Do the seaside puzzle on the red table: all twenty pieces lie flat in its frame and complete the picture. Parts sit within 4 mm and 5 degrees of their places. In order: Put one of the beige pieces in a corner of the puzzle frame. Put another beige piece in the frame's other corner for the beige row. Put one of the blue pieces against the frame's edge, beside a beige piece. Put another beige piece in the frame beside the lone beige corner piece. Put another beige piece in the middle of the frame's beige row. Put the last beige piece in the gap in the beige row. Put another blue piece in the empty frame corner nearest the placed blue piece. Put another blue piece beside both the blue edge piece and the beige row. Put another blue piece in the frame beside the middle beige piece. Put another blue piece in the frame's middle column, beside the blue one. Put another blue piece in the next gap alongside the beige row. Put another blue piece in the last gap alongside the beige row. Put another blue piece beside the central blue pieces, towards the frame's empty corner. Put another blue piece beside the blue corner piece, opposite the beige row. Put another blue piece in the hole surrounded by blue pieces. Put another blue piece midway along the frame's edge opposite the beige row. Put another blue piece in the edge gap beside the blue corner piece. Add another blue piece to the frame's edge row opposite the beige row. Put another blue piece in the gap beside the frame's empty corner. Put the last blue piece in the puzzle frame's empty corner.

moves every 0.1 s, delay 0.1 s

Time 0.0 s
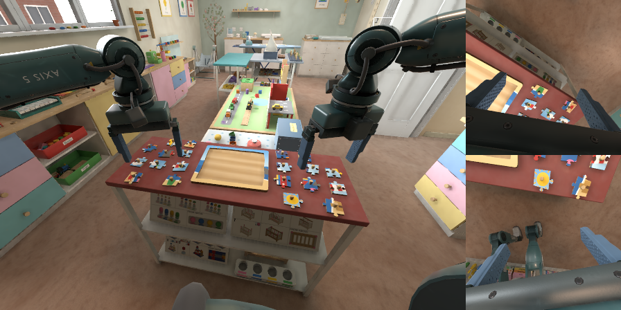C538 R549564324500600501598500520110e604493276 L449568334500600500402500480110e397520281 E489538

hold
B504502496
B513507485
B525513471
B537519458
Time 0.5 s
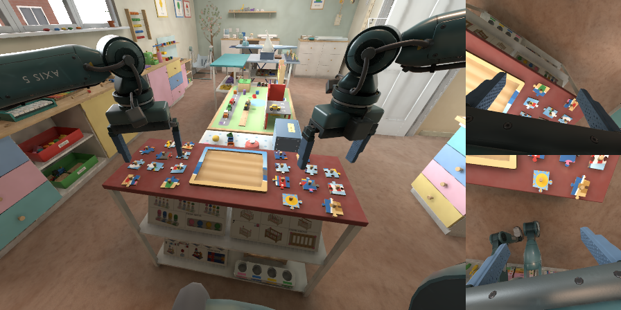C538 R549564324500600501598500520110e604493277 L449568334500600500402500480110e397520279 E489538

B547523448
B554526440
B557527437
B555526438
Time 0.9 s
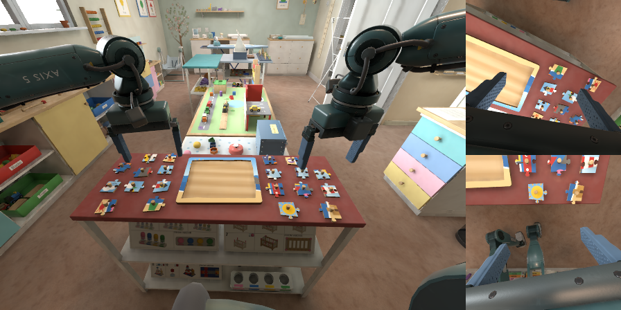C538 R549564324500600501598500520110e604493276 L449568334500600500402500480110e397520281 E489538

B551524443
B544521450
B533517462
B521511475
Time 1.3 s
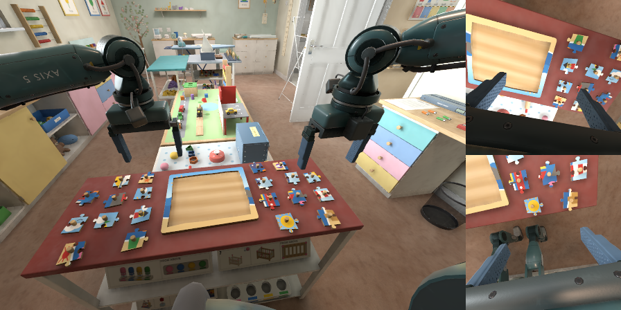C538 R549564324500600500598500520110e605493276 L449568334500600500402500480110e398520277 E489538

hold
hold
hold
hold
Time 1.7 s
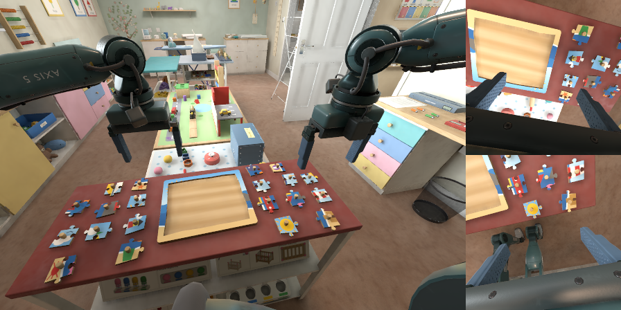C538 R549564324500600501598500520110e604493276 L449568334500600500402500480110e397520281 E489538

hold
hold
hold
E502501
E515510
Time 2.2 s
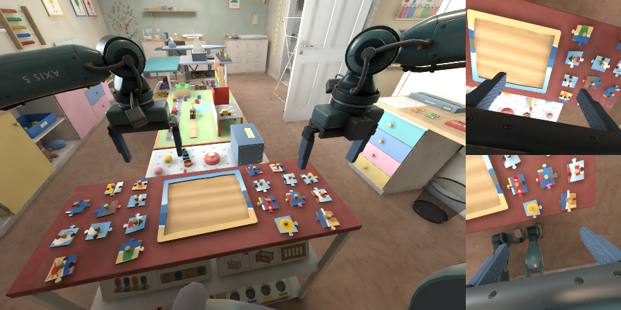C538 R549564324500600501598500520110e604493276 L449568334500600500402500480110e397520281 E489538

E534522
E546530
E540526
hold
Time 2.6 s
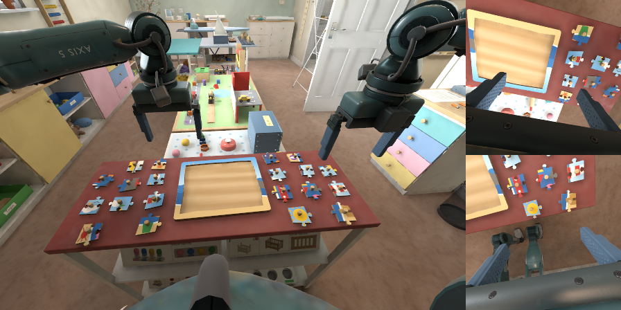C543 R561562317500600501600500507110e610491263 L463566341500600500400500493110e405518294 E497542

hold
hold
hold
hold
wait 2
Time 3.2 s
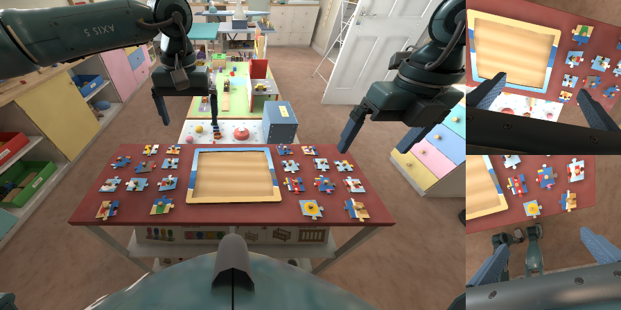C545 R567561314500600501600500501110e612490257 L470565343500600500400500499110e409517300 E500545

R501500500
R503499500500501500500
R506498501501503500500
R510497501501505500500
R515496501502506500500e505501489
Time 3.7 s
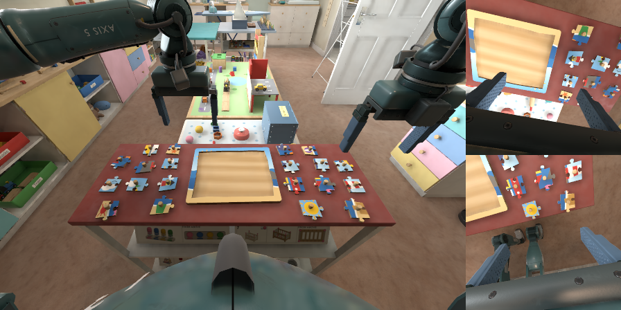C545 R569560314500600501600500497110e613490255 L470565343500600500400500499110e410517300 E500545

R518496500502507500500e506501486
R521495500503509501500e507503484
R525495499503511501500e509505482
R527495498503512501500e510507480
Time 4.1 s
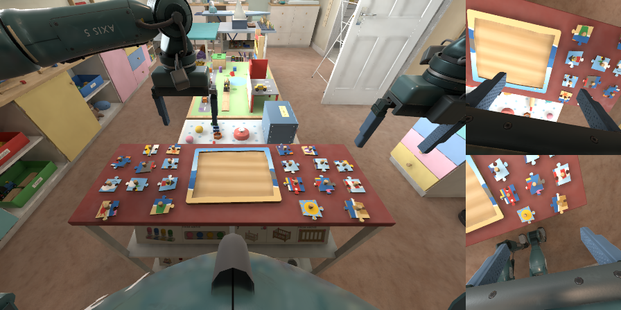C545 R578558314499600505599502484110e616492248 L470566343500600500400500499110e409517300 E500545

R529496497502513502500e510509480
R530498496502513502500e511511479
R530499494502514503500e511514478
R530502493502515504500e512517477
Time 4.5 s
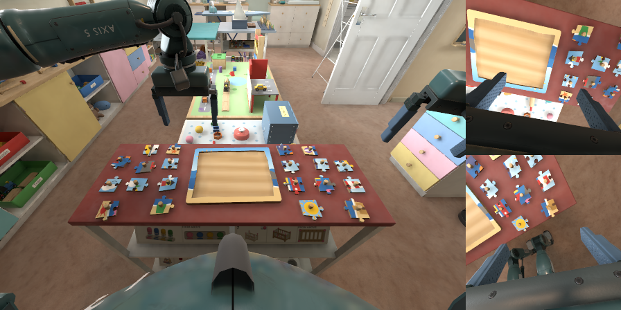C545 R590557313496599509594507466110e621497239 L470565343500600500400500499110e409517300 E500545

R529504493502515505500
R526507493502514506500
R524511492501514506500e512525483
R521514493500513507500e511527486
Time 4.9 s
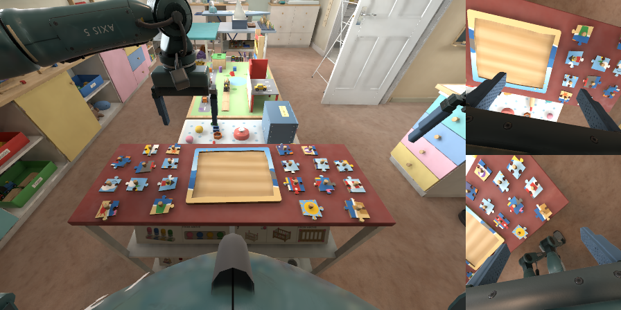C545 R601560310489599513583516447110e626507230 L470565343500600500400500499110e409517300 E500545

R516517495499512507500e511530490
R511519496498511507500e510531493
R507520499498509508500e509531497
R502521501498508508500e507530502
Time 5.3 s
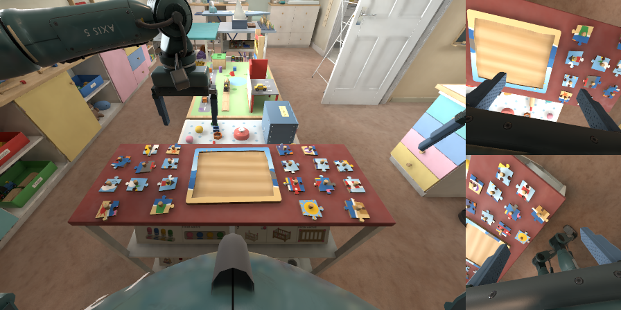C545 R606568309480597514572524434110e631520227 L470565343500600500400500499110e409517300 E500545

R497522504497506507500e506529506
R493521506497504506500e505528512
R490519509497503505500e505528515
R488517511496502504500e503523518
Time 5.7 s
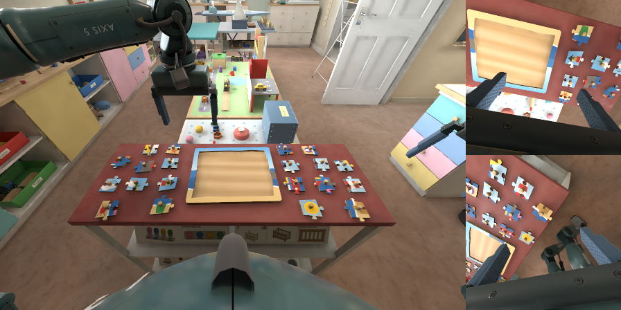C545 R604575311473595512565528429110e632529230 L470565343500600500400500499110e409517300 E500545

R485516512496501503500e501518522
R484514513496500501500e500516523
R484511513496499499500e499514524
R484508514497498498500e498507525 Le500498499
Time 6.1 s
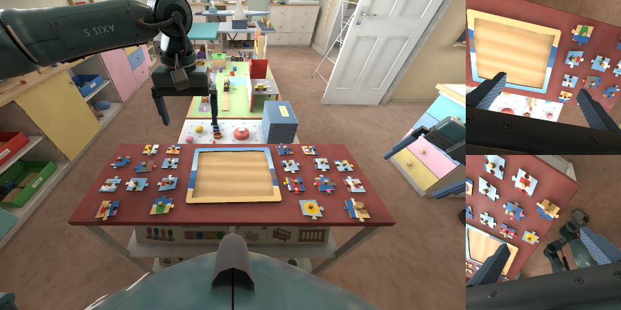C545 R597582317470595506564524427110e633539241 L470566343500600500400500499110e409517300 E500545

R485506514497498497500e498503525
R486502515497498495500e496499527
R487500514498498494500e495495525 Le500498499
R491500512498499494500e496494521
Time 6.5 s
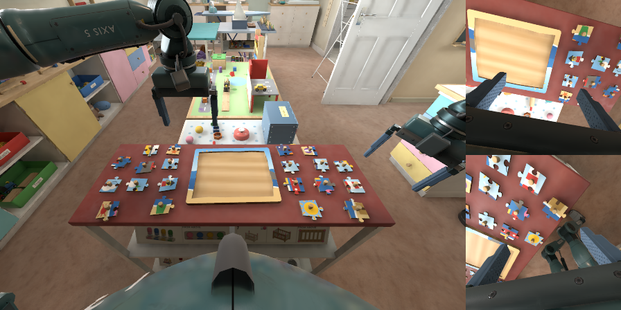C545 R592584322475597502567518428110e631540249 L470566343500600500400500499110e409518300 E500545

R493497512499499493500e495493520 Le501504501
R495497510499499493500e494490517
R497495509499499493500e495490514
R498494508499500493500e495490513
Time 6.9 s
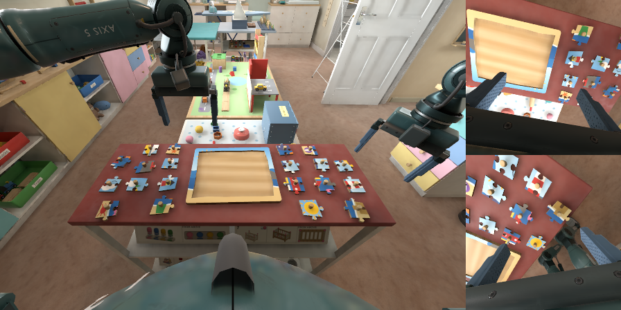C545 R589582327485599500569510428110e629536257 L470566343500600500400500499110e410517300 E500545

R499495508500500493500e495491512
R500495507500500494500e496489508
R501495505500500495500e496491508
R501495504500500496500e497491505
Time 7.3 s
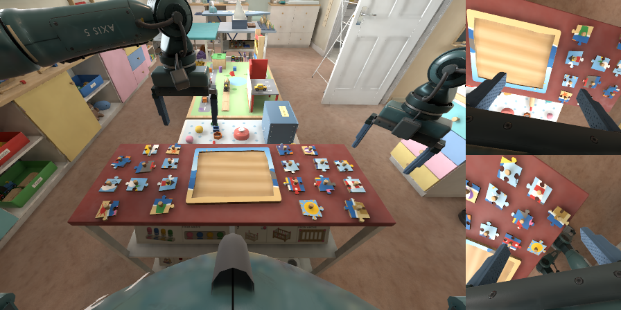C545 R589580330495600499570503428110e627532263 L470565343500600500400500499110e409517300 E500545

R501496503500500496500
R501497503
R501499501500501499500
hold
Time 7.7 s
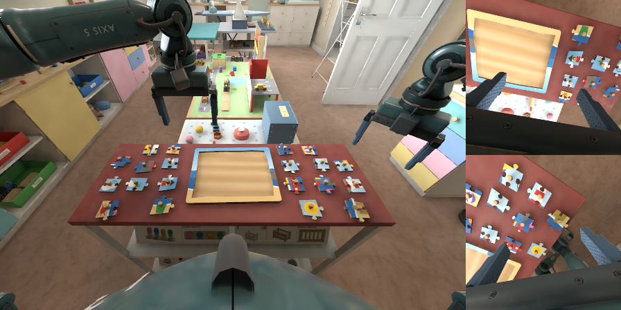C545 R589578331500600500569500428110e626529265 L470565343500600500400500499110e410517300 E500545

R500500500
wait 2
R499504505501500499460 L497505498500497500460
R497508511501500499460 L494511495500492500460
R494515522501500498460 L488521490500485500460
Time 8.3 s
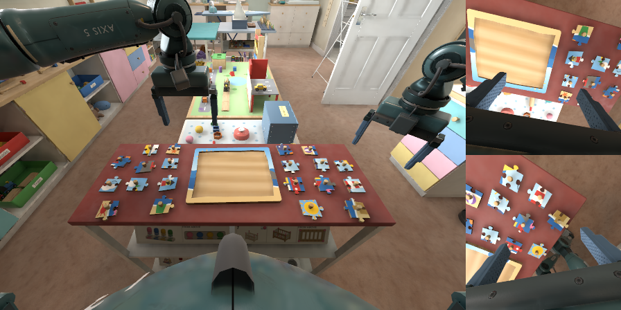C545 R589579332500600501569500428106e625529267 L469567343500600500400500496104e408518300 E500545

R492522533502501497460 L482530486500478500460
R490528541503501497460 L477539482500472500460
R489531546503502497460 L475543479500469500460
R489533549504502496460e470505539 L474545478500467500460
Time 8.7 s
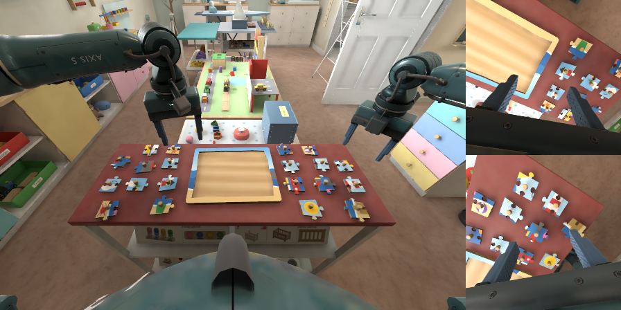C545 R585589347503600503568500427070e617531280 L462580336500600501407500462068e397524295 E500545

R488534550504501496463e466510539 L474545478500467500465
R488533550504501496500e462513537 L473545479500467500500
R488532548504502496500e458518536 L474544479500467500500
R490529544504502496500 L476541480499470499500
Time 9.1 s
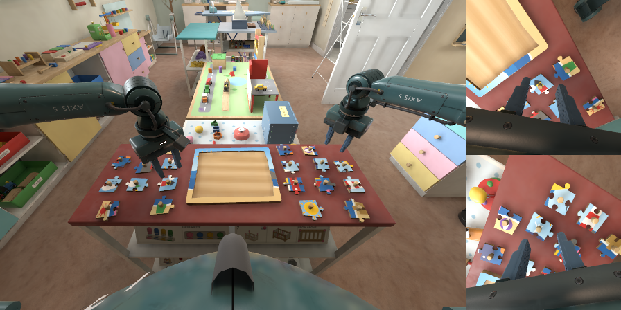C545 R580603368509599507566499425034e600536297 L451600326499600501436500423032e387532287 E500545

R491525538503501497500 L480534483500474499500
R494517527503500498500 L486524488500482500500
R496510517 L492515492500489501500
R498504509 L496507496500495500500
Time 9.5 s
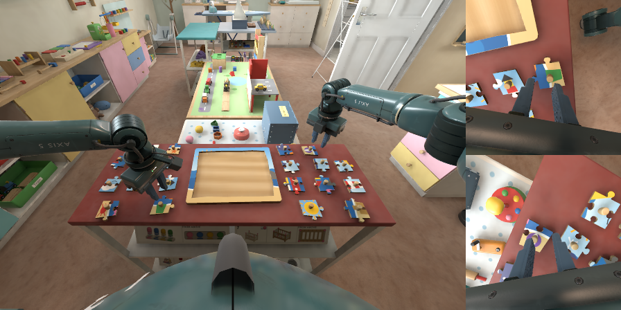C545 R576612381512599510565499424028e586543304 L443613320500600500464500407028e382537282 E500545

hold
L500500500500500500500
R501500500500501499500
hold
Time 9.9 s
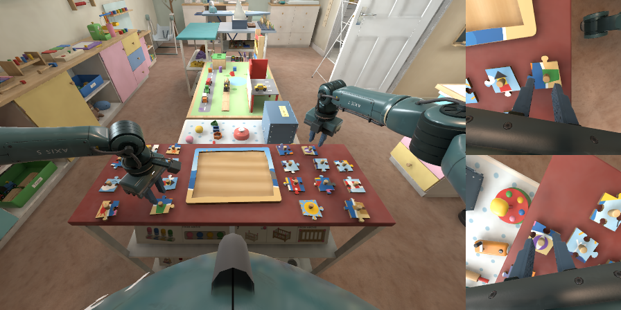C545 R575613383512599510565500424028e585544305 L443614319500600500467500406028e381537282 E500545

R500500500500500500500
hold
R498500500
R495500500
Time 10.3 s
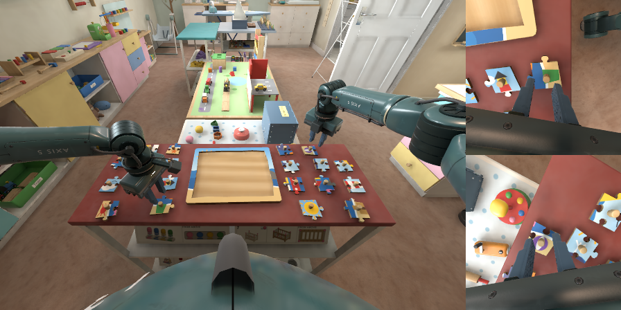C545 R575613383513599510565500424028e584544305 L443614319500600500467500406028e381537282 E500545

R493500501
R494501501
R496505500
R499510499
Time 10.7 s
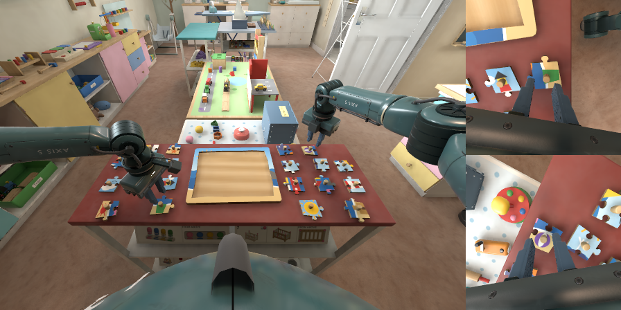C545 R573613383513599510565500424028e583544305 L443614319500600500467500406028e381537282 E500545

R500515500
R500516500
R500514500
R501511500
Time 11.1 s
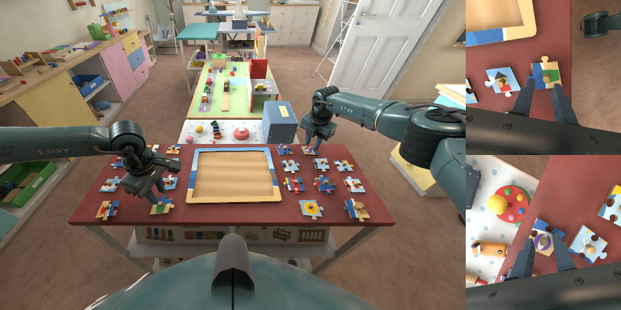C545 R573619383512599510565500424028e582547306 L443614319500600500467500406028e381537282 E500545

R500506500
R499502500
hold
hold
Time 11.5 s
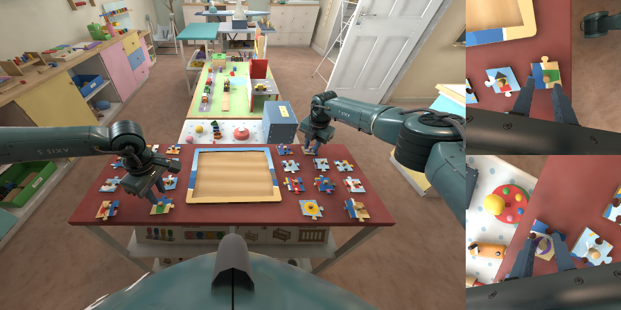C545 R573621383512599510565500424028e581549306 L443614319500600500467500406028e381537282 E500545

R500500500500500500480
hold
hold
hold
hold
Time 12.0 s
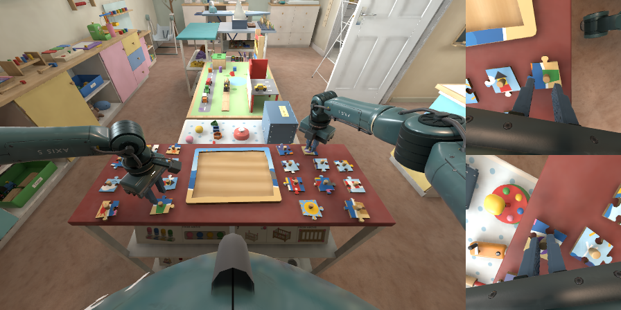C545 R573621383512599510565500424012e581549306 L443614319500600500467500406028e381537282 E500545

R500500500500500500495
R500494500
R500482500
R497476498500498500500
R493478494500494501500
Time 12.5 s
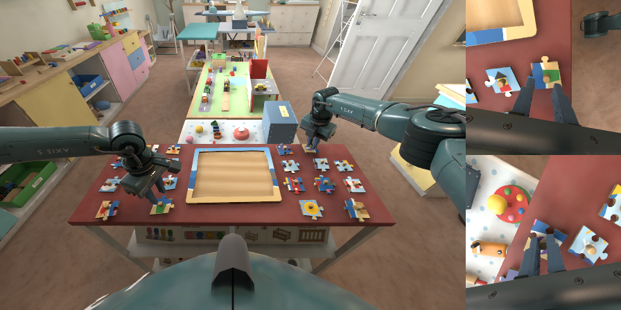C545 R573617383513599511565500424012e582547306 L443614319500600500467500406028e381537282 E500545

R484486486500486501500
R473492476500476500500
R463497467499468500500
R456499460499462501500
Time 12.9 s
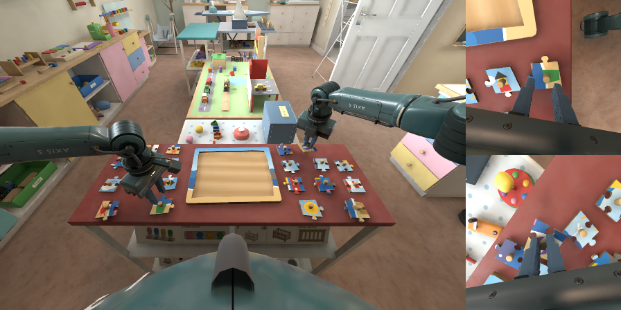C545 R562611373509599515586500449012e593540301 L443614319500600500467500406028e381537282 E500545

R452500457499459501500
R451501456499458501500e510493494
R450501455499458500500
R450500455499457501500
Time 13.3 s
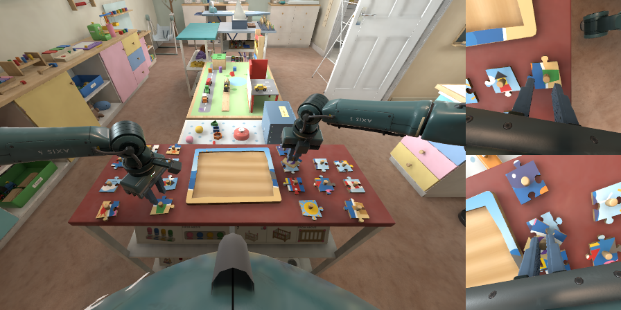C545 R545612356500599517600500500012e598539298 L443614319500600500467500406028e381538282 E500545

R453501457499460501500
R458500462499464501500
R467501470500472500500
R478503480500481500500
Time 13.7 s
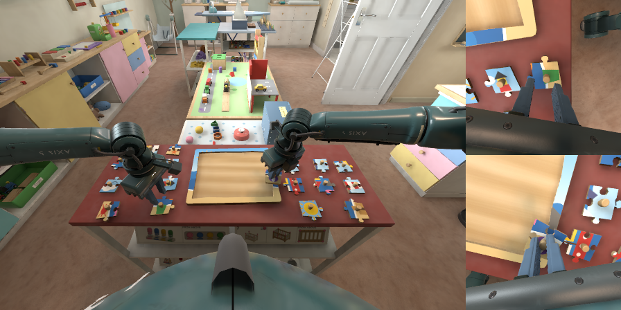C545 R527612339492599514585500553012e597538299 L443615319500600500467500406028e382538282 E500545

R488508489499489500500
R496513496
R500513499
R500508500
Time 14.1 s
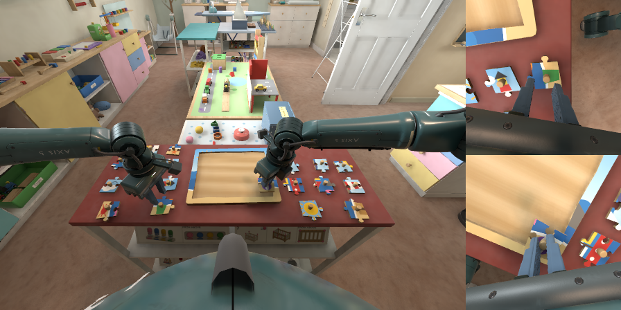C545 R522617334490599512577500564012e595540300 L443615319500600500467500406028e382538282 E500545

R500502500
hold
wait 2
R500500499501500500500 L499500499
R499500499502499501500 L498501497
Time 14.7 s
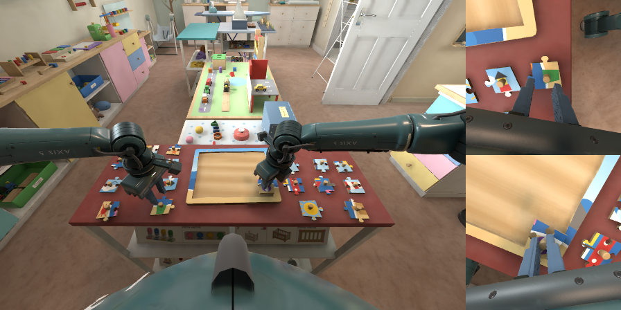C545 R522617334490599512577500564012e595541300 L443615319500600500467500406028e381538282 E500545

R499501499 L499504496
R500503499501500500500 L499508497
R500504499 L500512499
R500505499 L500515500
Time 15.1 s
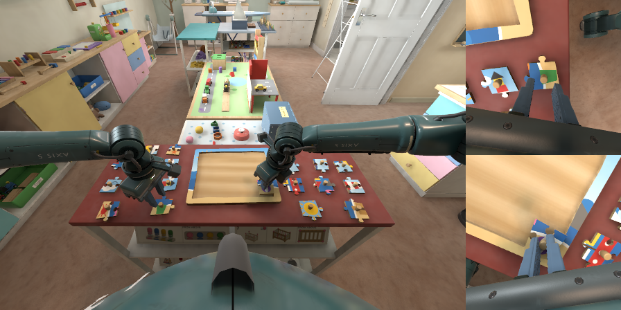C545 R522618334489598514577499564012e595541300 L442617318500600500467500406028e381539282 E500545

R500506500 L500516500
R500506500 L500514500
R500505500 L500510500
R500504500 L500507500
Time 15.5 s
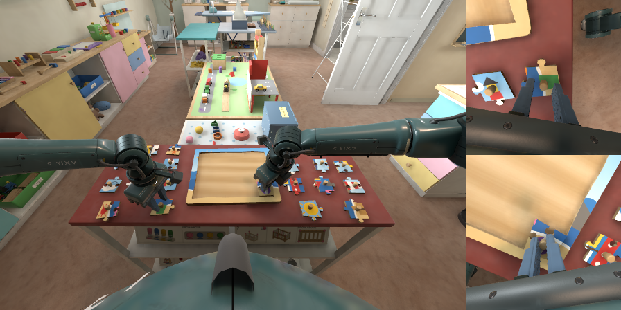C545 R522620334489598514576499564012e595542300 L442622318500600500467500406028e382541282 E500545

hold
hold
L500500500
hold
R500500500500500500517 L500500500500500500480
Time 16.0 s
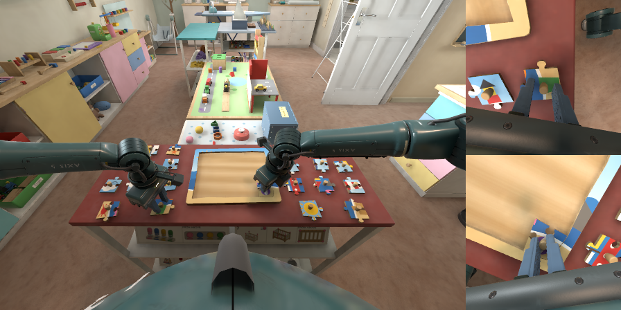C545 R522621334489598514576499564012e595543300 L442624318500600500467500406028e382542283 E500545

hold
hold
hold
hold
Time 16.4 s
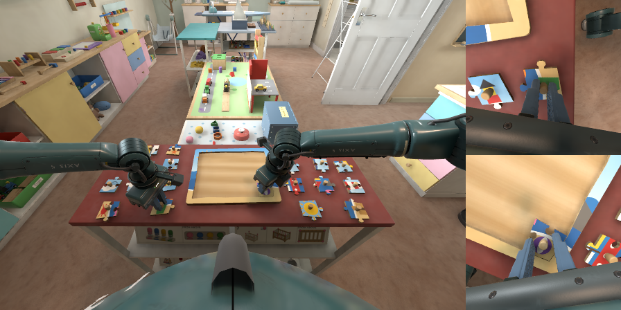C545 R522621334489598514576499564029e595543300 L442624318500600500467500406012e382542283 E500545

L500500500500500500495
R500499500 L500498500
R500493500 L500488500
R501487501e501491500 L501478500
R503486506500503500500e501490500 L505477502e501488502
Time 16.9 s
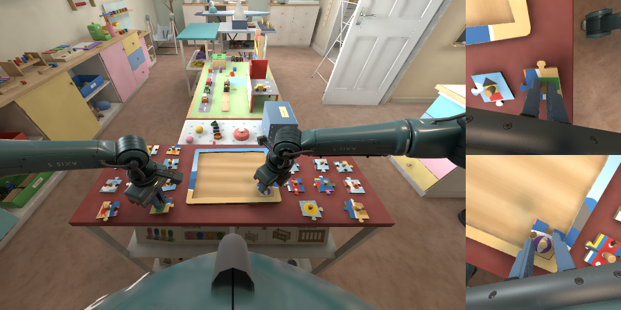C545 R522618334489598514576499564029e595540300 L442619318500600500467500406011e381540282 E500545

R507490513499506500500 L510482505
R514494526498512499500 L521489510
R521498539498517499500 L531496514
R527500549498522499500 L539499518
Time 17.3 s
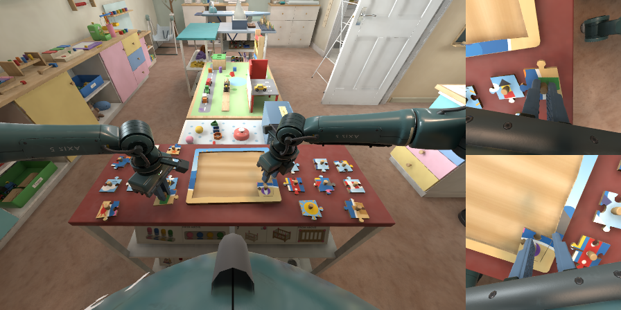C545 R526615342492599514584499554029e595539300 L449614321500600500467500406011e384537285 E500545

R530501554498524499500 L542500519
R531500556497525499500 L541500518
R530500556497525499500 L536500517
R528500551498523499500 L525502512e524500514
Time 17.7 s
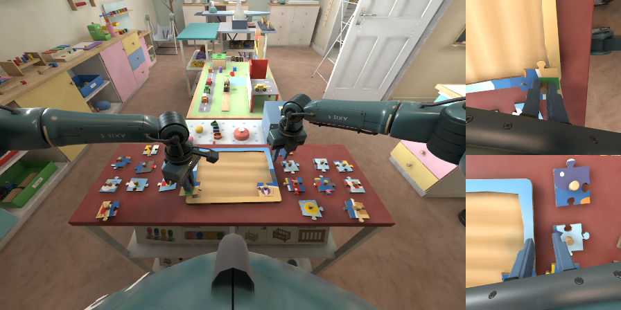C545 R540615368498599510598500517029e586542304 L467614330499600500467500406011e402539299 E500545

R524500545499521499500 L515505507
R517499532499515500500 L507510503
R510499519500509500500 L502514501
R505500509 L500511500500501500500
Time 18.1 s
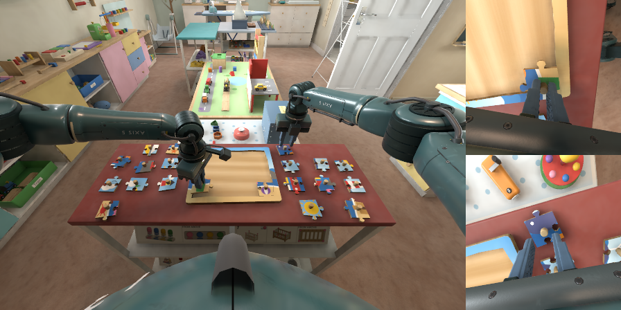C545 R547614382500600508600501495029e575545308 L471616332500600500467500406011e406539302 E500545

hold
R500500500500500499500
hold
hold
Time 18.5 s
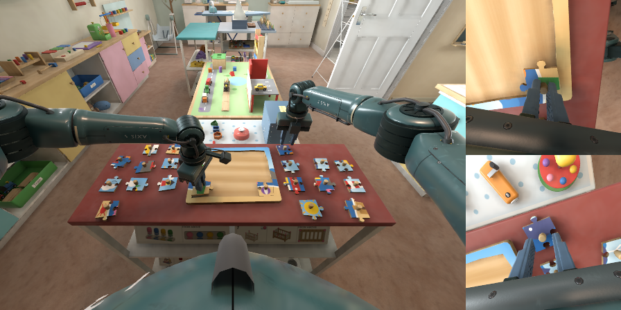C545 R547614383501600508600500493029e572546309 L471618332500600500466500406011e407541302 E500545

R499500500 L499501500500500499500
R498501499 L499502500500500498500
R498503499 L500504500
R499506499 L500505500
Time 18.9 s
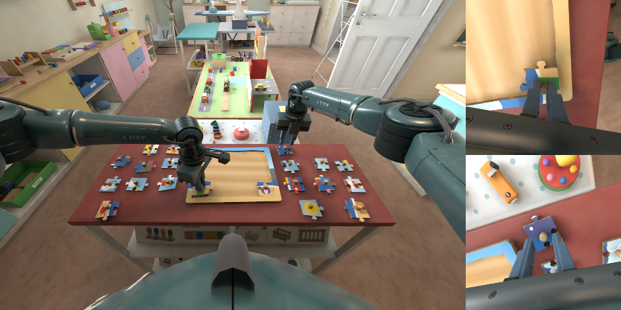C545 R547615383501600508600500494029e572546309 L471619332502600500466501406011e406541301 E500545

R500509500 L500506500
R500511500 L500505500
R500511500 L500505500
R500510500 L500504500
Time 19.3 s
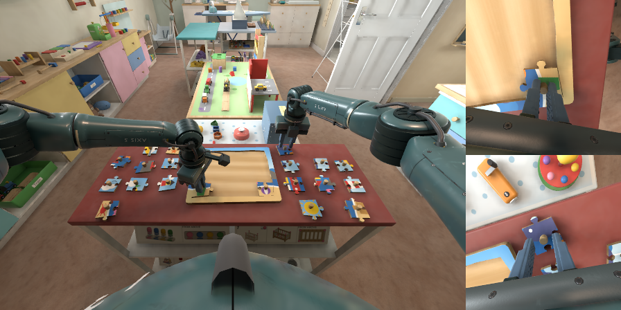C545 R547619383501600508600500494029e571548309 L471621332502600500466501406011e406542301 E500545

R500508500
R500505500 L500501500
hold
hold
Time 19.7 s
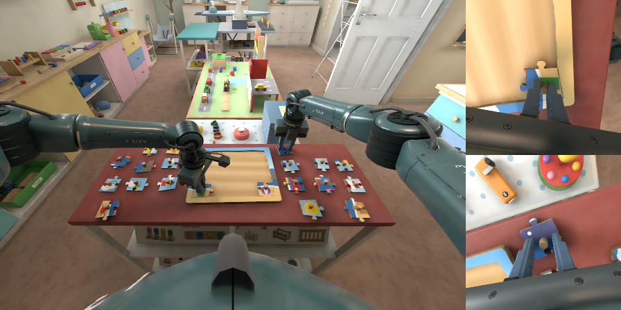C545 R547621383501600508600500494029e570550309 L471622332501600500466501406011e406543302 E500545

R500500500
hold
R500500500500500500480 L500500500500500500517
hold
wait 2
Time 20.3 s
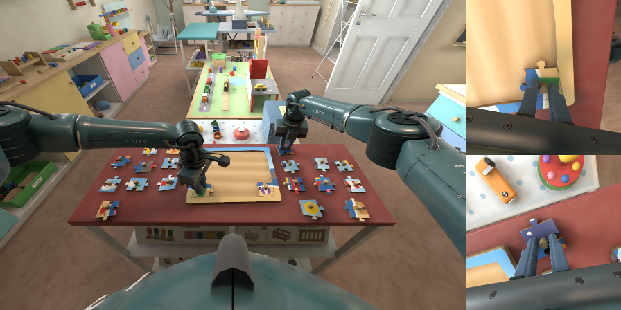C545 R547621383501600508600500494014e570550309 L471622332501600500466501406022e406543302 E500545

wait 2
R500498500 L500499500
R500488500500500500490 L500493500
R499478500 L499487500
R495477498 L495485499500499500500
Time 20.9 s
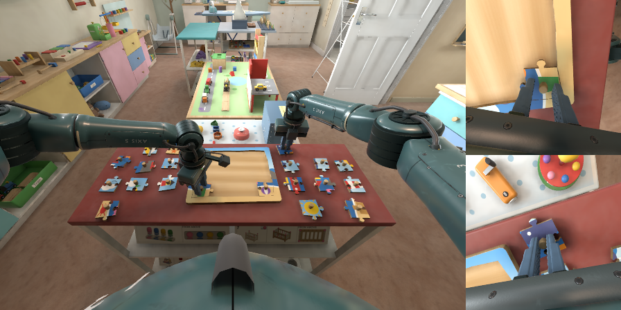C545 R547618383501600508600500494012e572547308 L471620332501600500466501406028e406541301 E500545

R488482494 L490489498
R476489489500501500500 L482493496500499500500
R465495484500502500500 L474497494500498500500
R455499479500502500500e494492502 L465499492
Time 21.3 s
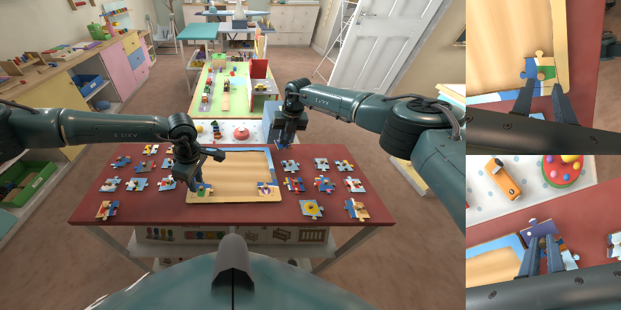C545 R539611379501600509600500493012e573543309 L465616331501600500468501405028e399539298 E500545

R450500477500502501500e490493503 L461500491500498500500
R447499475499502501500e485494503 L460500491500497501500
R447500474499502500500 L459501490500497501500e471497475
R447499476500502500500 L459500491500497501500e472496474
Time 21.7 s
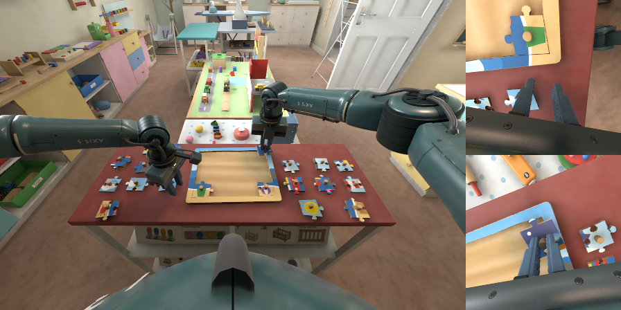C545 R522611370501600508599500490012e569540310 L451615327501600501471501404028e389538290 E500545

R447500476500502500500 L459500491e474498472
R448501475500502500500 L460501490499498500500e475500471
R448500475500502500500 L459500490499497500500e477499470
R448499475500502501500 L460500490500497501500e479499470
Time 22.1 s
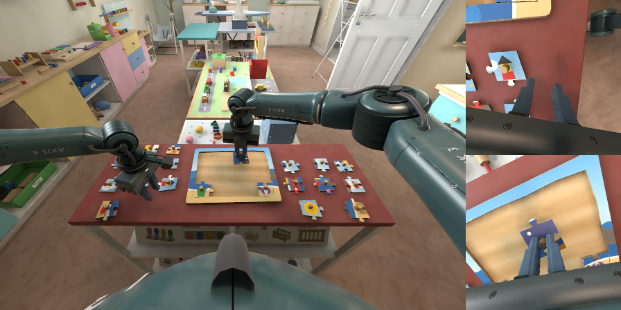C545 R497612358501600508599500486012e555540311 L432616322501600500475501403028e376538275 E500545

R448500475500502501500 L460500491500497501500e481500470
R452500478500502500500 L459500491e483501469
R459500481500502500500 L460500491499498500500e485501470
R471501487 L464500492500497500500e488501473
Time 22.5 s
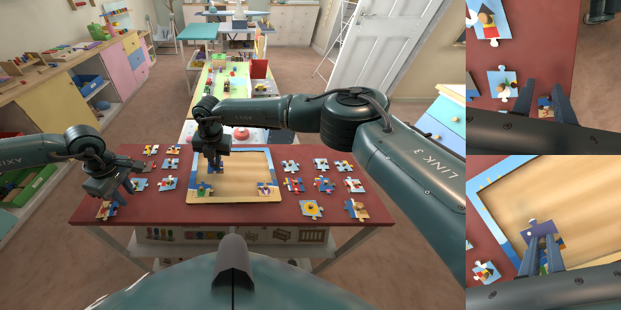C545 R478612348502600508599500484012e543540310 L417616318501600500478500402028e370538265 E500545

R483505492 L469500493e492501477
R493510496 L478500495500499501500e495500484
R498515499 L486500496
R500511500
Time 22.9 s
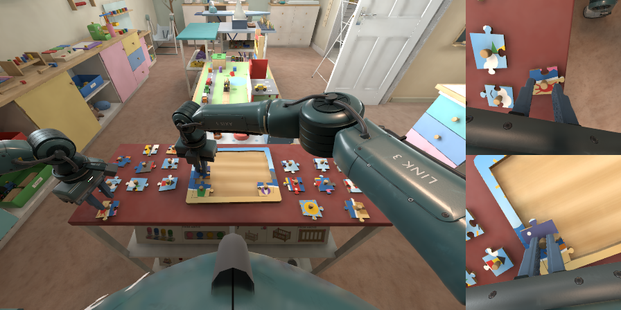C545 R470614344501600508598500483012e535543308 L404616315500600500481500402028e366538254 E500545

R500504500 L498500500500499500500
hold
hold
R501500501500501500500 L500503501
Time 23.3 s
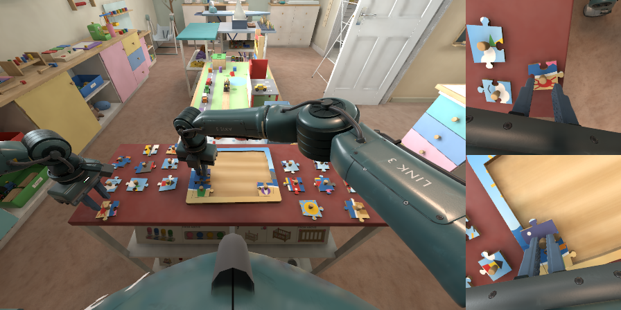C545 R470617344501600508599500483012e535544308 L403616315500600500482500402028e366538253 E500545

L501506501
R502502501500501500500 L501510501
R501503500 L500512500
R501504500 L500512500
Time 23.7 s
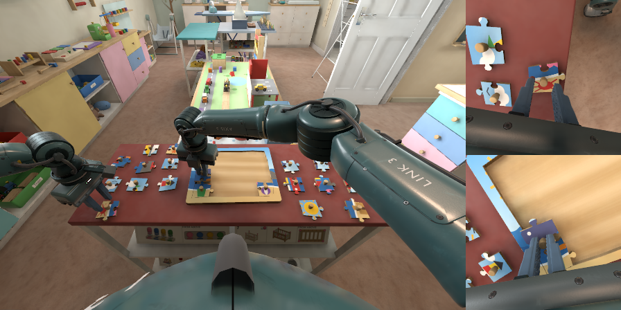C545 R470617344501600508598500481012e536544308 L403619315500600500482500402028e367539255 E500545

R500505500 L500511500
R500506500 L500508500
R500506500 L500505500
R500505500
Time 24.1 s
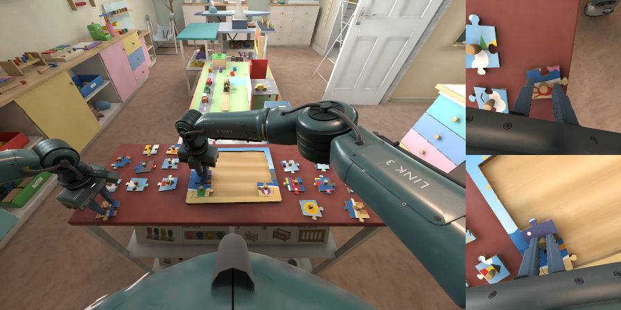C545 R470619344501600508598500481012e535545308 L403623315500600500482500402028e367540256 E500545

R500504500 L500501500
hold
R500501500
hold
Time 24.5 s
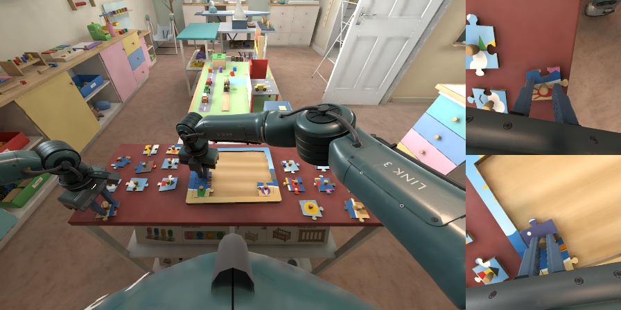C545 R470620344501600508598500481012e535546308 L403624315500600500482500402028e367540256 E500545

hold
R500501500500500500517 L500500500500500500480
hold
hold
hold
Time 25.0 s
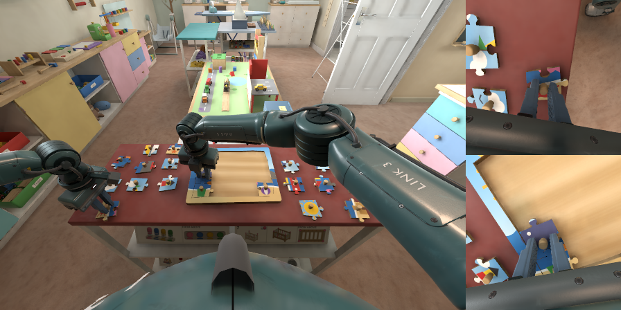C545 R470621344501600508598500481029e535546308 L403624315500600500482500402012e367540256 E500545

hold
L500500500500500500495
R500496500 L500494500
R500489500 L500483500
R503485499 L503477501500499500500
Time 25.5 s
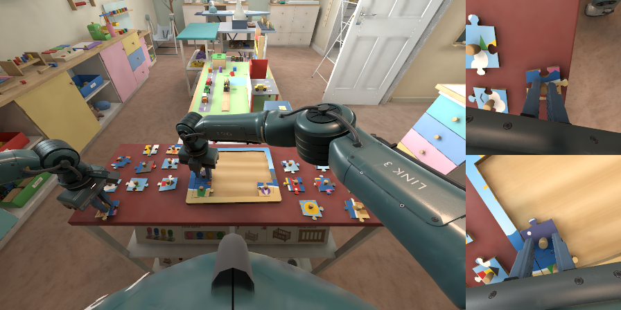C545 R470619344501600508598500481029e535545308 L403621315500600500482500402011e367539255 E500545

R509487498500501500500 L510479501499497500500
R521491495499502500500 L522486503499492500500
R535495492499503500500 L536492506500486500500
R548498489499504500500 L549497508500481500500
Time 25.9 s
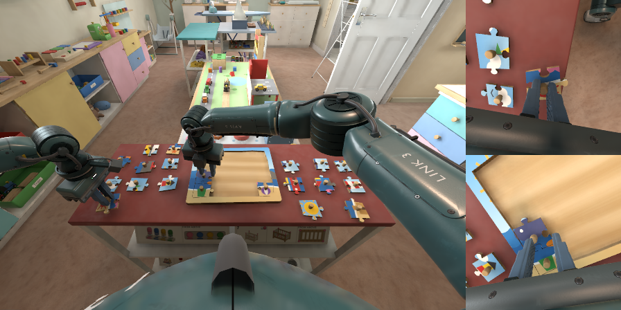C545 R479615342501600508598500479029e546541310 L411614317500600500493500400011e368538259 E500545

R557500486498505500500 L558499509500477500500
R562500485498505500500 L563500510500476500500
R563501485498505500500 L564500510500475500500
R563500485498506500500e534497495 L564500510500475500500e538494548
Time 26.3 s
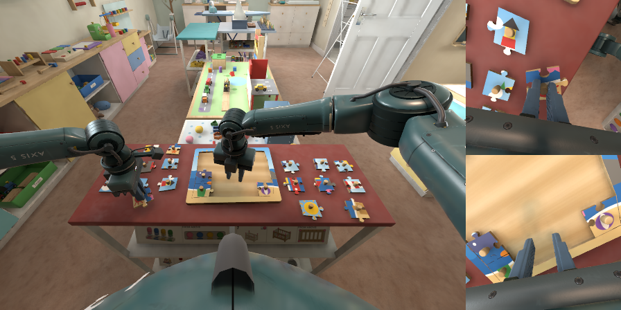C545 R504614337501600506596500472029e571537309 L437614321500600499527500404011e379540279 E500545

R564500484498506500500e558494481 L564500509500475499500e542492546
R564500484499505501500 L563499510501475500500
R564501484499505501500 L564500509501474500500
R563500485498505500500 L564500509500474500500
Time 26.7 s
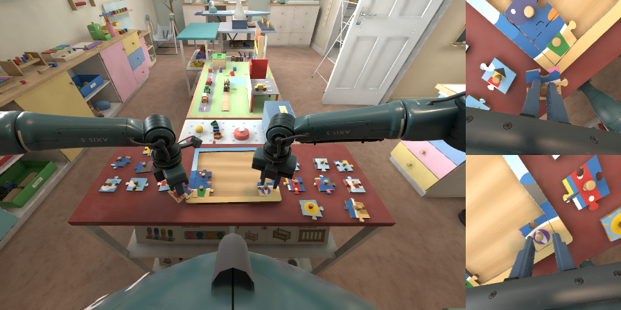C545 R531614331501600505594501465029e595535300 L464614325499600500560500420011e398538297 E500545

R563500485498506500500 L563500510500475499500
R563500485498506500500 L563500510500475499500
R563501484498505500500e540498457 L563500510501475499500
R562500484498505500500e535497455 L560500509501476500500
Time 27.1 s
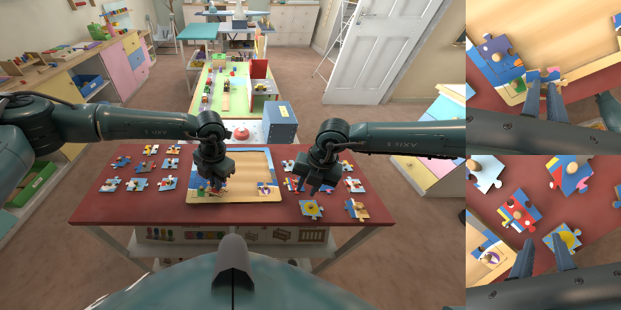C545 R557615325500600502590501457029e615535282 L491614330500600499585500447011e422541307 E500545

R562500484499505500500 L554500508501479500500e552503508
R559500485499505500500 L542500506500483500500
R553500487499505500500 L528501505501489499500
R541500490499504500500 L514508503500494499500
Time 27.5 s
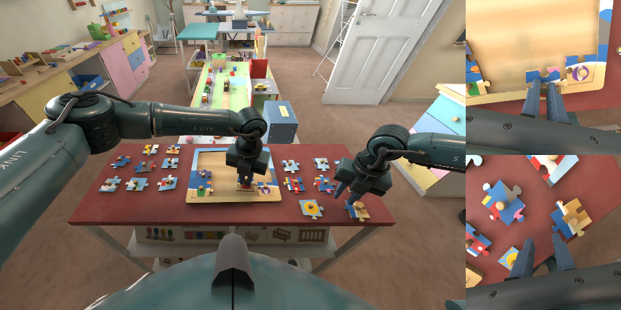C545 R582614319500600501587501450029e627535263 L509614333500600500595500470011e440543310 E500545

R527500494 L505514501
R514500497499501499500 L500514500500499500500
R506500498
hold
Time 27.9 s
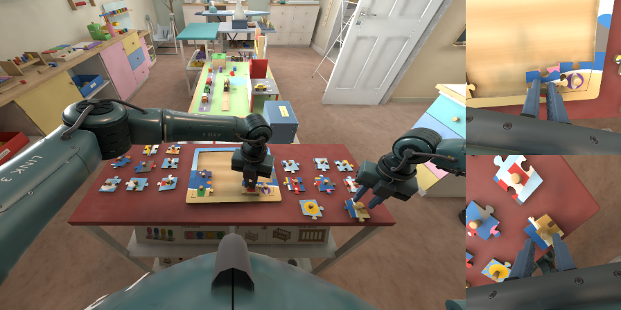C545 R590614318500600500586500449029e629536257 L510618333500600500596500472011e442545309 E500545

R500500500 L500500500
hold
R500502500 L500501500
R500505499 L500502500
R500508499 L500503500
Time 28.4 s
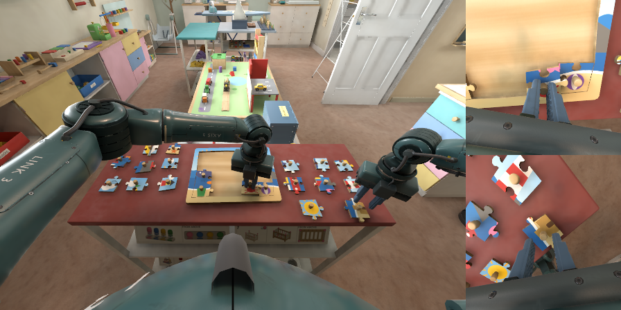C545 R590615318500600500586500449029e629536257 L510619333500600500596500472011e442546309 E500545

R501511500 L501504500
R501512500 L500505500
R500512500 L500505500
R500509500 L500505500
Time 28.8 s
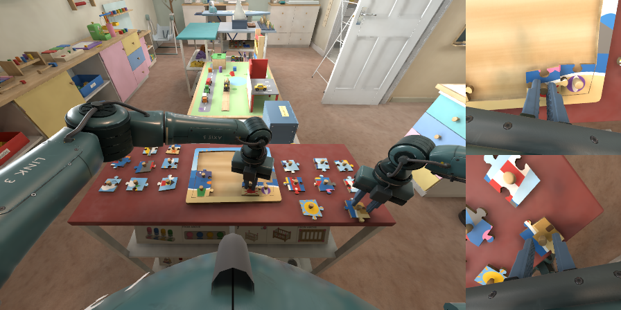C545 R590620318500600500586500449029e629537259 L510621333500600500596500472011e442547309 E500545

R500506500 L500505500
R500504500
L500501500
R500500500
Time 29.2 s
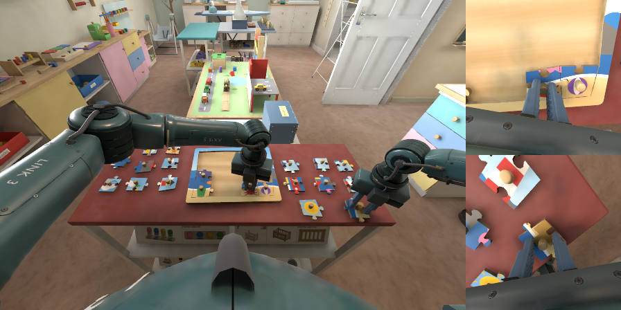C545 R590622318500600500586500449029e629538259 L510622333500600500596500472011e442547309 E500545

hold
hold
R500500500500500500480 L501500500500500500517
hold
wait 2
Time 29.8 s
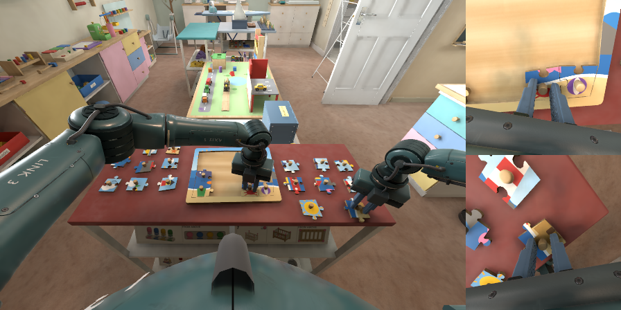C545 R590622317500600500586500449018e629538259 L511622333500600500596500472026e443547309 E500545

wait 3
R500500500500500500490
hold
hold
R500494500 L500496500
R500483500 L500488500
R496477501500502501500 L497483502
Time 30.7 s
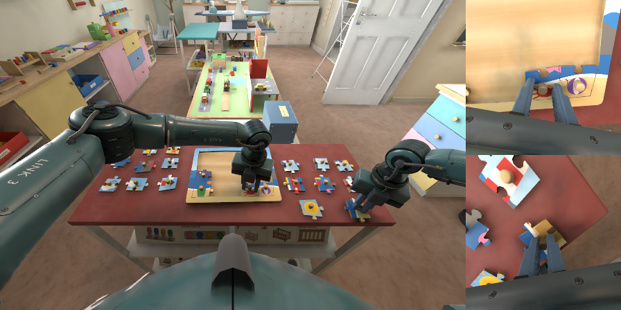C545 R590620317500600500586500449012e629537258 L511621333500600500596500472028e442546309 E500545

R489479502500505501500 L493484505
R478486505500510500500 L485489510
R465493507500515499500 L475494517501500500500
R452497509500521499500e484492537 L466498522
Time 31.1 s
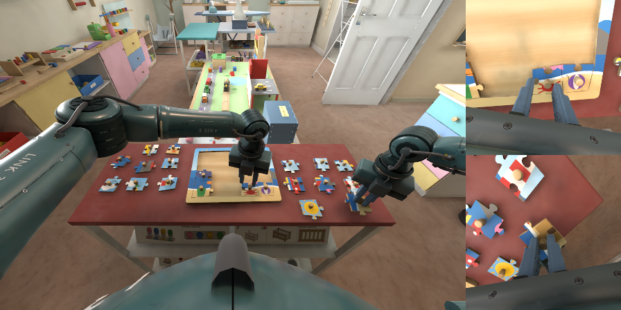C545 R584612319500600500580500440013e627536263 L506615336500600500596500472028e437543310 E500545

R442499511500526500500e477492545 L460500527501499499500
R437500511500528500500e472493548 L457501529501499499500
R436500511500528500500 L456500529
R437500512500529500500 L456500529502500500500
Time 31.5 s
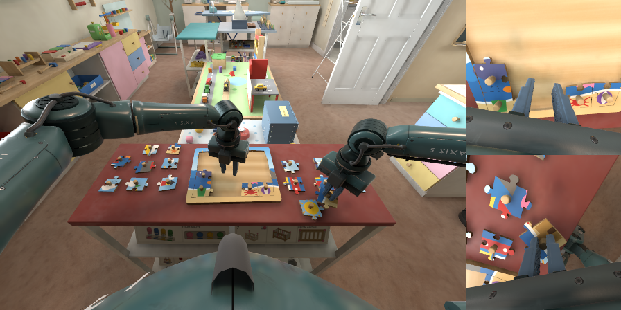C545 R559613322501600500553500415012e615534283 L489616347501600502596499473028e425543308 E500545

R438501511500529500500 L456501529
R437500512501529500500e454501539 L456500530502499500500
R437499511501529500500e451500535 L457500529
R437499511501529500500e448502531 L456500529502500500500
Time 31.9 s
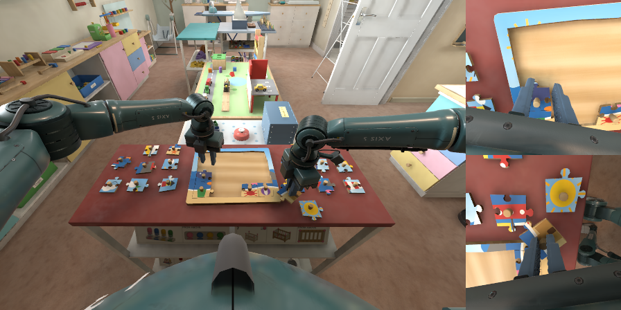C545 R536613326501600500519500402012e601534296 L473616358501600504596500473028e419544306 E500545

R436500511500529500500e445504527 L456499529
R440500511500527500500 L456500529502500500500
R447500510501524500500 L456500529502499499500
R459501508501519501500 L459500527
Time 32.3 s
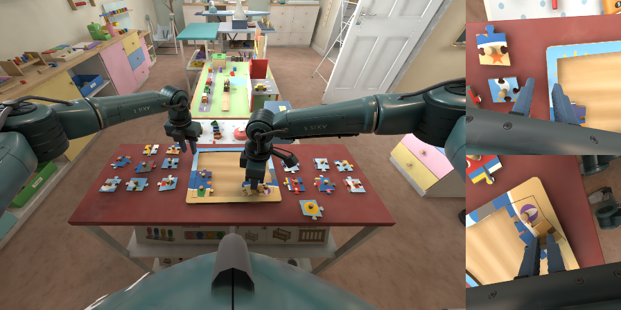C545 R509612330501600499477500403012e578535307 L454615370502600506596500473028e415544305 E500545

R473503505501513501500 L464500525
R486507503500507500500 L472501519501500500500
R495513501 L481500513
R499513500 L490499507
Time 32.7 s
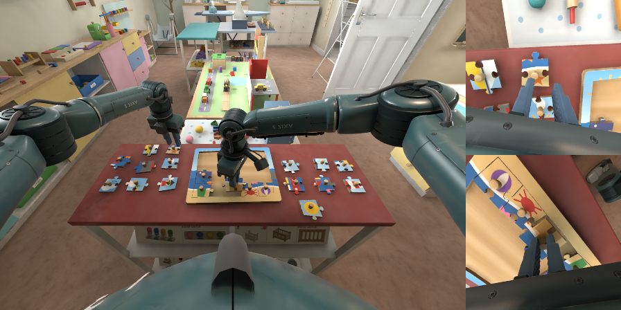C545 R496614332500600500457500410012e565539310 L437615381503600507597499474028e418547306 E500545

R501508500 L496500503
hold
hold
hold
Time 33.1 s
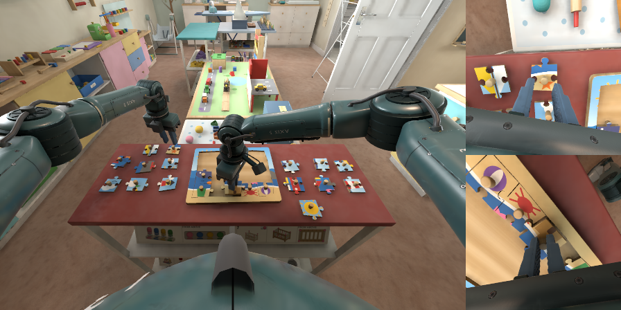C545 R496617332500600500458500409012e565540310 L435615382503600507597499474028e418547306 E500545

hold
R500500500501500501500 L501500500
R500500500502500502500
R501501500502500502500 L502503501
R501502500502500502500 L502506501501500501500
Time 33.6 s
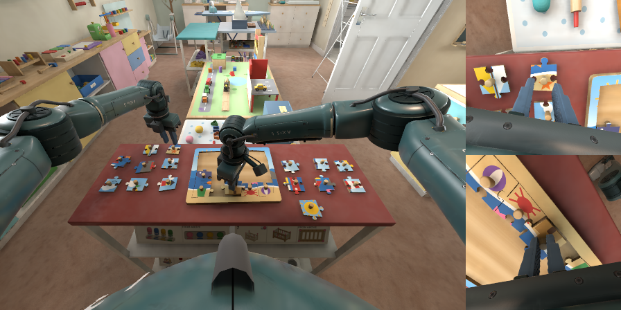C545 R496617332498600502458501409012e566540310 L436615382502600507597500474028e419547306 E500545

R501503500 L501511500
R500503499 L499513499
R499504499 L500514499
R499505500 L501512500
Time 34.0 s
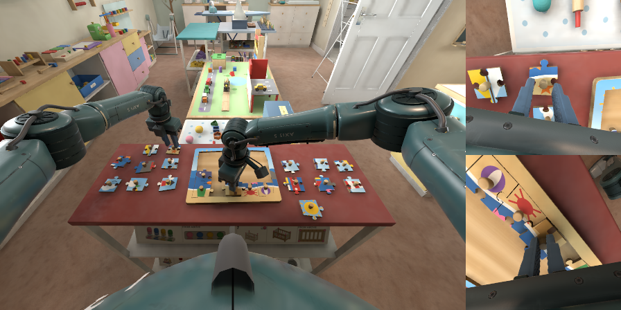C545 R496619332497600503458501409012e567540310 L436620382502600508597501474028e420550306 E500545

R500505501 L500508500
R501504500 L499505500
R501502500 L500503500
hold
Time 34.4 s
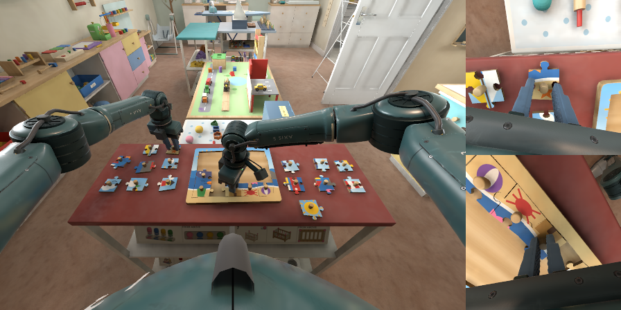C545 R497620332497600503458501409012e567541310 L436623382502600508597501474028e421551306 E500545

hold
hold
R500500500500500500517 L500499501500500500480
hold
hold
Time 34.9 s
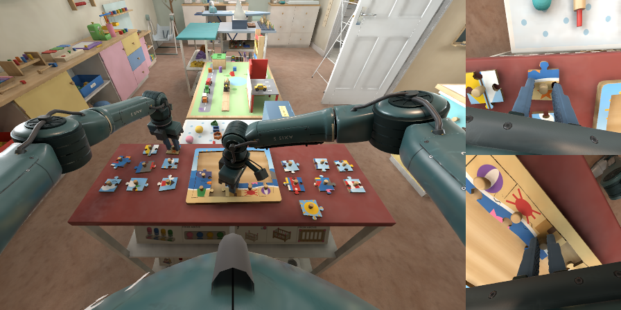C545 R497620332497600503458501409022e567541310 L436623382502600508597501474023e421551306 E500545

hold
hold
hold
R500496500 L500494499
R500489500 L500484499500500500490
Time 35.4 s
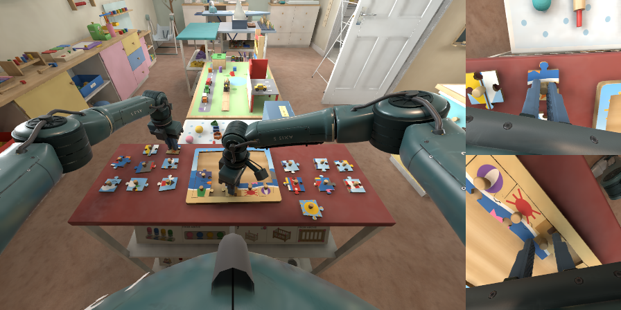C545 R497620332497600503458501409029e567541310 L436623382502600508597501474012e421551306 E500545

R502484500 L502477498
R506485498500501501500 L507480493
R515491496501503502500 L515486484499499500500
R526495493502504503500 L524493473
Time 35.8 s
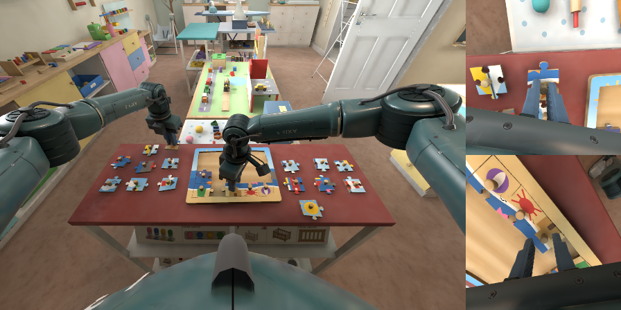C545 R499615332496600503457501410029e572538309 L438615380502600508597501474011e415545305 E500545

R535498491502506504500 L534496465500498500500
R541500489502507505500 L541499457
R544500488502508505500 L544500454499498499500
R545500488503508505500e549497473 L545501453499498499500e497493499
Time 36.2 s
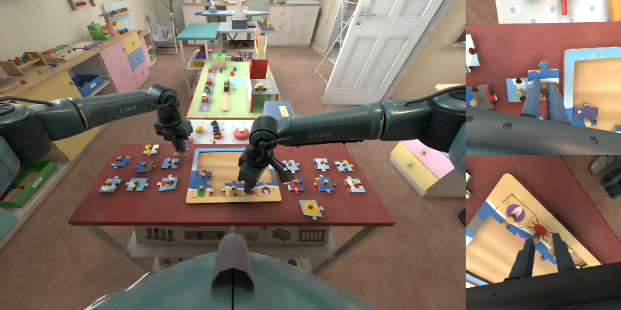C545 R514614328490599507449501414029e591537302 L453613364501600509597501477011e407542302 E500545

R545500488503508505500e547496469 L545500452499498500500
R546500488503507505500 L546500452
R546500488503507505500 L543500455499498500500
R546500489504508505500 L538500460
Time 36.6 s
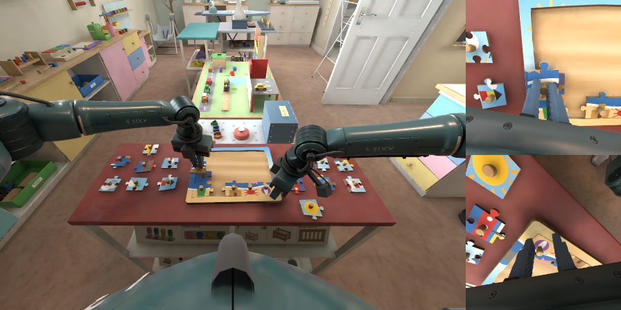C545 R533613323483598513439501421029e611536287 L472613345501600508598500479011e410540303 E500545

R543500489504508504500 L530501469
R538500490503507504500 L520503479
R530500492502505503500 L510508489500499500500
R520500495502503502500e512500477 L504514496
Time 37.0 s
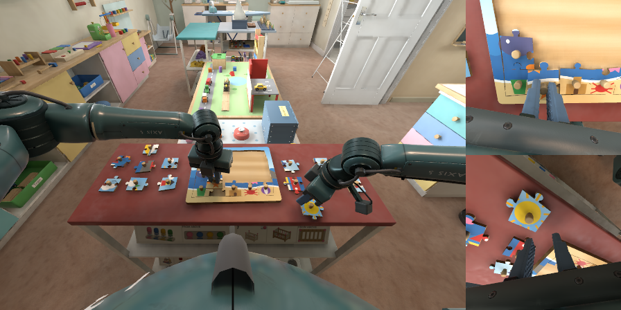C545 R550613319478595521431500428029e625538269 L484614333501600508598500481011e415541305 E500545

R510501497e505498488 L501514499
R504501499
L500502500
hold
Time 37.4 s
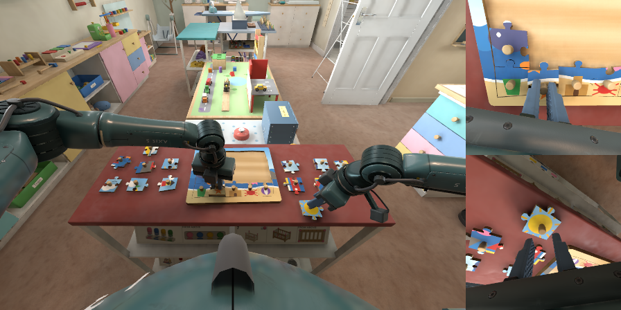C545 R554614318477595522430500429029e626538265 L484619332501600508598500481011e416543305 E500545

hold
R499503500 L500501501
R500506500500501500500 L501502502
R500510500 L501503501
R500512500 L500503500
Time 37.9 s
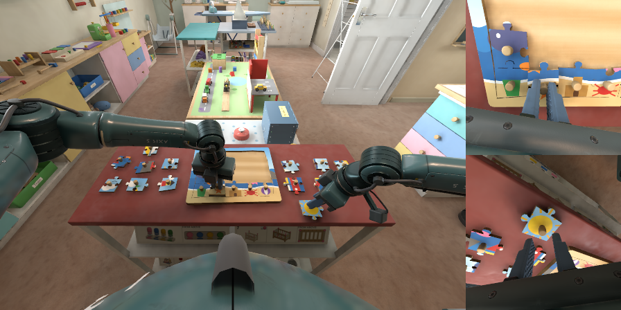C545 R554615318478595522430500429029e626538266 L484619333501600508598500481011e416543305 E500545

R500512500 L500503500
R500511500 L500502500
R500508500 L500501500
R500505500 L500501500
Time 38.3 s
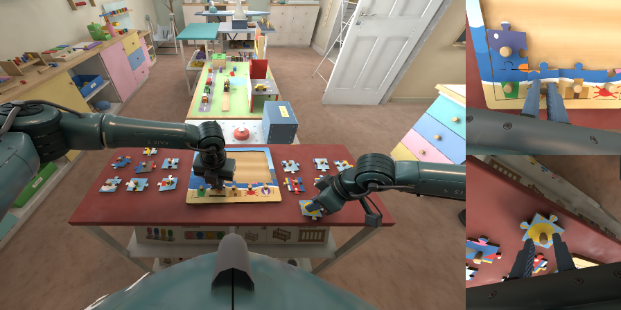C545 R554620318478595522429500429029e625540267 L484620333501600508598500481011e416544305 E500545

hold
hold
hold
L501501500
L500502500
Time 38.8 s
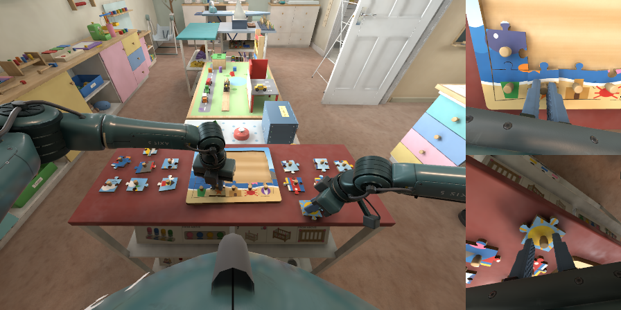C545 R554621318478595522429500429029e625540267 L484621333501600508598500481011e416544305 E500545

L500502500
L499503500500501500500
L500503500
hold
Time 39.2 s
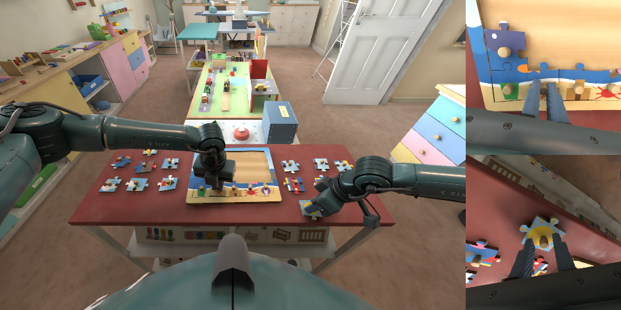C545 R554621318478595522429500429029e625540267 L484622333501600508598500480011e416545305 E500545

hold
L500500499
hold
R500500500500500500480 L500500500500500500517
hold
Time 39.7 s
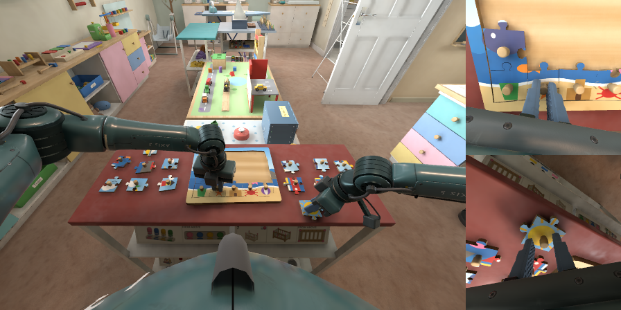C545 R554621318478595522429500429029e625540267 L484622333501600508598500480011e416545305 E500545

hold
hold
hold
hold
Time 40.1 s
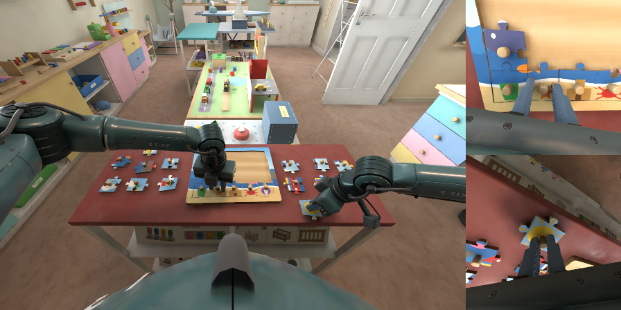C545 R554621318478595522429500429012e625540267 L484622333501600508598500480028e416545305 E500545

hold
R500500500500500500490
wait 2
R500499500 L500499500
R500489500 L500493500
R499479501 L499487500
R494478503 L494486502
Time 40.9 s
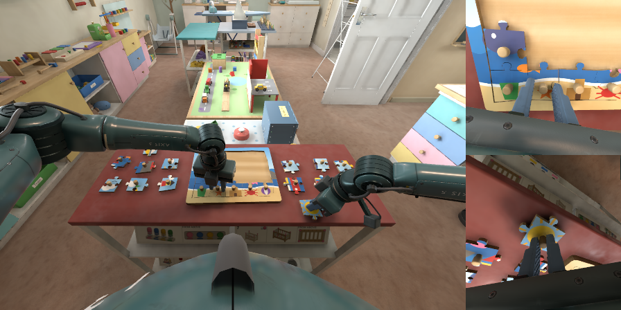C545 R554618318478595523429500429012e626539266 L484620333501600508598500480028e416544305 E500545

R488483507 L488489504
R477490515e485493527 L477494508499499500500
R466495523500499500500e476494540 L467497512499498500500
R457499527e469497546 L458500516499497500500
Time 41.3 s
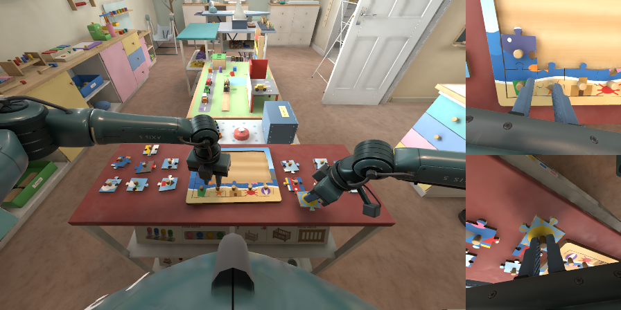C545 R547612323478595522429500429012e620537276 L477616335501600508598500481028e409542303 E500545

R452500530e462501547 L453501517499496500500
R450499532e457501545 L451500517499496500500
R449499532e456502540 L450500517498497500500
R450500532501499500500e454504535 L451500517498497500500
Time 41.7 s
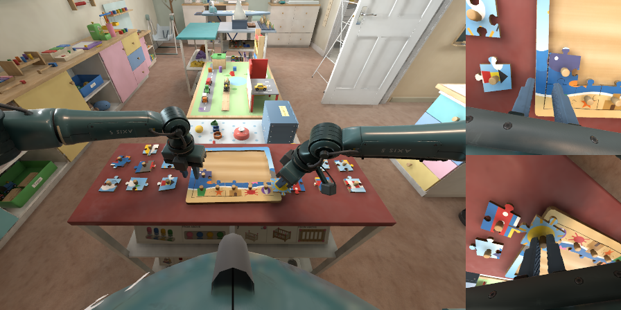C545 R527611335478595522430500429012e602536295 L458616342501600506599500486028e397540296 E500545

R450500532e451504531 L451500518499497501500
R450501532e450504527 L450501517499497501500
R449499533 L450499518499496500500
R450500532 L451500517499496500500
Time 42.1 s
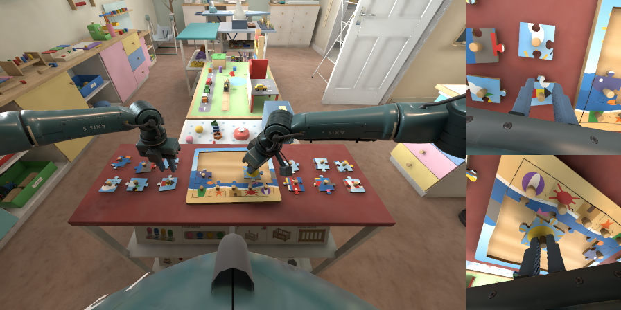C545 R505611348478595521431500428012e580539307 L436616349501600504600500491028e390541291 E500545

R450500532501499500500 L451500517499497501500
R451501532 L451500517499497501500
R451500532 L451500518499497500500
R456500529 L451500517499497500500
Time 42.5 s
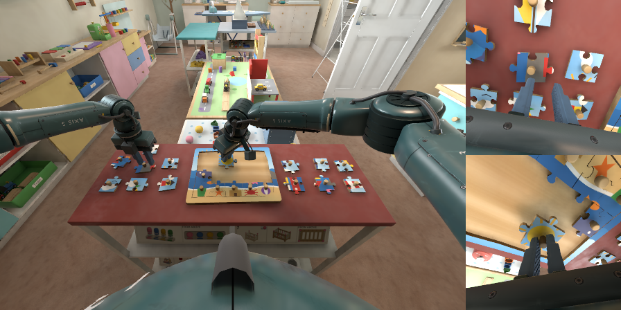C545 R483611361478595521431500428012e555544311 L415616356500600502600500496028e387542288 E500545

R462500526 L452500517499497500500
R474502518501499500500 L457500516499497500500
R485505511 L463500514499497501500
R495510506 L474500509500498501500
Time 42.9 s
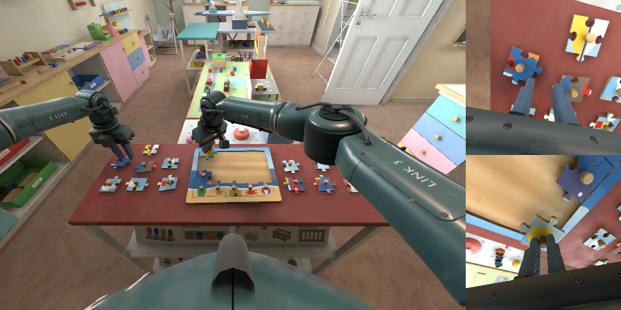C545 R469612369478595521432500427006e535548307 L396616363501600500600499500028e390544291 E500545

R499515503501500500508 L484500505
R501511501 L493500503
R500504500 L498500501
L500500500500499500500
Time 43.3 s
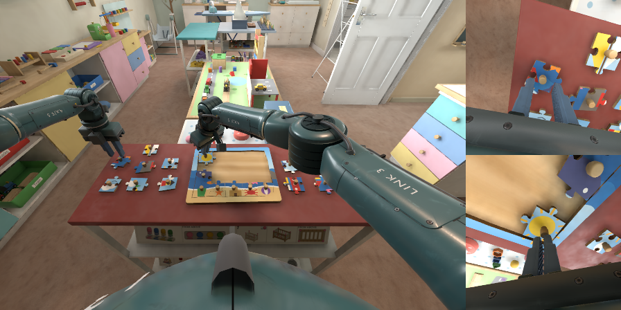C545 R468616371477595522432501427006e533550307 L390616365500600500600500501028e392545292 E500545

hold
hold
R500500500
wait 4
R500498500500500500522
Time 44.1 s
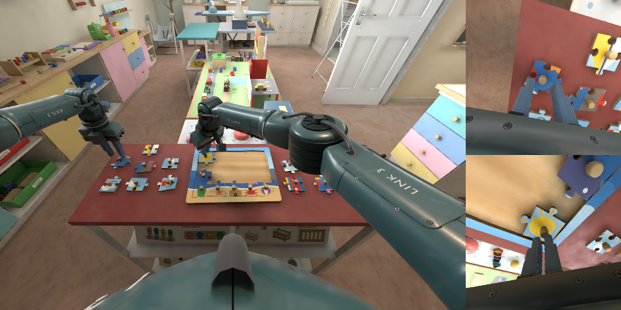C545 R468616371478595522432501427006e533550307 L390616365500600500600500502028e391545292 E500545

R500495500
R501493499502501502500
R502494496504502503500
R503497495505503504500
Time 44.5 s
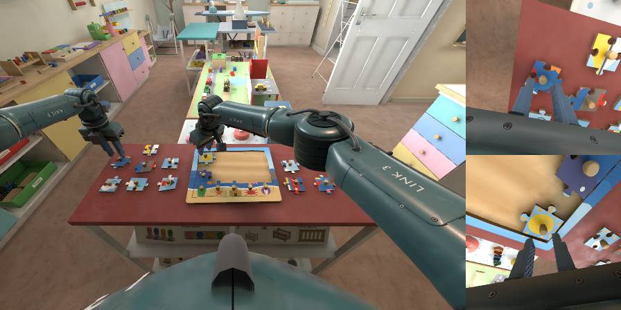C545 R468614370476594525431501428028e538548308 L390616365500600500600500502028e392545292 E500545

R502499495505503504500
R501499497503502503500
hold
hold
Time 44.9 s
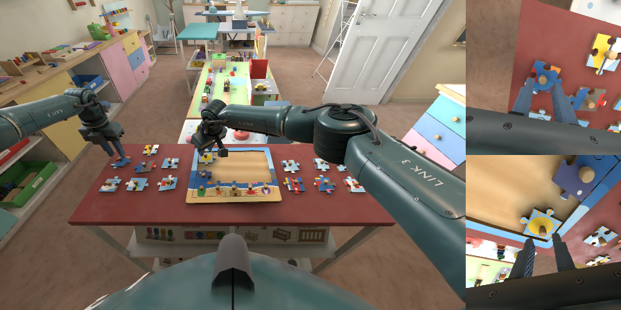C545 R469613368473591530429501430028e544547309 L390616365500600500600500502028e391545292 E500545

hold
R499501500497500498500
R498502500494500496500
R498504500494500496500
R499507500496500497500
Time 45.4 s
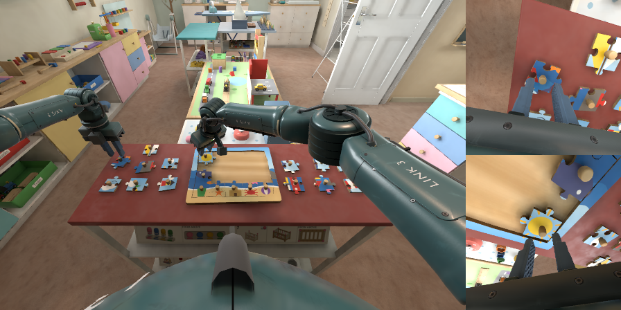C545 R468614368475593526429500430028e540547309 L390616365500600500600500502028e391545292 E500545

R500510500
R500512500
R500510501
R500508500
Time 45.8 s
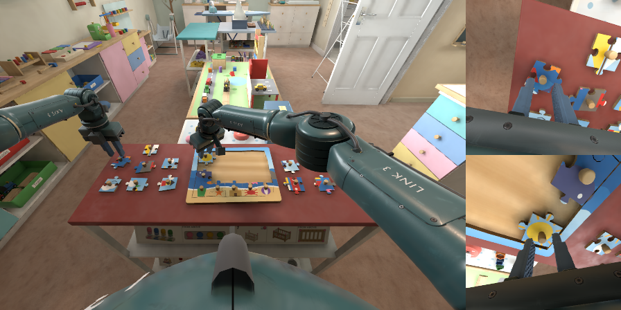C545 R468618369478595522428500430028e535551307 L390616365500600500600500502028e391545292 E500545

hold
hold
hold
R500500500500500500480
hold
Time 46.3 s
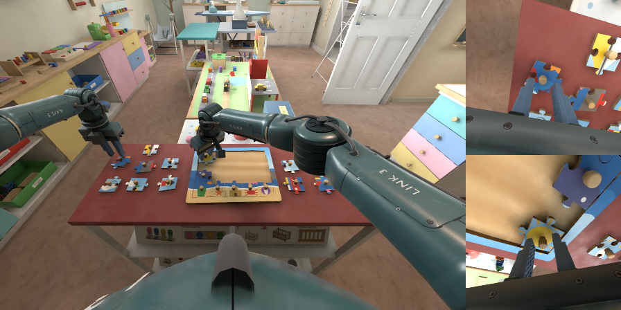C545 R468619368478595523429500430028e535551307 L390616365500600500600500502028e391545292 E500545

hold
hold
hold
hold
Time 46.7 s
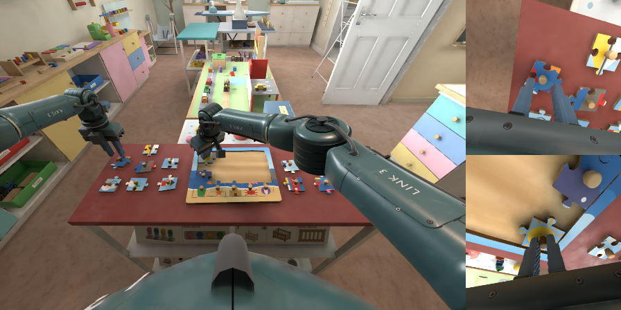C545 R468620368478595523428500430012e535551307 L390616365500600500600500502028e391545292 E500545

R500498500500500500495
R500491500
R500482501
R499481502500501500500
R499485504500503500500
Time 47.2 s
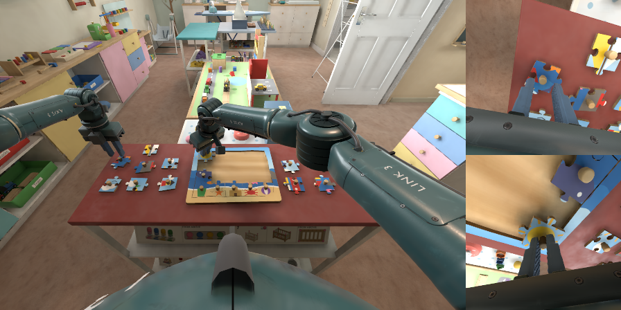C545 R468614369478595523428500430011e536548308 L390616365500600500600500502028e391545292 E500545

R499493505500504500500
R500501505500504500500
R500510503
R500515501
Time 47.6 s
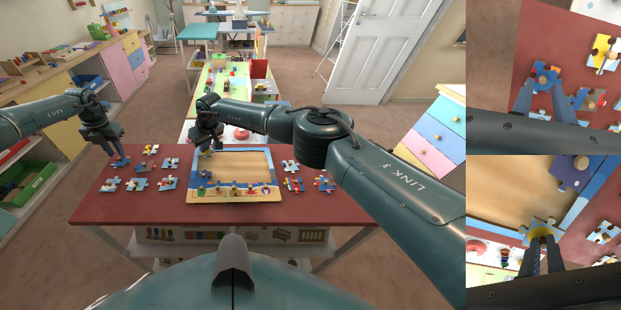C545 R468613370479595524425500434011e534548307 L390616365500600500600500502028e391545292 E500545

R500511500
hold
hold
hold
R500500499501500499500 L499503500
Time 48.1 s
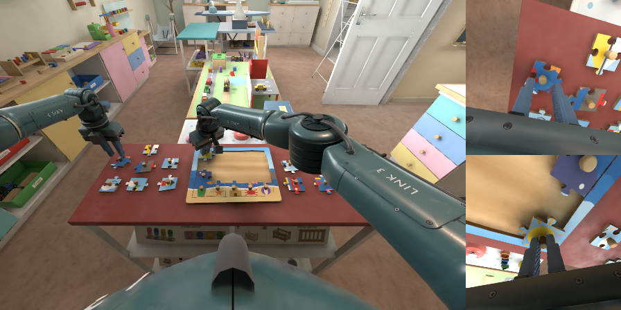C545 R468616371479595524425500434011e533550307 L390616365500600500600500502028e391545292 E500545

R500500499501501499500 L499506500
R500501499501501499500 L499510500
L500512500
R500502499 L500512500
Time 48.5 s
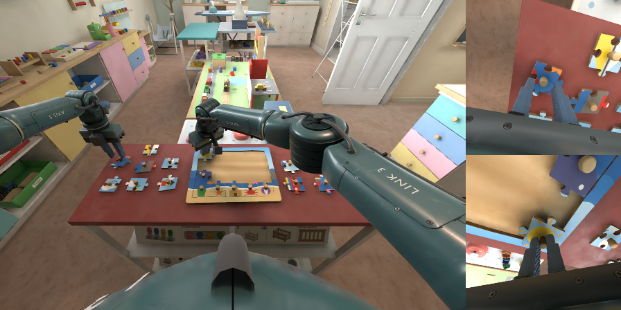C545 R468617370480595525424501435011e533550307 L389618365500600500600500502028e392546292 E500545

R501503500 L500511500
R501505500 L500508500
R500505500 L501505500
R499505500 L501502500
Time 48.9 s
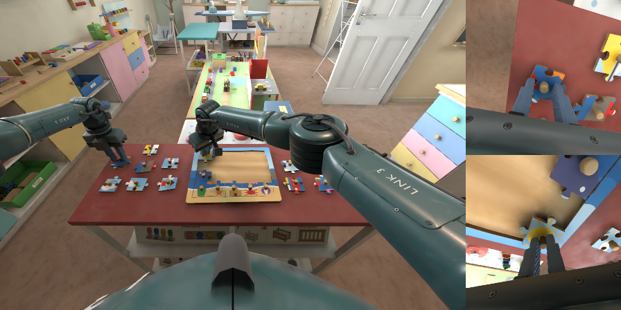C545 R468618370480595525424502435011e533551306 L389623365500600500600500502028e393548292 E500545

R500504500 L500501500
R500503500
hold
hold
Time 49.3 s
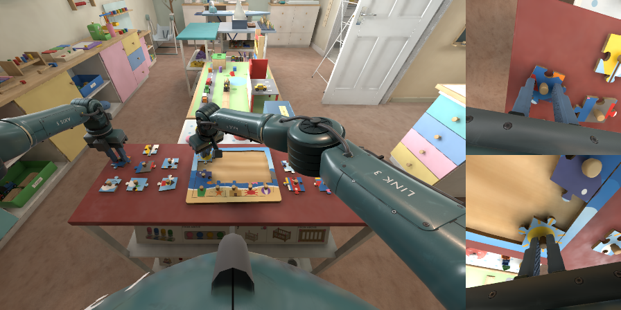C545 R468619370480595525424502435011e533551306 L389623365500600500600500502028e393549293 E500545

R500500500501500500517 L500500500500500500480
hold
hold
hold
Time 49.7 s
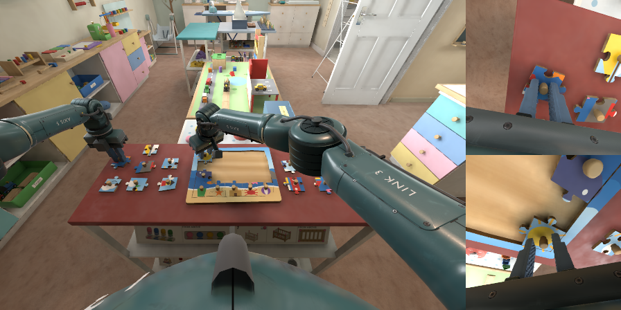C545 R468619370480595526424502435028e533551306 L390623365500600500600500502012e393549292 E500545

hold
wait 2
L500500500500500500490
hold
hold
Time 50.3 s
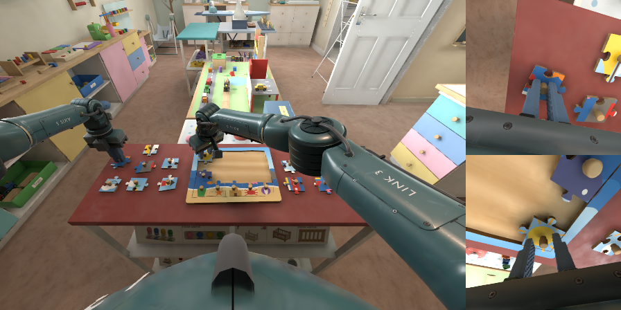C545 R468619370480595526424502435028e533551306 L389623365500600500600500502012e393549292 E500545

R500497500 L500494500
R500490500 L500483500
R502487500499500500500 L503477499500503500500
R506488498 L508479498500508500500
R514492495498500499500 L518487496499517500500
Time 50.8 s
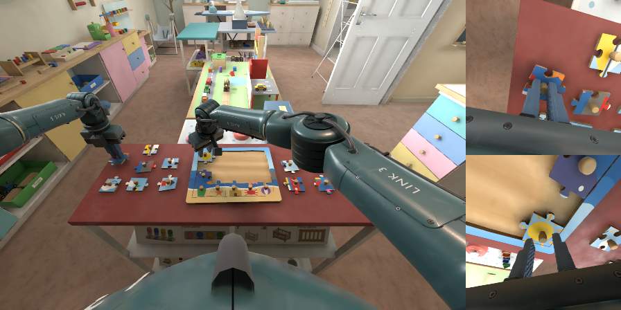C545 R468616370480595525424502435028e536548308 L390616365500600500600500499011e391545291 E500545

R524496491498499498500 L531493494499528500500
R533499487497499498500 L543497491500538500500
R539500485496499497500 L550499489500545500500
R541500483495499497500 L554499488500549500500
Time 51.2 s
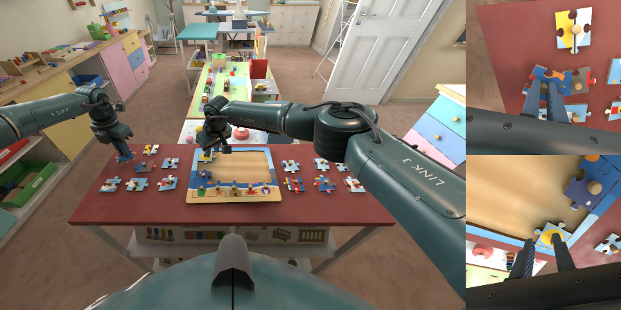C545 R479614366483596522425502434028e551545310 L405614362500600500590500455011e390543290 E500545

R541500483495498497500 L556500488500550500500
R542501483495498497500 L557500488500550499500
R542501483496498497500 L556500488500549499500e513497510
R542501483496499497500 L555500488500550500500
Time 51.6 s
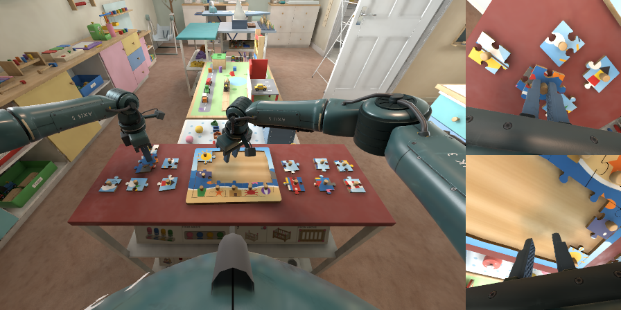C545 R497614359487598516427501432028e568542310 L428614357500600500536500407011e394542294 E500545

R541500484496499497500 L555500488500550500500
R542500483495498496500 L556501487499551500500
R542500483495498496500 L555500488499550500500
R542500483496499497500 L555499488500550499500
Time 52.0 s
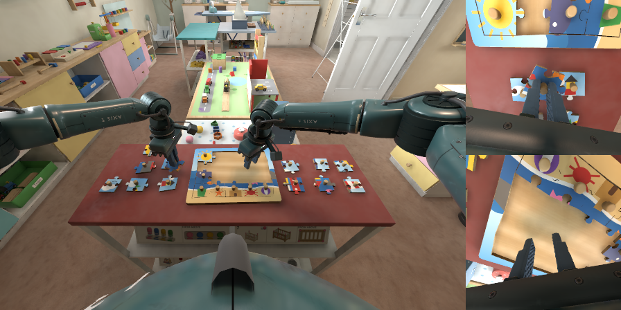C545 R515614352491599511428501430028e583540306 L452614352499600500464500407011e404543300 E500545

R541500484496499497500e530493487 L555500488500549499500
R541500484495499497500e529494486 L553500488500547499500
R542500483495498497500e526493485 L547500490500543500500
R540501484496498497500e526496484 L537501492500534500500
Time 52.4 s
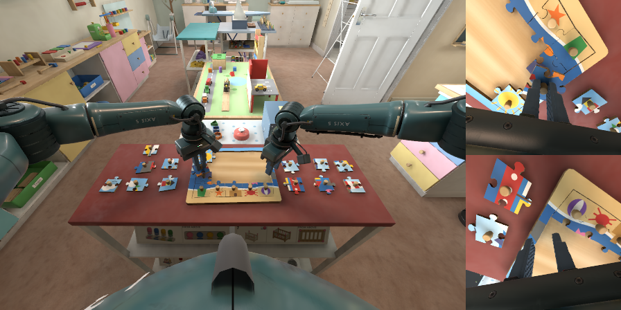C545 R533614346495600505430500429028e596537300 L475614347500600500412500453011e417544306 E500545

R535500486497499497500 L524502495500522500500
R527500489497500497500 L513507497500512499500
R518500493498499498500 L505514499
R510500496 L501514500
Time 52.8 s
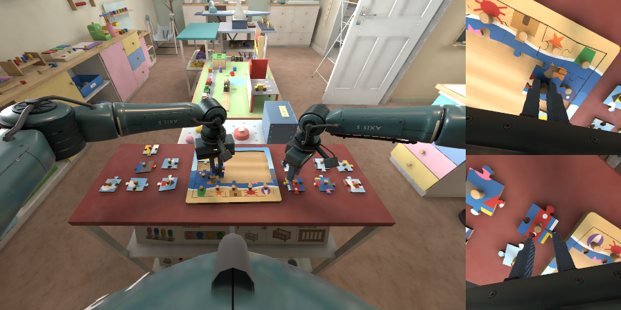C545 R546614341500600501431500428028e603536295 L484616345500600500402500480011e422546307 E500545

hold
L499501500
L499500500
hold
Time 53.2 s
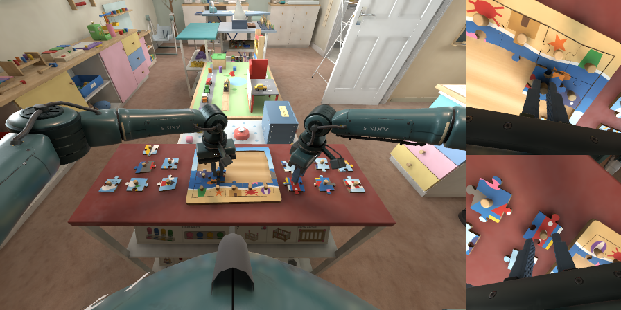C545 R548614340500600500431500427028e604536294 L484619345500600500402500480011e422547307 E500545

R500502500 L500501501501500501500
R500504499 L500501501501501502500
R500508499 L501502501
R500511500 L500504500500500501500
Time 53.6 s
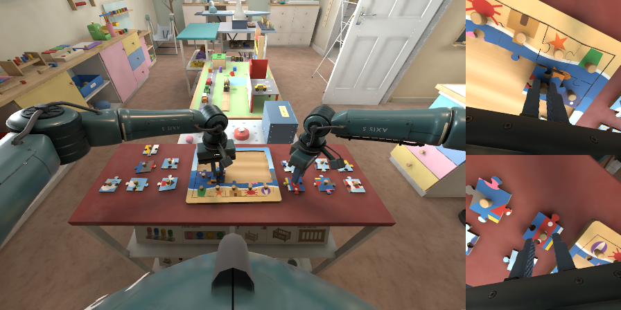C545 R548616340500600500431500427028e604537294 L484619346499600501402499481011e423546307 E500545

R500512500 L500505500
R500512499 L500505500
R501510500 L500505500
R501507500 L500505500
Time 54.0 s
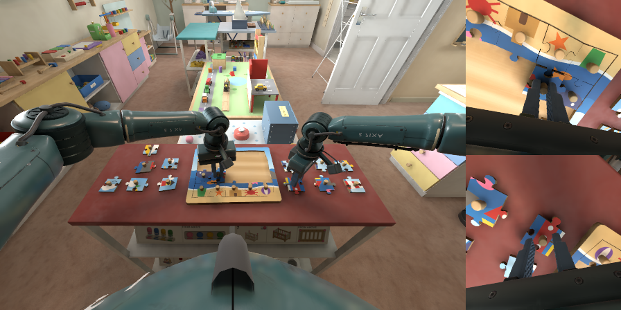C545 R548620340500600500431500427028e603539294 L484621346498600501402498480011e423547307 E500545

R500504500 L500504500
hold
hold
hold
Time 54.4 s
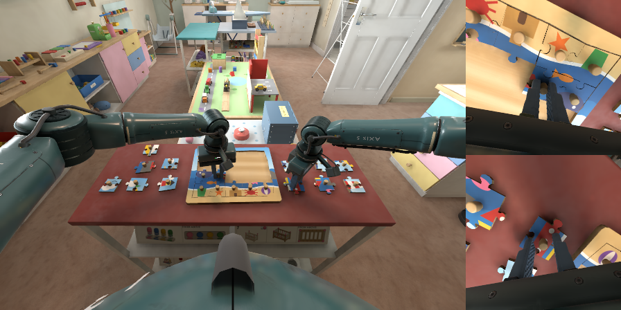C545 R548622340500600500431500427028e603540295 L484622346498600501402499480011e424548307 E500545

R500500500500500499480 L500501499500500500517
hold
hold
hold
hold
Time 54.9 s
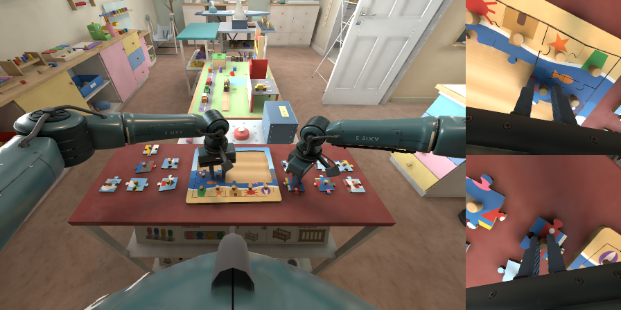C545 R548622340501600500431501427012e603540295 L484622346498600501402499480028e423548307 E500545

hold
R500494500 L500495500
R500483500500500501490 L500488500
R497476501500503501500 L497484502
R492479501499507500500 L491486505
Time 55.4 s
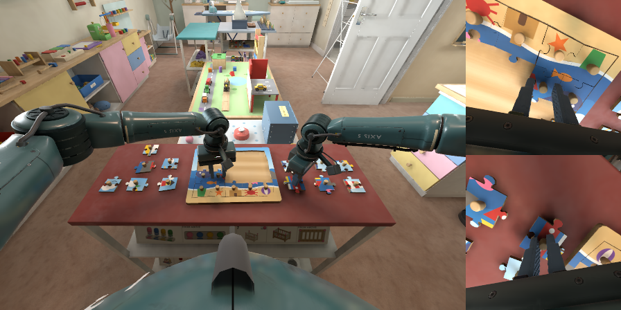C545 R548619340500600500431500427012e603539294 L484620345498600501402499480028e423547307 E500545

R482486502499514500500 L481491510501499500500
R472492504500523499500e482494513 L468496517502498500500
R462496505500532499500e473496518 L457498523503497500500
R455499506500538499500e466499520 L449499527503497501500e475495491
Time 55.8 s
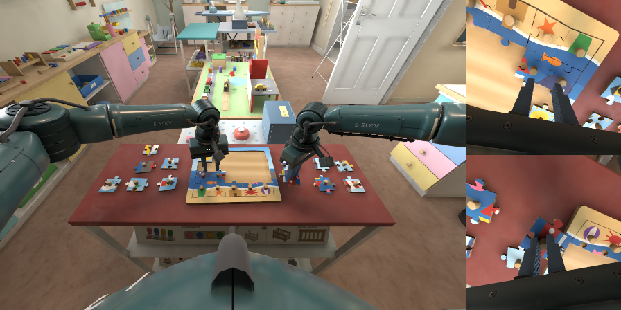C545 R541612340500600500418500443012e599536297 L476616350498600502402499479028e418545306 E500545

R452501506500542500500e464502519 L445500529503497501500e478496492
R450500507501543500500 L444499530504497501500
R451500506501542500500 L445501528503497500500
R450500506500543500500 L444500529503497500500
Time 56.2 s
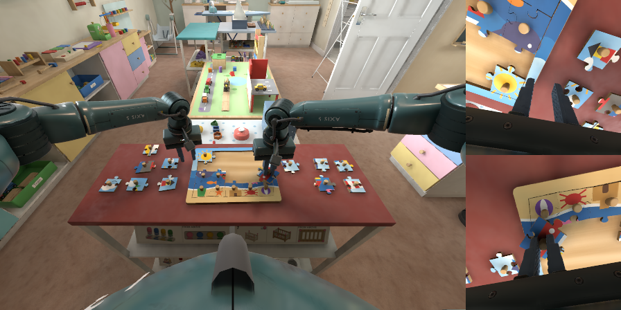C545 R519612343500600500400500506012e579536307 L451616363497600508403499474028e406543301 E500545

R454500506500541500500 L444500529504497501500
R458500505500536499500 L444500529504497501500
R468501504501528500500 L447500527504498501500
R479503503501519500500 L453500525503498501500
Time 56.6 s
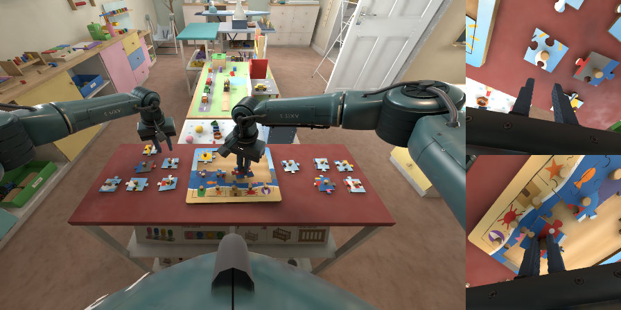C545 R502612345500600499416501554012e566538310 L430616373496599511404500470028e403544300 E500545

R489507502500511500500 L465500519502498501500
R496513501 L477500513502499501500
R500513500 L488500507
R500508500 L496500503
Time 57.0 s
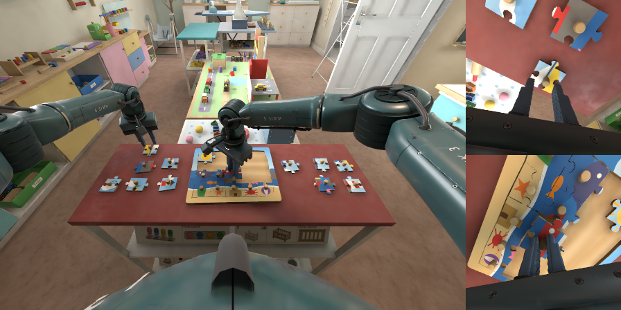C545 R496616345500600499427501569012e560541311 L413616382495599515405500468028e406546301 E500545

R500502500
L500500500
hold
L500501500
R500501500500499500500 L500504500500499500500
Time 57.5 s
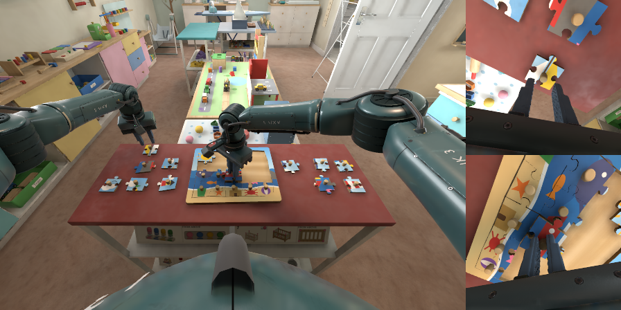C545 R496617345500600500427500568012e560541311 L412616382495599515405500468028e406547301 E500545

R500503500 L500508500
R500505500 L500511500
R500505500 L500513500
R500503500 L500512501
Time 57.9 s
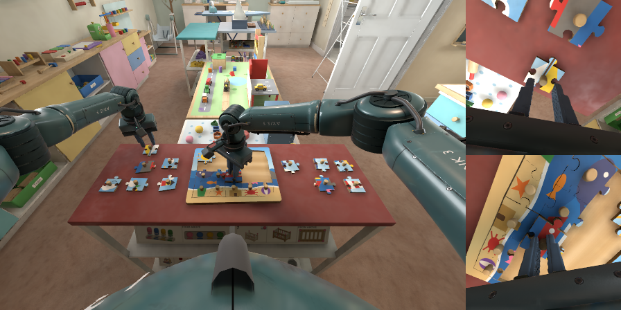C545 R496618345500600500427500568012e559542311 L412619382495599515405500467028e407549301 E500545

R500502500 L501509501
L501506500
R500501500 L500504500
hold
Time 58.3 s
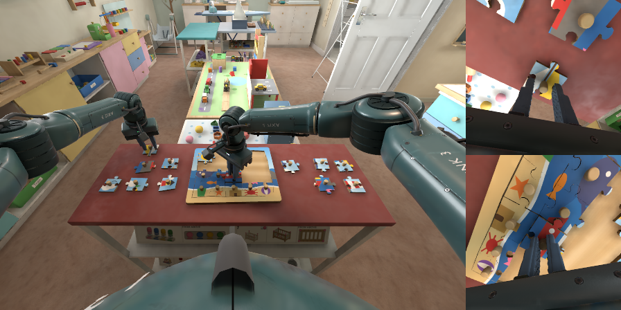C545 R496619345500600500427500568012e559542311 L412623382495599515405500467028e408550302 E500545

L500500500
R500501500
hold
R500502500
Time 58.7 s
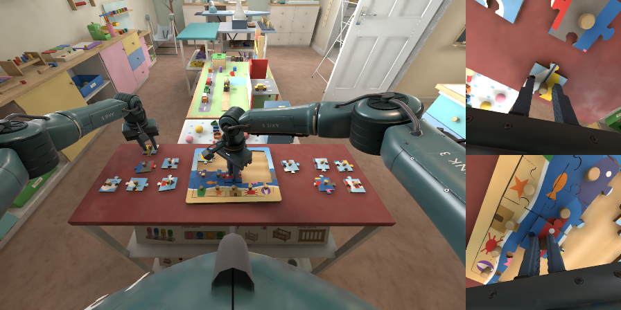C545 R496620345500600500427500568012e559542311 L412623382495599515405500467028e408550302 E500545

R500502500
R500503499
R500503500
hold
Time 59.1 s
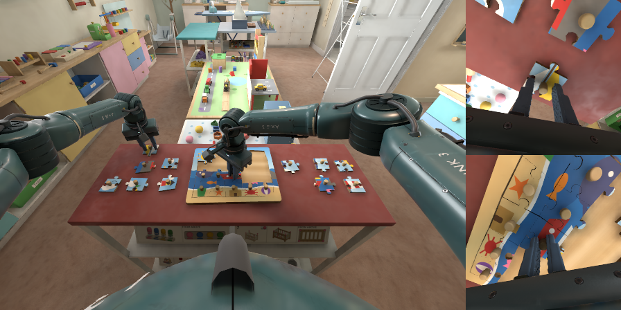C545 R496621345500600500427500568012e559543311 L412623382495599515405500467028e408550302 E500545

R500501500
hold
hold
R500501500500500500517 L500500500500500500480
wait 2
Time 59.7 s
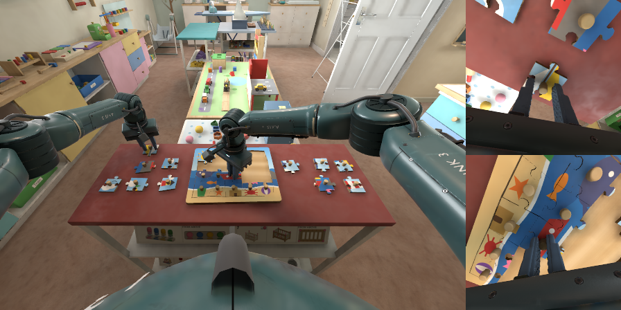C545 R496621345500600500427500568017e559543311 L412623382495599515405500467023e408550302 E500545

hold
hold
hold
L500500500500500500495
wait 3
R500496500 L500494500
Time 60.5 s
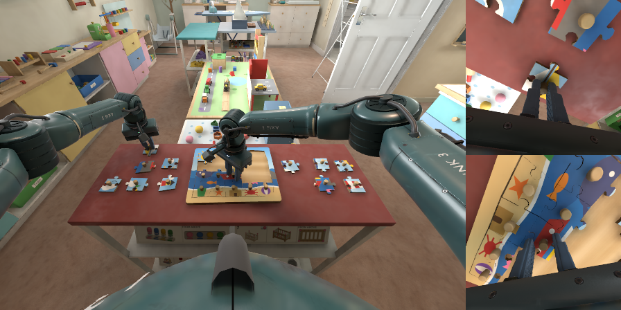C545 R496621345500600500427500568029e559543311 L412623382495599515405500467011e408550301 E500545

R500489500 L500483500
R502484500 L502477499500498500500
R506486499500501500500 L506480498500493500500
R512491499500502500500 L514486496500484500500
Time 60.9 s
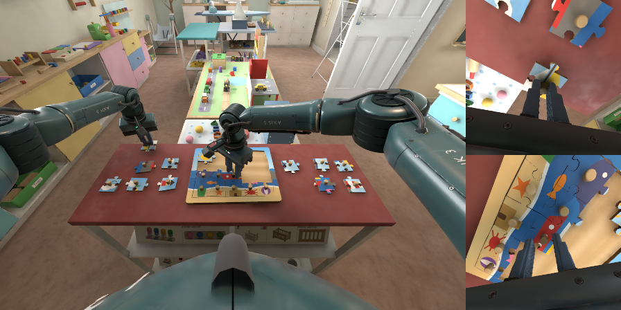C545 R497616345500600500427500568029e561540311 L414615382494599515407500463011e406546301 E500545

R521495499500502500500 L523492493500474500500
R528498498500503500500 L532497491500465500500
R534500497499504500500 L539500488499458500500
R536500497499504500500 L543500487499454500500
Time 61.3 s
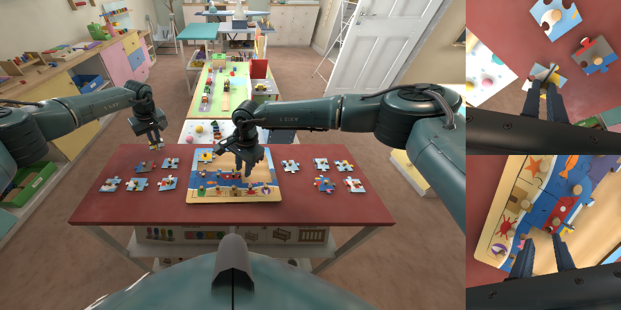C545 R506614345500600500429500571029e568539310 L424613379489599512428500430011e407544302 E500545

R537500497500503500500 L543499487500452500500
R536500497500503500500e529492490 L543500487500453500500
R536500497500504499500 L543500487500453500500
R536500497500504499500 L543501486500453500500e531500509
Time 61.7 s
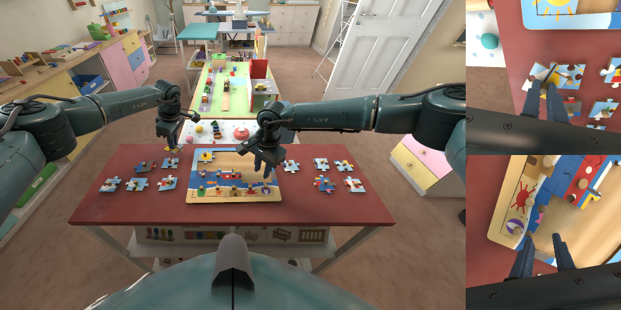C545 R521614344500600500433500574029e581536306 L442613374484599502489500401011e418544306 E500545

R537500497500504500500 L544500486500452500500
R537500497499504500500 L544499487500452500500
R537500497499504500500 L545500487500453499500
R536500497500503500500 L544500487500453500500
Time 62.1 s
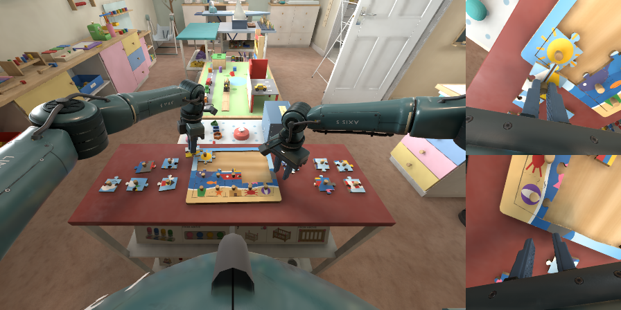C545 R539614343500600499438500579029e596535299 L463613368487599490562500422011e433545309 E500545

R536500497500503500500 L545500487499453500500
R536500497500504500500 L546500487500453500500
R536500497500504499500 L545501488500453500500
R536500497500504499500 L542500489500456500500
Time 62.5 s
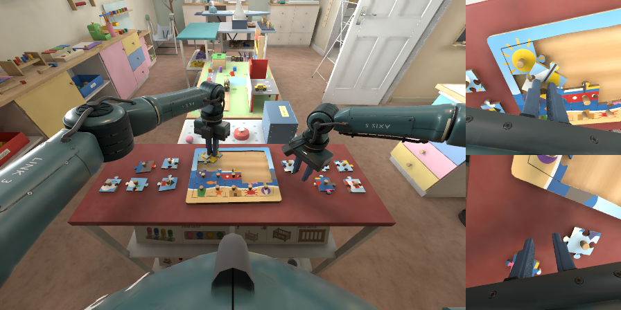C545 R554614342500600500443500582029e606535292 L482613362497599484598500479011e444547309 E500545

R536500496500504500500 L538500491500460500500
R535501497500503500500 L530501492500468500500
R531500497500503500500 L520503495500478500500
R524500498 L511507498500488500500
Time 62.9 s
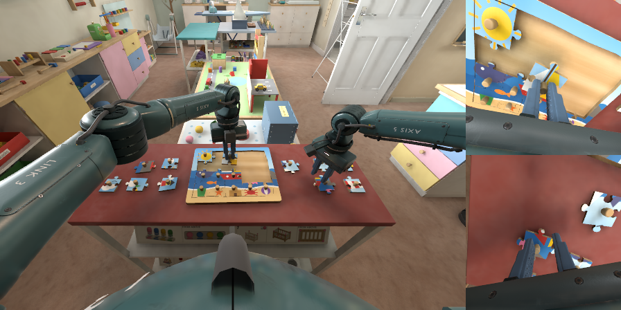C545 R569614341500600500447500585029e614536285 L495614359504599485597500526011e448548309 E500545

R516500499500502500500 L504513499
R509500500 L501514500
Re499496501
R501500500 L500502500500500500500
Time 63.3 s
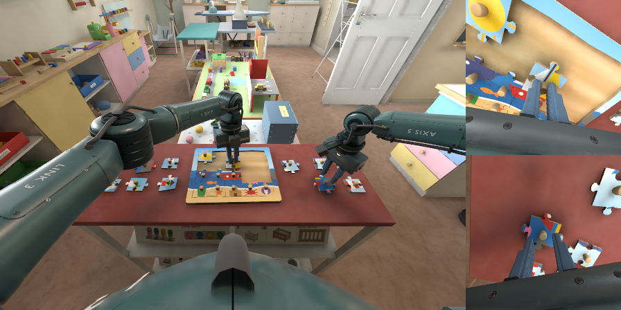C545 R573614341500600500448500586029e615535282 L497618359505599485596500530011e450550308 E500545

hold
hold
R499503499 L500501500500499500500
R499506499 L499502501
R499510500 L499503501500499500500
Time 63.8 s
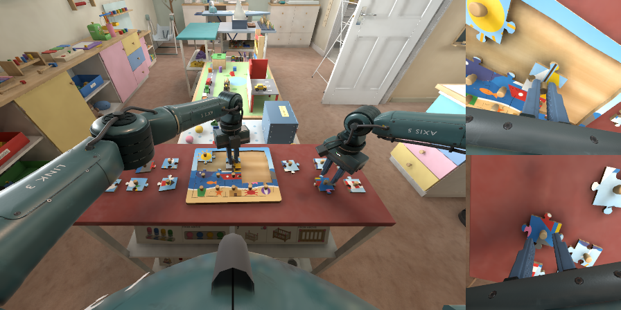C545 R573615340500600500448500586029e615535283 L497619359505599485595500530011e450551308 E500545

R500512500500500499500 L500504500
R500512500 L501505500
R500510500 L500505500
R500508500 L500505500
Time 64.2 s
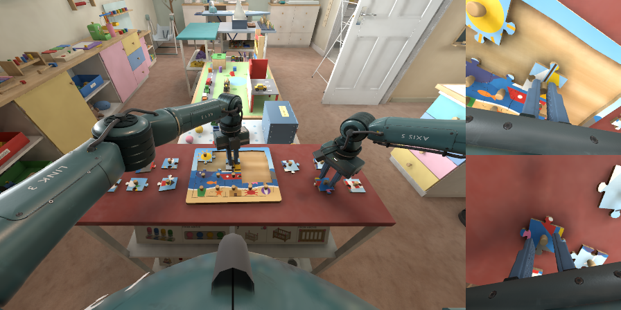C545 R573620340500600500448500585029e614537284 L497621359505599485595500531011e451552308 E500545

R500505500 L500504500
R500502500
L500501500
hold
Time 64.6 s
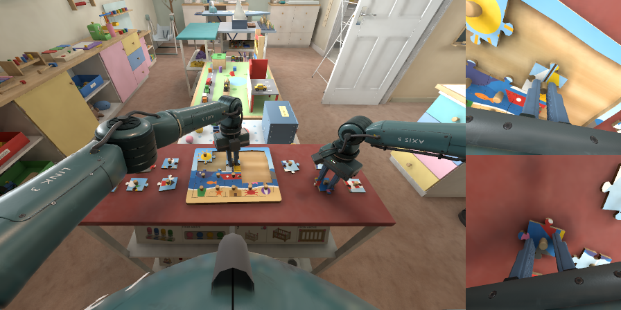C545 R573622340500600500448500586029e614538284 L497622359505599485595500531011e452552308 E500545

hold
R500500500500500500480 L500500500500500500517
hold
hold
hold
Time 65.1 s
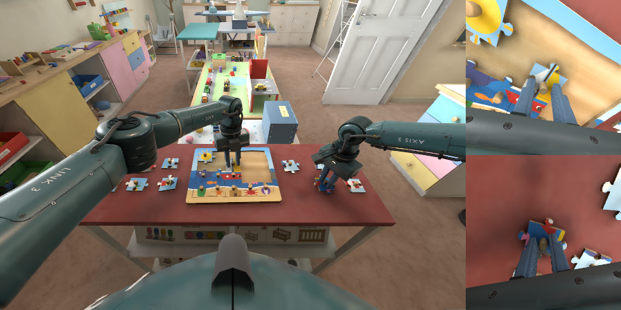C545 R573622340500600500448500586013e614538284 L497622359505599485595500531028e451552308 E500545

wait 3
R500500500500500500490
hold
hold
R500494500 L500497500
R500483500 L500490500
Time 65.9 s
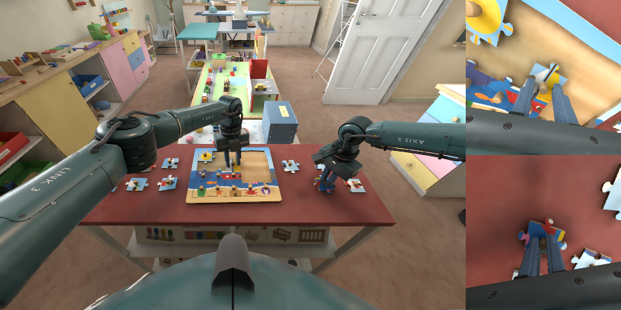C545 R573622340500600500448500586012e614537284 L497622359505599485595500531028e451552308 E500545

R496477501 L496486500500501500500
R490479501 L490486500
R479486503 L479491500501503500500
R466493504499499500500 L464496500502505500500
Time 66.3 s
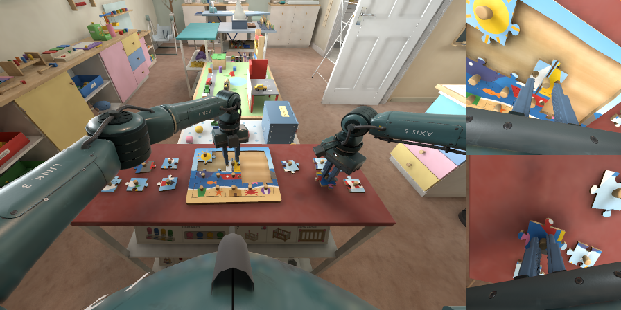C545 R571614341500600500448500586012e614535283 L495617359505599485595500530028e448550309 E500545

R453497506 L450499500503507501500
R445499506500499500500e471498527 L441500500503508501500
R441500506e466498528 L437500500503509501500
R439500507501499501500e460500529 L435500500503509500500
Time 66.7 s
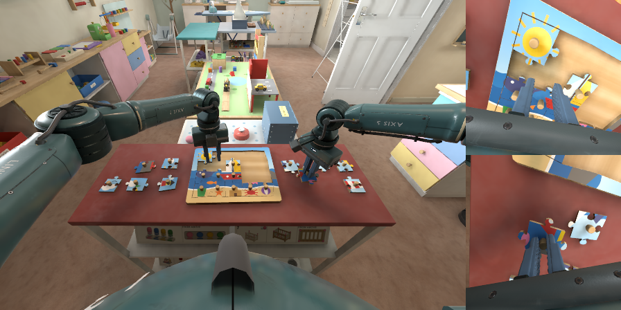C545 R553612342501600499447501585012e605534293 L476616359502599489598500521028e428547308 E500545

R439500507500498501500 L436500500503509500500
R439500507 L436500501503509501500
R442500506 L436500500503509501500
R448500505501499500500 L435500500504509500500
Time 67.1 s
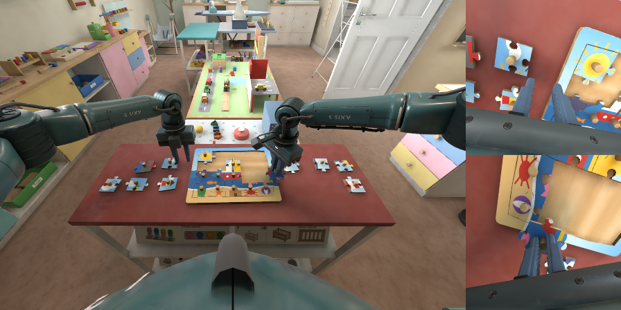C545 R528612344500600499446501584012e587535304 L448616359501600493600500508028e407545302 E500545

R460501504 L439500500504508500500
R474502503 L447500500503508500500
R487507502 L459500500502506500500
R495514501 L472500500501504500500
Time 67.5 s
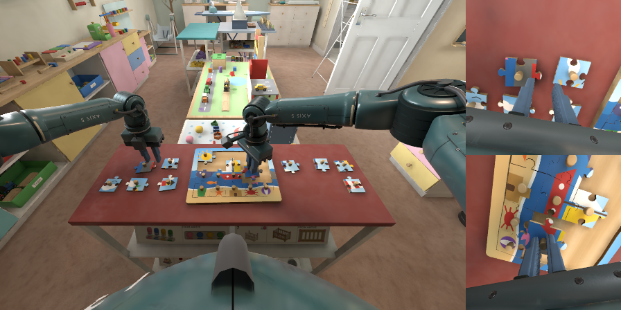C545 R510613346500600500445500583012e573537309 L423616358500600498600500495028e393545293 E500545

R499514500 L485500500
L494500500
hold
hold
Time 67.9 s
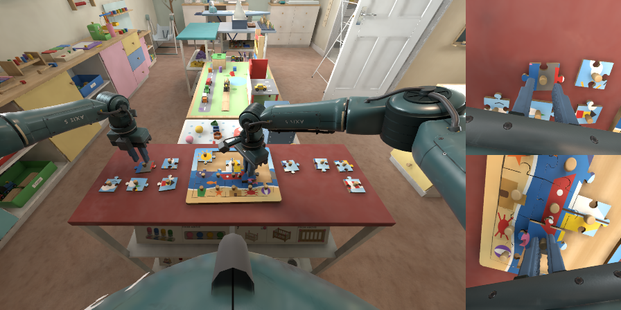C545 R509617346500600500445500583012e571539309 L415616358500600499600500491028e390545290 E500545

hold
R501502500500499500500 L500503500
R501503500 L500506500501500500500
R501504500500499500500 L500510500
R500504500 L500512500e502501502
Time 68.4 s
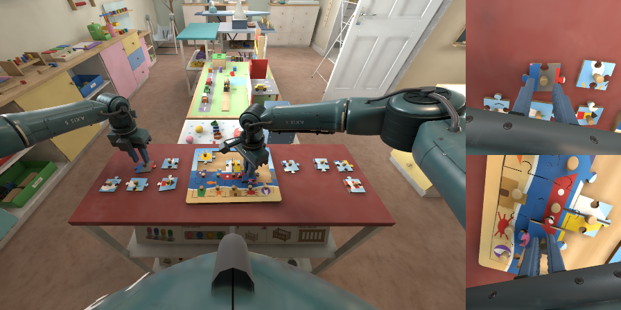C545 R509618346500600500444500583012e571540309 L415618358500600500600500491028e390546290 E500545

R500503500 L501512500
R500502500 L500510500
R500501500 L500508500
R500501500 L500505500
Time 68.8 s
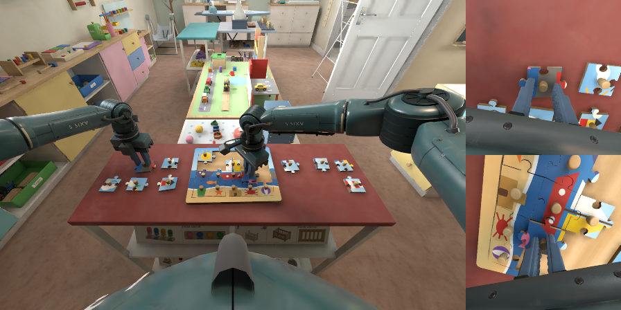C545 R509619346500600500444500583012e571540309 L415622358500600500600500492028e390546291 E500545

R500501500 L500502500
hold
hold
R501501500
L500500500
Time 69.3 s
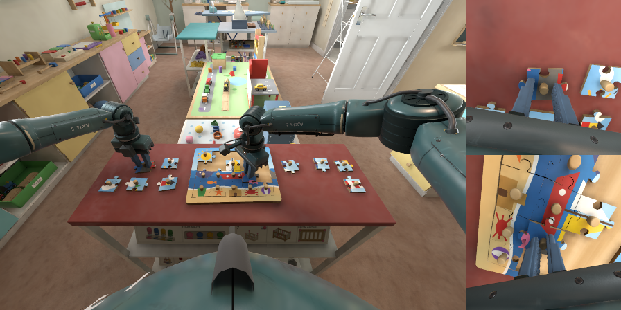C545 R509619346500600500444500583012e571540309 L415623358500600500600500492028e391547291 E500545

R500502500
R499503500
R499504500
R500502500
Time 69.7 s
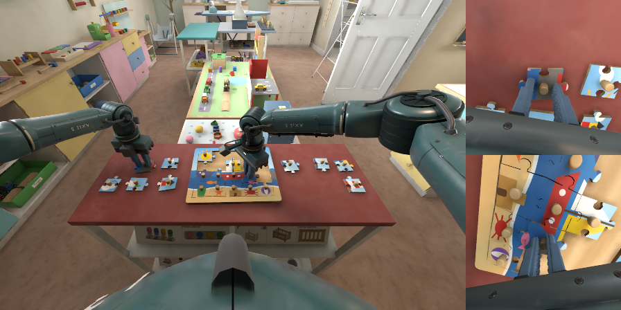C545 R509620346500600500444500583012e571541309 L415623358500600500600500492028e391547291 E500545

hold
hold
R500500500500500500517 L500500500500500500480
hold
hold
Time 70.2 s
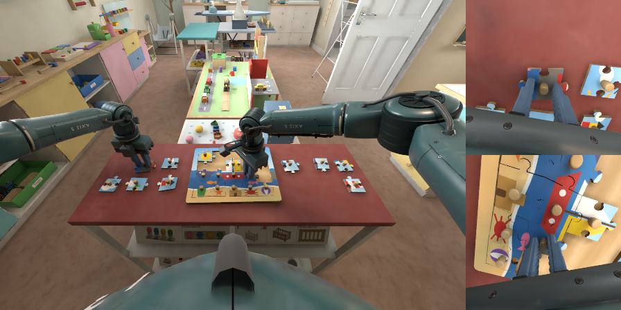C545 R509620346500600500444500583019e571541309 L415623358500600500600500492023e391547291 E500545

hold
hold
hold
R500497500 L500494500
R500490500 L500484500500500500490
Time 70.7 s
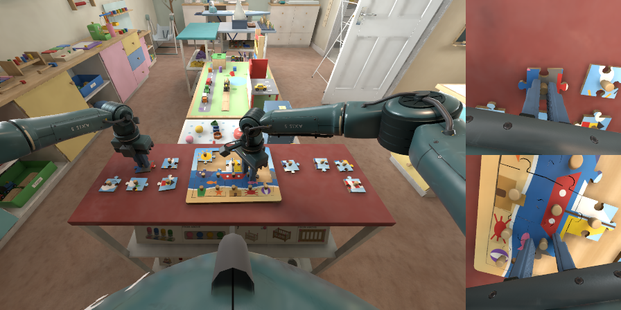C545 R509620346500600500444500583029e571541309 L415622358500600500600500491012e390546290 E500545

R503485500500501500500 L504478500500499500500
R507486501500502500500 L510479499500496500500
R516491503500503500500 L521485497500492500500
R526495504500505500500 L535492496499486500500
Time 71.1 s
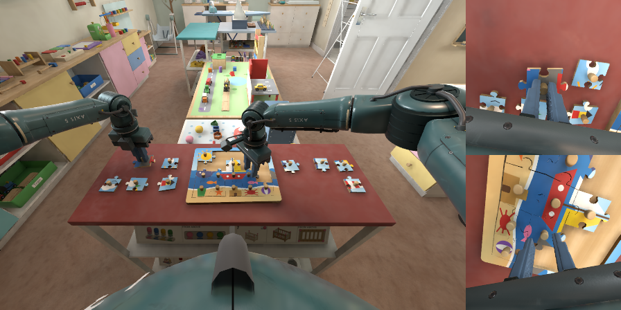C545 R512615347500600500446500584029e574538309 L419614357500600501600500498011e390543291 E500545

R536498505500507500500e525493492 L549497495499481500500
R543500507500509500500 L559499494500477500500
R546501508499510500500 L562500492500476500500
R546500508499510500500 L563501492500475500500
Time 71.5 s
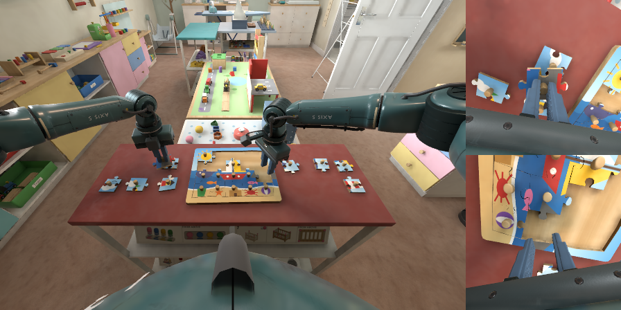C545 R529614350500600500457500590029e586536305 L442614355500600500596500529011e398543297 E500545

R547500507500510500500 L564501493499475500500
R547500507500510500500 L564500493500474500500
R547500508500509499500 L563499493500474500500
R547500508500509499500 L563500492500474500500
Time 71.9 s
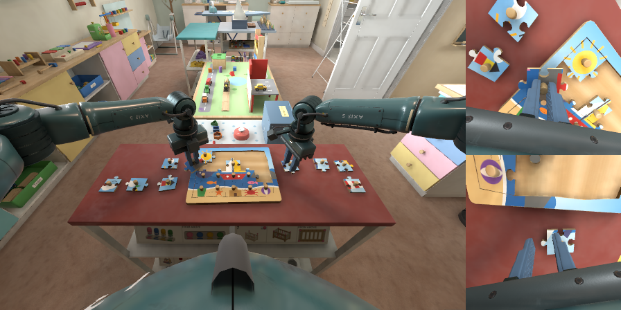C545 R549614353500600500470500595029e596537299 L469614353500600500579500562011e414544305 E500545

R547500507500510500500 L563500492500475499500
R547501507500510500500 L564500492500475499500
R547500507500510499500 L564500493500474500500
R547500507500510499500 L563500493500474500500
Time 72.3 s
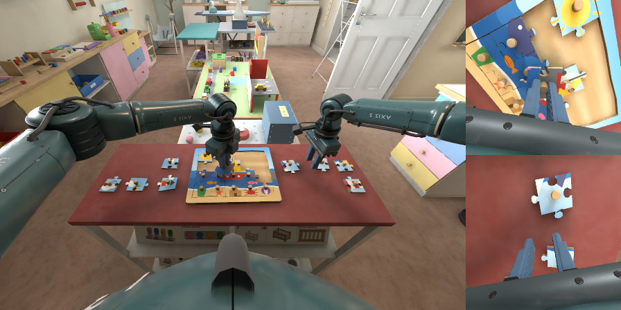C545 R569614357500600500484500599029e604537294 L497614350500600499551500586011e435546309 E500545

R547500507500510500500e509500492 L559500493500476500500
R547500508500509500500 L554500493500479500500
R544500508500509500500 L542501495501483500500
R539500506500508499500 L528502497501489499500
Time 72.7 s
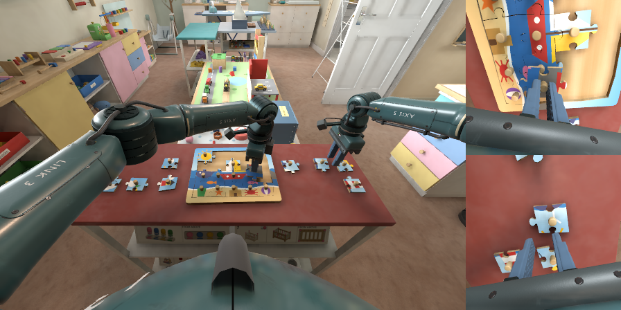C545 R586614360500600500496500600029e607538291 L517614348500600499524501597011e453547308 E500545

R531500504501506499500 L514507499500494499500
R520499503501504500500 L505514500
R511500502500503500500 L501514500
R504500501 L500507500501500500500
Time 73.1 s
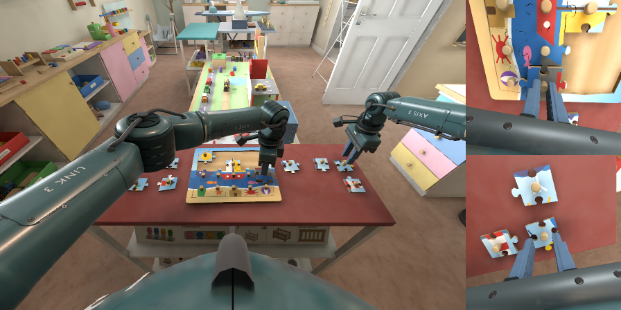C545 R598614362499600500505500600029e608539290 L523618347500600499517500599011e461550306 E500545

hold
hold
hold
L500492500
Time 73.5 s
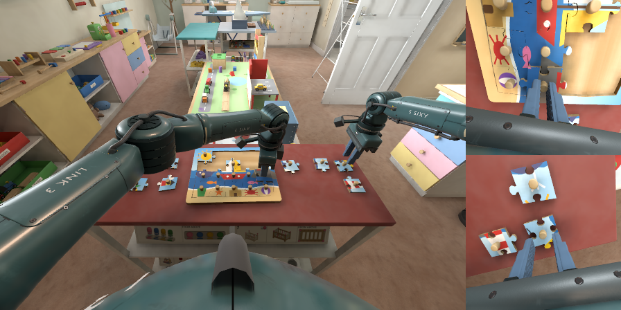C545 R598614362500600500505500600029e608539290 L523619347500600500516500599011e461550306 E500545

L500485500
L500484500500499501500
L500489500
L500495500499499501500
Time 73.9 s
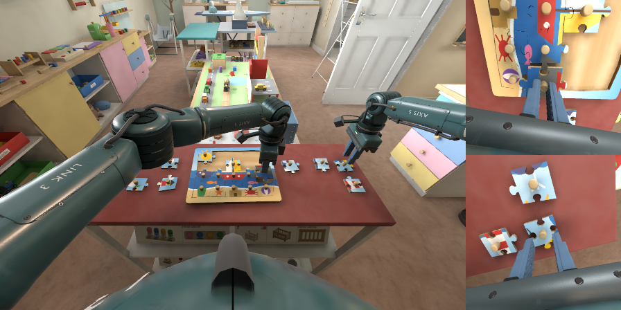C545 R598614362500600500505500600029e608539290 L523613347499600500516500599011e461547307 E500545

L500501500499499501500
L500509500500499500500
L500515500
L500511500
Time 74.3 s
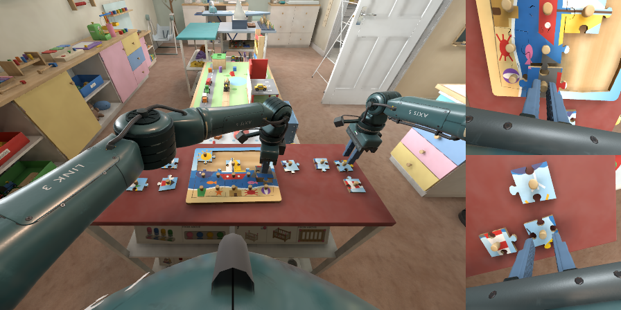C545 R598614362500600500505500600029e608539290 L523616347499600500514500599011e462549306 E500545

L501504500
hold
hold
R499503500 L500501500501499501500
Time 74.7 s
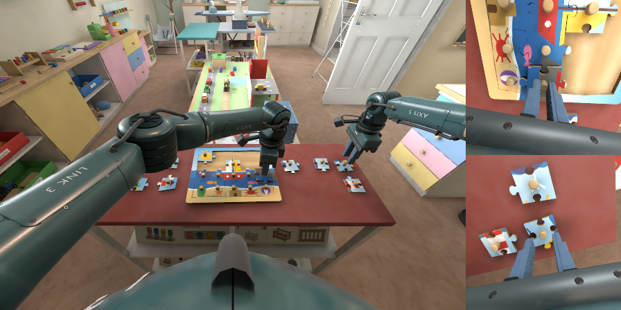C545 R598614362500600500505500600029e608539290 L523617347499600500514500599011e462549306 E500545

R498506499
R499510499 L501502500
R500512500 L500503501
R500512500 L500504500
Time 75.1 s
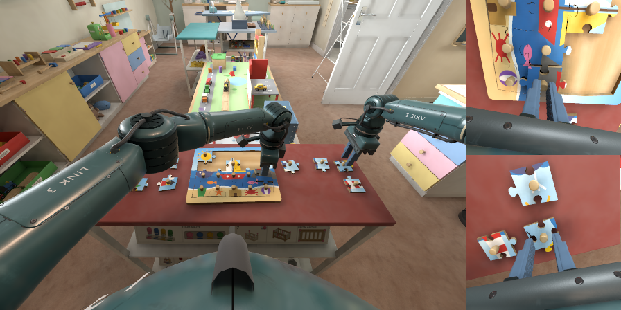C545 R598618362500600500505500600029e608541291 L523618347498600501514499599011e463550306 E500545

R500510500 L500504500
R501508500 L500505500
R501505500 L500504500
R500502500 L500503500
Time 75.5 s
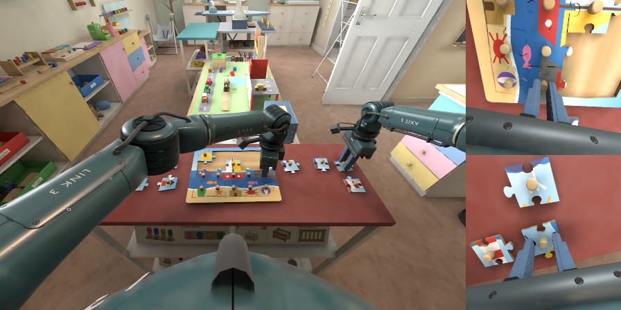C545 R598622362500600500506500600029e607543291 L523620347498600501514500599011e463551305 E500545

hold
hold
R500501500500499500480 L500501500500500501517
hold
L500501500500500500500
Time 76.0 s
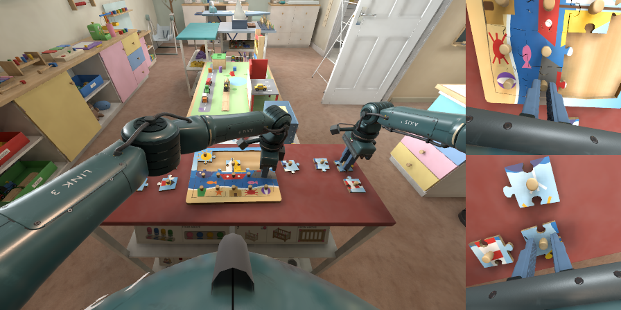C545 R598622362500600500505500600019e607543291 L523620347498600501514500599016e464551305 E500545

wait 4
R500500500500500500490
hold
hold
R500494500 L500497500
R500483500 L500493500
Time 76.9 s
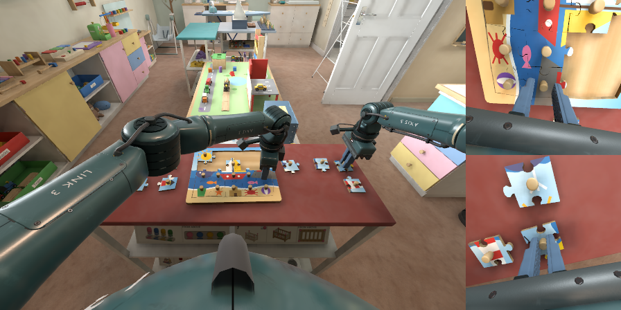C545 R598622362500600500505500600012e607543291 L523620347498600501514500599028e464551305 E500545

R497476501500498500500 L497490500
R492478501500493500500 L493491501
R483486500500484500500 L486494503
R474493500500474500500 L478497505
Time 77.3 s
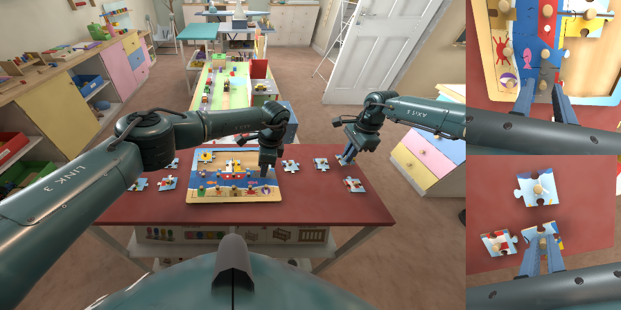C545 R595613362500600500497500600012e608539290 L521616347498600501514499599028e461549306 E500545

R464497500500465500500 L469499506500501500500
R457499500500458501500e488496508 L463500507e465495506
R454500499500454501500 L460500508e463495504
R453500499500453501500 L460500508e464497502
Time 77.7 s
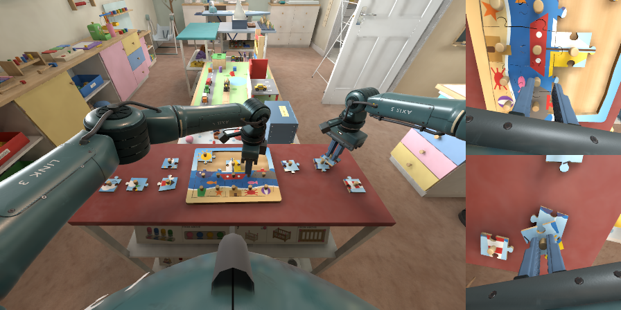C545 R577612361500600500439500579012e604537294 L505616350498600501515499599028e445547309 E500545

R453501500500453500500 L460500508499501499500e465496501
R452501500500453500500 L460500508e466497499
R453500500500453501500 L460500508
R453500500500452501500 L460500507500501500500
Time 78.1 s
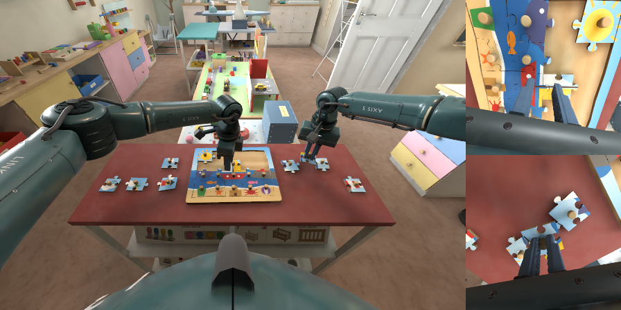C545 R557612361500600500402500521012e596537299 L488616353499600500515500599028e431546309 E500545

R454500499500453501500 L460501508
R453500499500453501500 L460500508
R453500500500453501500 L459500508
R453500500500453500500 L459500508500501500500
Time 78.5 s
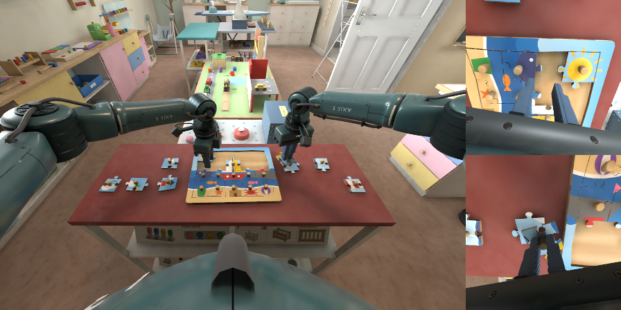C545 R540612360500600500408500461012e589539303 L473616356499600500516500599028e421545307 E500545

R454500500500453500500 L460500508
R453500499500452501500 L460500508
R456500500501455501500 L460500508
R460500500501460501500 L460500508499501500500
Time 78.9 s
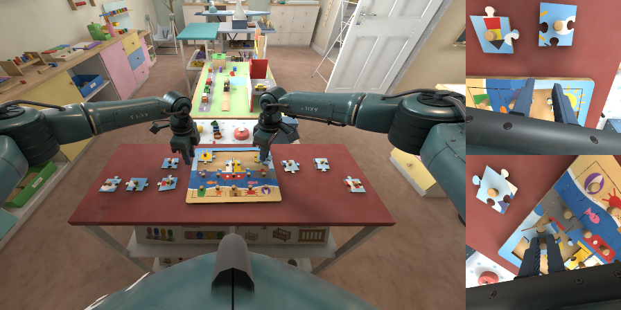C545 R518612359500600500460500408012e572541309 L454616360499600500517500599028e409545302 E500545

R469501500500468501500 L462500507
R479503499500479500500 L466501506
R489507500500489500500 L473500505
R496513500500495500500 L482500504500500499500
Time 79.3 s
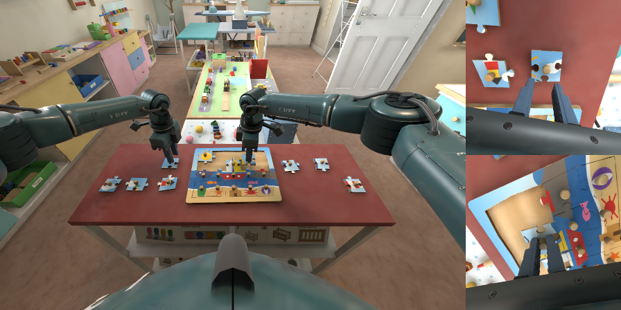C545 R508613359500600500493500400012e564543310 L440616362500600500518501598028e403545299 E500545

R500513500 L491500502
R501508500
hold
hold
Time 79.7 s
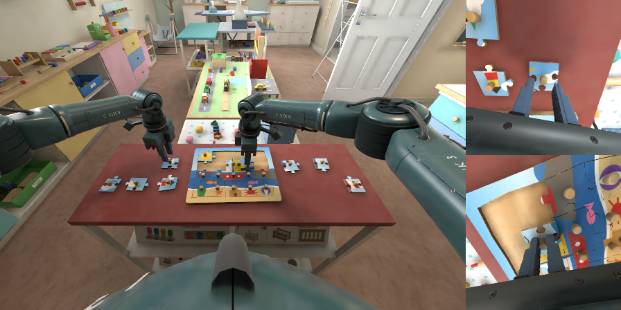C545 R508617359500600500495500400012e563545310 L437616363500600500518500598028e402545299 E500545

hold
R500501500501500500500 L500503500
R501502501 L499506500501500501500
R501503501501500500500 L499510500
R501504500 L500511500500500500500
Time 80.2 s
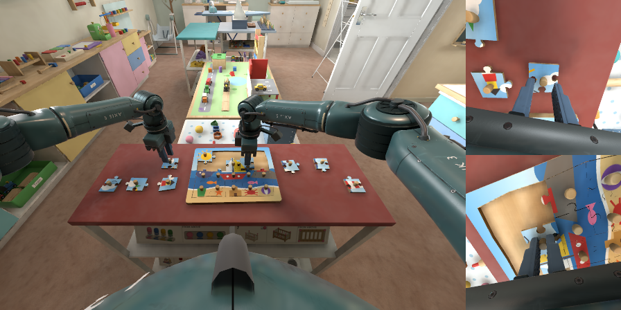C545 R508618359500600501495501400012e563545310 L437618363500600500518500598028e402546299 E500545

R500505500 L501512500
R500505500 L500511500
R500505500 L500508500
R500505499500499500500 L500505500
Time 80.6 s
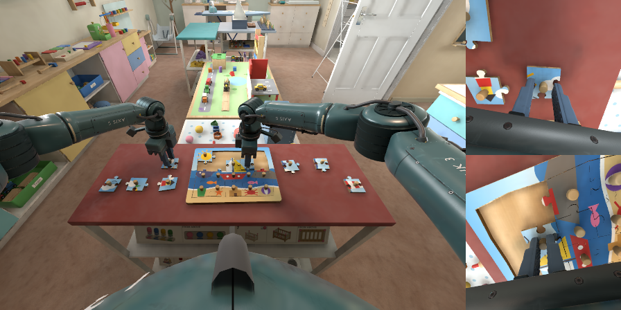C545 R508620359500600501495501400012e563546310 L437623363500600500518500598028e403548299 E500545

hold
hold
hold
R500500500500500500517 L500500500500500500480
hold
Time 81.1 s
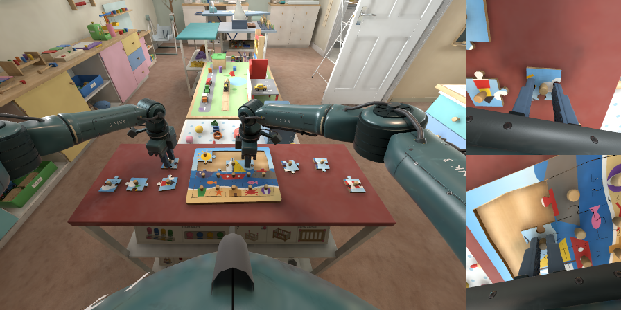C545 R508620359500600501496501400012e563547310 L437623363500600500518500598028e403549299 E500545

hold
hold
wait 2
R500499500 L500498500
R500493500 L500489500500500500490
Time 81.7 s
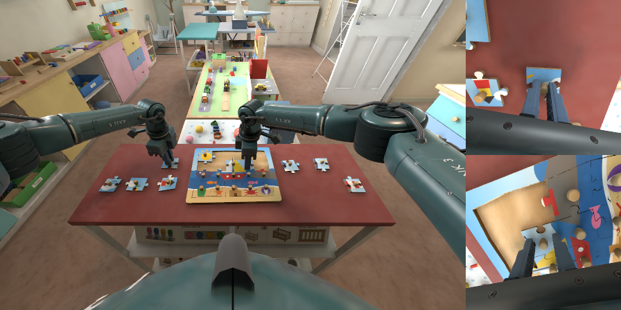C545 R508620359500600501496501400029e563546310 L437623363500600500518500598012e403548299 E500545

R500486500e503489500 L501479500500501500500
R504485500500503500500e504488501 L506477501500505500500
R509488501500506500500 L512482502500512500500
R517494501500511500500 L524490505500523500500
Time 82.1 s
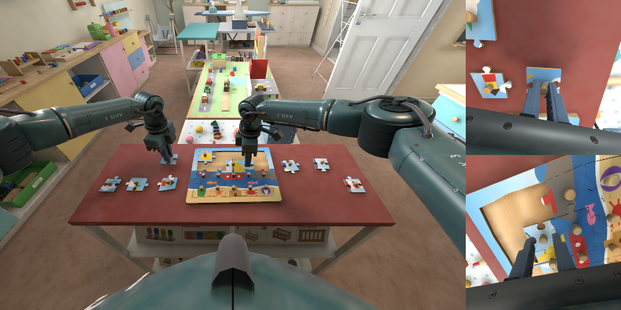C545 R510616359500600501493501400029e565543310 L439616363500600500523500597011e403545300 E500545

R524497501500516500500 L536495507500533500500
R532499501499520500500 L546498509500542500500
R536500501499523500500 L551500510500548500500
R537500500499524500500 L553501510500550500500
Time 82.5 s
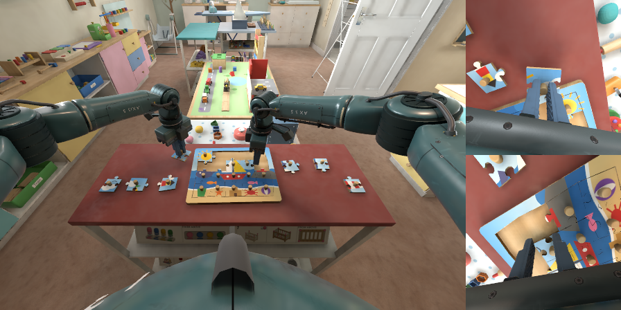C545 R519614360500600501473501404029e572542309 L452614366500600500562500578011e412545304 E500545

R537500500500524500500 L553500509501550500500
R537500500500524500500 L548499509501546500500
R537500500499524500500 L540500508501539499500
R534500501499522499500 L529502506500528499500
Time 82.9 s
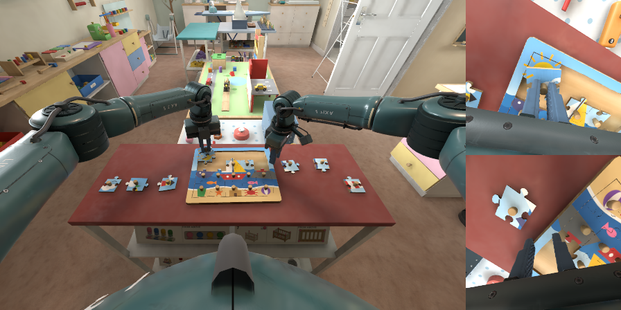C545 R534614360500600501441501419029e583541306 L473614370499600500598501519011e432546309 E500545

R529500501500519499500 L518505503500518500500
R520500500500513500500 L508511501501509500500
R512500500500508500500 L502515501
R505500500 L500511501500500500500
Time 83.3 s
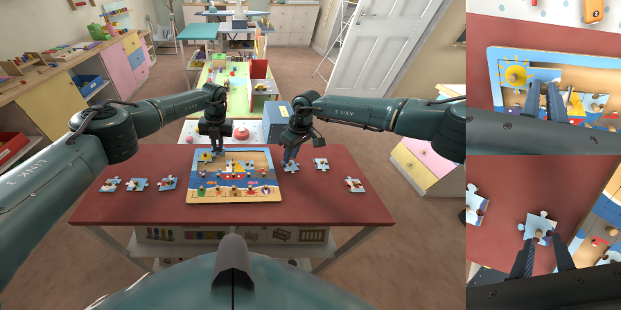C545 R547614361500600500420500440029e591540302 L482617372500600500599500489011e443549309 E500545

R502500500500501500500
hold
hold
R500503500 L500501500
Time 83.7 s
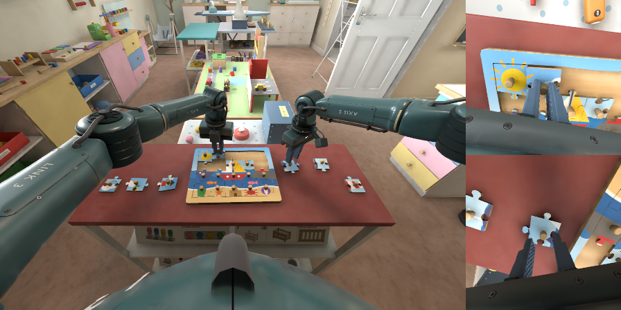C545 R548614361500600500419500441029e591540302 L482619372500600500599500489011e445550309 E500545

R500506500 L501502500
R500510500 L501504499500499500500
R500512500 L500504499
R501512499 L500505500
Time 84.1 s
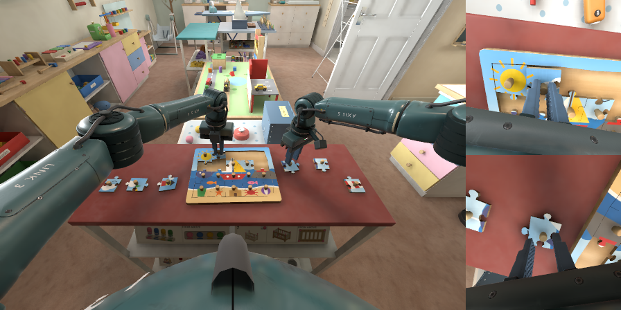C545 R548617361500600500419500441029e591542302 L483620372500600500599500490011e445551309 E500545

R501510500 L500505500
R500507500 L500505500
R500505500 L500504501500501500500
R500503500
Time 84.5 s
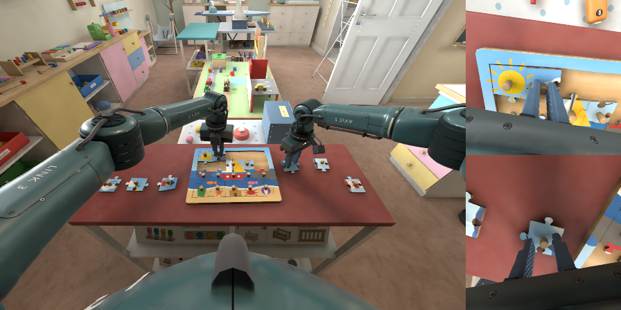C545 R548621361500600500419500441029e590544302 L482622372500600500600500490011e445551308 E500545

hold
hold
hold
R500500500500500500480 L500500500500500500517
hold
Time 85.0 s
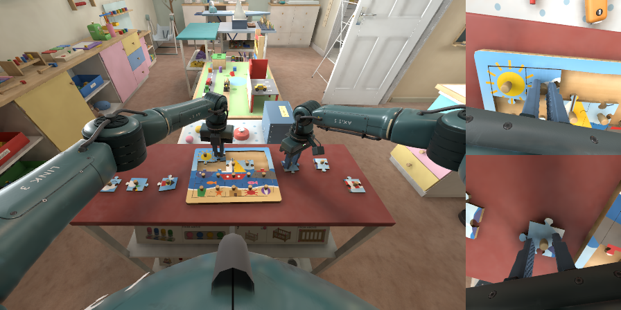C545 R548622361500600500419500441029e590544302 L483622372500600500599500489011e446552308 E500545

hold
hold
hold
hold
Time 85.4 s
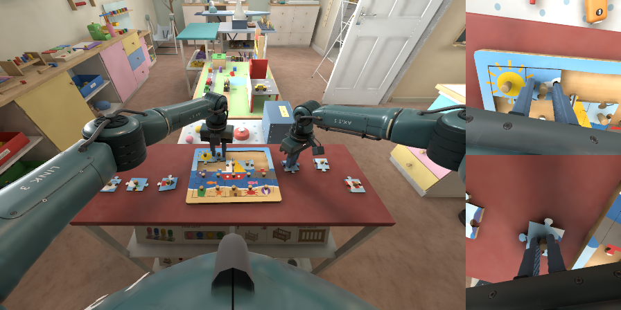C545 R548622361500600500419500441012e590544302 L483622372500600500599500489028e446552308 E500545

hold
R500499500500500500490
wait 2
R499494500 L499496500
R499484500 L499489500
R496478500500498500500 L497485498
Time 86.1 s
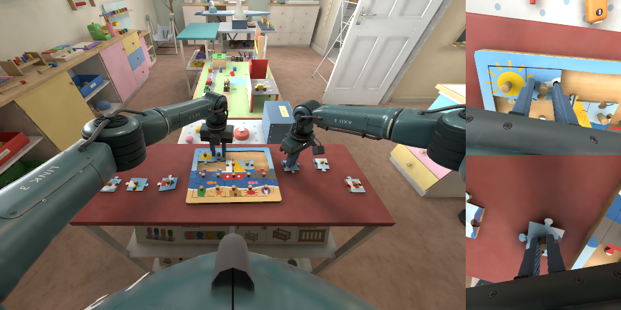C545 R548620361500600500419500441012e591543302 L482621372500600500599500489028e445551309 E500545

R491480500500494500500 L493487495
R479486500499486500500 L482492491501500500500
R465493499500477500500 L470495487
R452497499500470500500e470497513 L458498481501500500500
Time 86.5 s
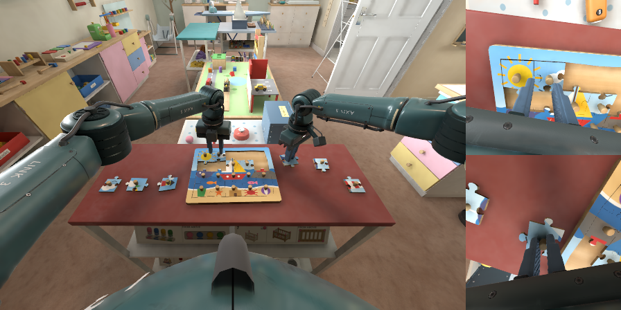C545 R542613361500600500429500430012e587540304 L477616369500600501599500489028e431547309 E500545

R443499498500464500500 L451500477501500500500
R439499499500461500500 L448500475501500499500e439490482
R437501498500459501500 L446500474501500499500e442490477
R438500499500459501500 L446500474501500500500e447494473
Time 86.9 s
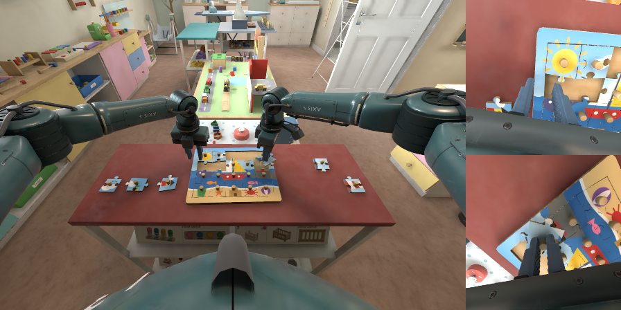C545 R518612359501600500474500403012e569541310 L457616359500600503599500489028e406544301 E500545

R439500498501459501500 L447500474502500500500
R442500498501462501500 L447501474
R448500499501466501500 L446500475501500500500
R458501499500473500500 L449500476501500500500
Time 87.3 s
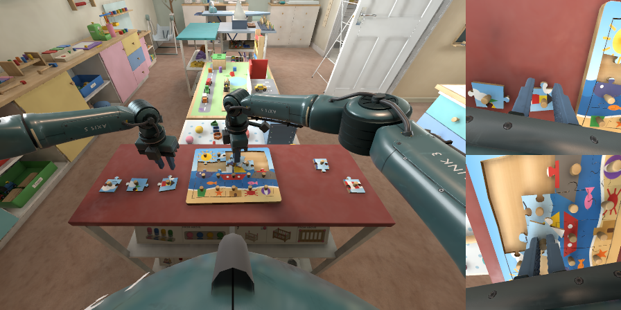C545 R493612358500600500531500405012e547544310 L435616348501600506599500489028e386543286 E500545

R473503499500482500500 L455500478501500500500
R486507500501490500500 L465500483
R495513500 L476500489
R499514500500499500500 L488501494500500500500
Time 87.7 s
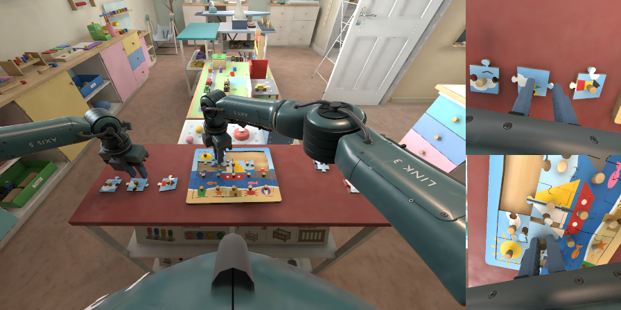C545 R482615358500600500553500415012e538547308 L417616339501600508599500489028e376542274 E500545

hold
L499500499
hold
hold
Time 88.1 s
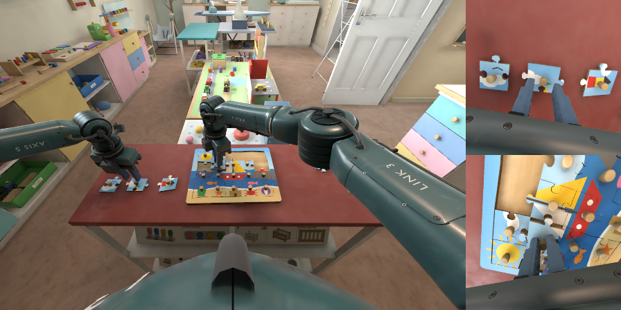C545 R482617358500600500553500415012e537548308 L415616338501600508599500489028e375542273 E500545

R501501500 L500503500
R501502500 L500506500
R501504500 L500510500
R501504500 L500512500
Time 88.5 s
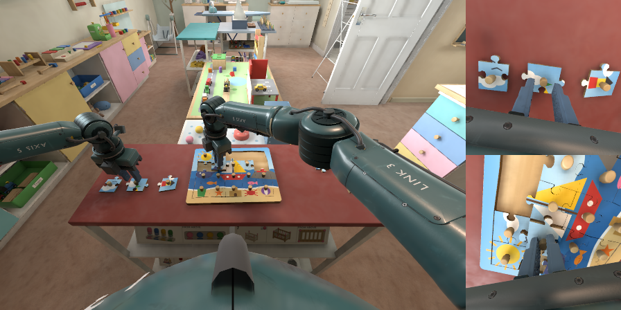C545 R482618358500600500553500415012e537548308 L415618338501600508599500489028e375543273 E500545

R500504500 L500512500
L500510500
R500501500 L500508500
R500501501 L500505500
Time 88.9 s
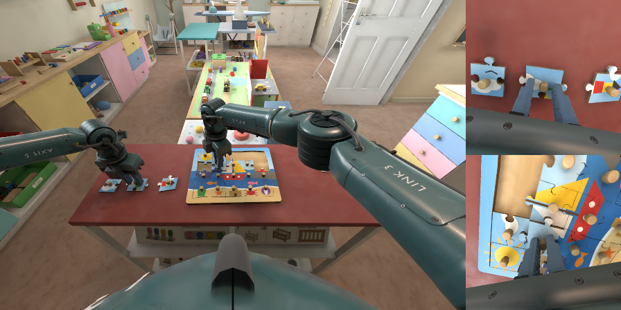C545 R482619358500600500553500415012e537549308 L415623338501600508599500489028e376545274 E500545

R500501500
hold
hold
R501500501
R501501501
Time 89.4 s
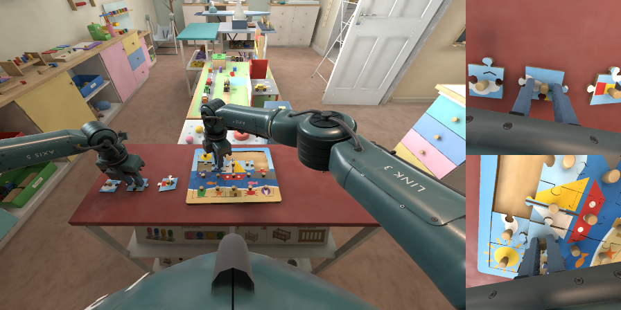C545 R482620358500600500553500415012e537549308 L415624338501600508599500489028e376545274 E500545

R500503500
R499503499500499500500
R499503500
R500502500
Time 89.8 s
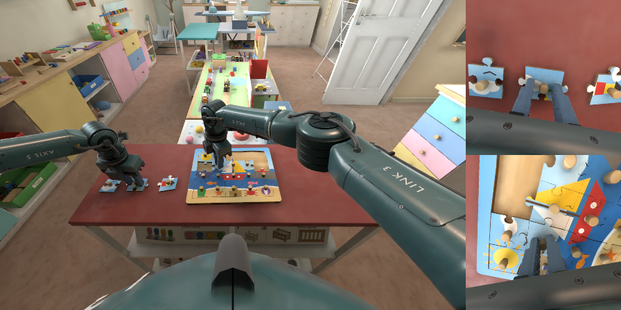C545 R482621358500600500553500415012e536550307 L415624338501600508599500489028e376545274 E500545

hold
hold
hold
R500500500500500500517 L500501500500500500480
hold
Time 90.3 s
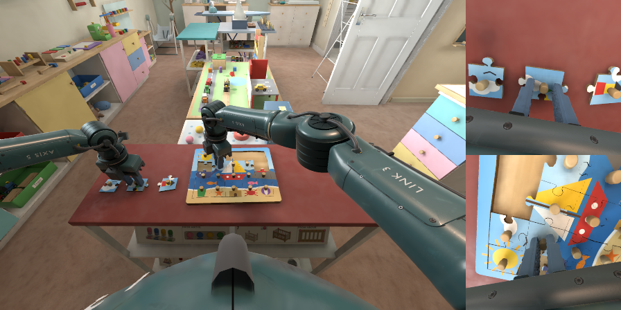C545 R482621358500600500553500416012e536550308 L415624338501600508599500489028e376545274 E500545

hold
hold
hold
hold
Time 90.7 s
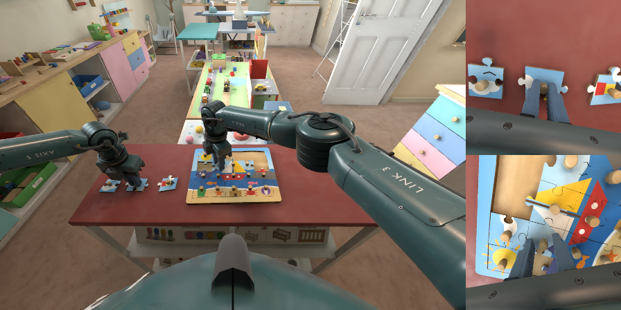C545 R482621358500600500553500416029e536550307 L415624338501600508599500489012e376545274 E500545

hold
L500500500500500500490
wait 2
R500496500 L500494500
R500489500 L500483500
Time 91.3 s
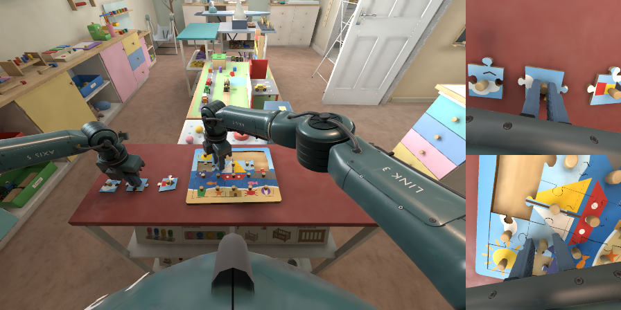C545 R482621358500600500554500416029e537550308 L415623338501600508599500489011e376545274 E500545

R503485500500501500500 L503477502
R509486500500502500500 L508479504
R519491501500504499500 L519486508e508492513
R532495503500507499500 L531492513
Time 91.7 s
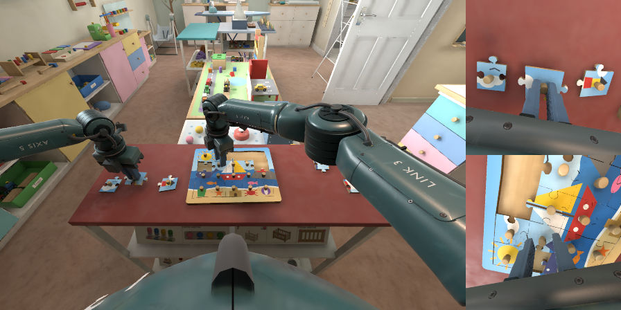C545 R487615358501600501551500414029e543546309 L419614340501600508599500489011e377542276 E500545

R543498503501510498500 L542496517
R552499503501512498500 L550499520
R555501502500513497500 L554500522500499500500
R557501503500513497500 L554500523
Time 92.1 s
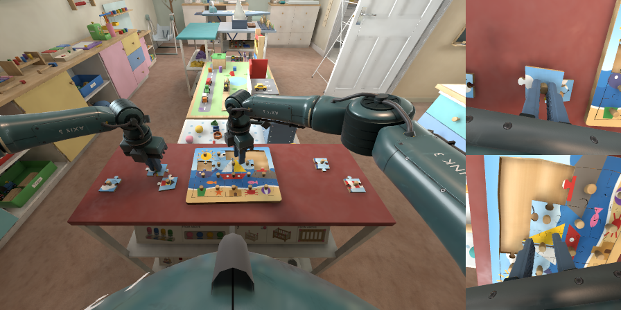C545 R507614360504600502536500407029e561543311 L439613348501600507599500490011e390542290 E500545

R557500503501512497500 L554500522
R557499503501512497500 L555500522
R556500502500513497500e533492492 L555500522501499500500
R557500502500513497500 L555500523
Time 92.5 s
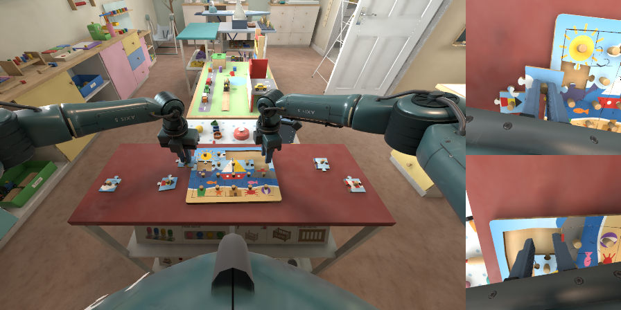C545 R531614361508600502518500402029e577540308 L462613358500600507600500491011e409544303 E500545

R557500503500513497500 L554500523
R557500503500513497500 L554500522
R557500502500513497500 L551500521501499499500
R557500502499512497500 L546500519
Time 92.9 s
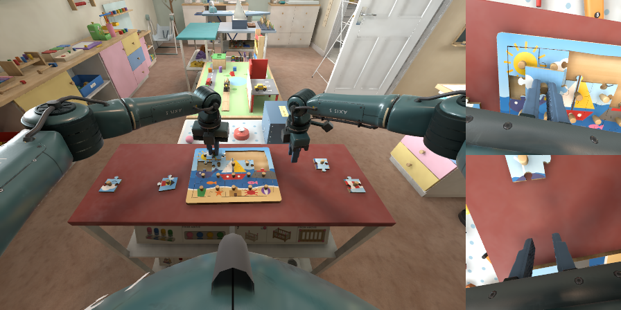C545 R555614363512599500499501400029e590539303 L485614368501600507600500492011e434546309 E500545

R553500502499512497500 L535501515
R548500502500511498500 L524503511
R538500501500508498500 L512507507
R525500500500505498500 L505513503
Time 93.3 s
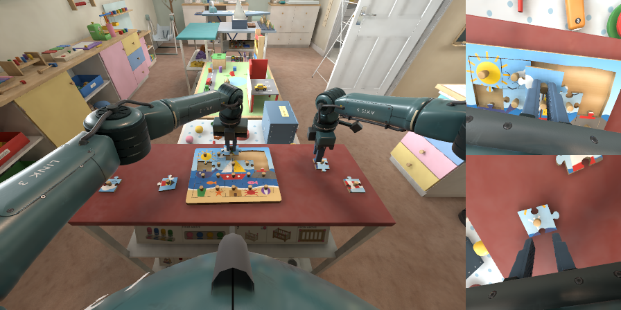C545 R574614364514599498485500401029e595539300 L495614372501600508600500492011e449548309 E500545

R512500500500503499500 L500514501
hold
hold
R500500500
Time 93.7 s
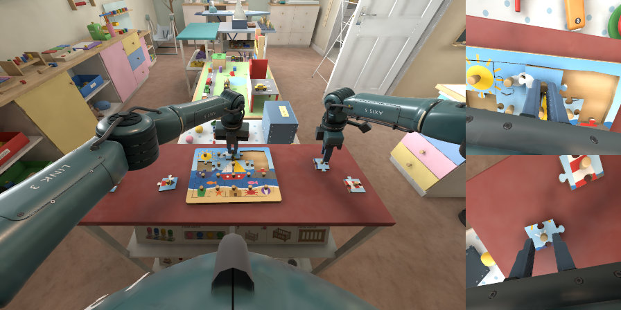C545 R578614364515599497481500402029e598540298 L496618373501600508600500492011e453550308 E500545

hold
R500501500 L500500500
R500504500
R500508500 L500501499500501500500
R500511500 L500502499
R500511500 L500503500
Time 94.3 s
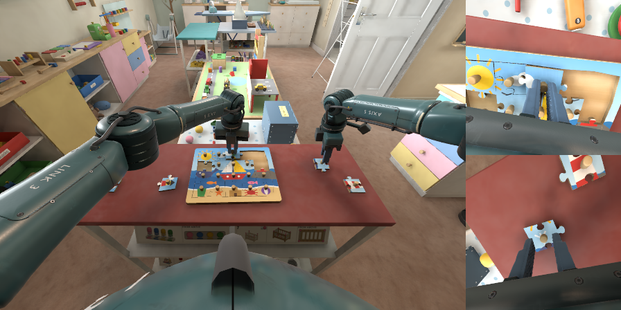C545 R579616364515599497481500402029e597541299 L496619373501600508600500491011e452550308 E500545

R500511500 L500503500
R500509500 L500504500
R500506500 L500504500
R500503500 L500503500
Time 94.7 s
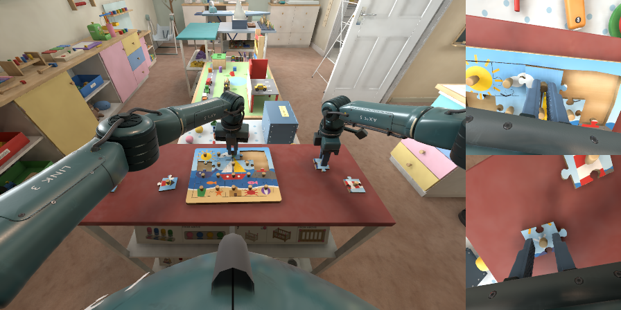C545 R579621364515599497481500402029e596543299 L496620373501600508600500491011e453551308 E500545

hold
hold
hold
R500500500500500499480 L500500500500500500517
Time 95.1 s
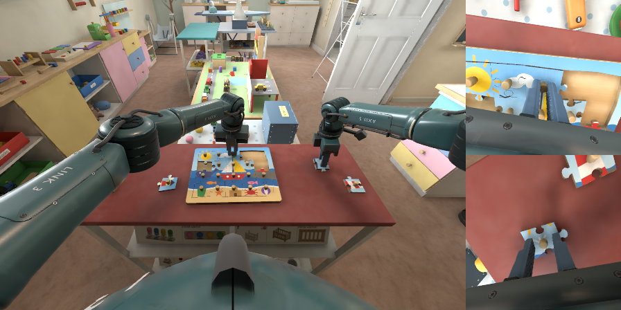C545 R579621364515599497481500402029e596543299 L496621372501600508600500491011e453551308 E500545

hold
R500500500500500500500
hold
hold
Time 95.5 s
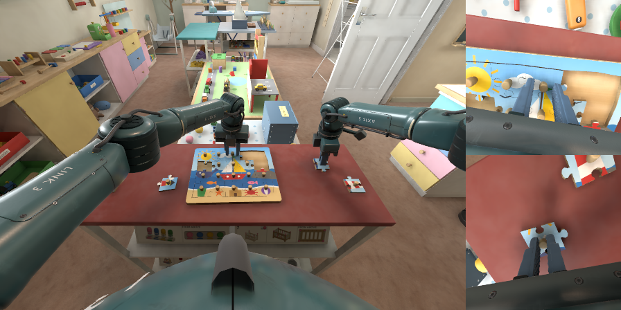C545 R579621364516599497481500402012e596543299 L496621372501600508600500491028e453551308 E500545

hold
hold
R500500500500500500490
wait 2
R500494500 L500497500
R500484500 L500491500
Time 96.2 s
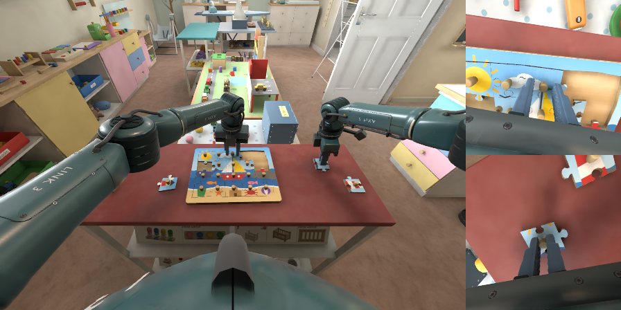C545 R579620364516599497481500402012e596543299 L496620372501600508600500491028e453551308 E500545

R496478500500498500500 L497487499
R489480500499496500500 L491488497499500500500
R478486500499491500500 L481493494498500500500
R464492499500485500500 L470496491497499500500
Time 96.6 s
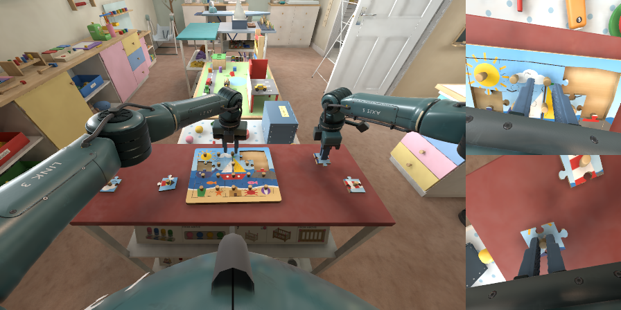C545 R574612364516599498488500401012e596539299 L492616371501600507600500491028e446548309 E500545

R451497498500479500500e485494510 L459498487496498501500
R442499499500475501500e478496513 L451500484495498501500
R436500499500473501500e473498514 L447501482495499500500
R435501497500473501500e471501514 L446501481495499500500
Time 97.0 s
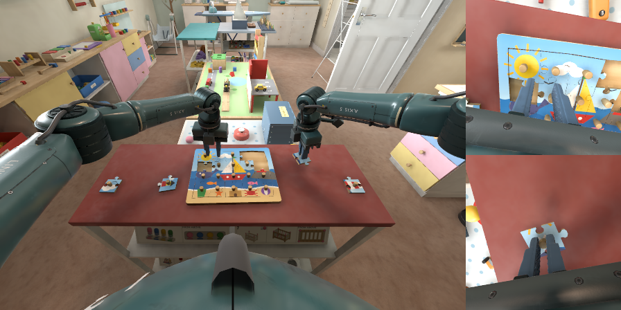C545 R555612363516599503517500401012e591538302 L475616366500600502600500493028e431547309 E500545

R435500497500472501500e467501514 L446500481495498500500
R436500498500472500500 L446500482494498501500
R435500498500472500500 L445499482494498501500
R435500497500472501500 L446500482495498500500
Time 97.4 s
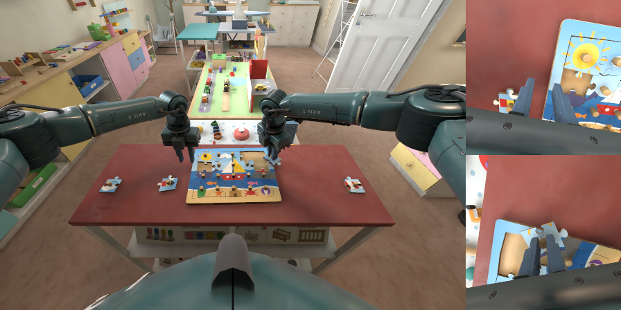C545 R527612361514599509555500416012e577538308 L453616357500600495600500496028e410546303 E500545

R435500497500473501500 L446500482495498500500
R435500497500473501500 L446500482495499500500
R435500498501473501500 L447500482494499500500
R435499498501472501500 L446500481494498501500
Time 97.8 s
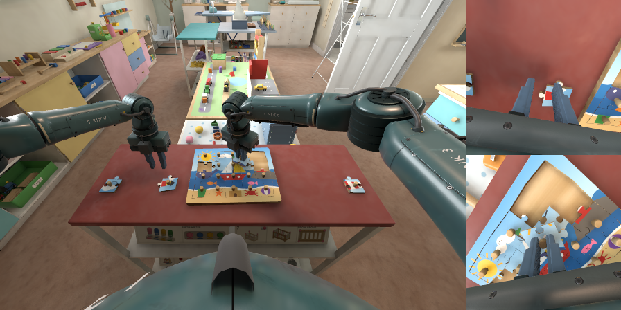C545 R500612359509599513583500445012e558541311 L430616349500599488600500498028e395546294 E500545

R439500497501474500500 L447500482495498501500
R446500497500477500500 L447500482495498500500e478495479
R457501498500482500500 L450500483495498500500
R471503499500487501500 L454499484496499500500
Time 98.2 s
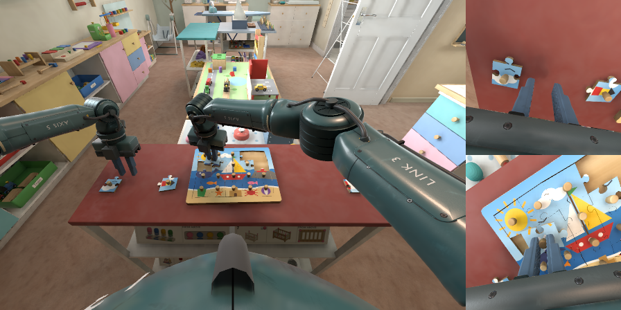C545 R473612358503599515598499481012e532544307 L405615340501598480600500501028e382543283 E500545

R485507500501493501500 L465500488497499500500
R495513500 L476500492498499500500
R499513500 L487500496
R500507500 L495500498499500501500
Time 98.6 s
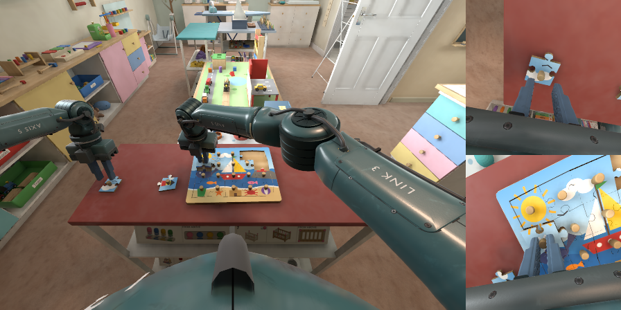C545 R469616357502599516599501487012e528547305 L394615336501597477600499503028e379543278 E500545

hold
R501500500
hold
R501501500500500499500 L500501501
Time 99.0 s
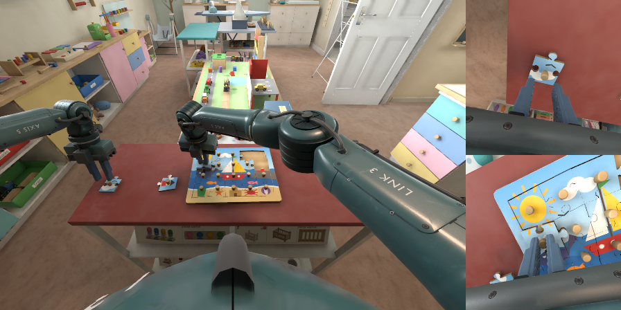C545 R469617357502599516599501487012e528548305 L393615336500597476600500503028e379543278 E500545

R501501500501500499500 L500504501
R500503500 L500508500
R500503501 L500512500
R500504500 L500513500
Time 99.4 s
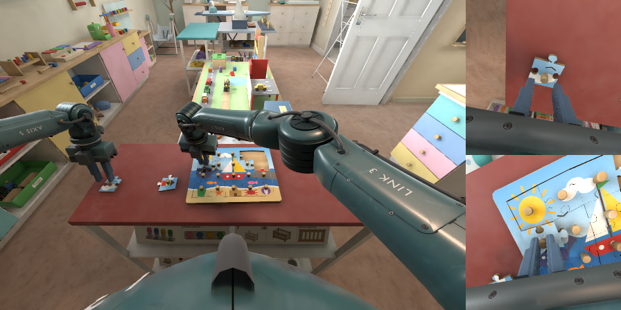C545 R469618358502599517599500487012e528548305 L393618336500597476600500502028e379545279 E500545

L500512500
R500502500 L500509500
L500506500
L500504500
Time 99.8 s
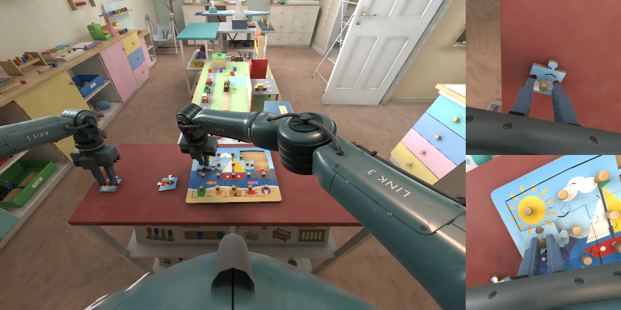C545 R469618358502599517599500487012e528548305 L393622336500597476600500502028e380546280 E500545

hold
R500501500
hold
R500501500
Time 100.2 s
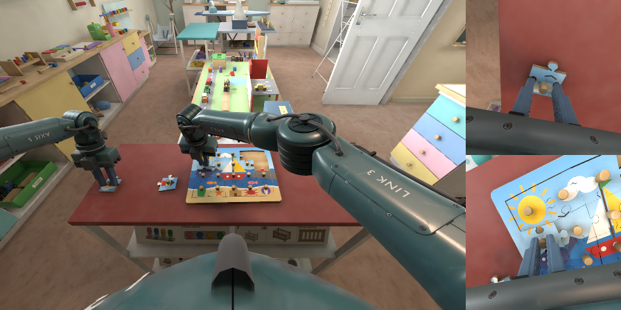C545 R469619358502599517599500487012e528549305 L393623336500597476600500502028e380546280 E500545

R500501500
R500503500
R500504500
hold
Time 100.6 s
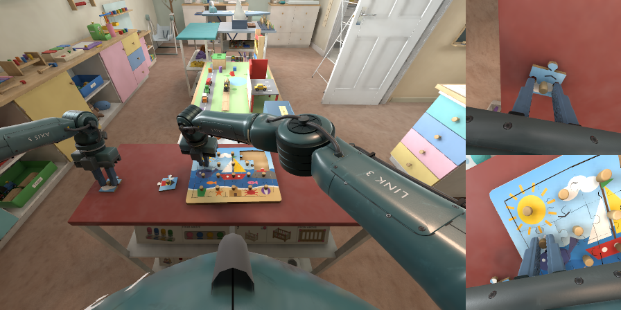C545 R469620357502599517599500487012e527549305 L393623336500597476600500502028e380546280 E500545

hold
R500501500500501500517 L500500500500500500480
hold
hold
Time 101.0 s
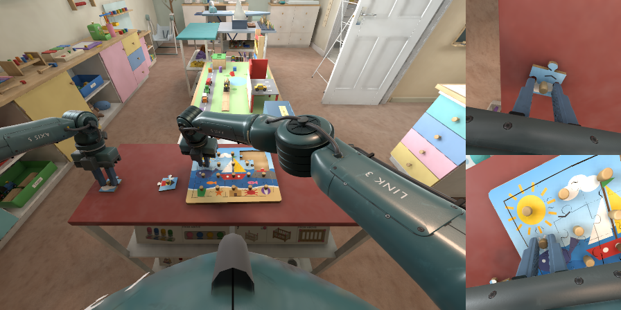C545 R469620358502599517599500486024e527549305 L393623336500597476600500502019e380546280 E500545

hold
hold
hold
R500499500 L500498500
R500493500 L500489500500500500492
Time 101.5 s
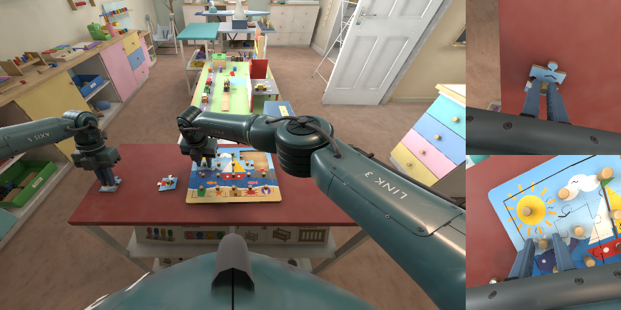C545 R469620357502599517599500486029e527549304 L393623336500597476600500502012e380546279 E500545

R501487500 L501479500500501500500
R506486499500501500500 L506477501500505500500
R514490498500503500500 L513482504500510500500
R528494496499507500500 L527490508500521500500
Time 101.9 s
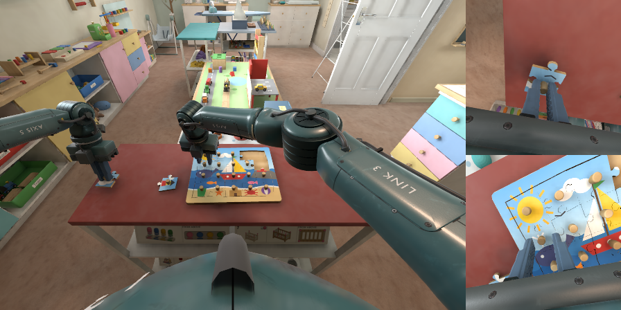C545 R472615357503598517599500484029e532546307 L396614337499597476600500495011e380543279 E500545

R541497494498510500500 L539495512500531500500
R552499492497513500500 L550498515499539500500e525497527
R558500491497515501500e557488505 L555499517500543500500e530496530
R561501490497516501500 L559500519500545500500
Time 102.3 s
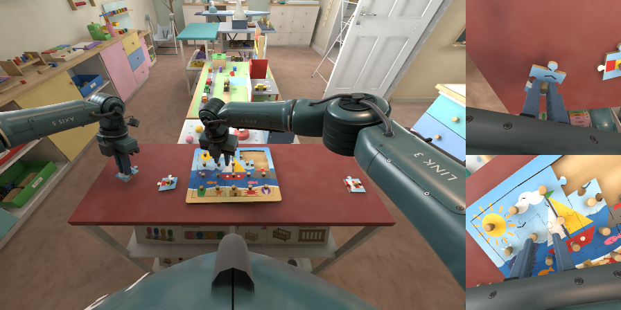C545 R489614355505599514595500470029e547542310 L412613342488597479588500452011e386542287 E500545

R562500490497516501500 L560500519500546500500
R561501489497516501500 L560501519500546499500
R561501490498515501500 L559500519501545499500
R561501490498515501500 L560500519501546499500
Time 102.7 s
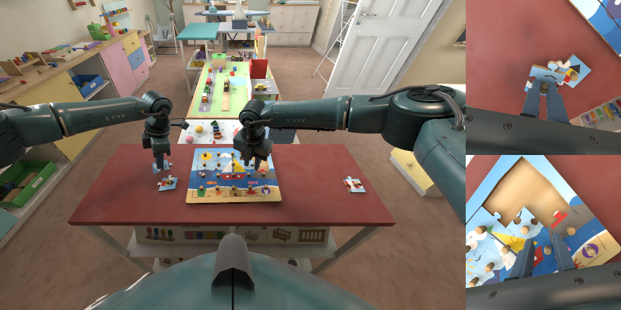C545 R518614351506599510585500447029e577538308 L440613352477597492531500405011e405542301 E500545

R561500490497516501500 L561500520501546500500
R560500490497515501500 L560500520500546500500
R560500490498515501500 L561500519500546500500
R561500490498516501500 L562500519500546499500
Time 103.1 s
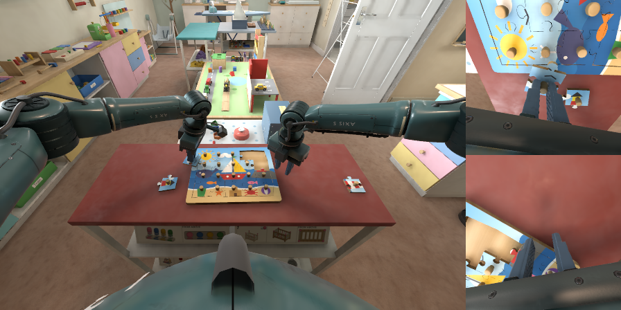C545 R541614347505600506572500431029e593538301 L463613359477597506472499404011e419543307 E500545

R561500490498516501500e538497471 L563500519500546499500
R560500490498515502500e534497470 L563500519501546499500
R559500490499515502500e531497469 L562500518501546499500
R560501490499515501500 L556500516501542500500
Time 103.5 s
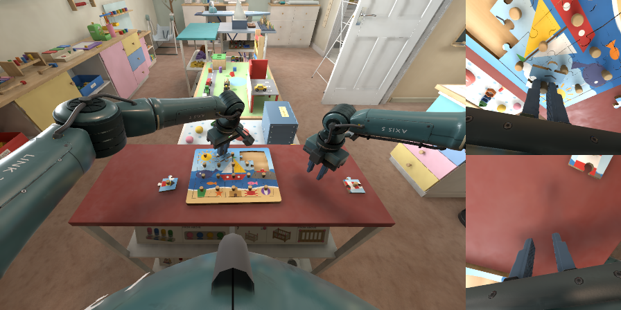C545 R570615343503600502552500415029e613537286 L493613369488597520414500450011e444545309 E500545

R559500491499515501500 L549499514501536500500
R555500491499514502500 L535502510500525499500
R546500492499512502500 L521505506500515499500
R533500494499508501500 L509511503500507500500
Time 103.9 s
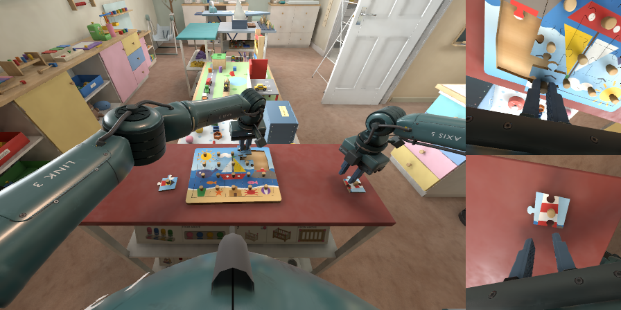C545 R592614340500600501534501406029e622537274 L508614373497597523401500487011e459547307 E500545

R520500497499505500500 L502515501
R509500499 L500511500
L499504501
hold
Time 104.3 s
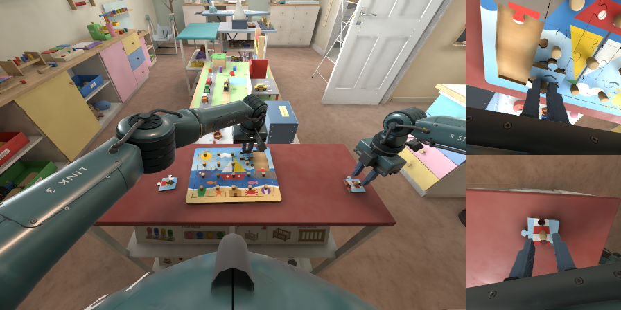C545 R598614339500600500530500404029e623538272 L509618373497597523401500489011e462550306 E500545

L500500500
hold
R500503501 L500501500
R501506501501500500500 L500502500
R501509500 L500504500
R500511499 L500504500
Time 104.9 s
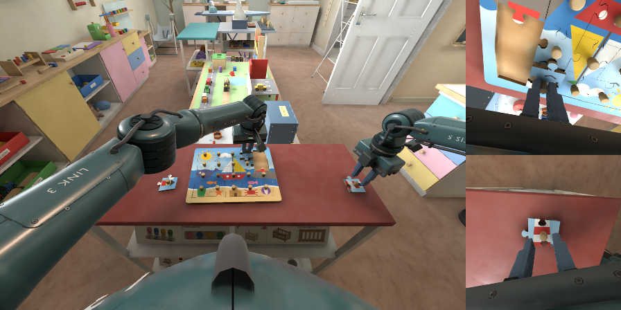C545 R598616340500600500530500405029e623538272 L509619374497597523401500489011e462550306 E500545

R500512500 L500505500
R500511500 L500505500
R500507500 L500505500
R500505500 L499504500500501500500
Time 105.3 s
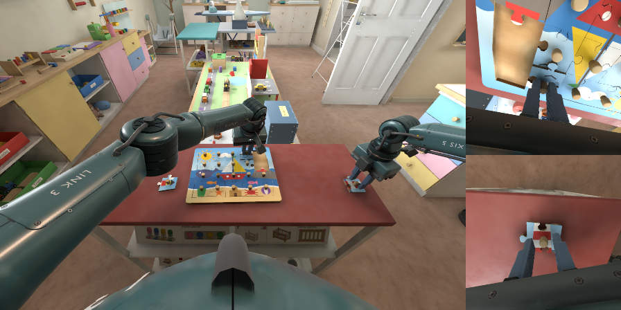C545 R598621340500600500530500405029e622540273 L509621374497597523401500489011e463551305 E500545

hold
hold
R500500500 L500501501
hold
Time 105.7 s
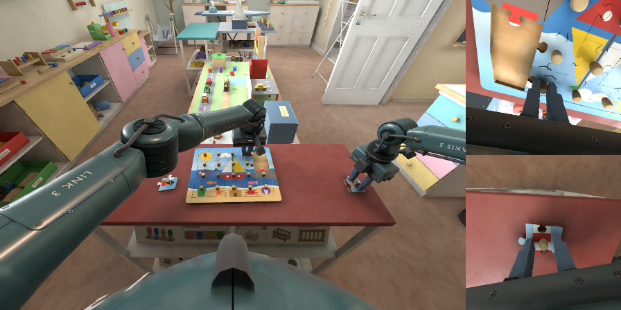C545 R598622340500600500530500405029e622540273 L509621374497597523401500490011e463552306 E500545

hold
R500500500500500500480 L500501500500500500517
hold
hold
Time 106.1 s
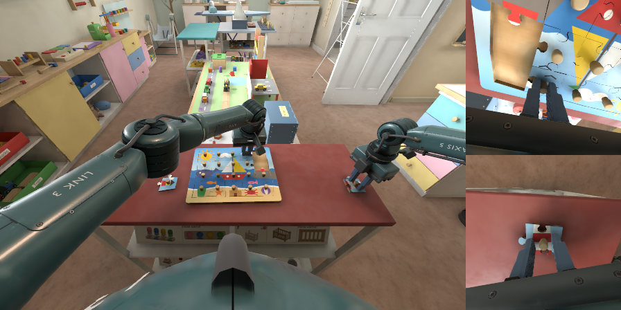C545 R598622340500600501530501405018e622540273 L509622374497597523401499489019e463552305 E500545

hold
hold
R500500500500500500495
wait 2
R500498500 L500498500
R500489500 L500492500
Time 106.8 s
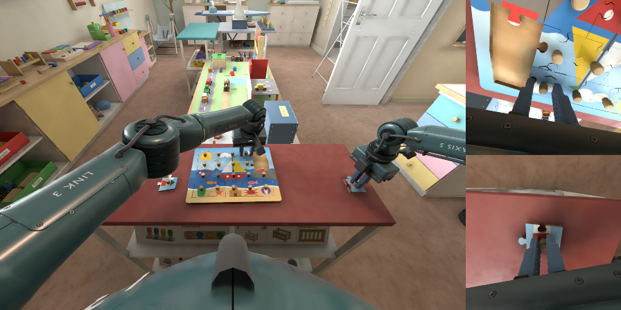C545 R598621340500600500530500405011e622540273 L509621374497597523401499489028e463552305 E500545

R499479501 L499486499
R493477502500497500500 L495485497499498500500
R485482504500492500500 L489488494497496499500
R472490508499484500500 L479493490495492499500
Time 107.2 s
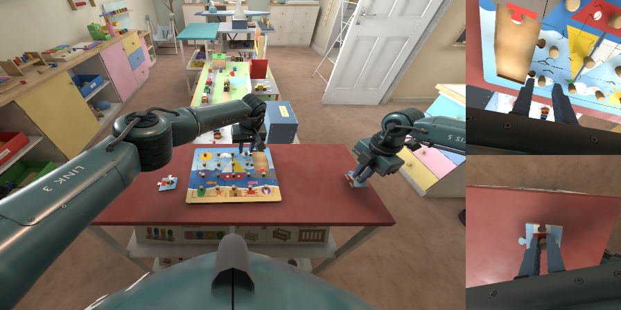C545 R596614340500600501533501405011e623538272 L508617373497597523401499488028e460549307 E500545

R460495512499476500500 L469497485493488499500
R449499515500470500500 L460500481491485498500
R443500516500467501500 L455500478490483497500
R440500516500465501500 L454500476489483496500
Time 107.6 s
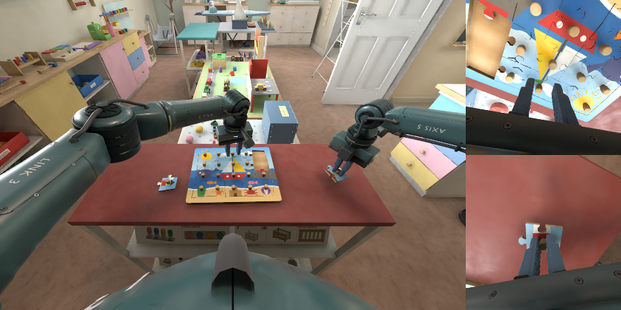C545 R575612346500600500569500428011e614538284 L491615365497599510406500467028e439547309 E500545

R440500517500465501500 L454500476489483496500
R440500517501465500500 L454500477490482495500
R440500517501465500500e458495533 L455500477490482494500
R440500517500465501500e455496531 L455500477490482494500
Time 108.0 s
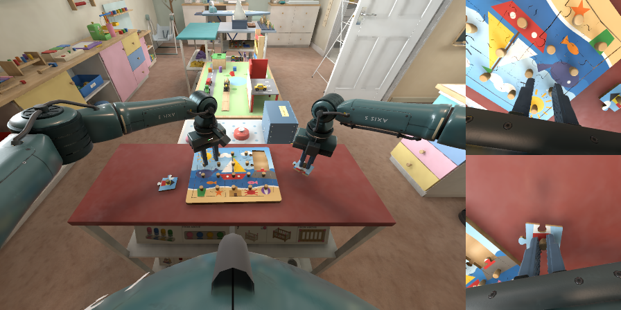C545 R549612352500600500596500472011e598539298 L472615354504600496417501444028e417547306 E500545

R441499517500466501500e453500527 L455500477491482493500
R446500515500468501500 L455501477491482493500
R453499513501472501500 L456499478492482492500
R467502509501481500500 L461500480493484493500e461499473
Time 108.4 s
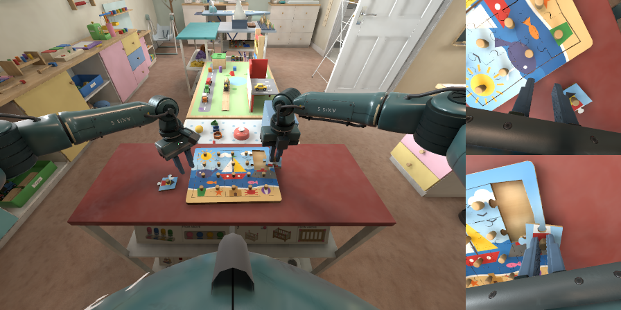C545 R529611357500600499599500514011e584539306 L456615346515598487433500426028e402548298 E500545

R480505506501488500500 L467500483494487494500
R492511503 L477499489496491495500
R498515501 L485500493498494497500
R500511500500500500500 L493500497499497499500
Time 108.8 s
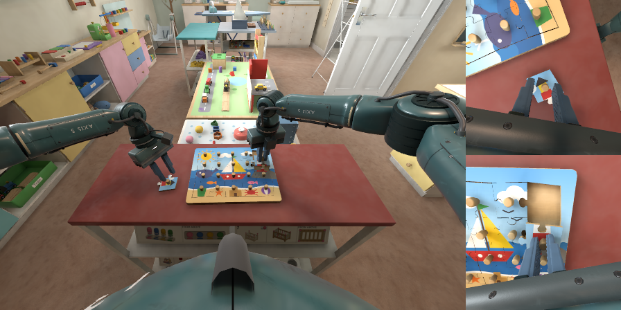C545 R521616359500600500596500529011e574542309 L443615339526595484447500415028e387548287 E500545

hold
R501500500
hold
hold
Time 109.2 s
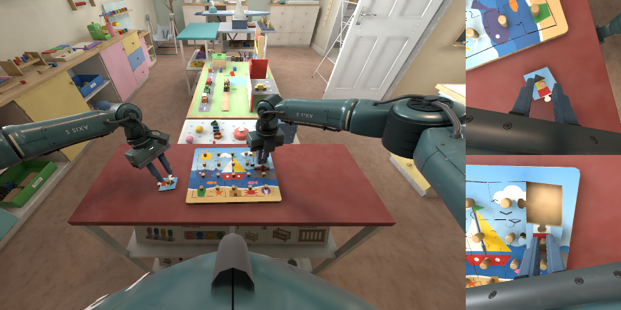C545 R521617359500600500596500529011e574543308 L442615339527595484448500414028e387548287 E500545

R500501501 L500503500
R500502502 L500506500
R500503501 L500511500
R500504500 L500513500
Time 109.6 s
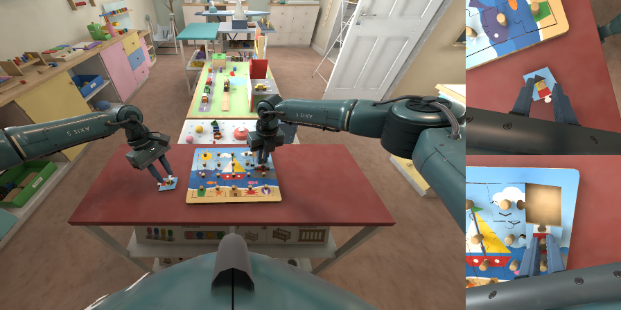C545 R521617360500600500596500529011e573543309 L442617339527595484448500414028e387549287 E500545

L500513500
R500502500 L500511501
R500501500 L500508500
R500501500 L500505500
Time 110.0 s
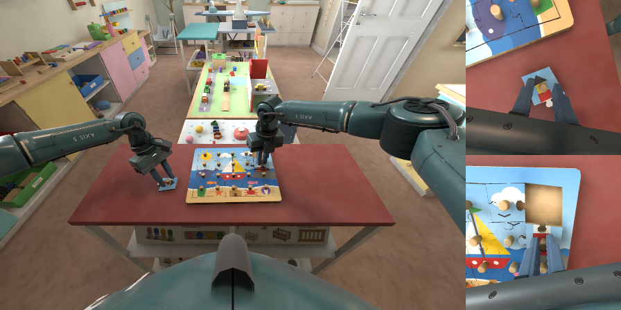C545 R521619360500600500596500529011e573544309 L442622339527595484448500415028e388551287 E500545

R500501500 L500503500
hold
R501501500 L500500500
R501501500
hold
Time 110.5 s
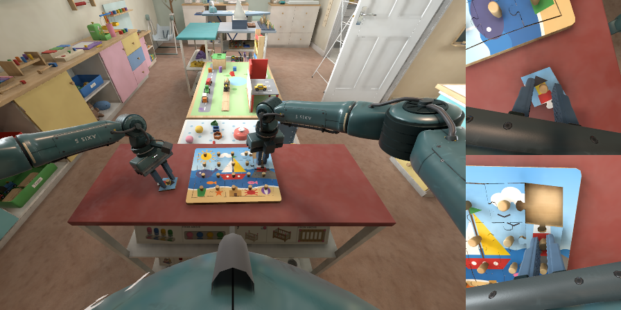C545 R521619360500600500596500529011e573544309 L442623339527595484448500415028e388552287 E500545

R500502500
R500503500
R500504500
hold
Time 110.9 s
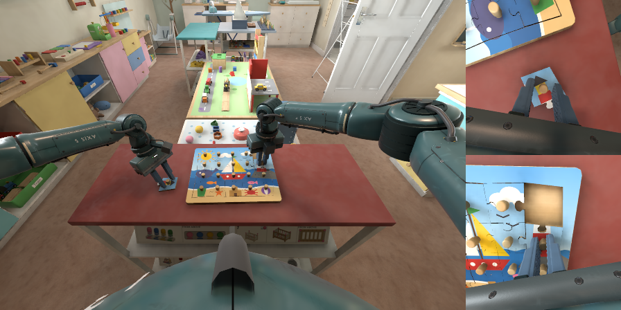C545 R521620360500600500596500529011e573544309 L442623339527595484448500415028e388552287 E500545

hold
hold
R500500500500500500517 L500500500500500500480
hold
hold
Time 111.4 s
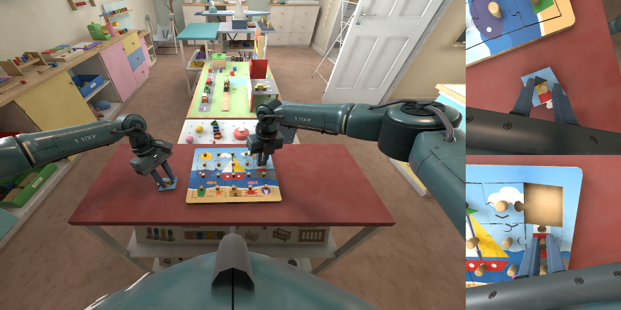C545 R521620360500600500596500529016e573545309 L442623339527595484448500415019e388552287 E500545

hold
hold
L500500500500500500495
R500490500 L500494500
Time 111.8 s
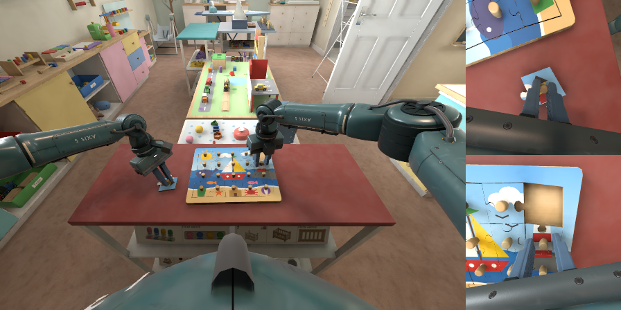C545 R521620360500600500596500529028e573545309 L442623339527595484448500415012e388552287 E500545

R499471500 L500483500
R500461500 L503476501500499500500
R503465498 L509479503500496500500
R508476495 L519486508500490500500
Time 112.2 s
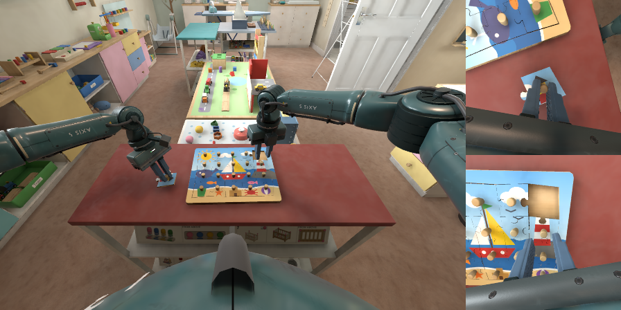C545 R522607360500600501596500529028e576538308 L444615339527595485450500413011e387549287 E500545

R514488492 L531492513500484500500
R518495489 L542497518500478500500
R522499487 L550499521500474500500e527499521
R524500486 L554500523500472499500e531498522
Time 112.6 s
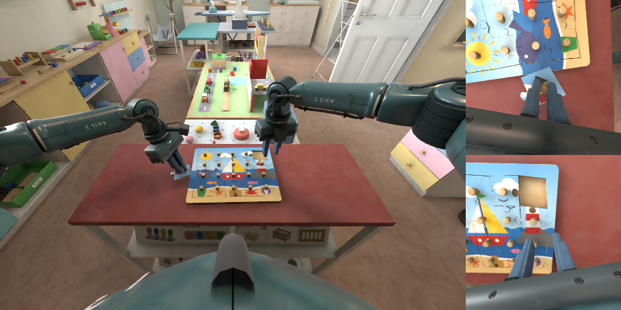C545 R529604355500600501596500529028e584535305 L460613346530595493478499402011e396549294 E500545

R524500485 L555500524501471500500
R524500485 L555500523500471500500
R524500485 L555500523500470500500
R524500485 L553500523501470500500
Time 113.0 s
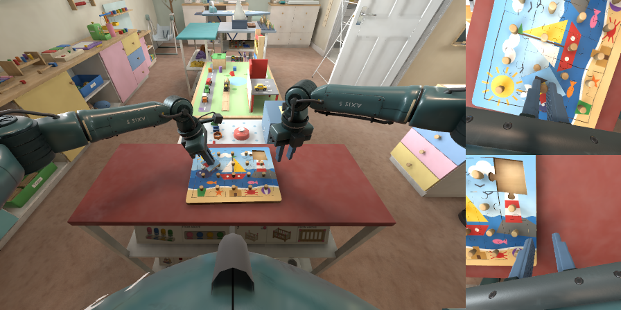C545 R539604349500600501596500529028e595534300 L483613356531595505520499402011e412548304 E500545

R524500485 L553500524501471500500
R524500485 L554499524501471500500
R524500485e520495484 L553500523501471500500
R524500485 L550500521501472500500
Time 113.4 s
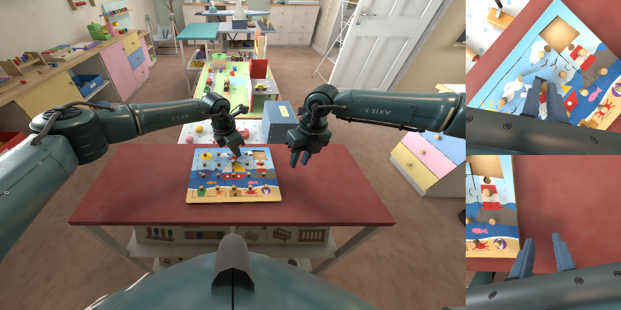C545 R550604343500600501596500529028e605533293 L506613367525595518559500419011e436548309 E500545

R524500485 L544500519500475500500
R523500486 L535502515500480500500
R521500488 L523504510501486500500
R516500490499500500500 L511508506501493500500
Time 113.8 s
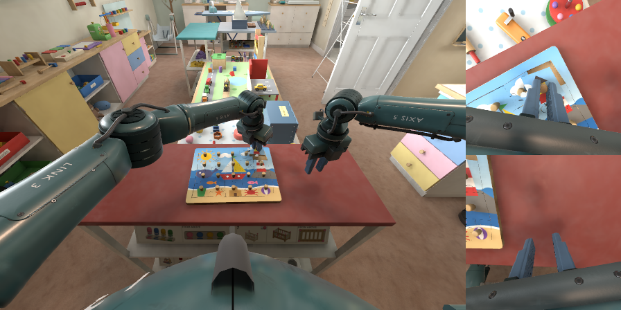C545 R559604338500600501596500529028e612533286 L521613373519595525580500440011e458549307 E500545

R510500493 L504513503
R505500496 L501514501
hold
hold
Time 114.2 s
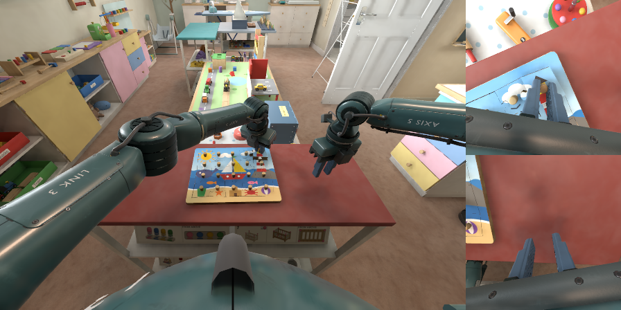C545 R562604336500600500596500529028e615533283 L522618374519595526581500441011e462551306 E500545

hold
L500500500501499500500
L500500499502499500500
L500501499503500501500
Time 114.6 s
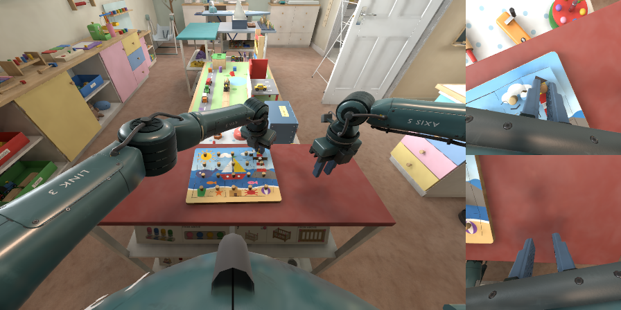C545 R562604336500600500596500529028e615533283 L522618374518594527581501442011e461551306 E500545

L500502500
L500504500
L500505500
L500504500
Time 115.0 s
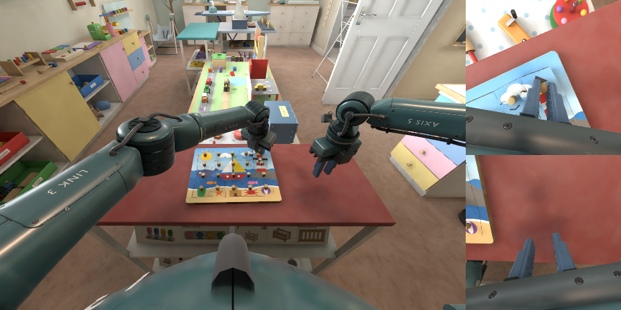C545 R562604336500600500596500529028e615533283 L522619374518594529581503442011e461552306 E500545

L500503500
L500502500
hold
L500501500
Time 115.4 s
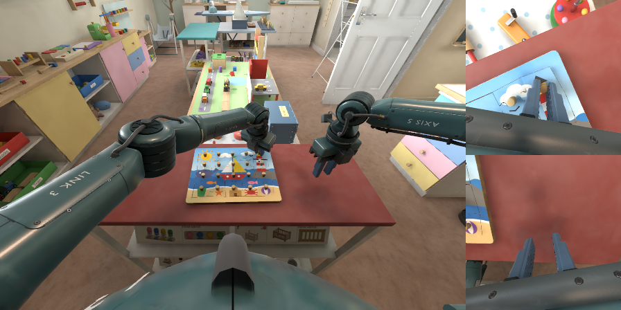C545 R562604336500600500596500529028e615533283 L522620374518594529581503442011e461552306 E500545

L500501499
hold
L500501500
hold
L500502500
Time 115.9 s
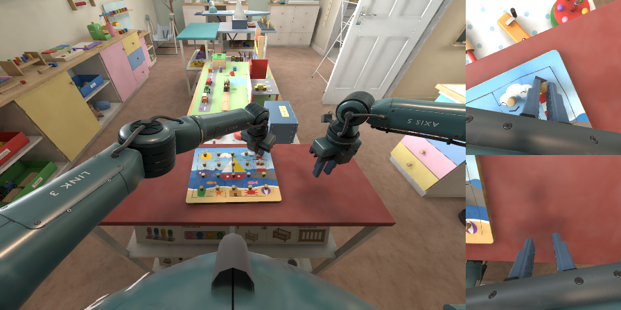C545 R562604336500600500596500529028e615533283 L522621374518594529581503442011e461553306 E500545

L500503500
L500504500
hold
hold
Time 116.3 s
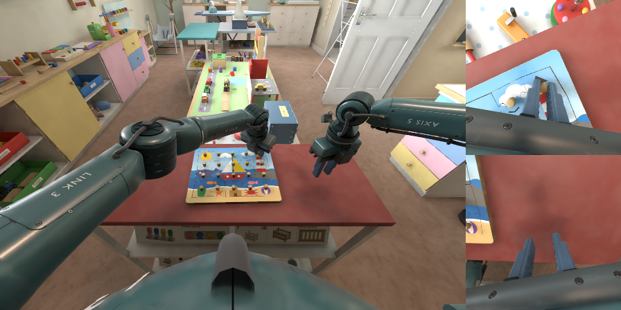C545 R562604336500600500596500529028e615533283 L522621374518594529581502442011e462553306 E500545

hold
L500501500500500500517
hold
L500501500
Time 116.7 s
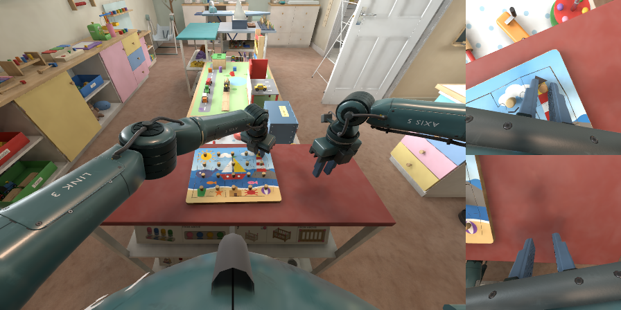C545 R562604336500600500596500529028e615533283 L522622374518594529581502442021e461553306 E500545

hold
L500490500
L500472500
L497461499
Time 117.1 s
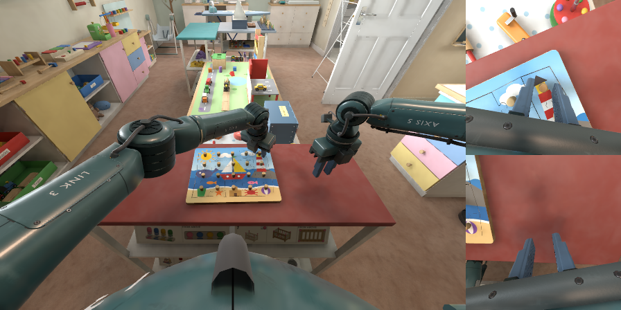C545 R562604336500600500596500529028e615533283 L522617374518594529581502442028e460550306 E500545

R500500500 L491464496
L480475492
L466486487
L454495483
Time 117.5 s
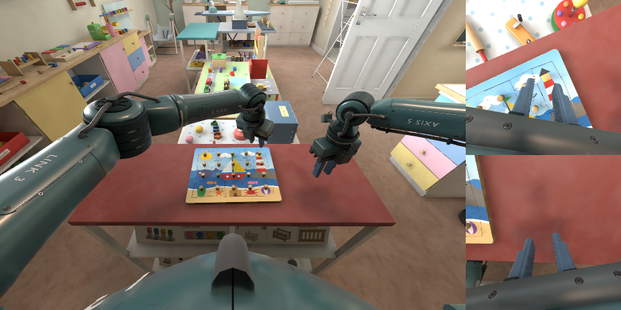C545 R562604336500600500596500529028e615533283 L514605370518594529581503442028e445542310 E500545

L445499479
L441500477
L439501475
L439502476
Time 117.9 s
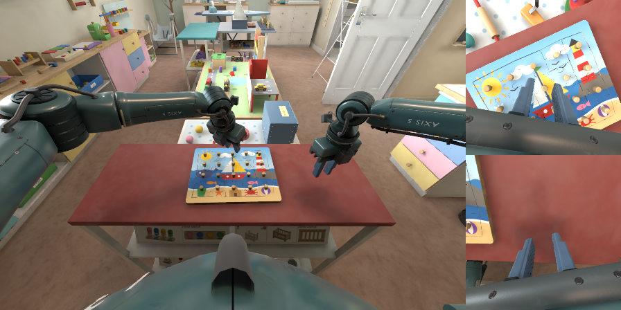C545 R562604336500600500596500529028e615533283 L494605362518594529581502442028e424540308 E500545

L439501476e442494476
L439501476e444494471
L439501476e448497467
L439501476e449499462
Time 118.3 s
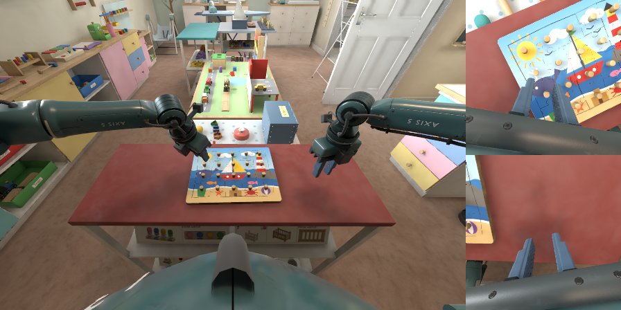C545 R562604336500600500596500529028e615534283 L465605350518594529581502442028e394538294 E500545

L439501476e453499458
L443502477e459500457
L449501480e466500459
L460501485e476500466
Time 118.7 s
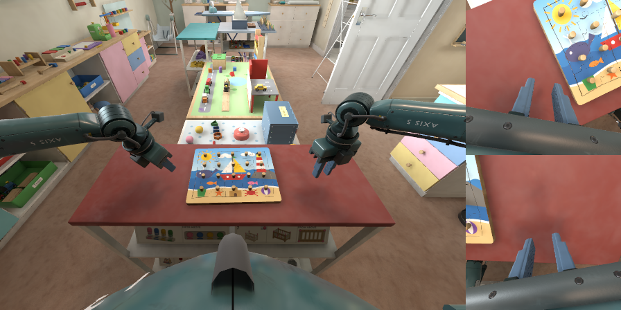C545 R562604336500600500596500529028e615534283 L442605340519594529581502442028e377538276 E500545

L473500490500500501500e485500477
L485501494e492500488
Le497500495
hold
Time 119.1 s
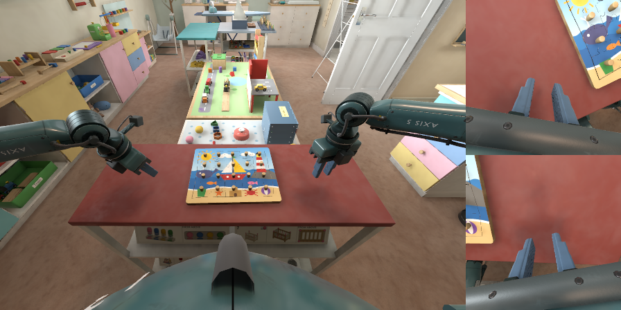C545 R562604336500600500596500529028e615534283 L434605337518594529581502442028e373538269 E500545

hold
hold
hold
hold
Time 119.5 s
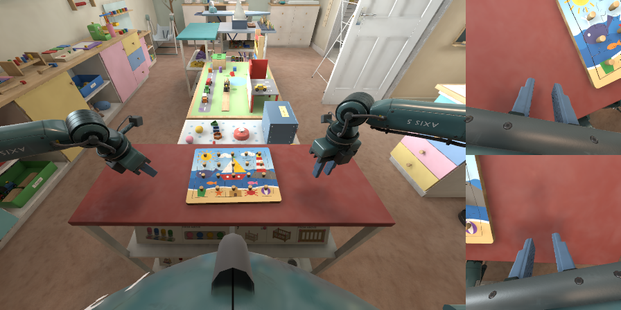C545 R562604336500600500596500529028e615534283 L434605337518594529581502442028e373538269 E500545

hold
hold
hold
hold
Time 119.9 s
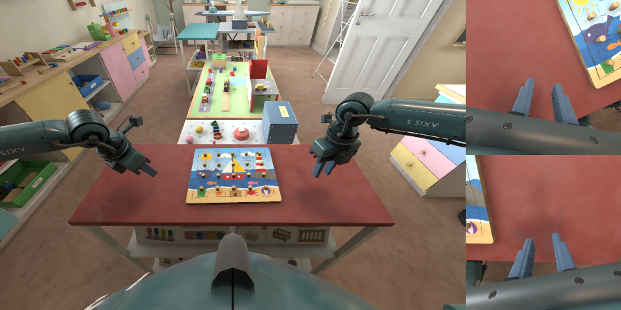C545 R562604336500600500596500529028e615534283 L434605337518594529581502442028e373538269 E500545

done
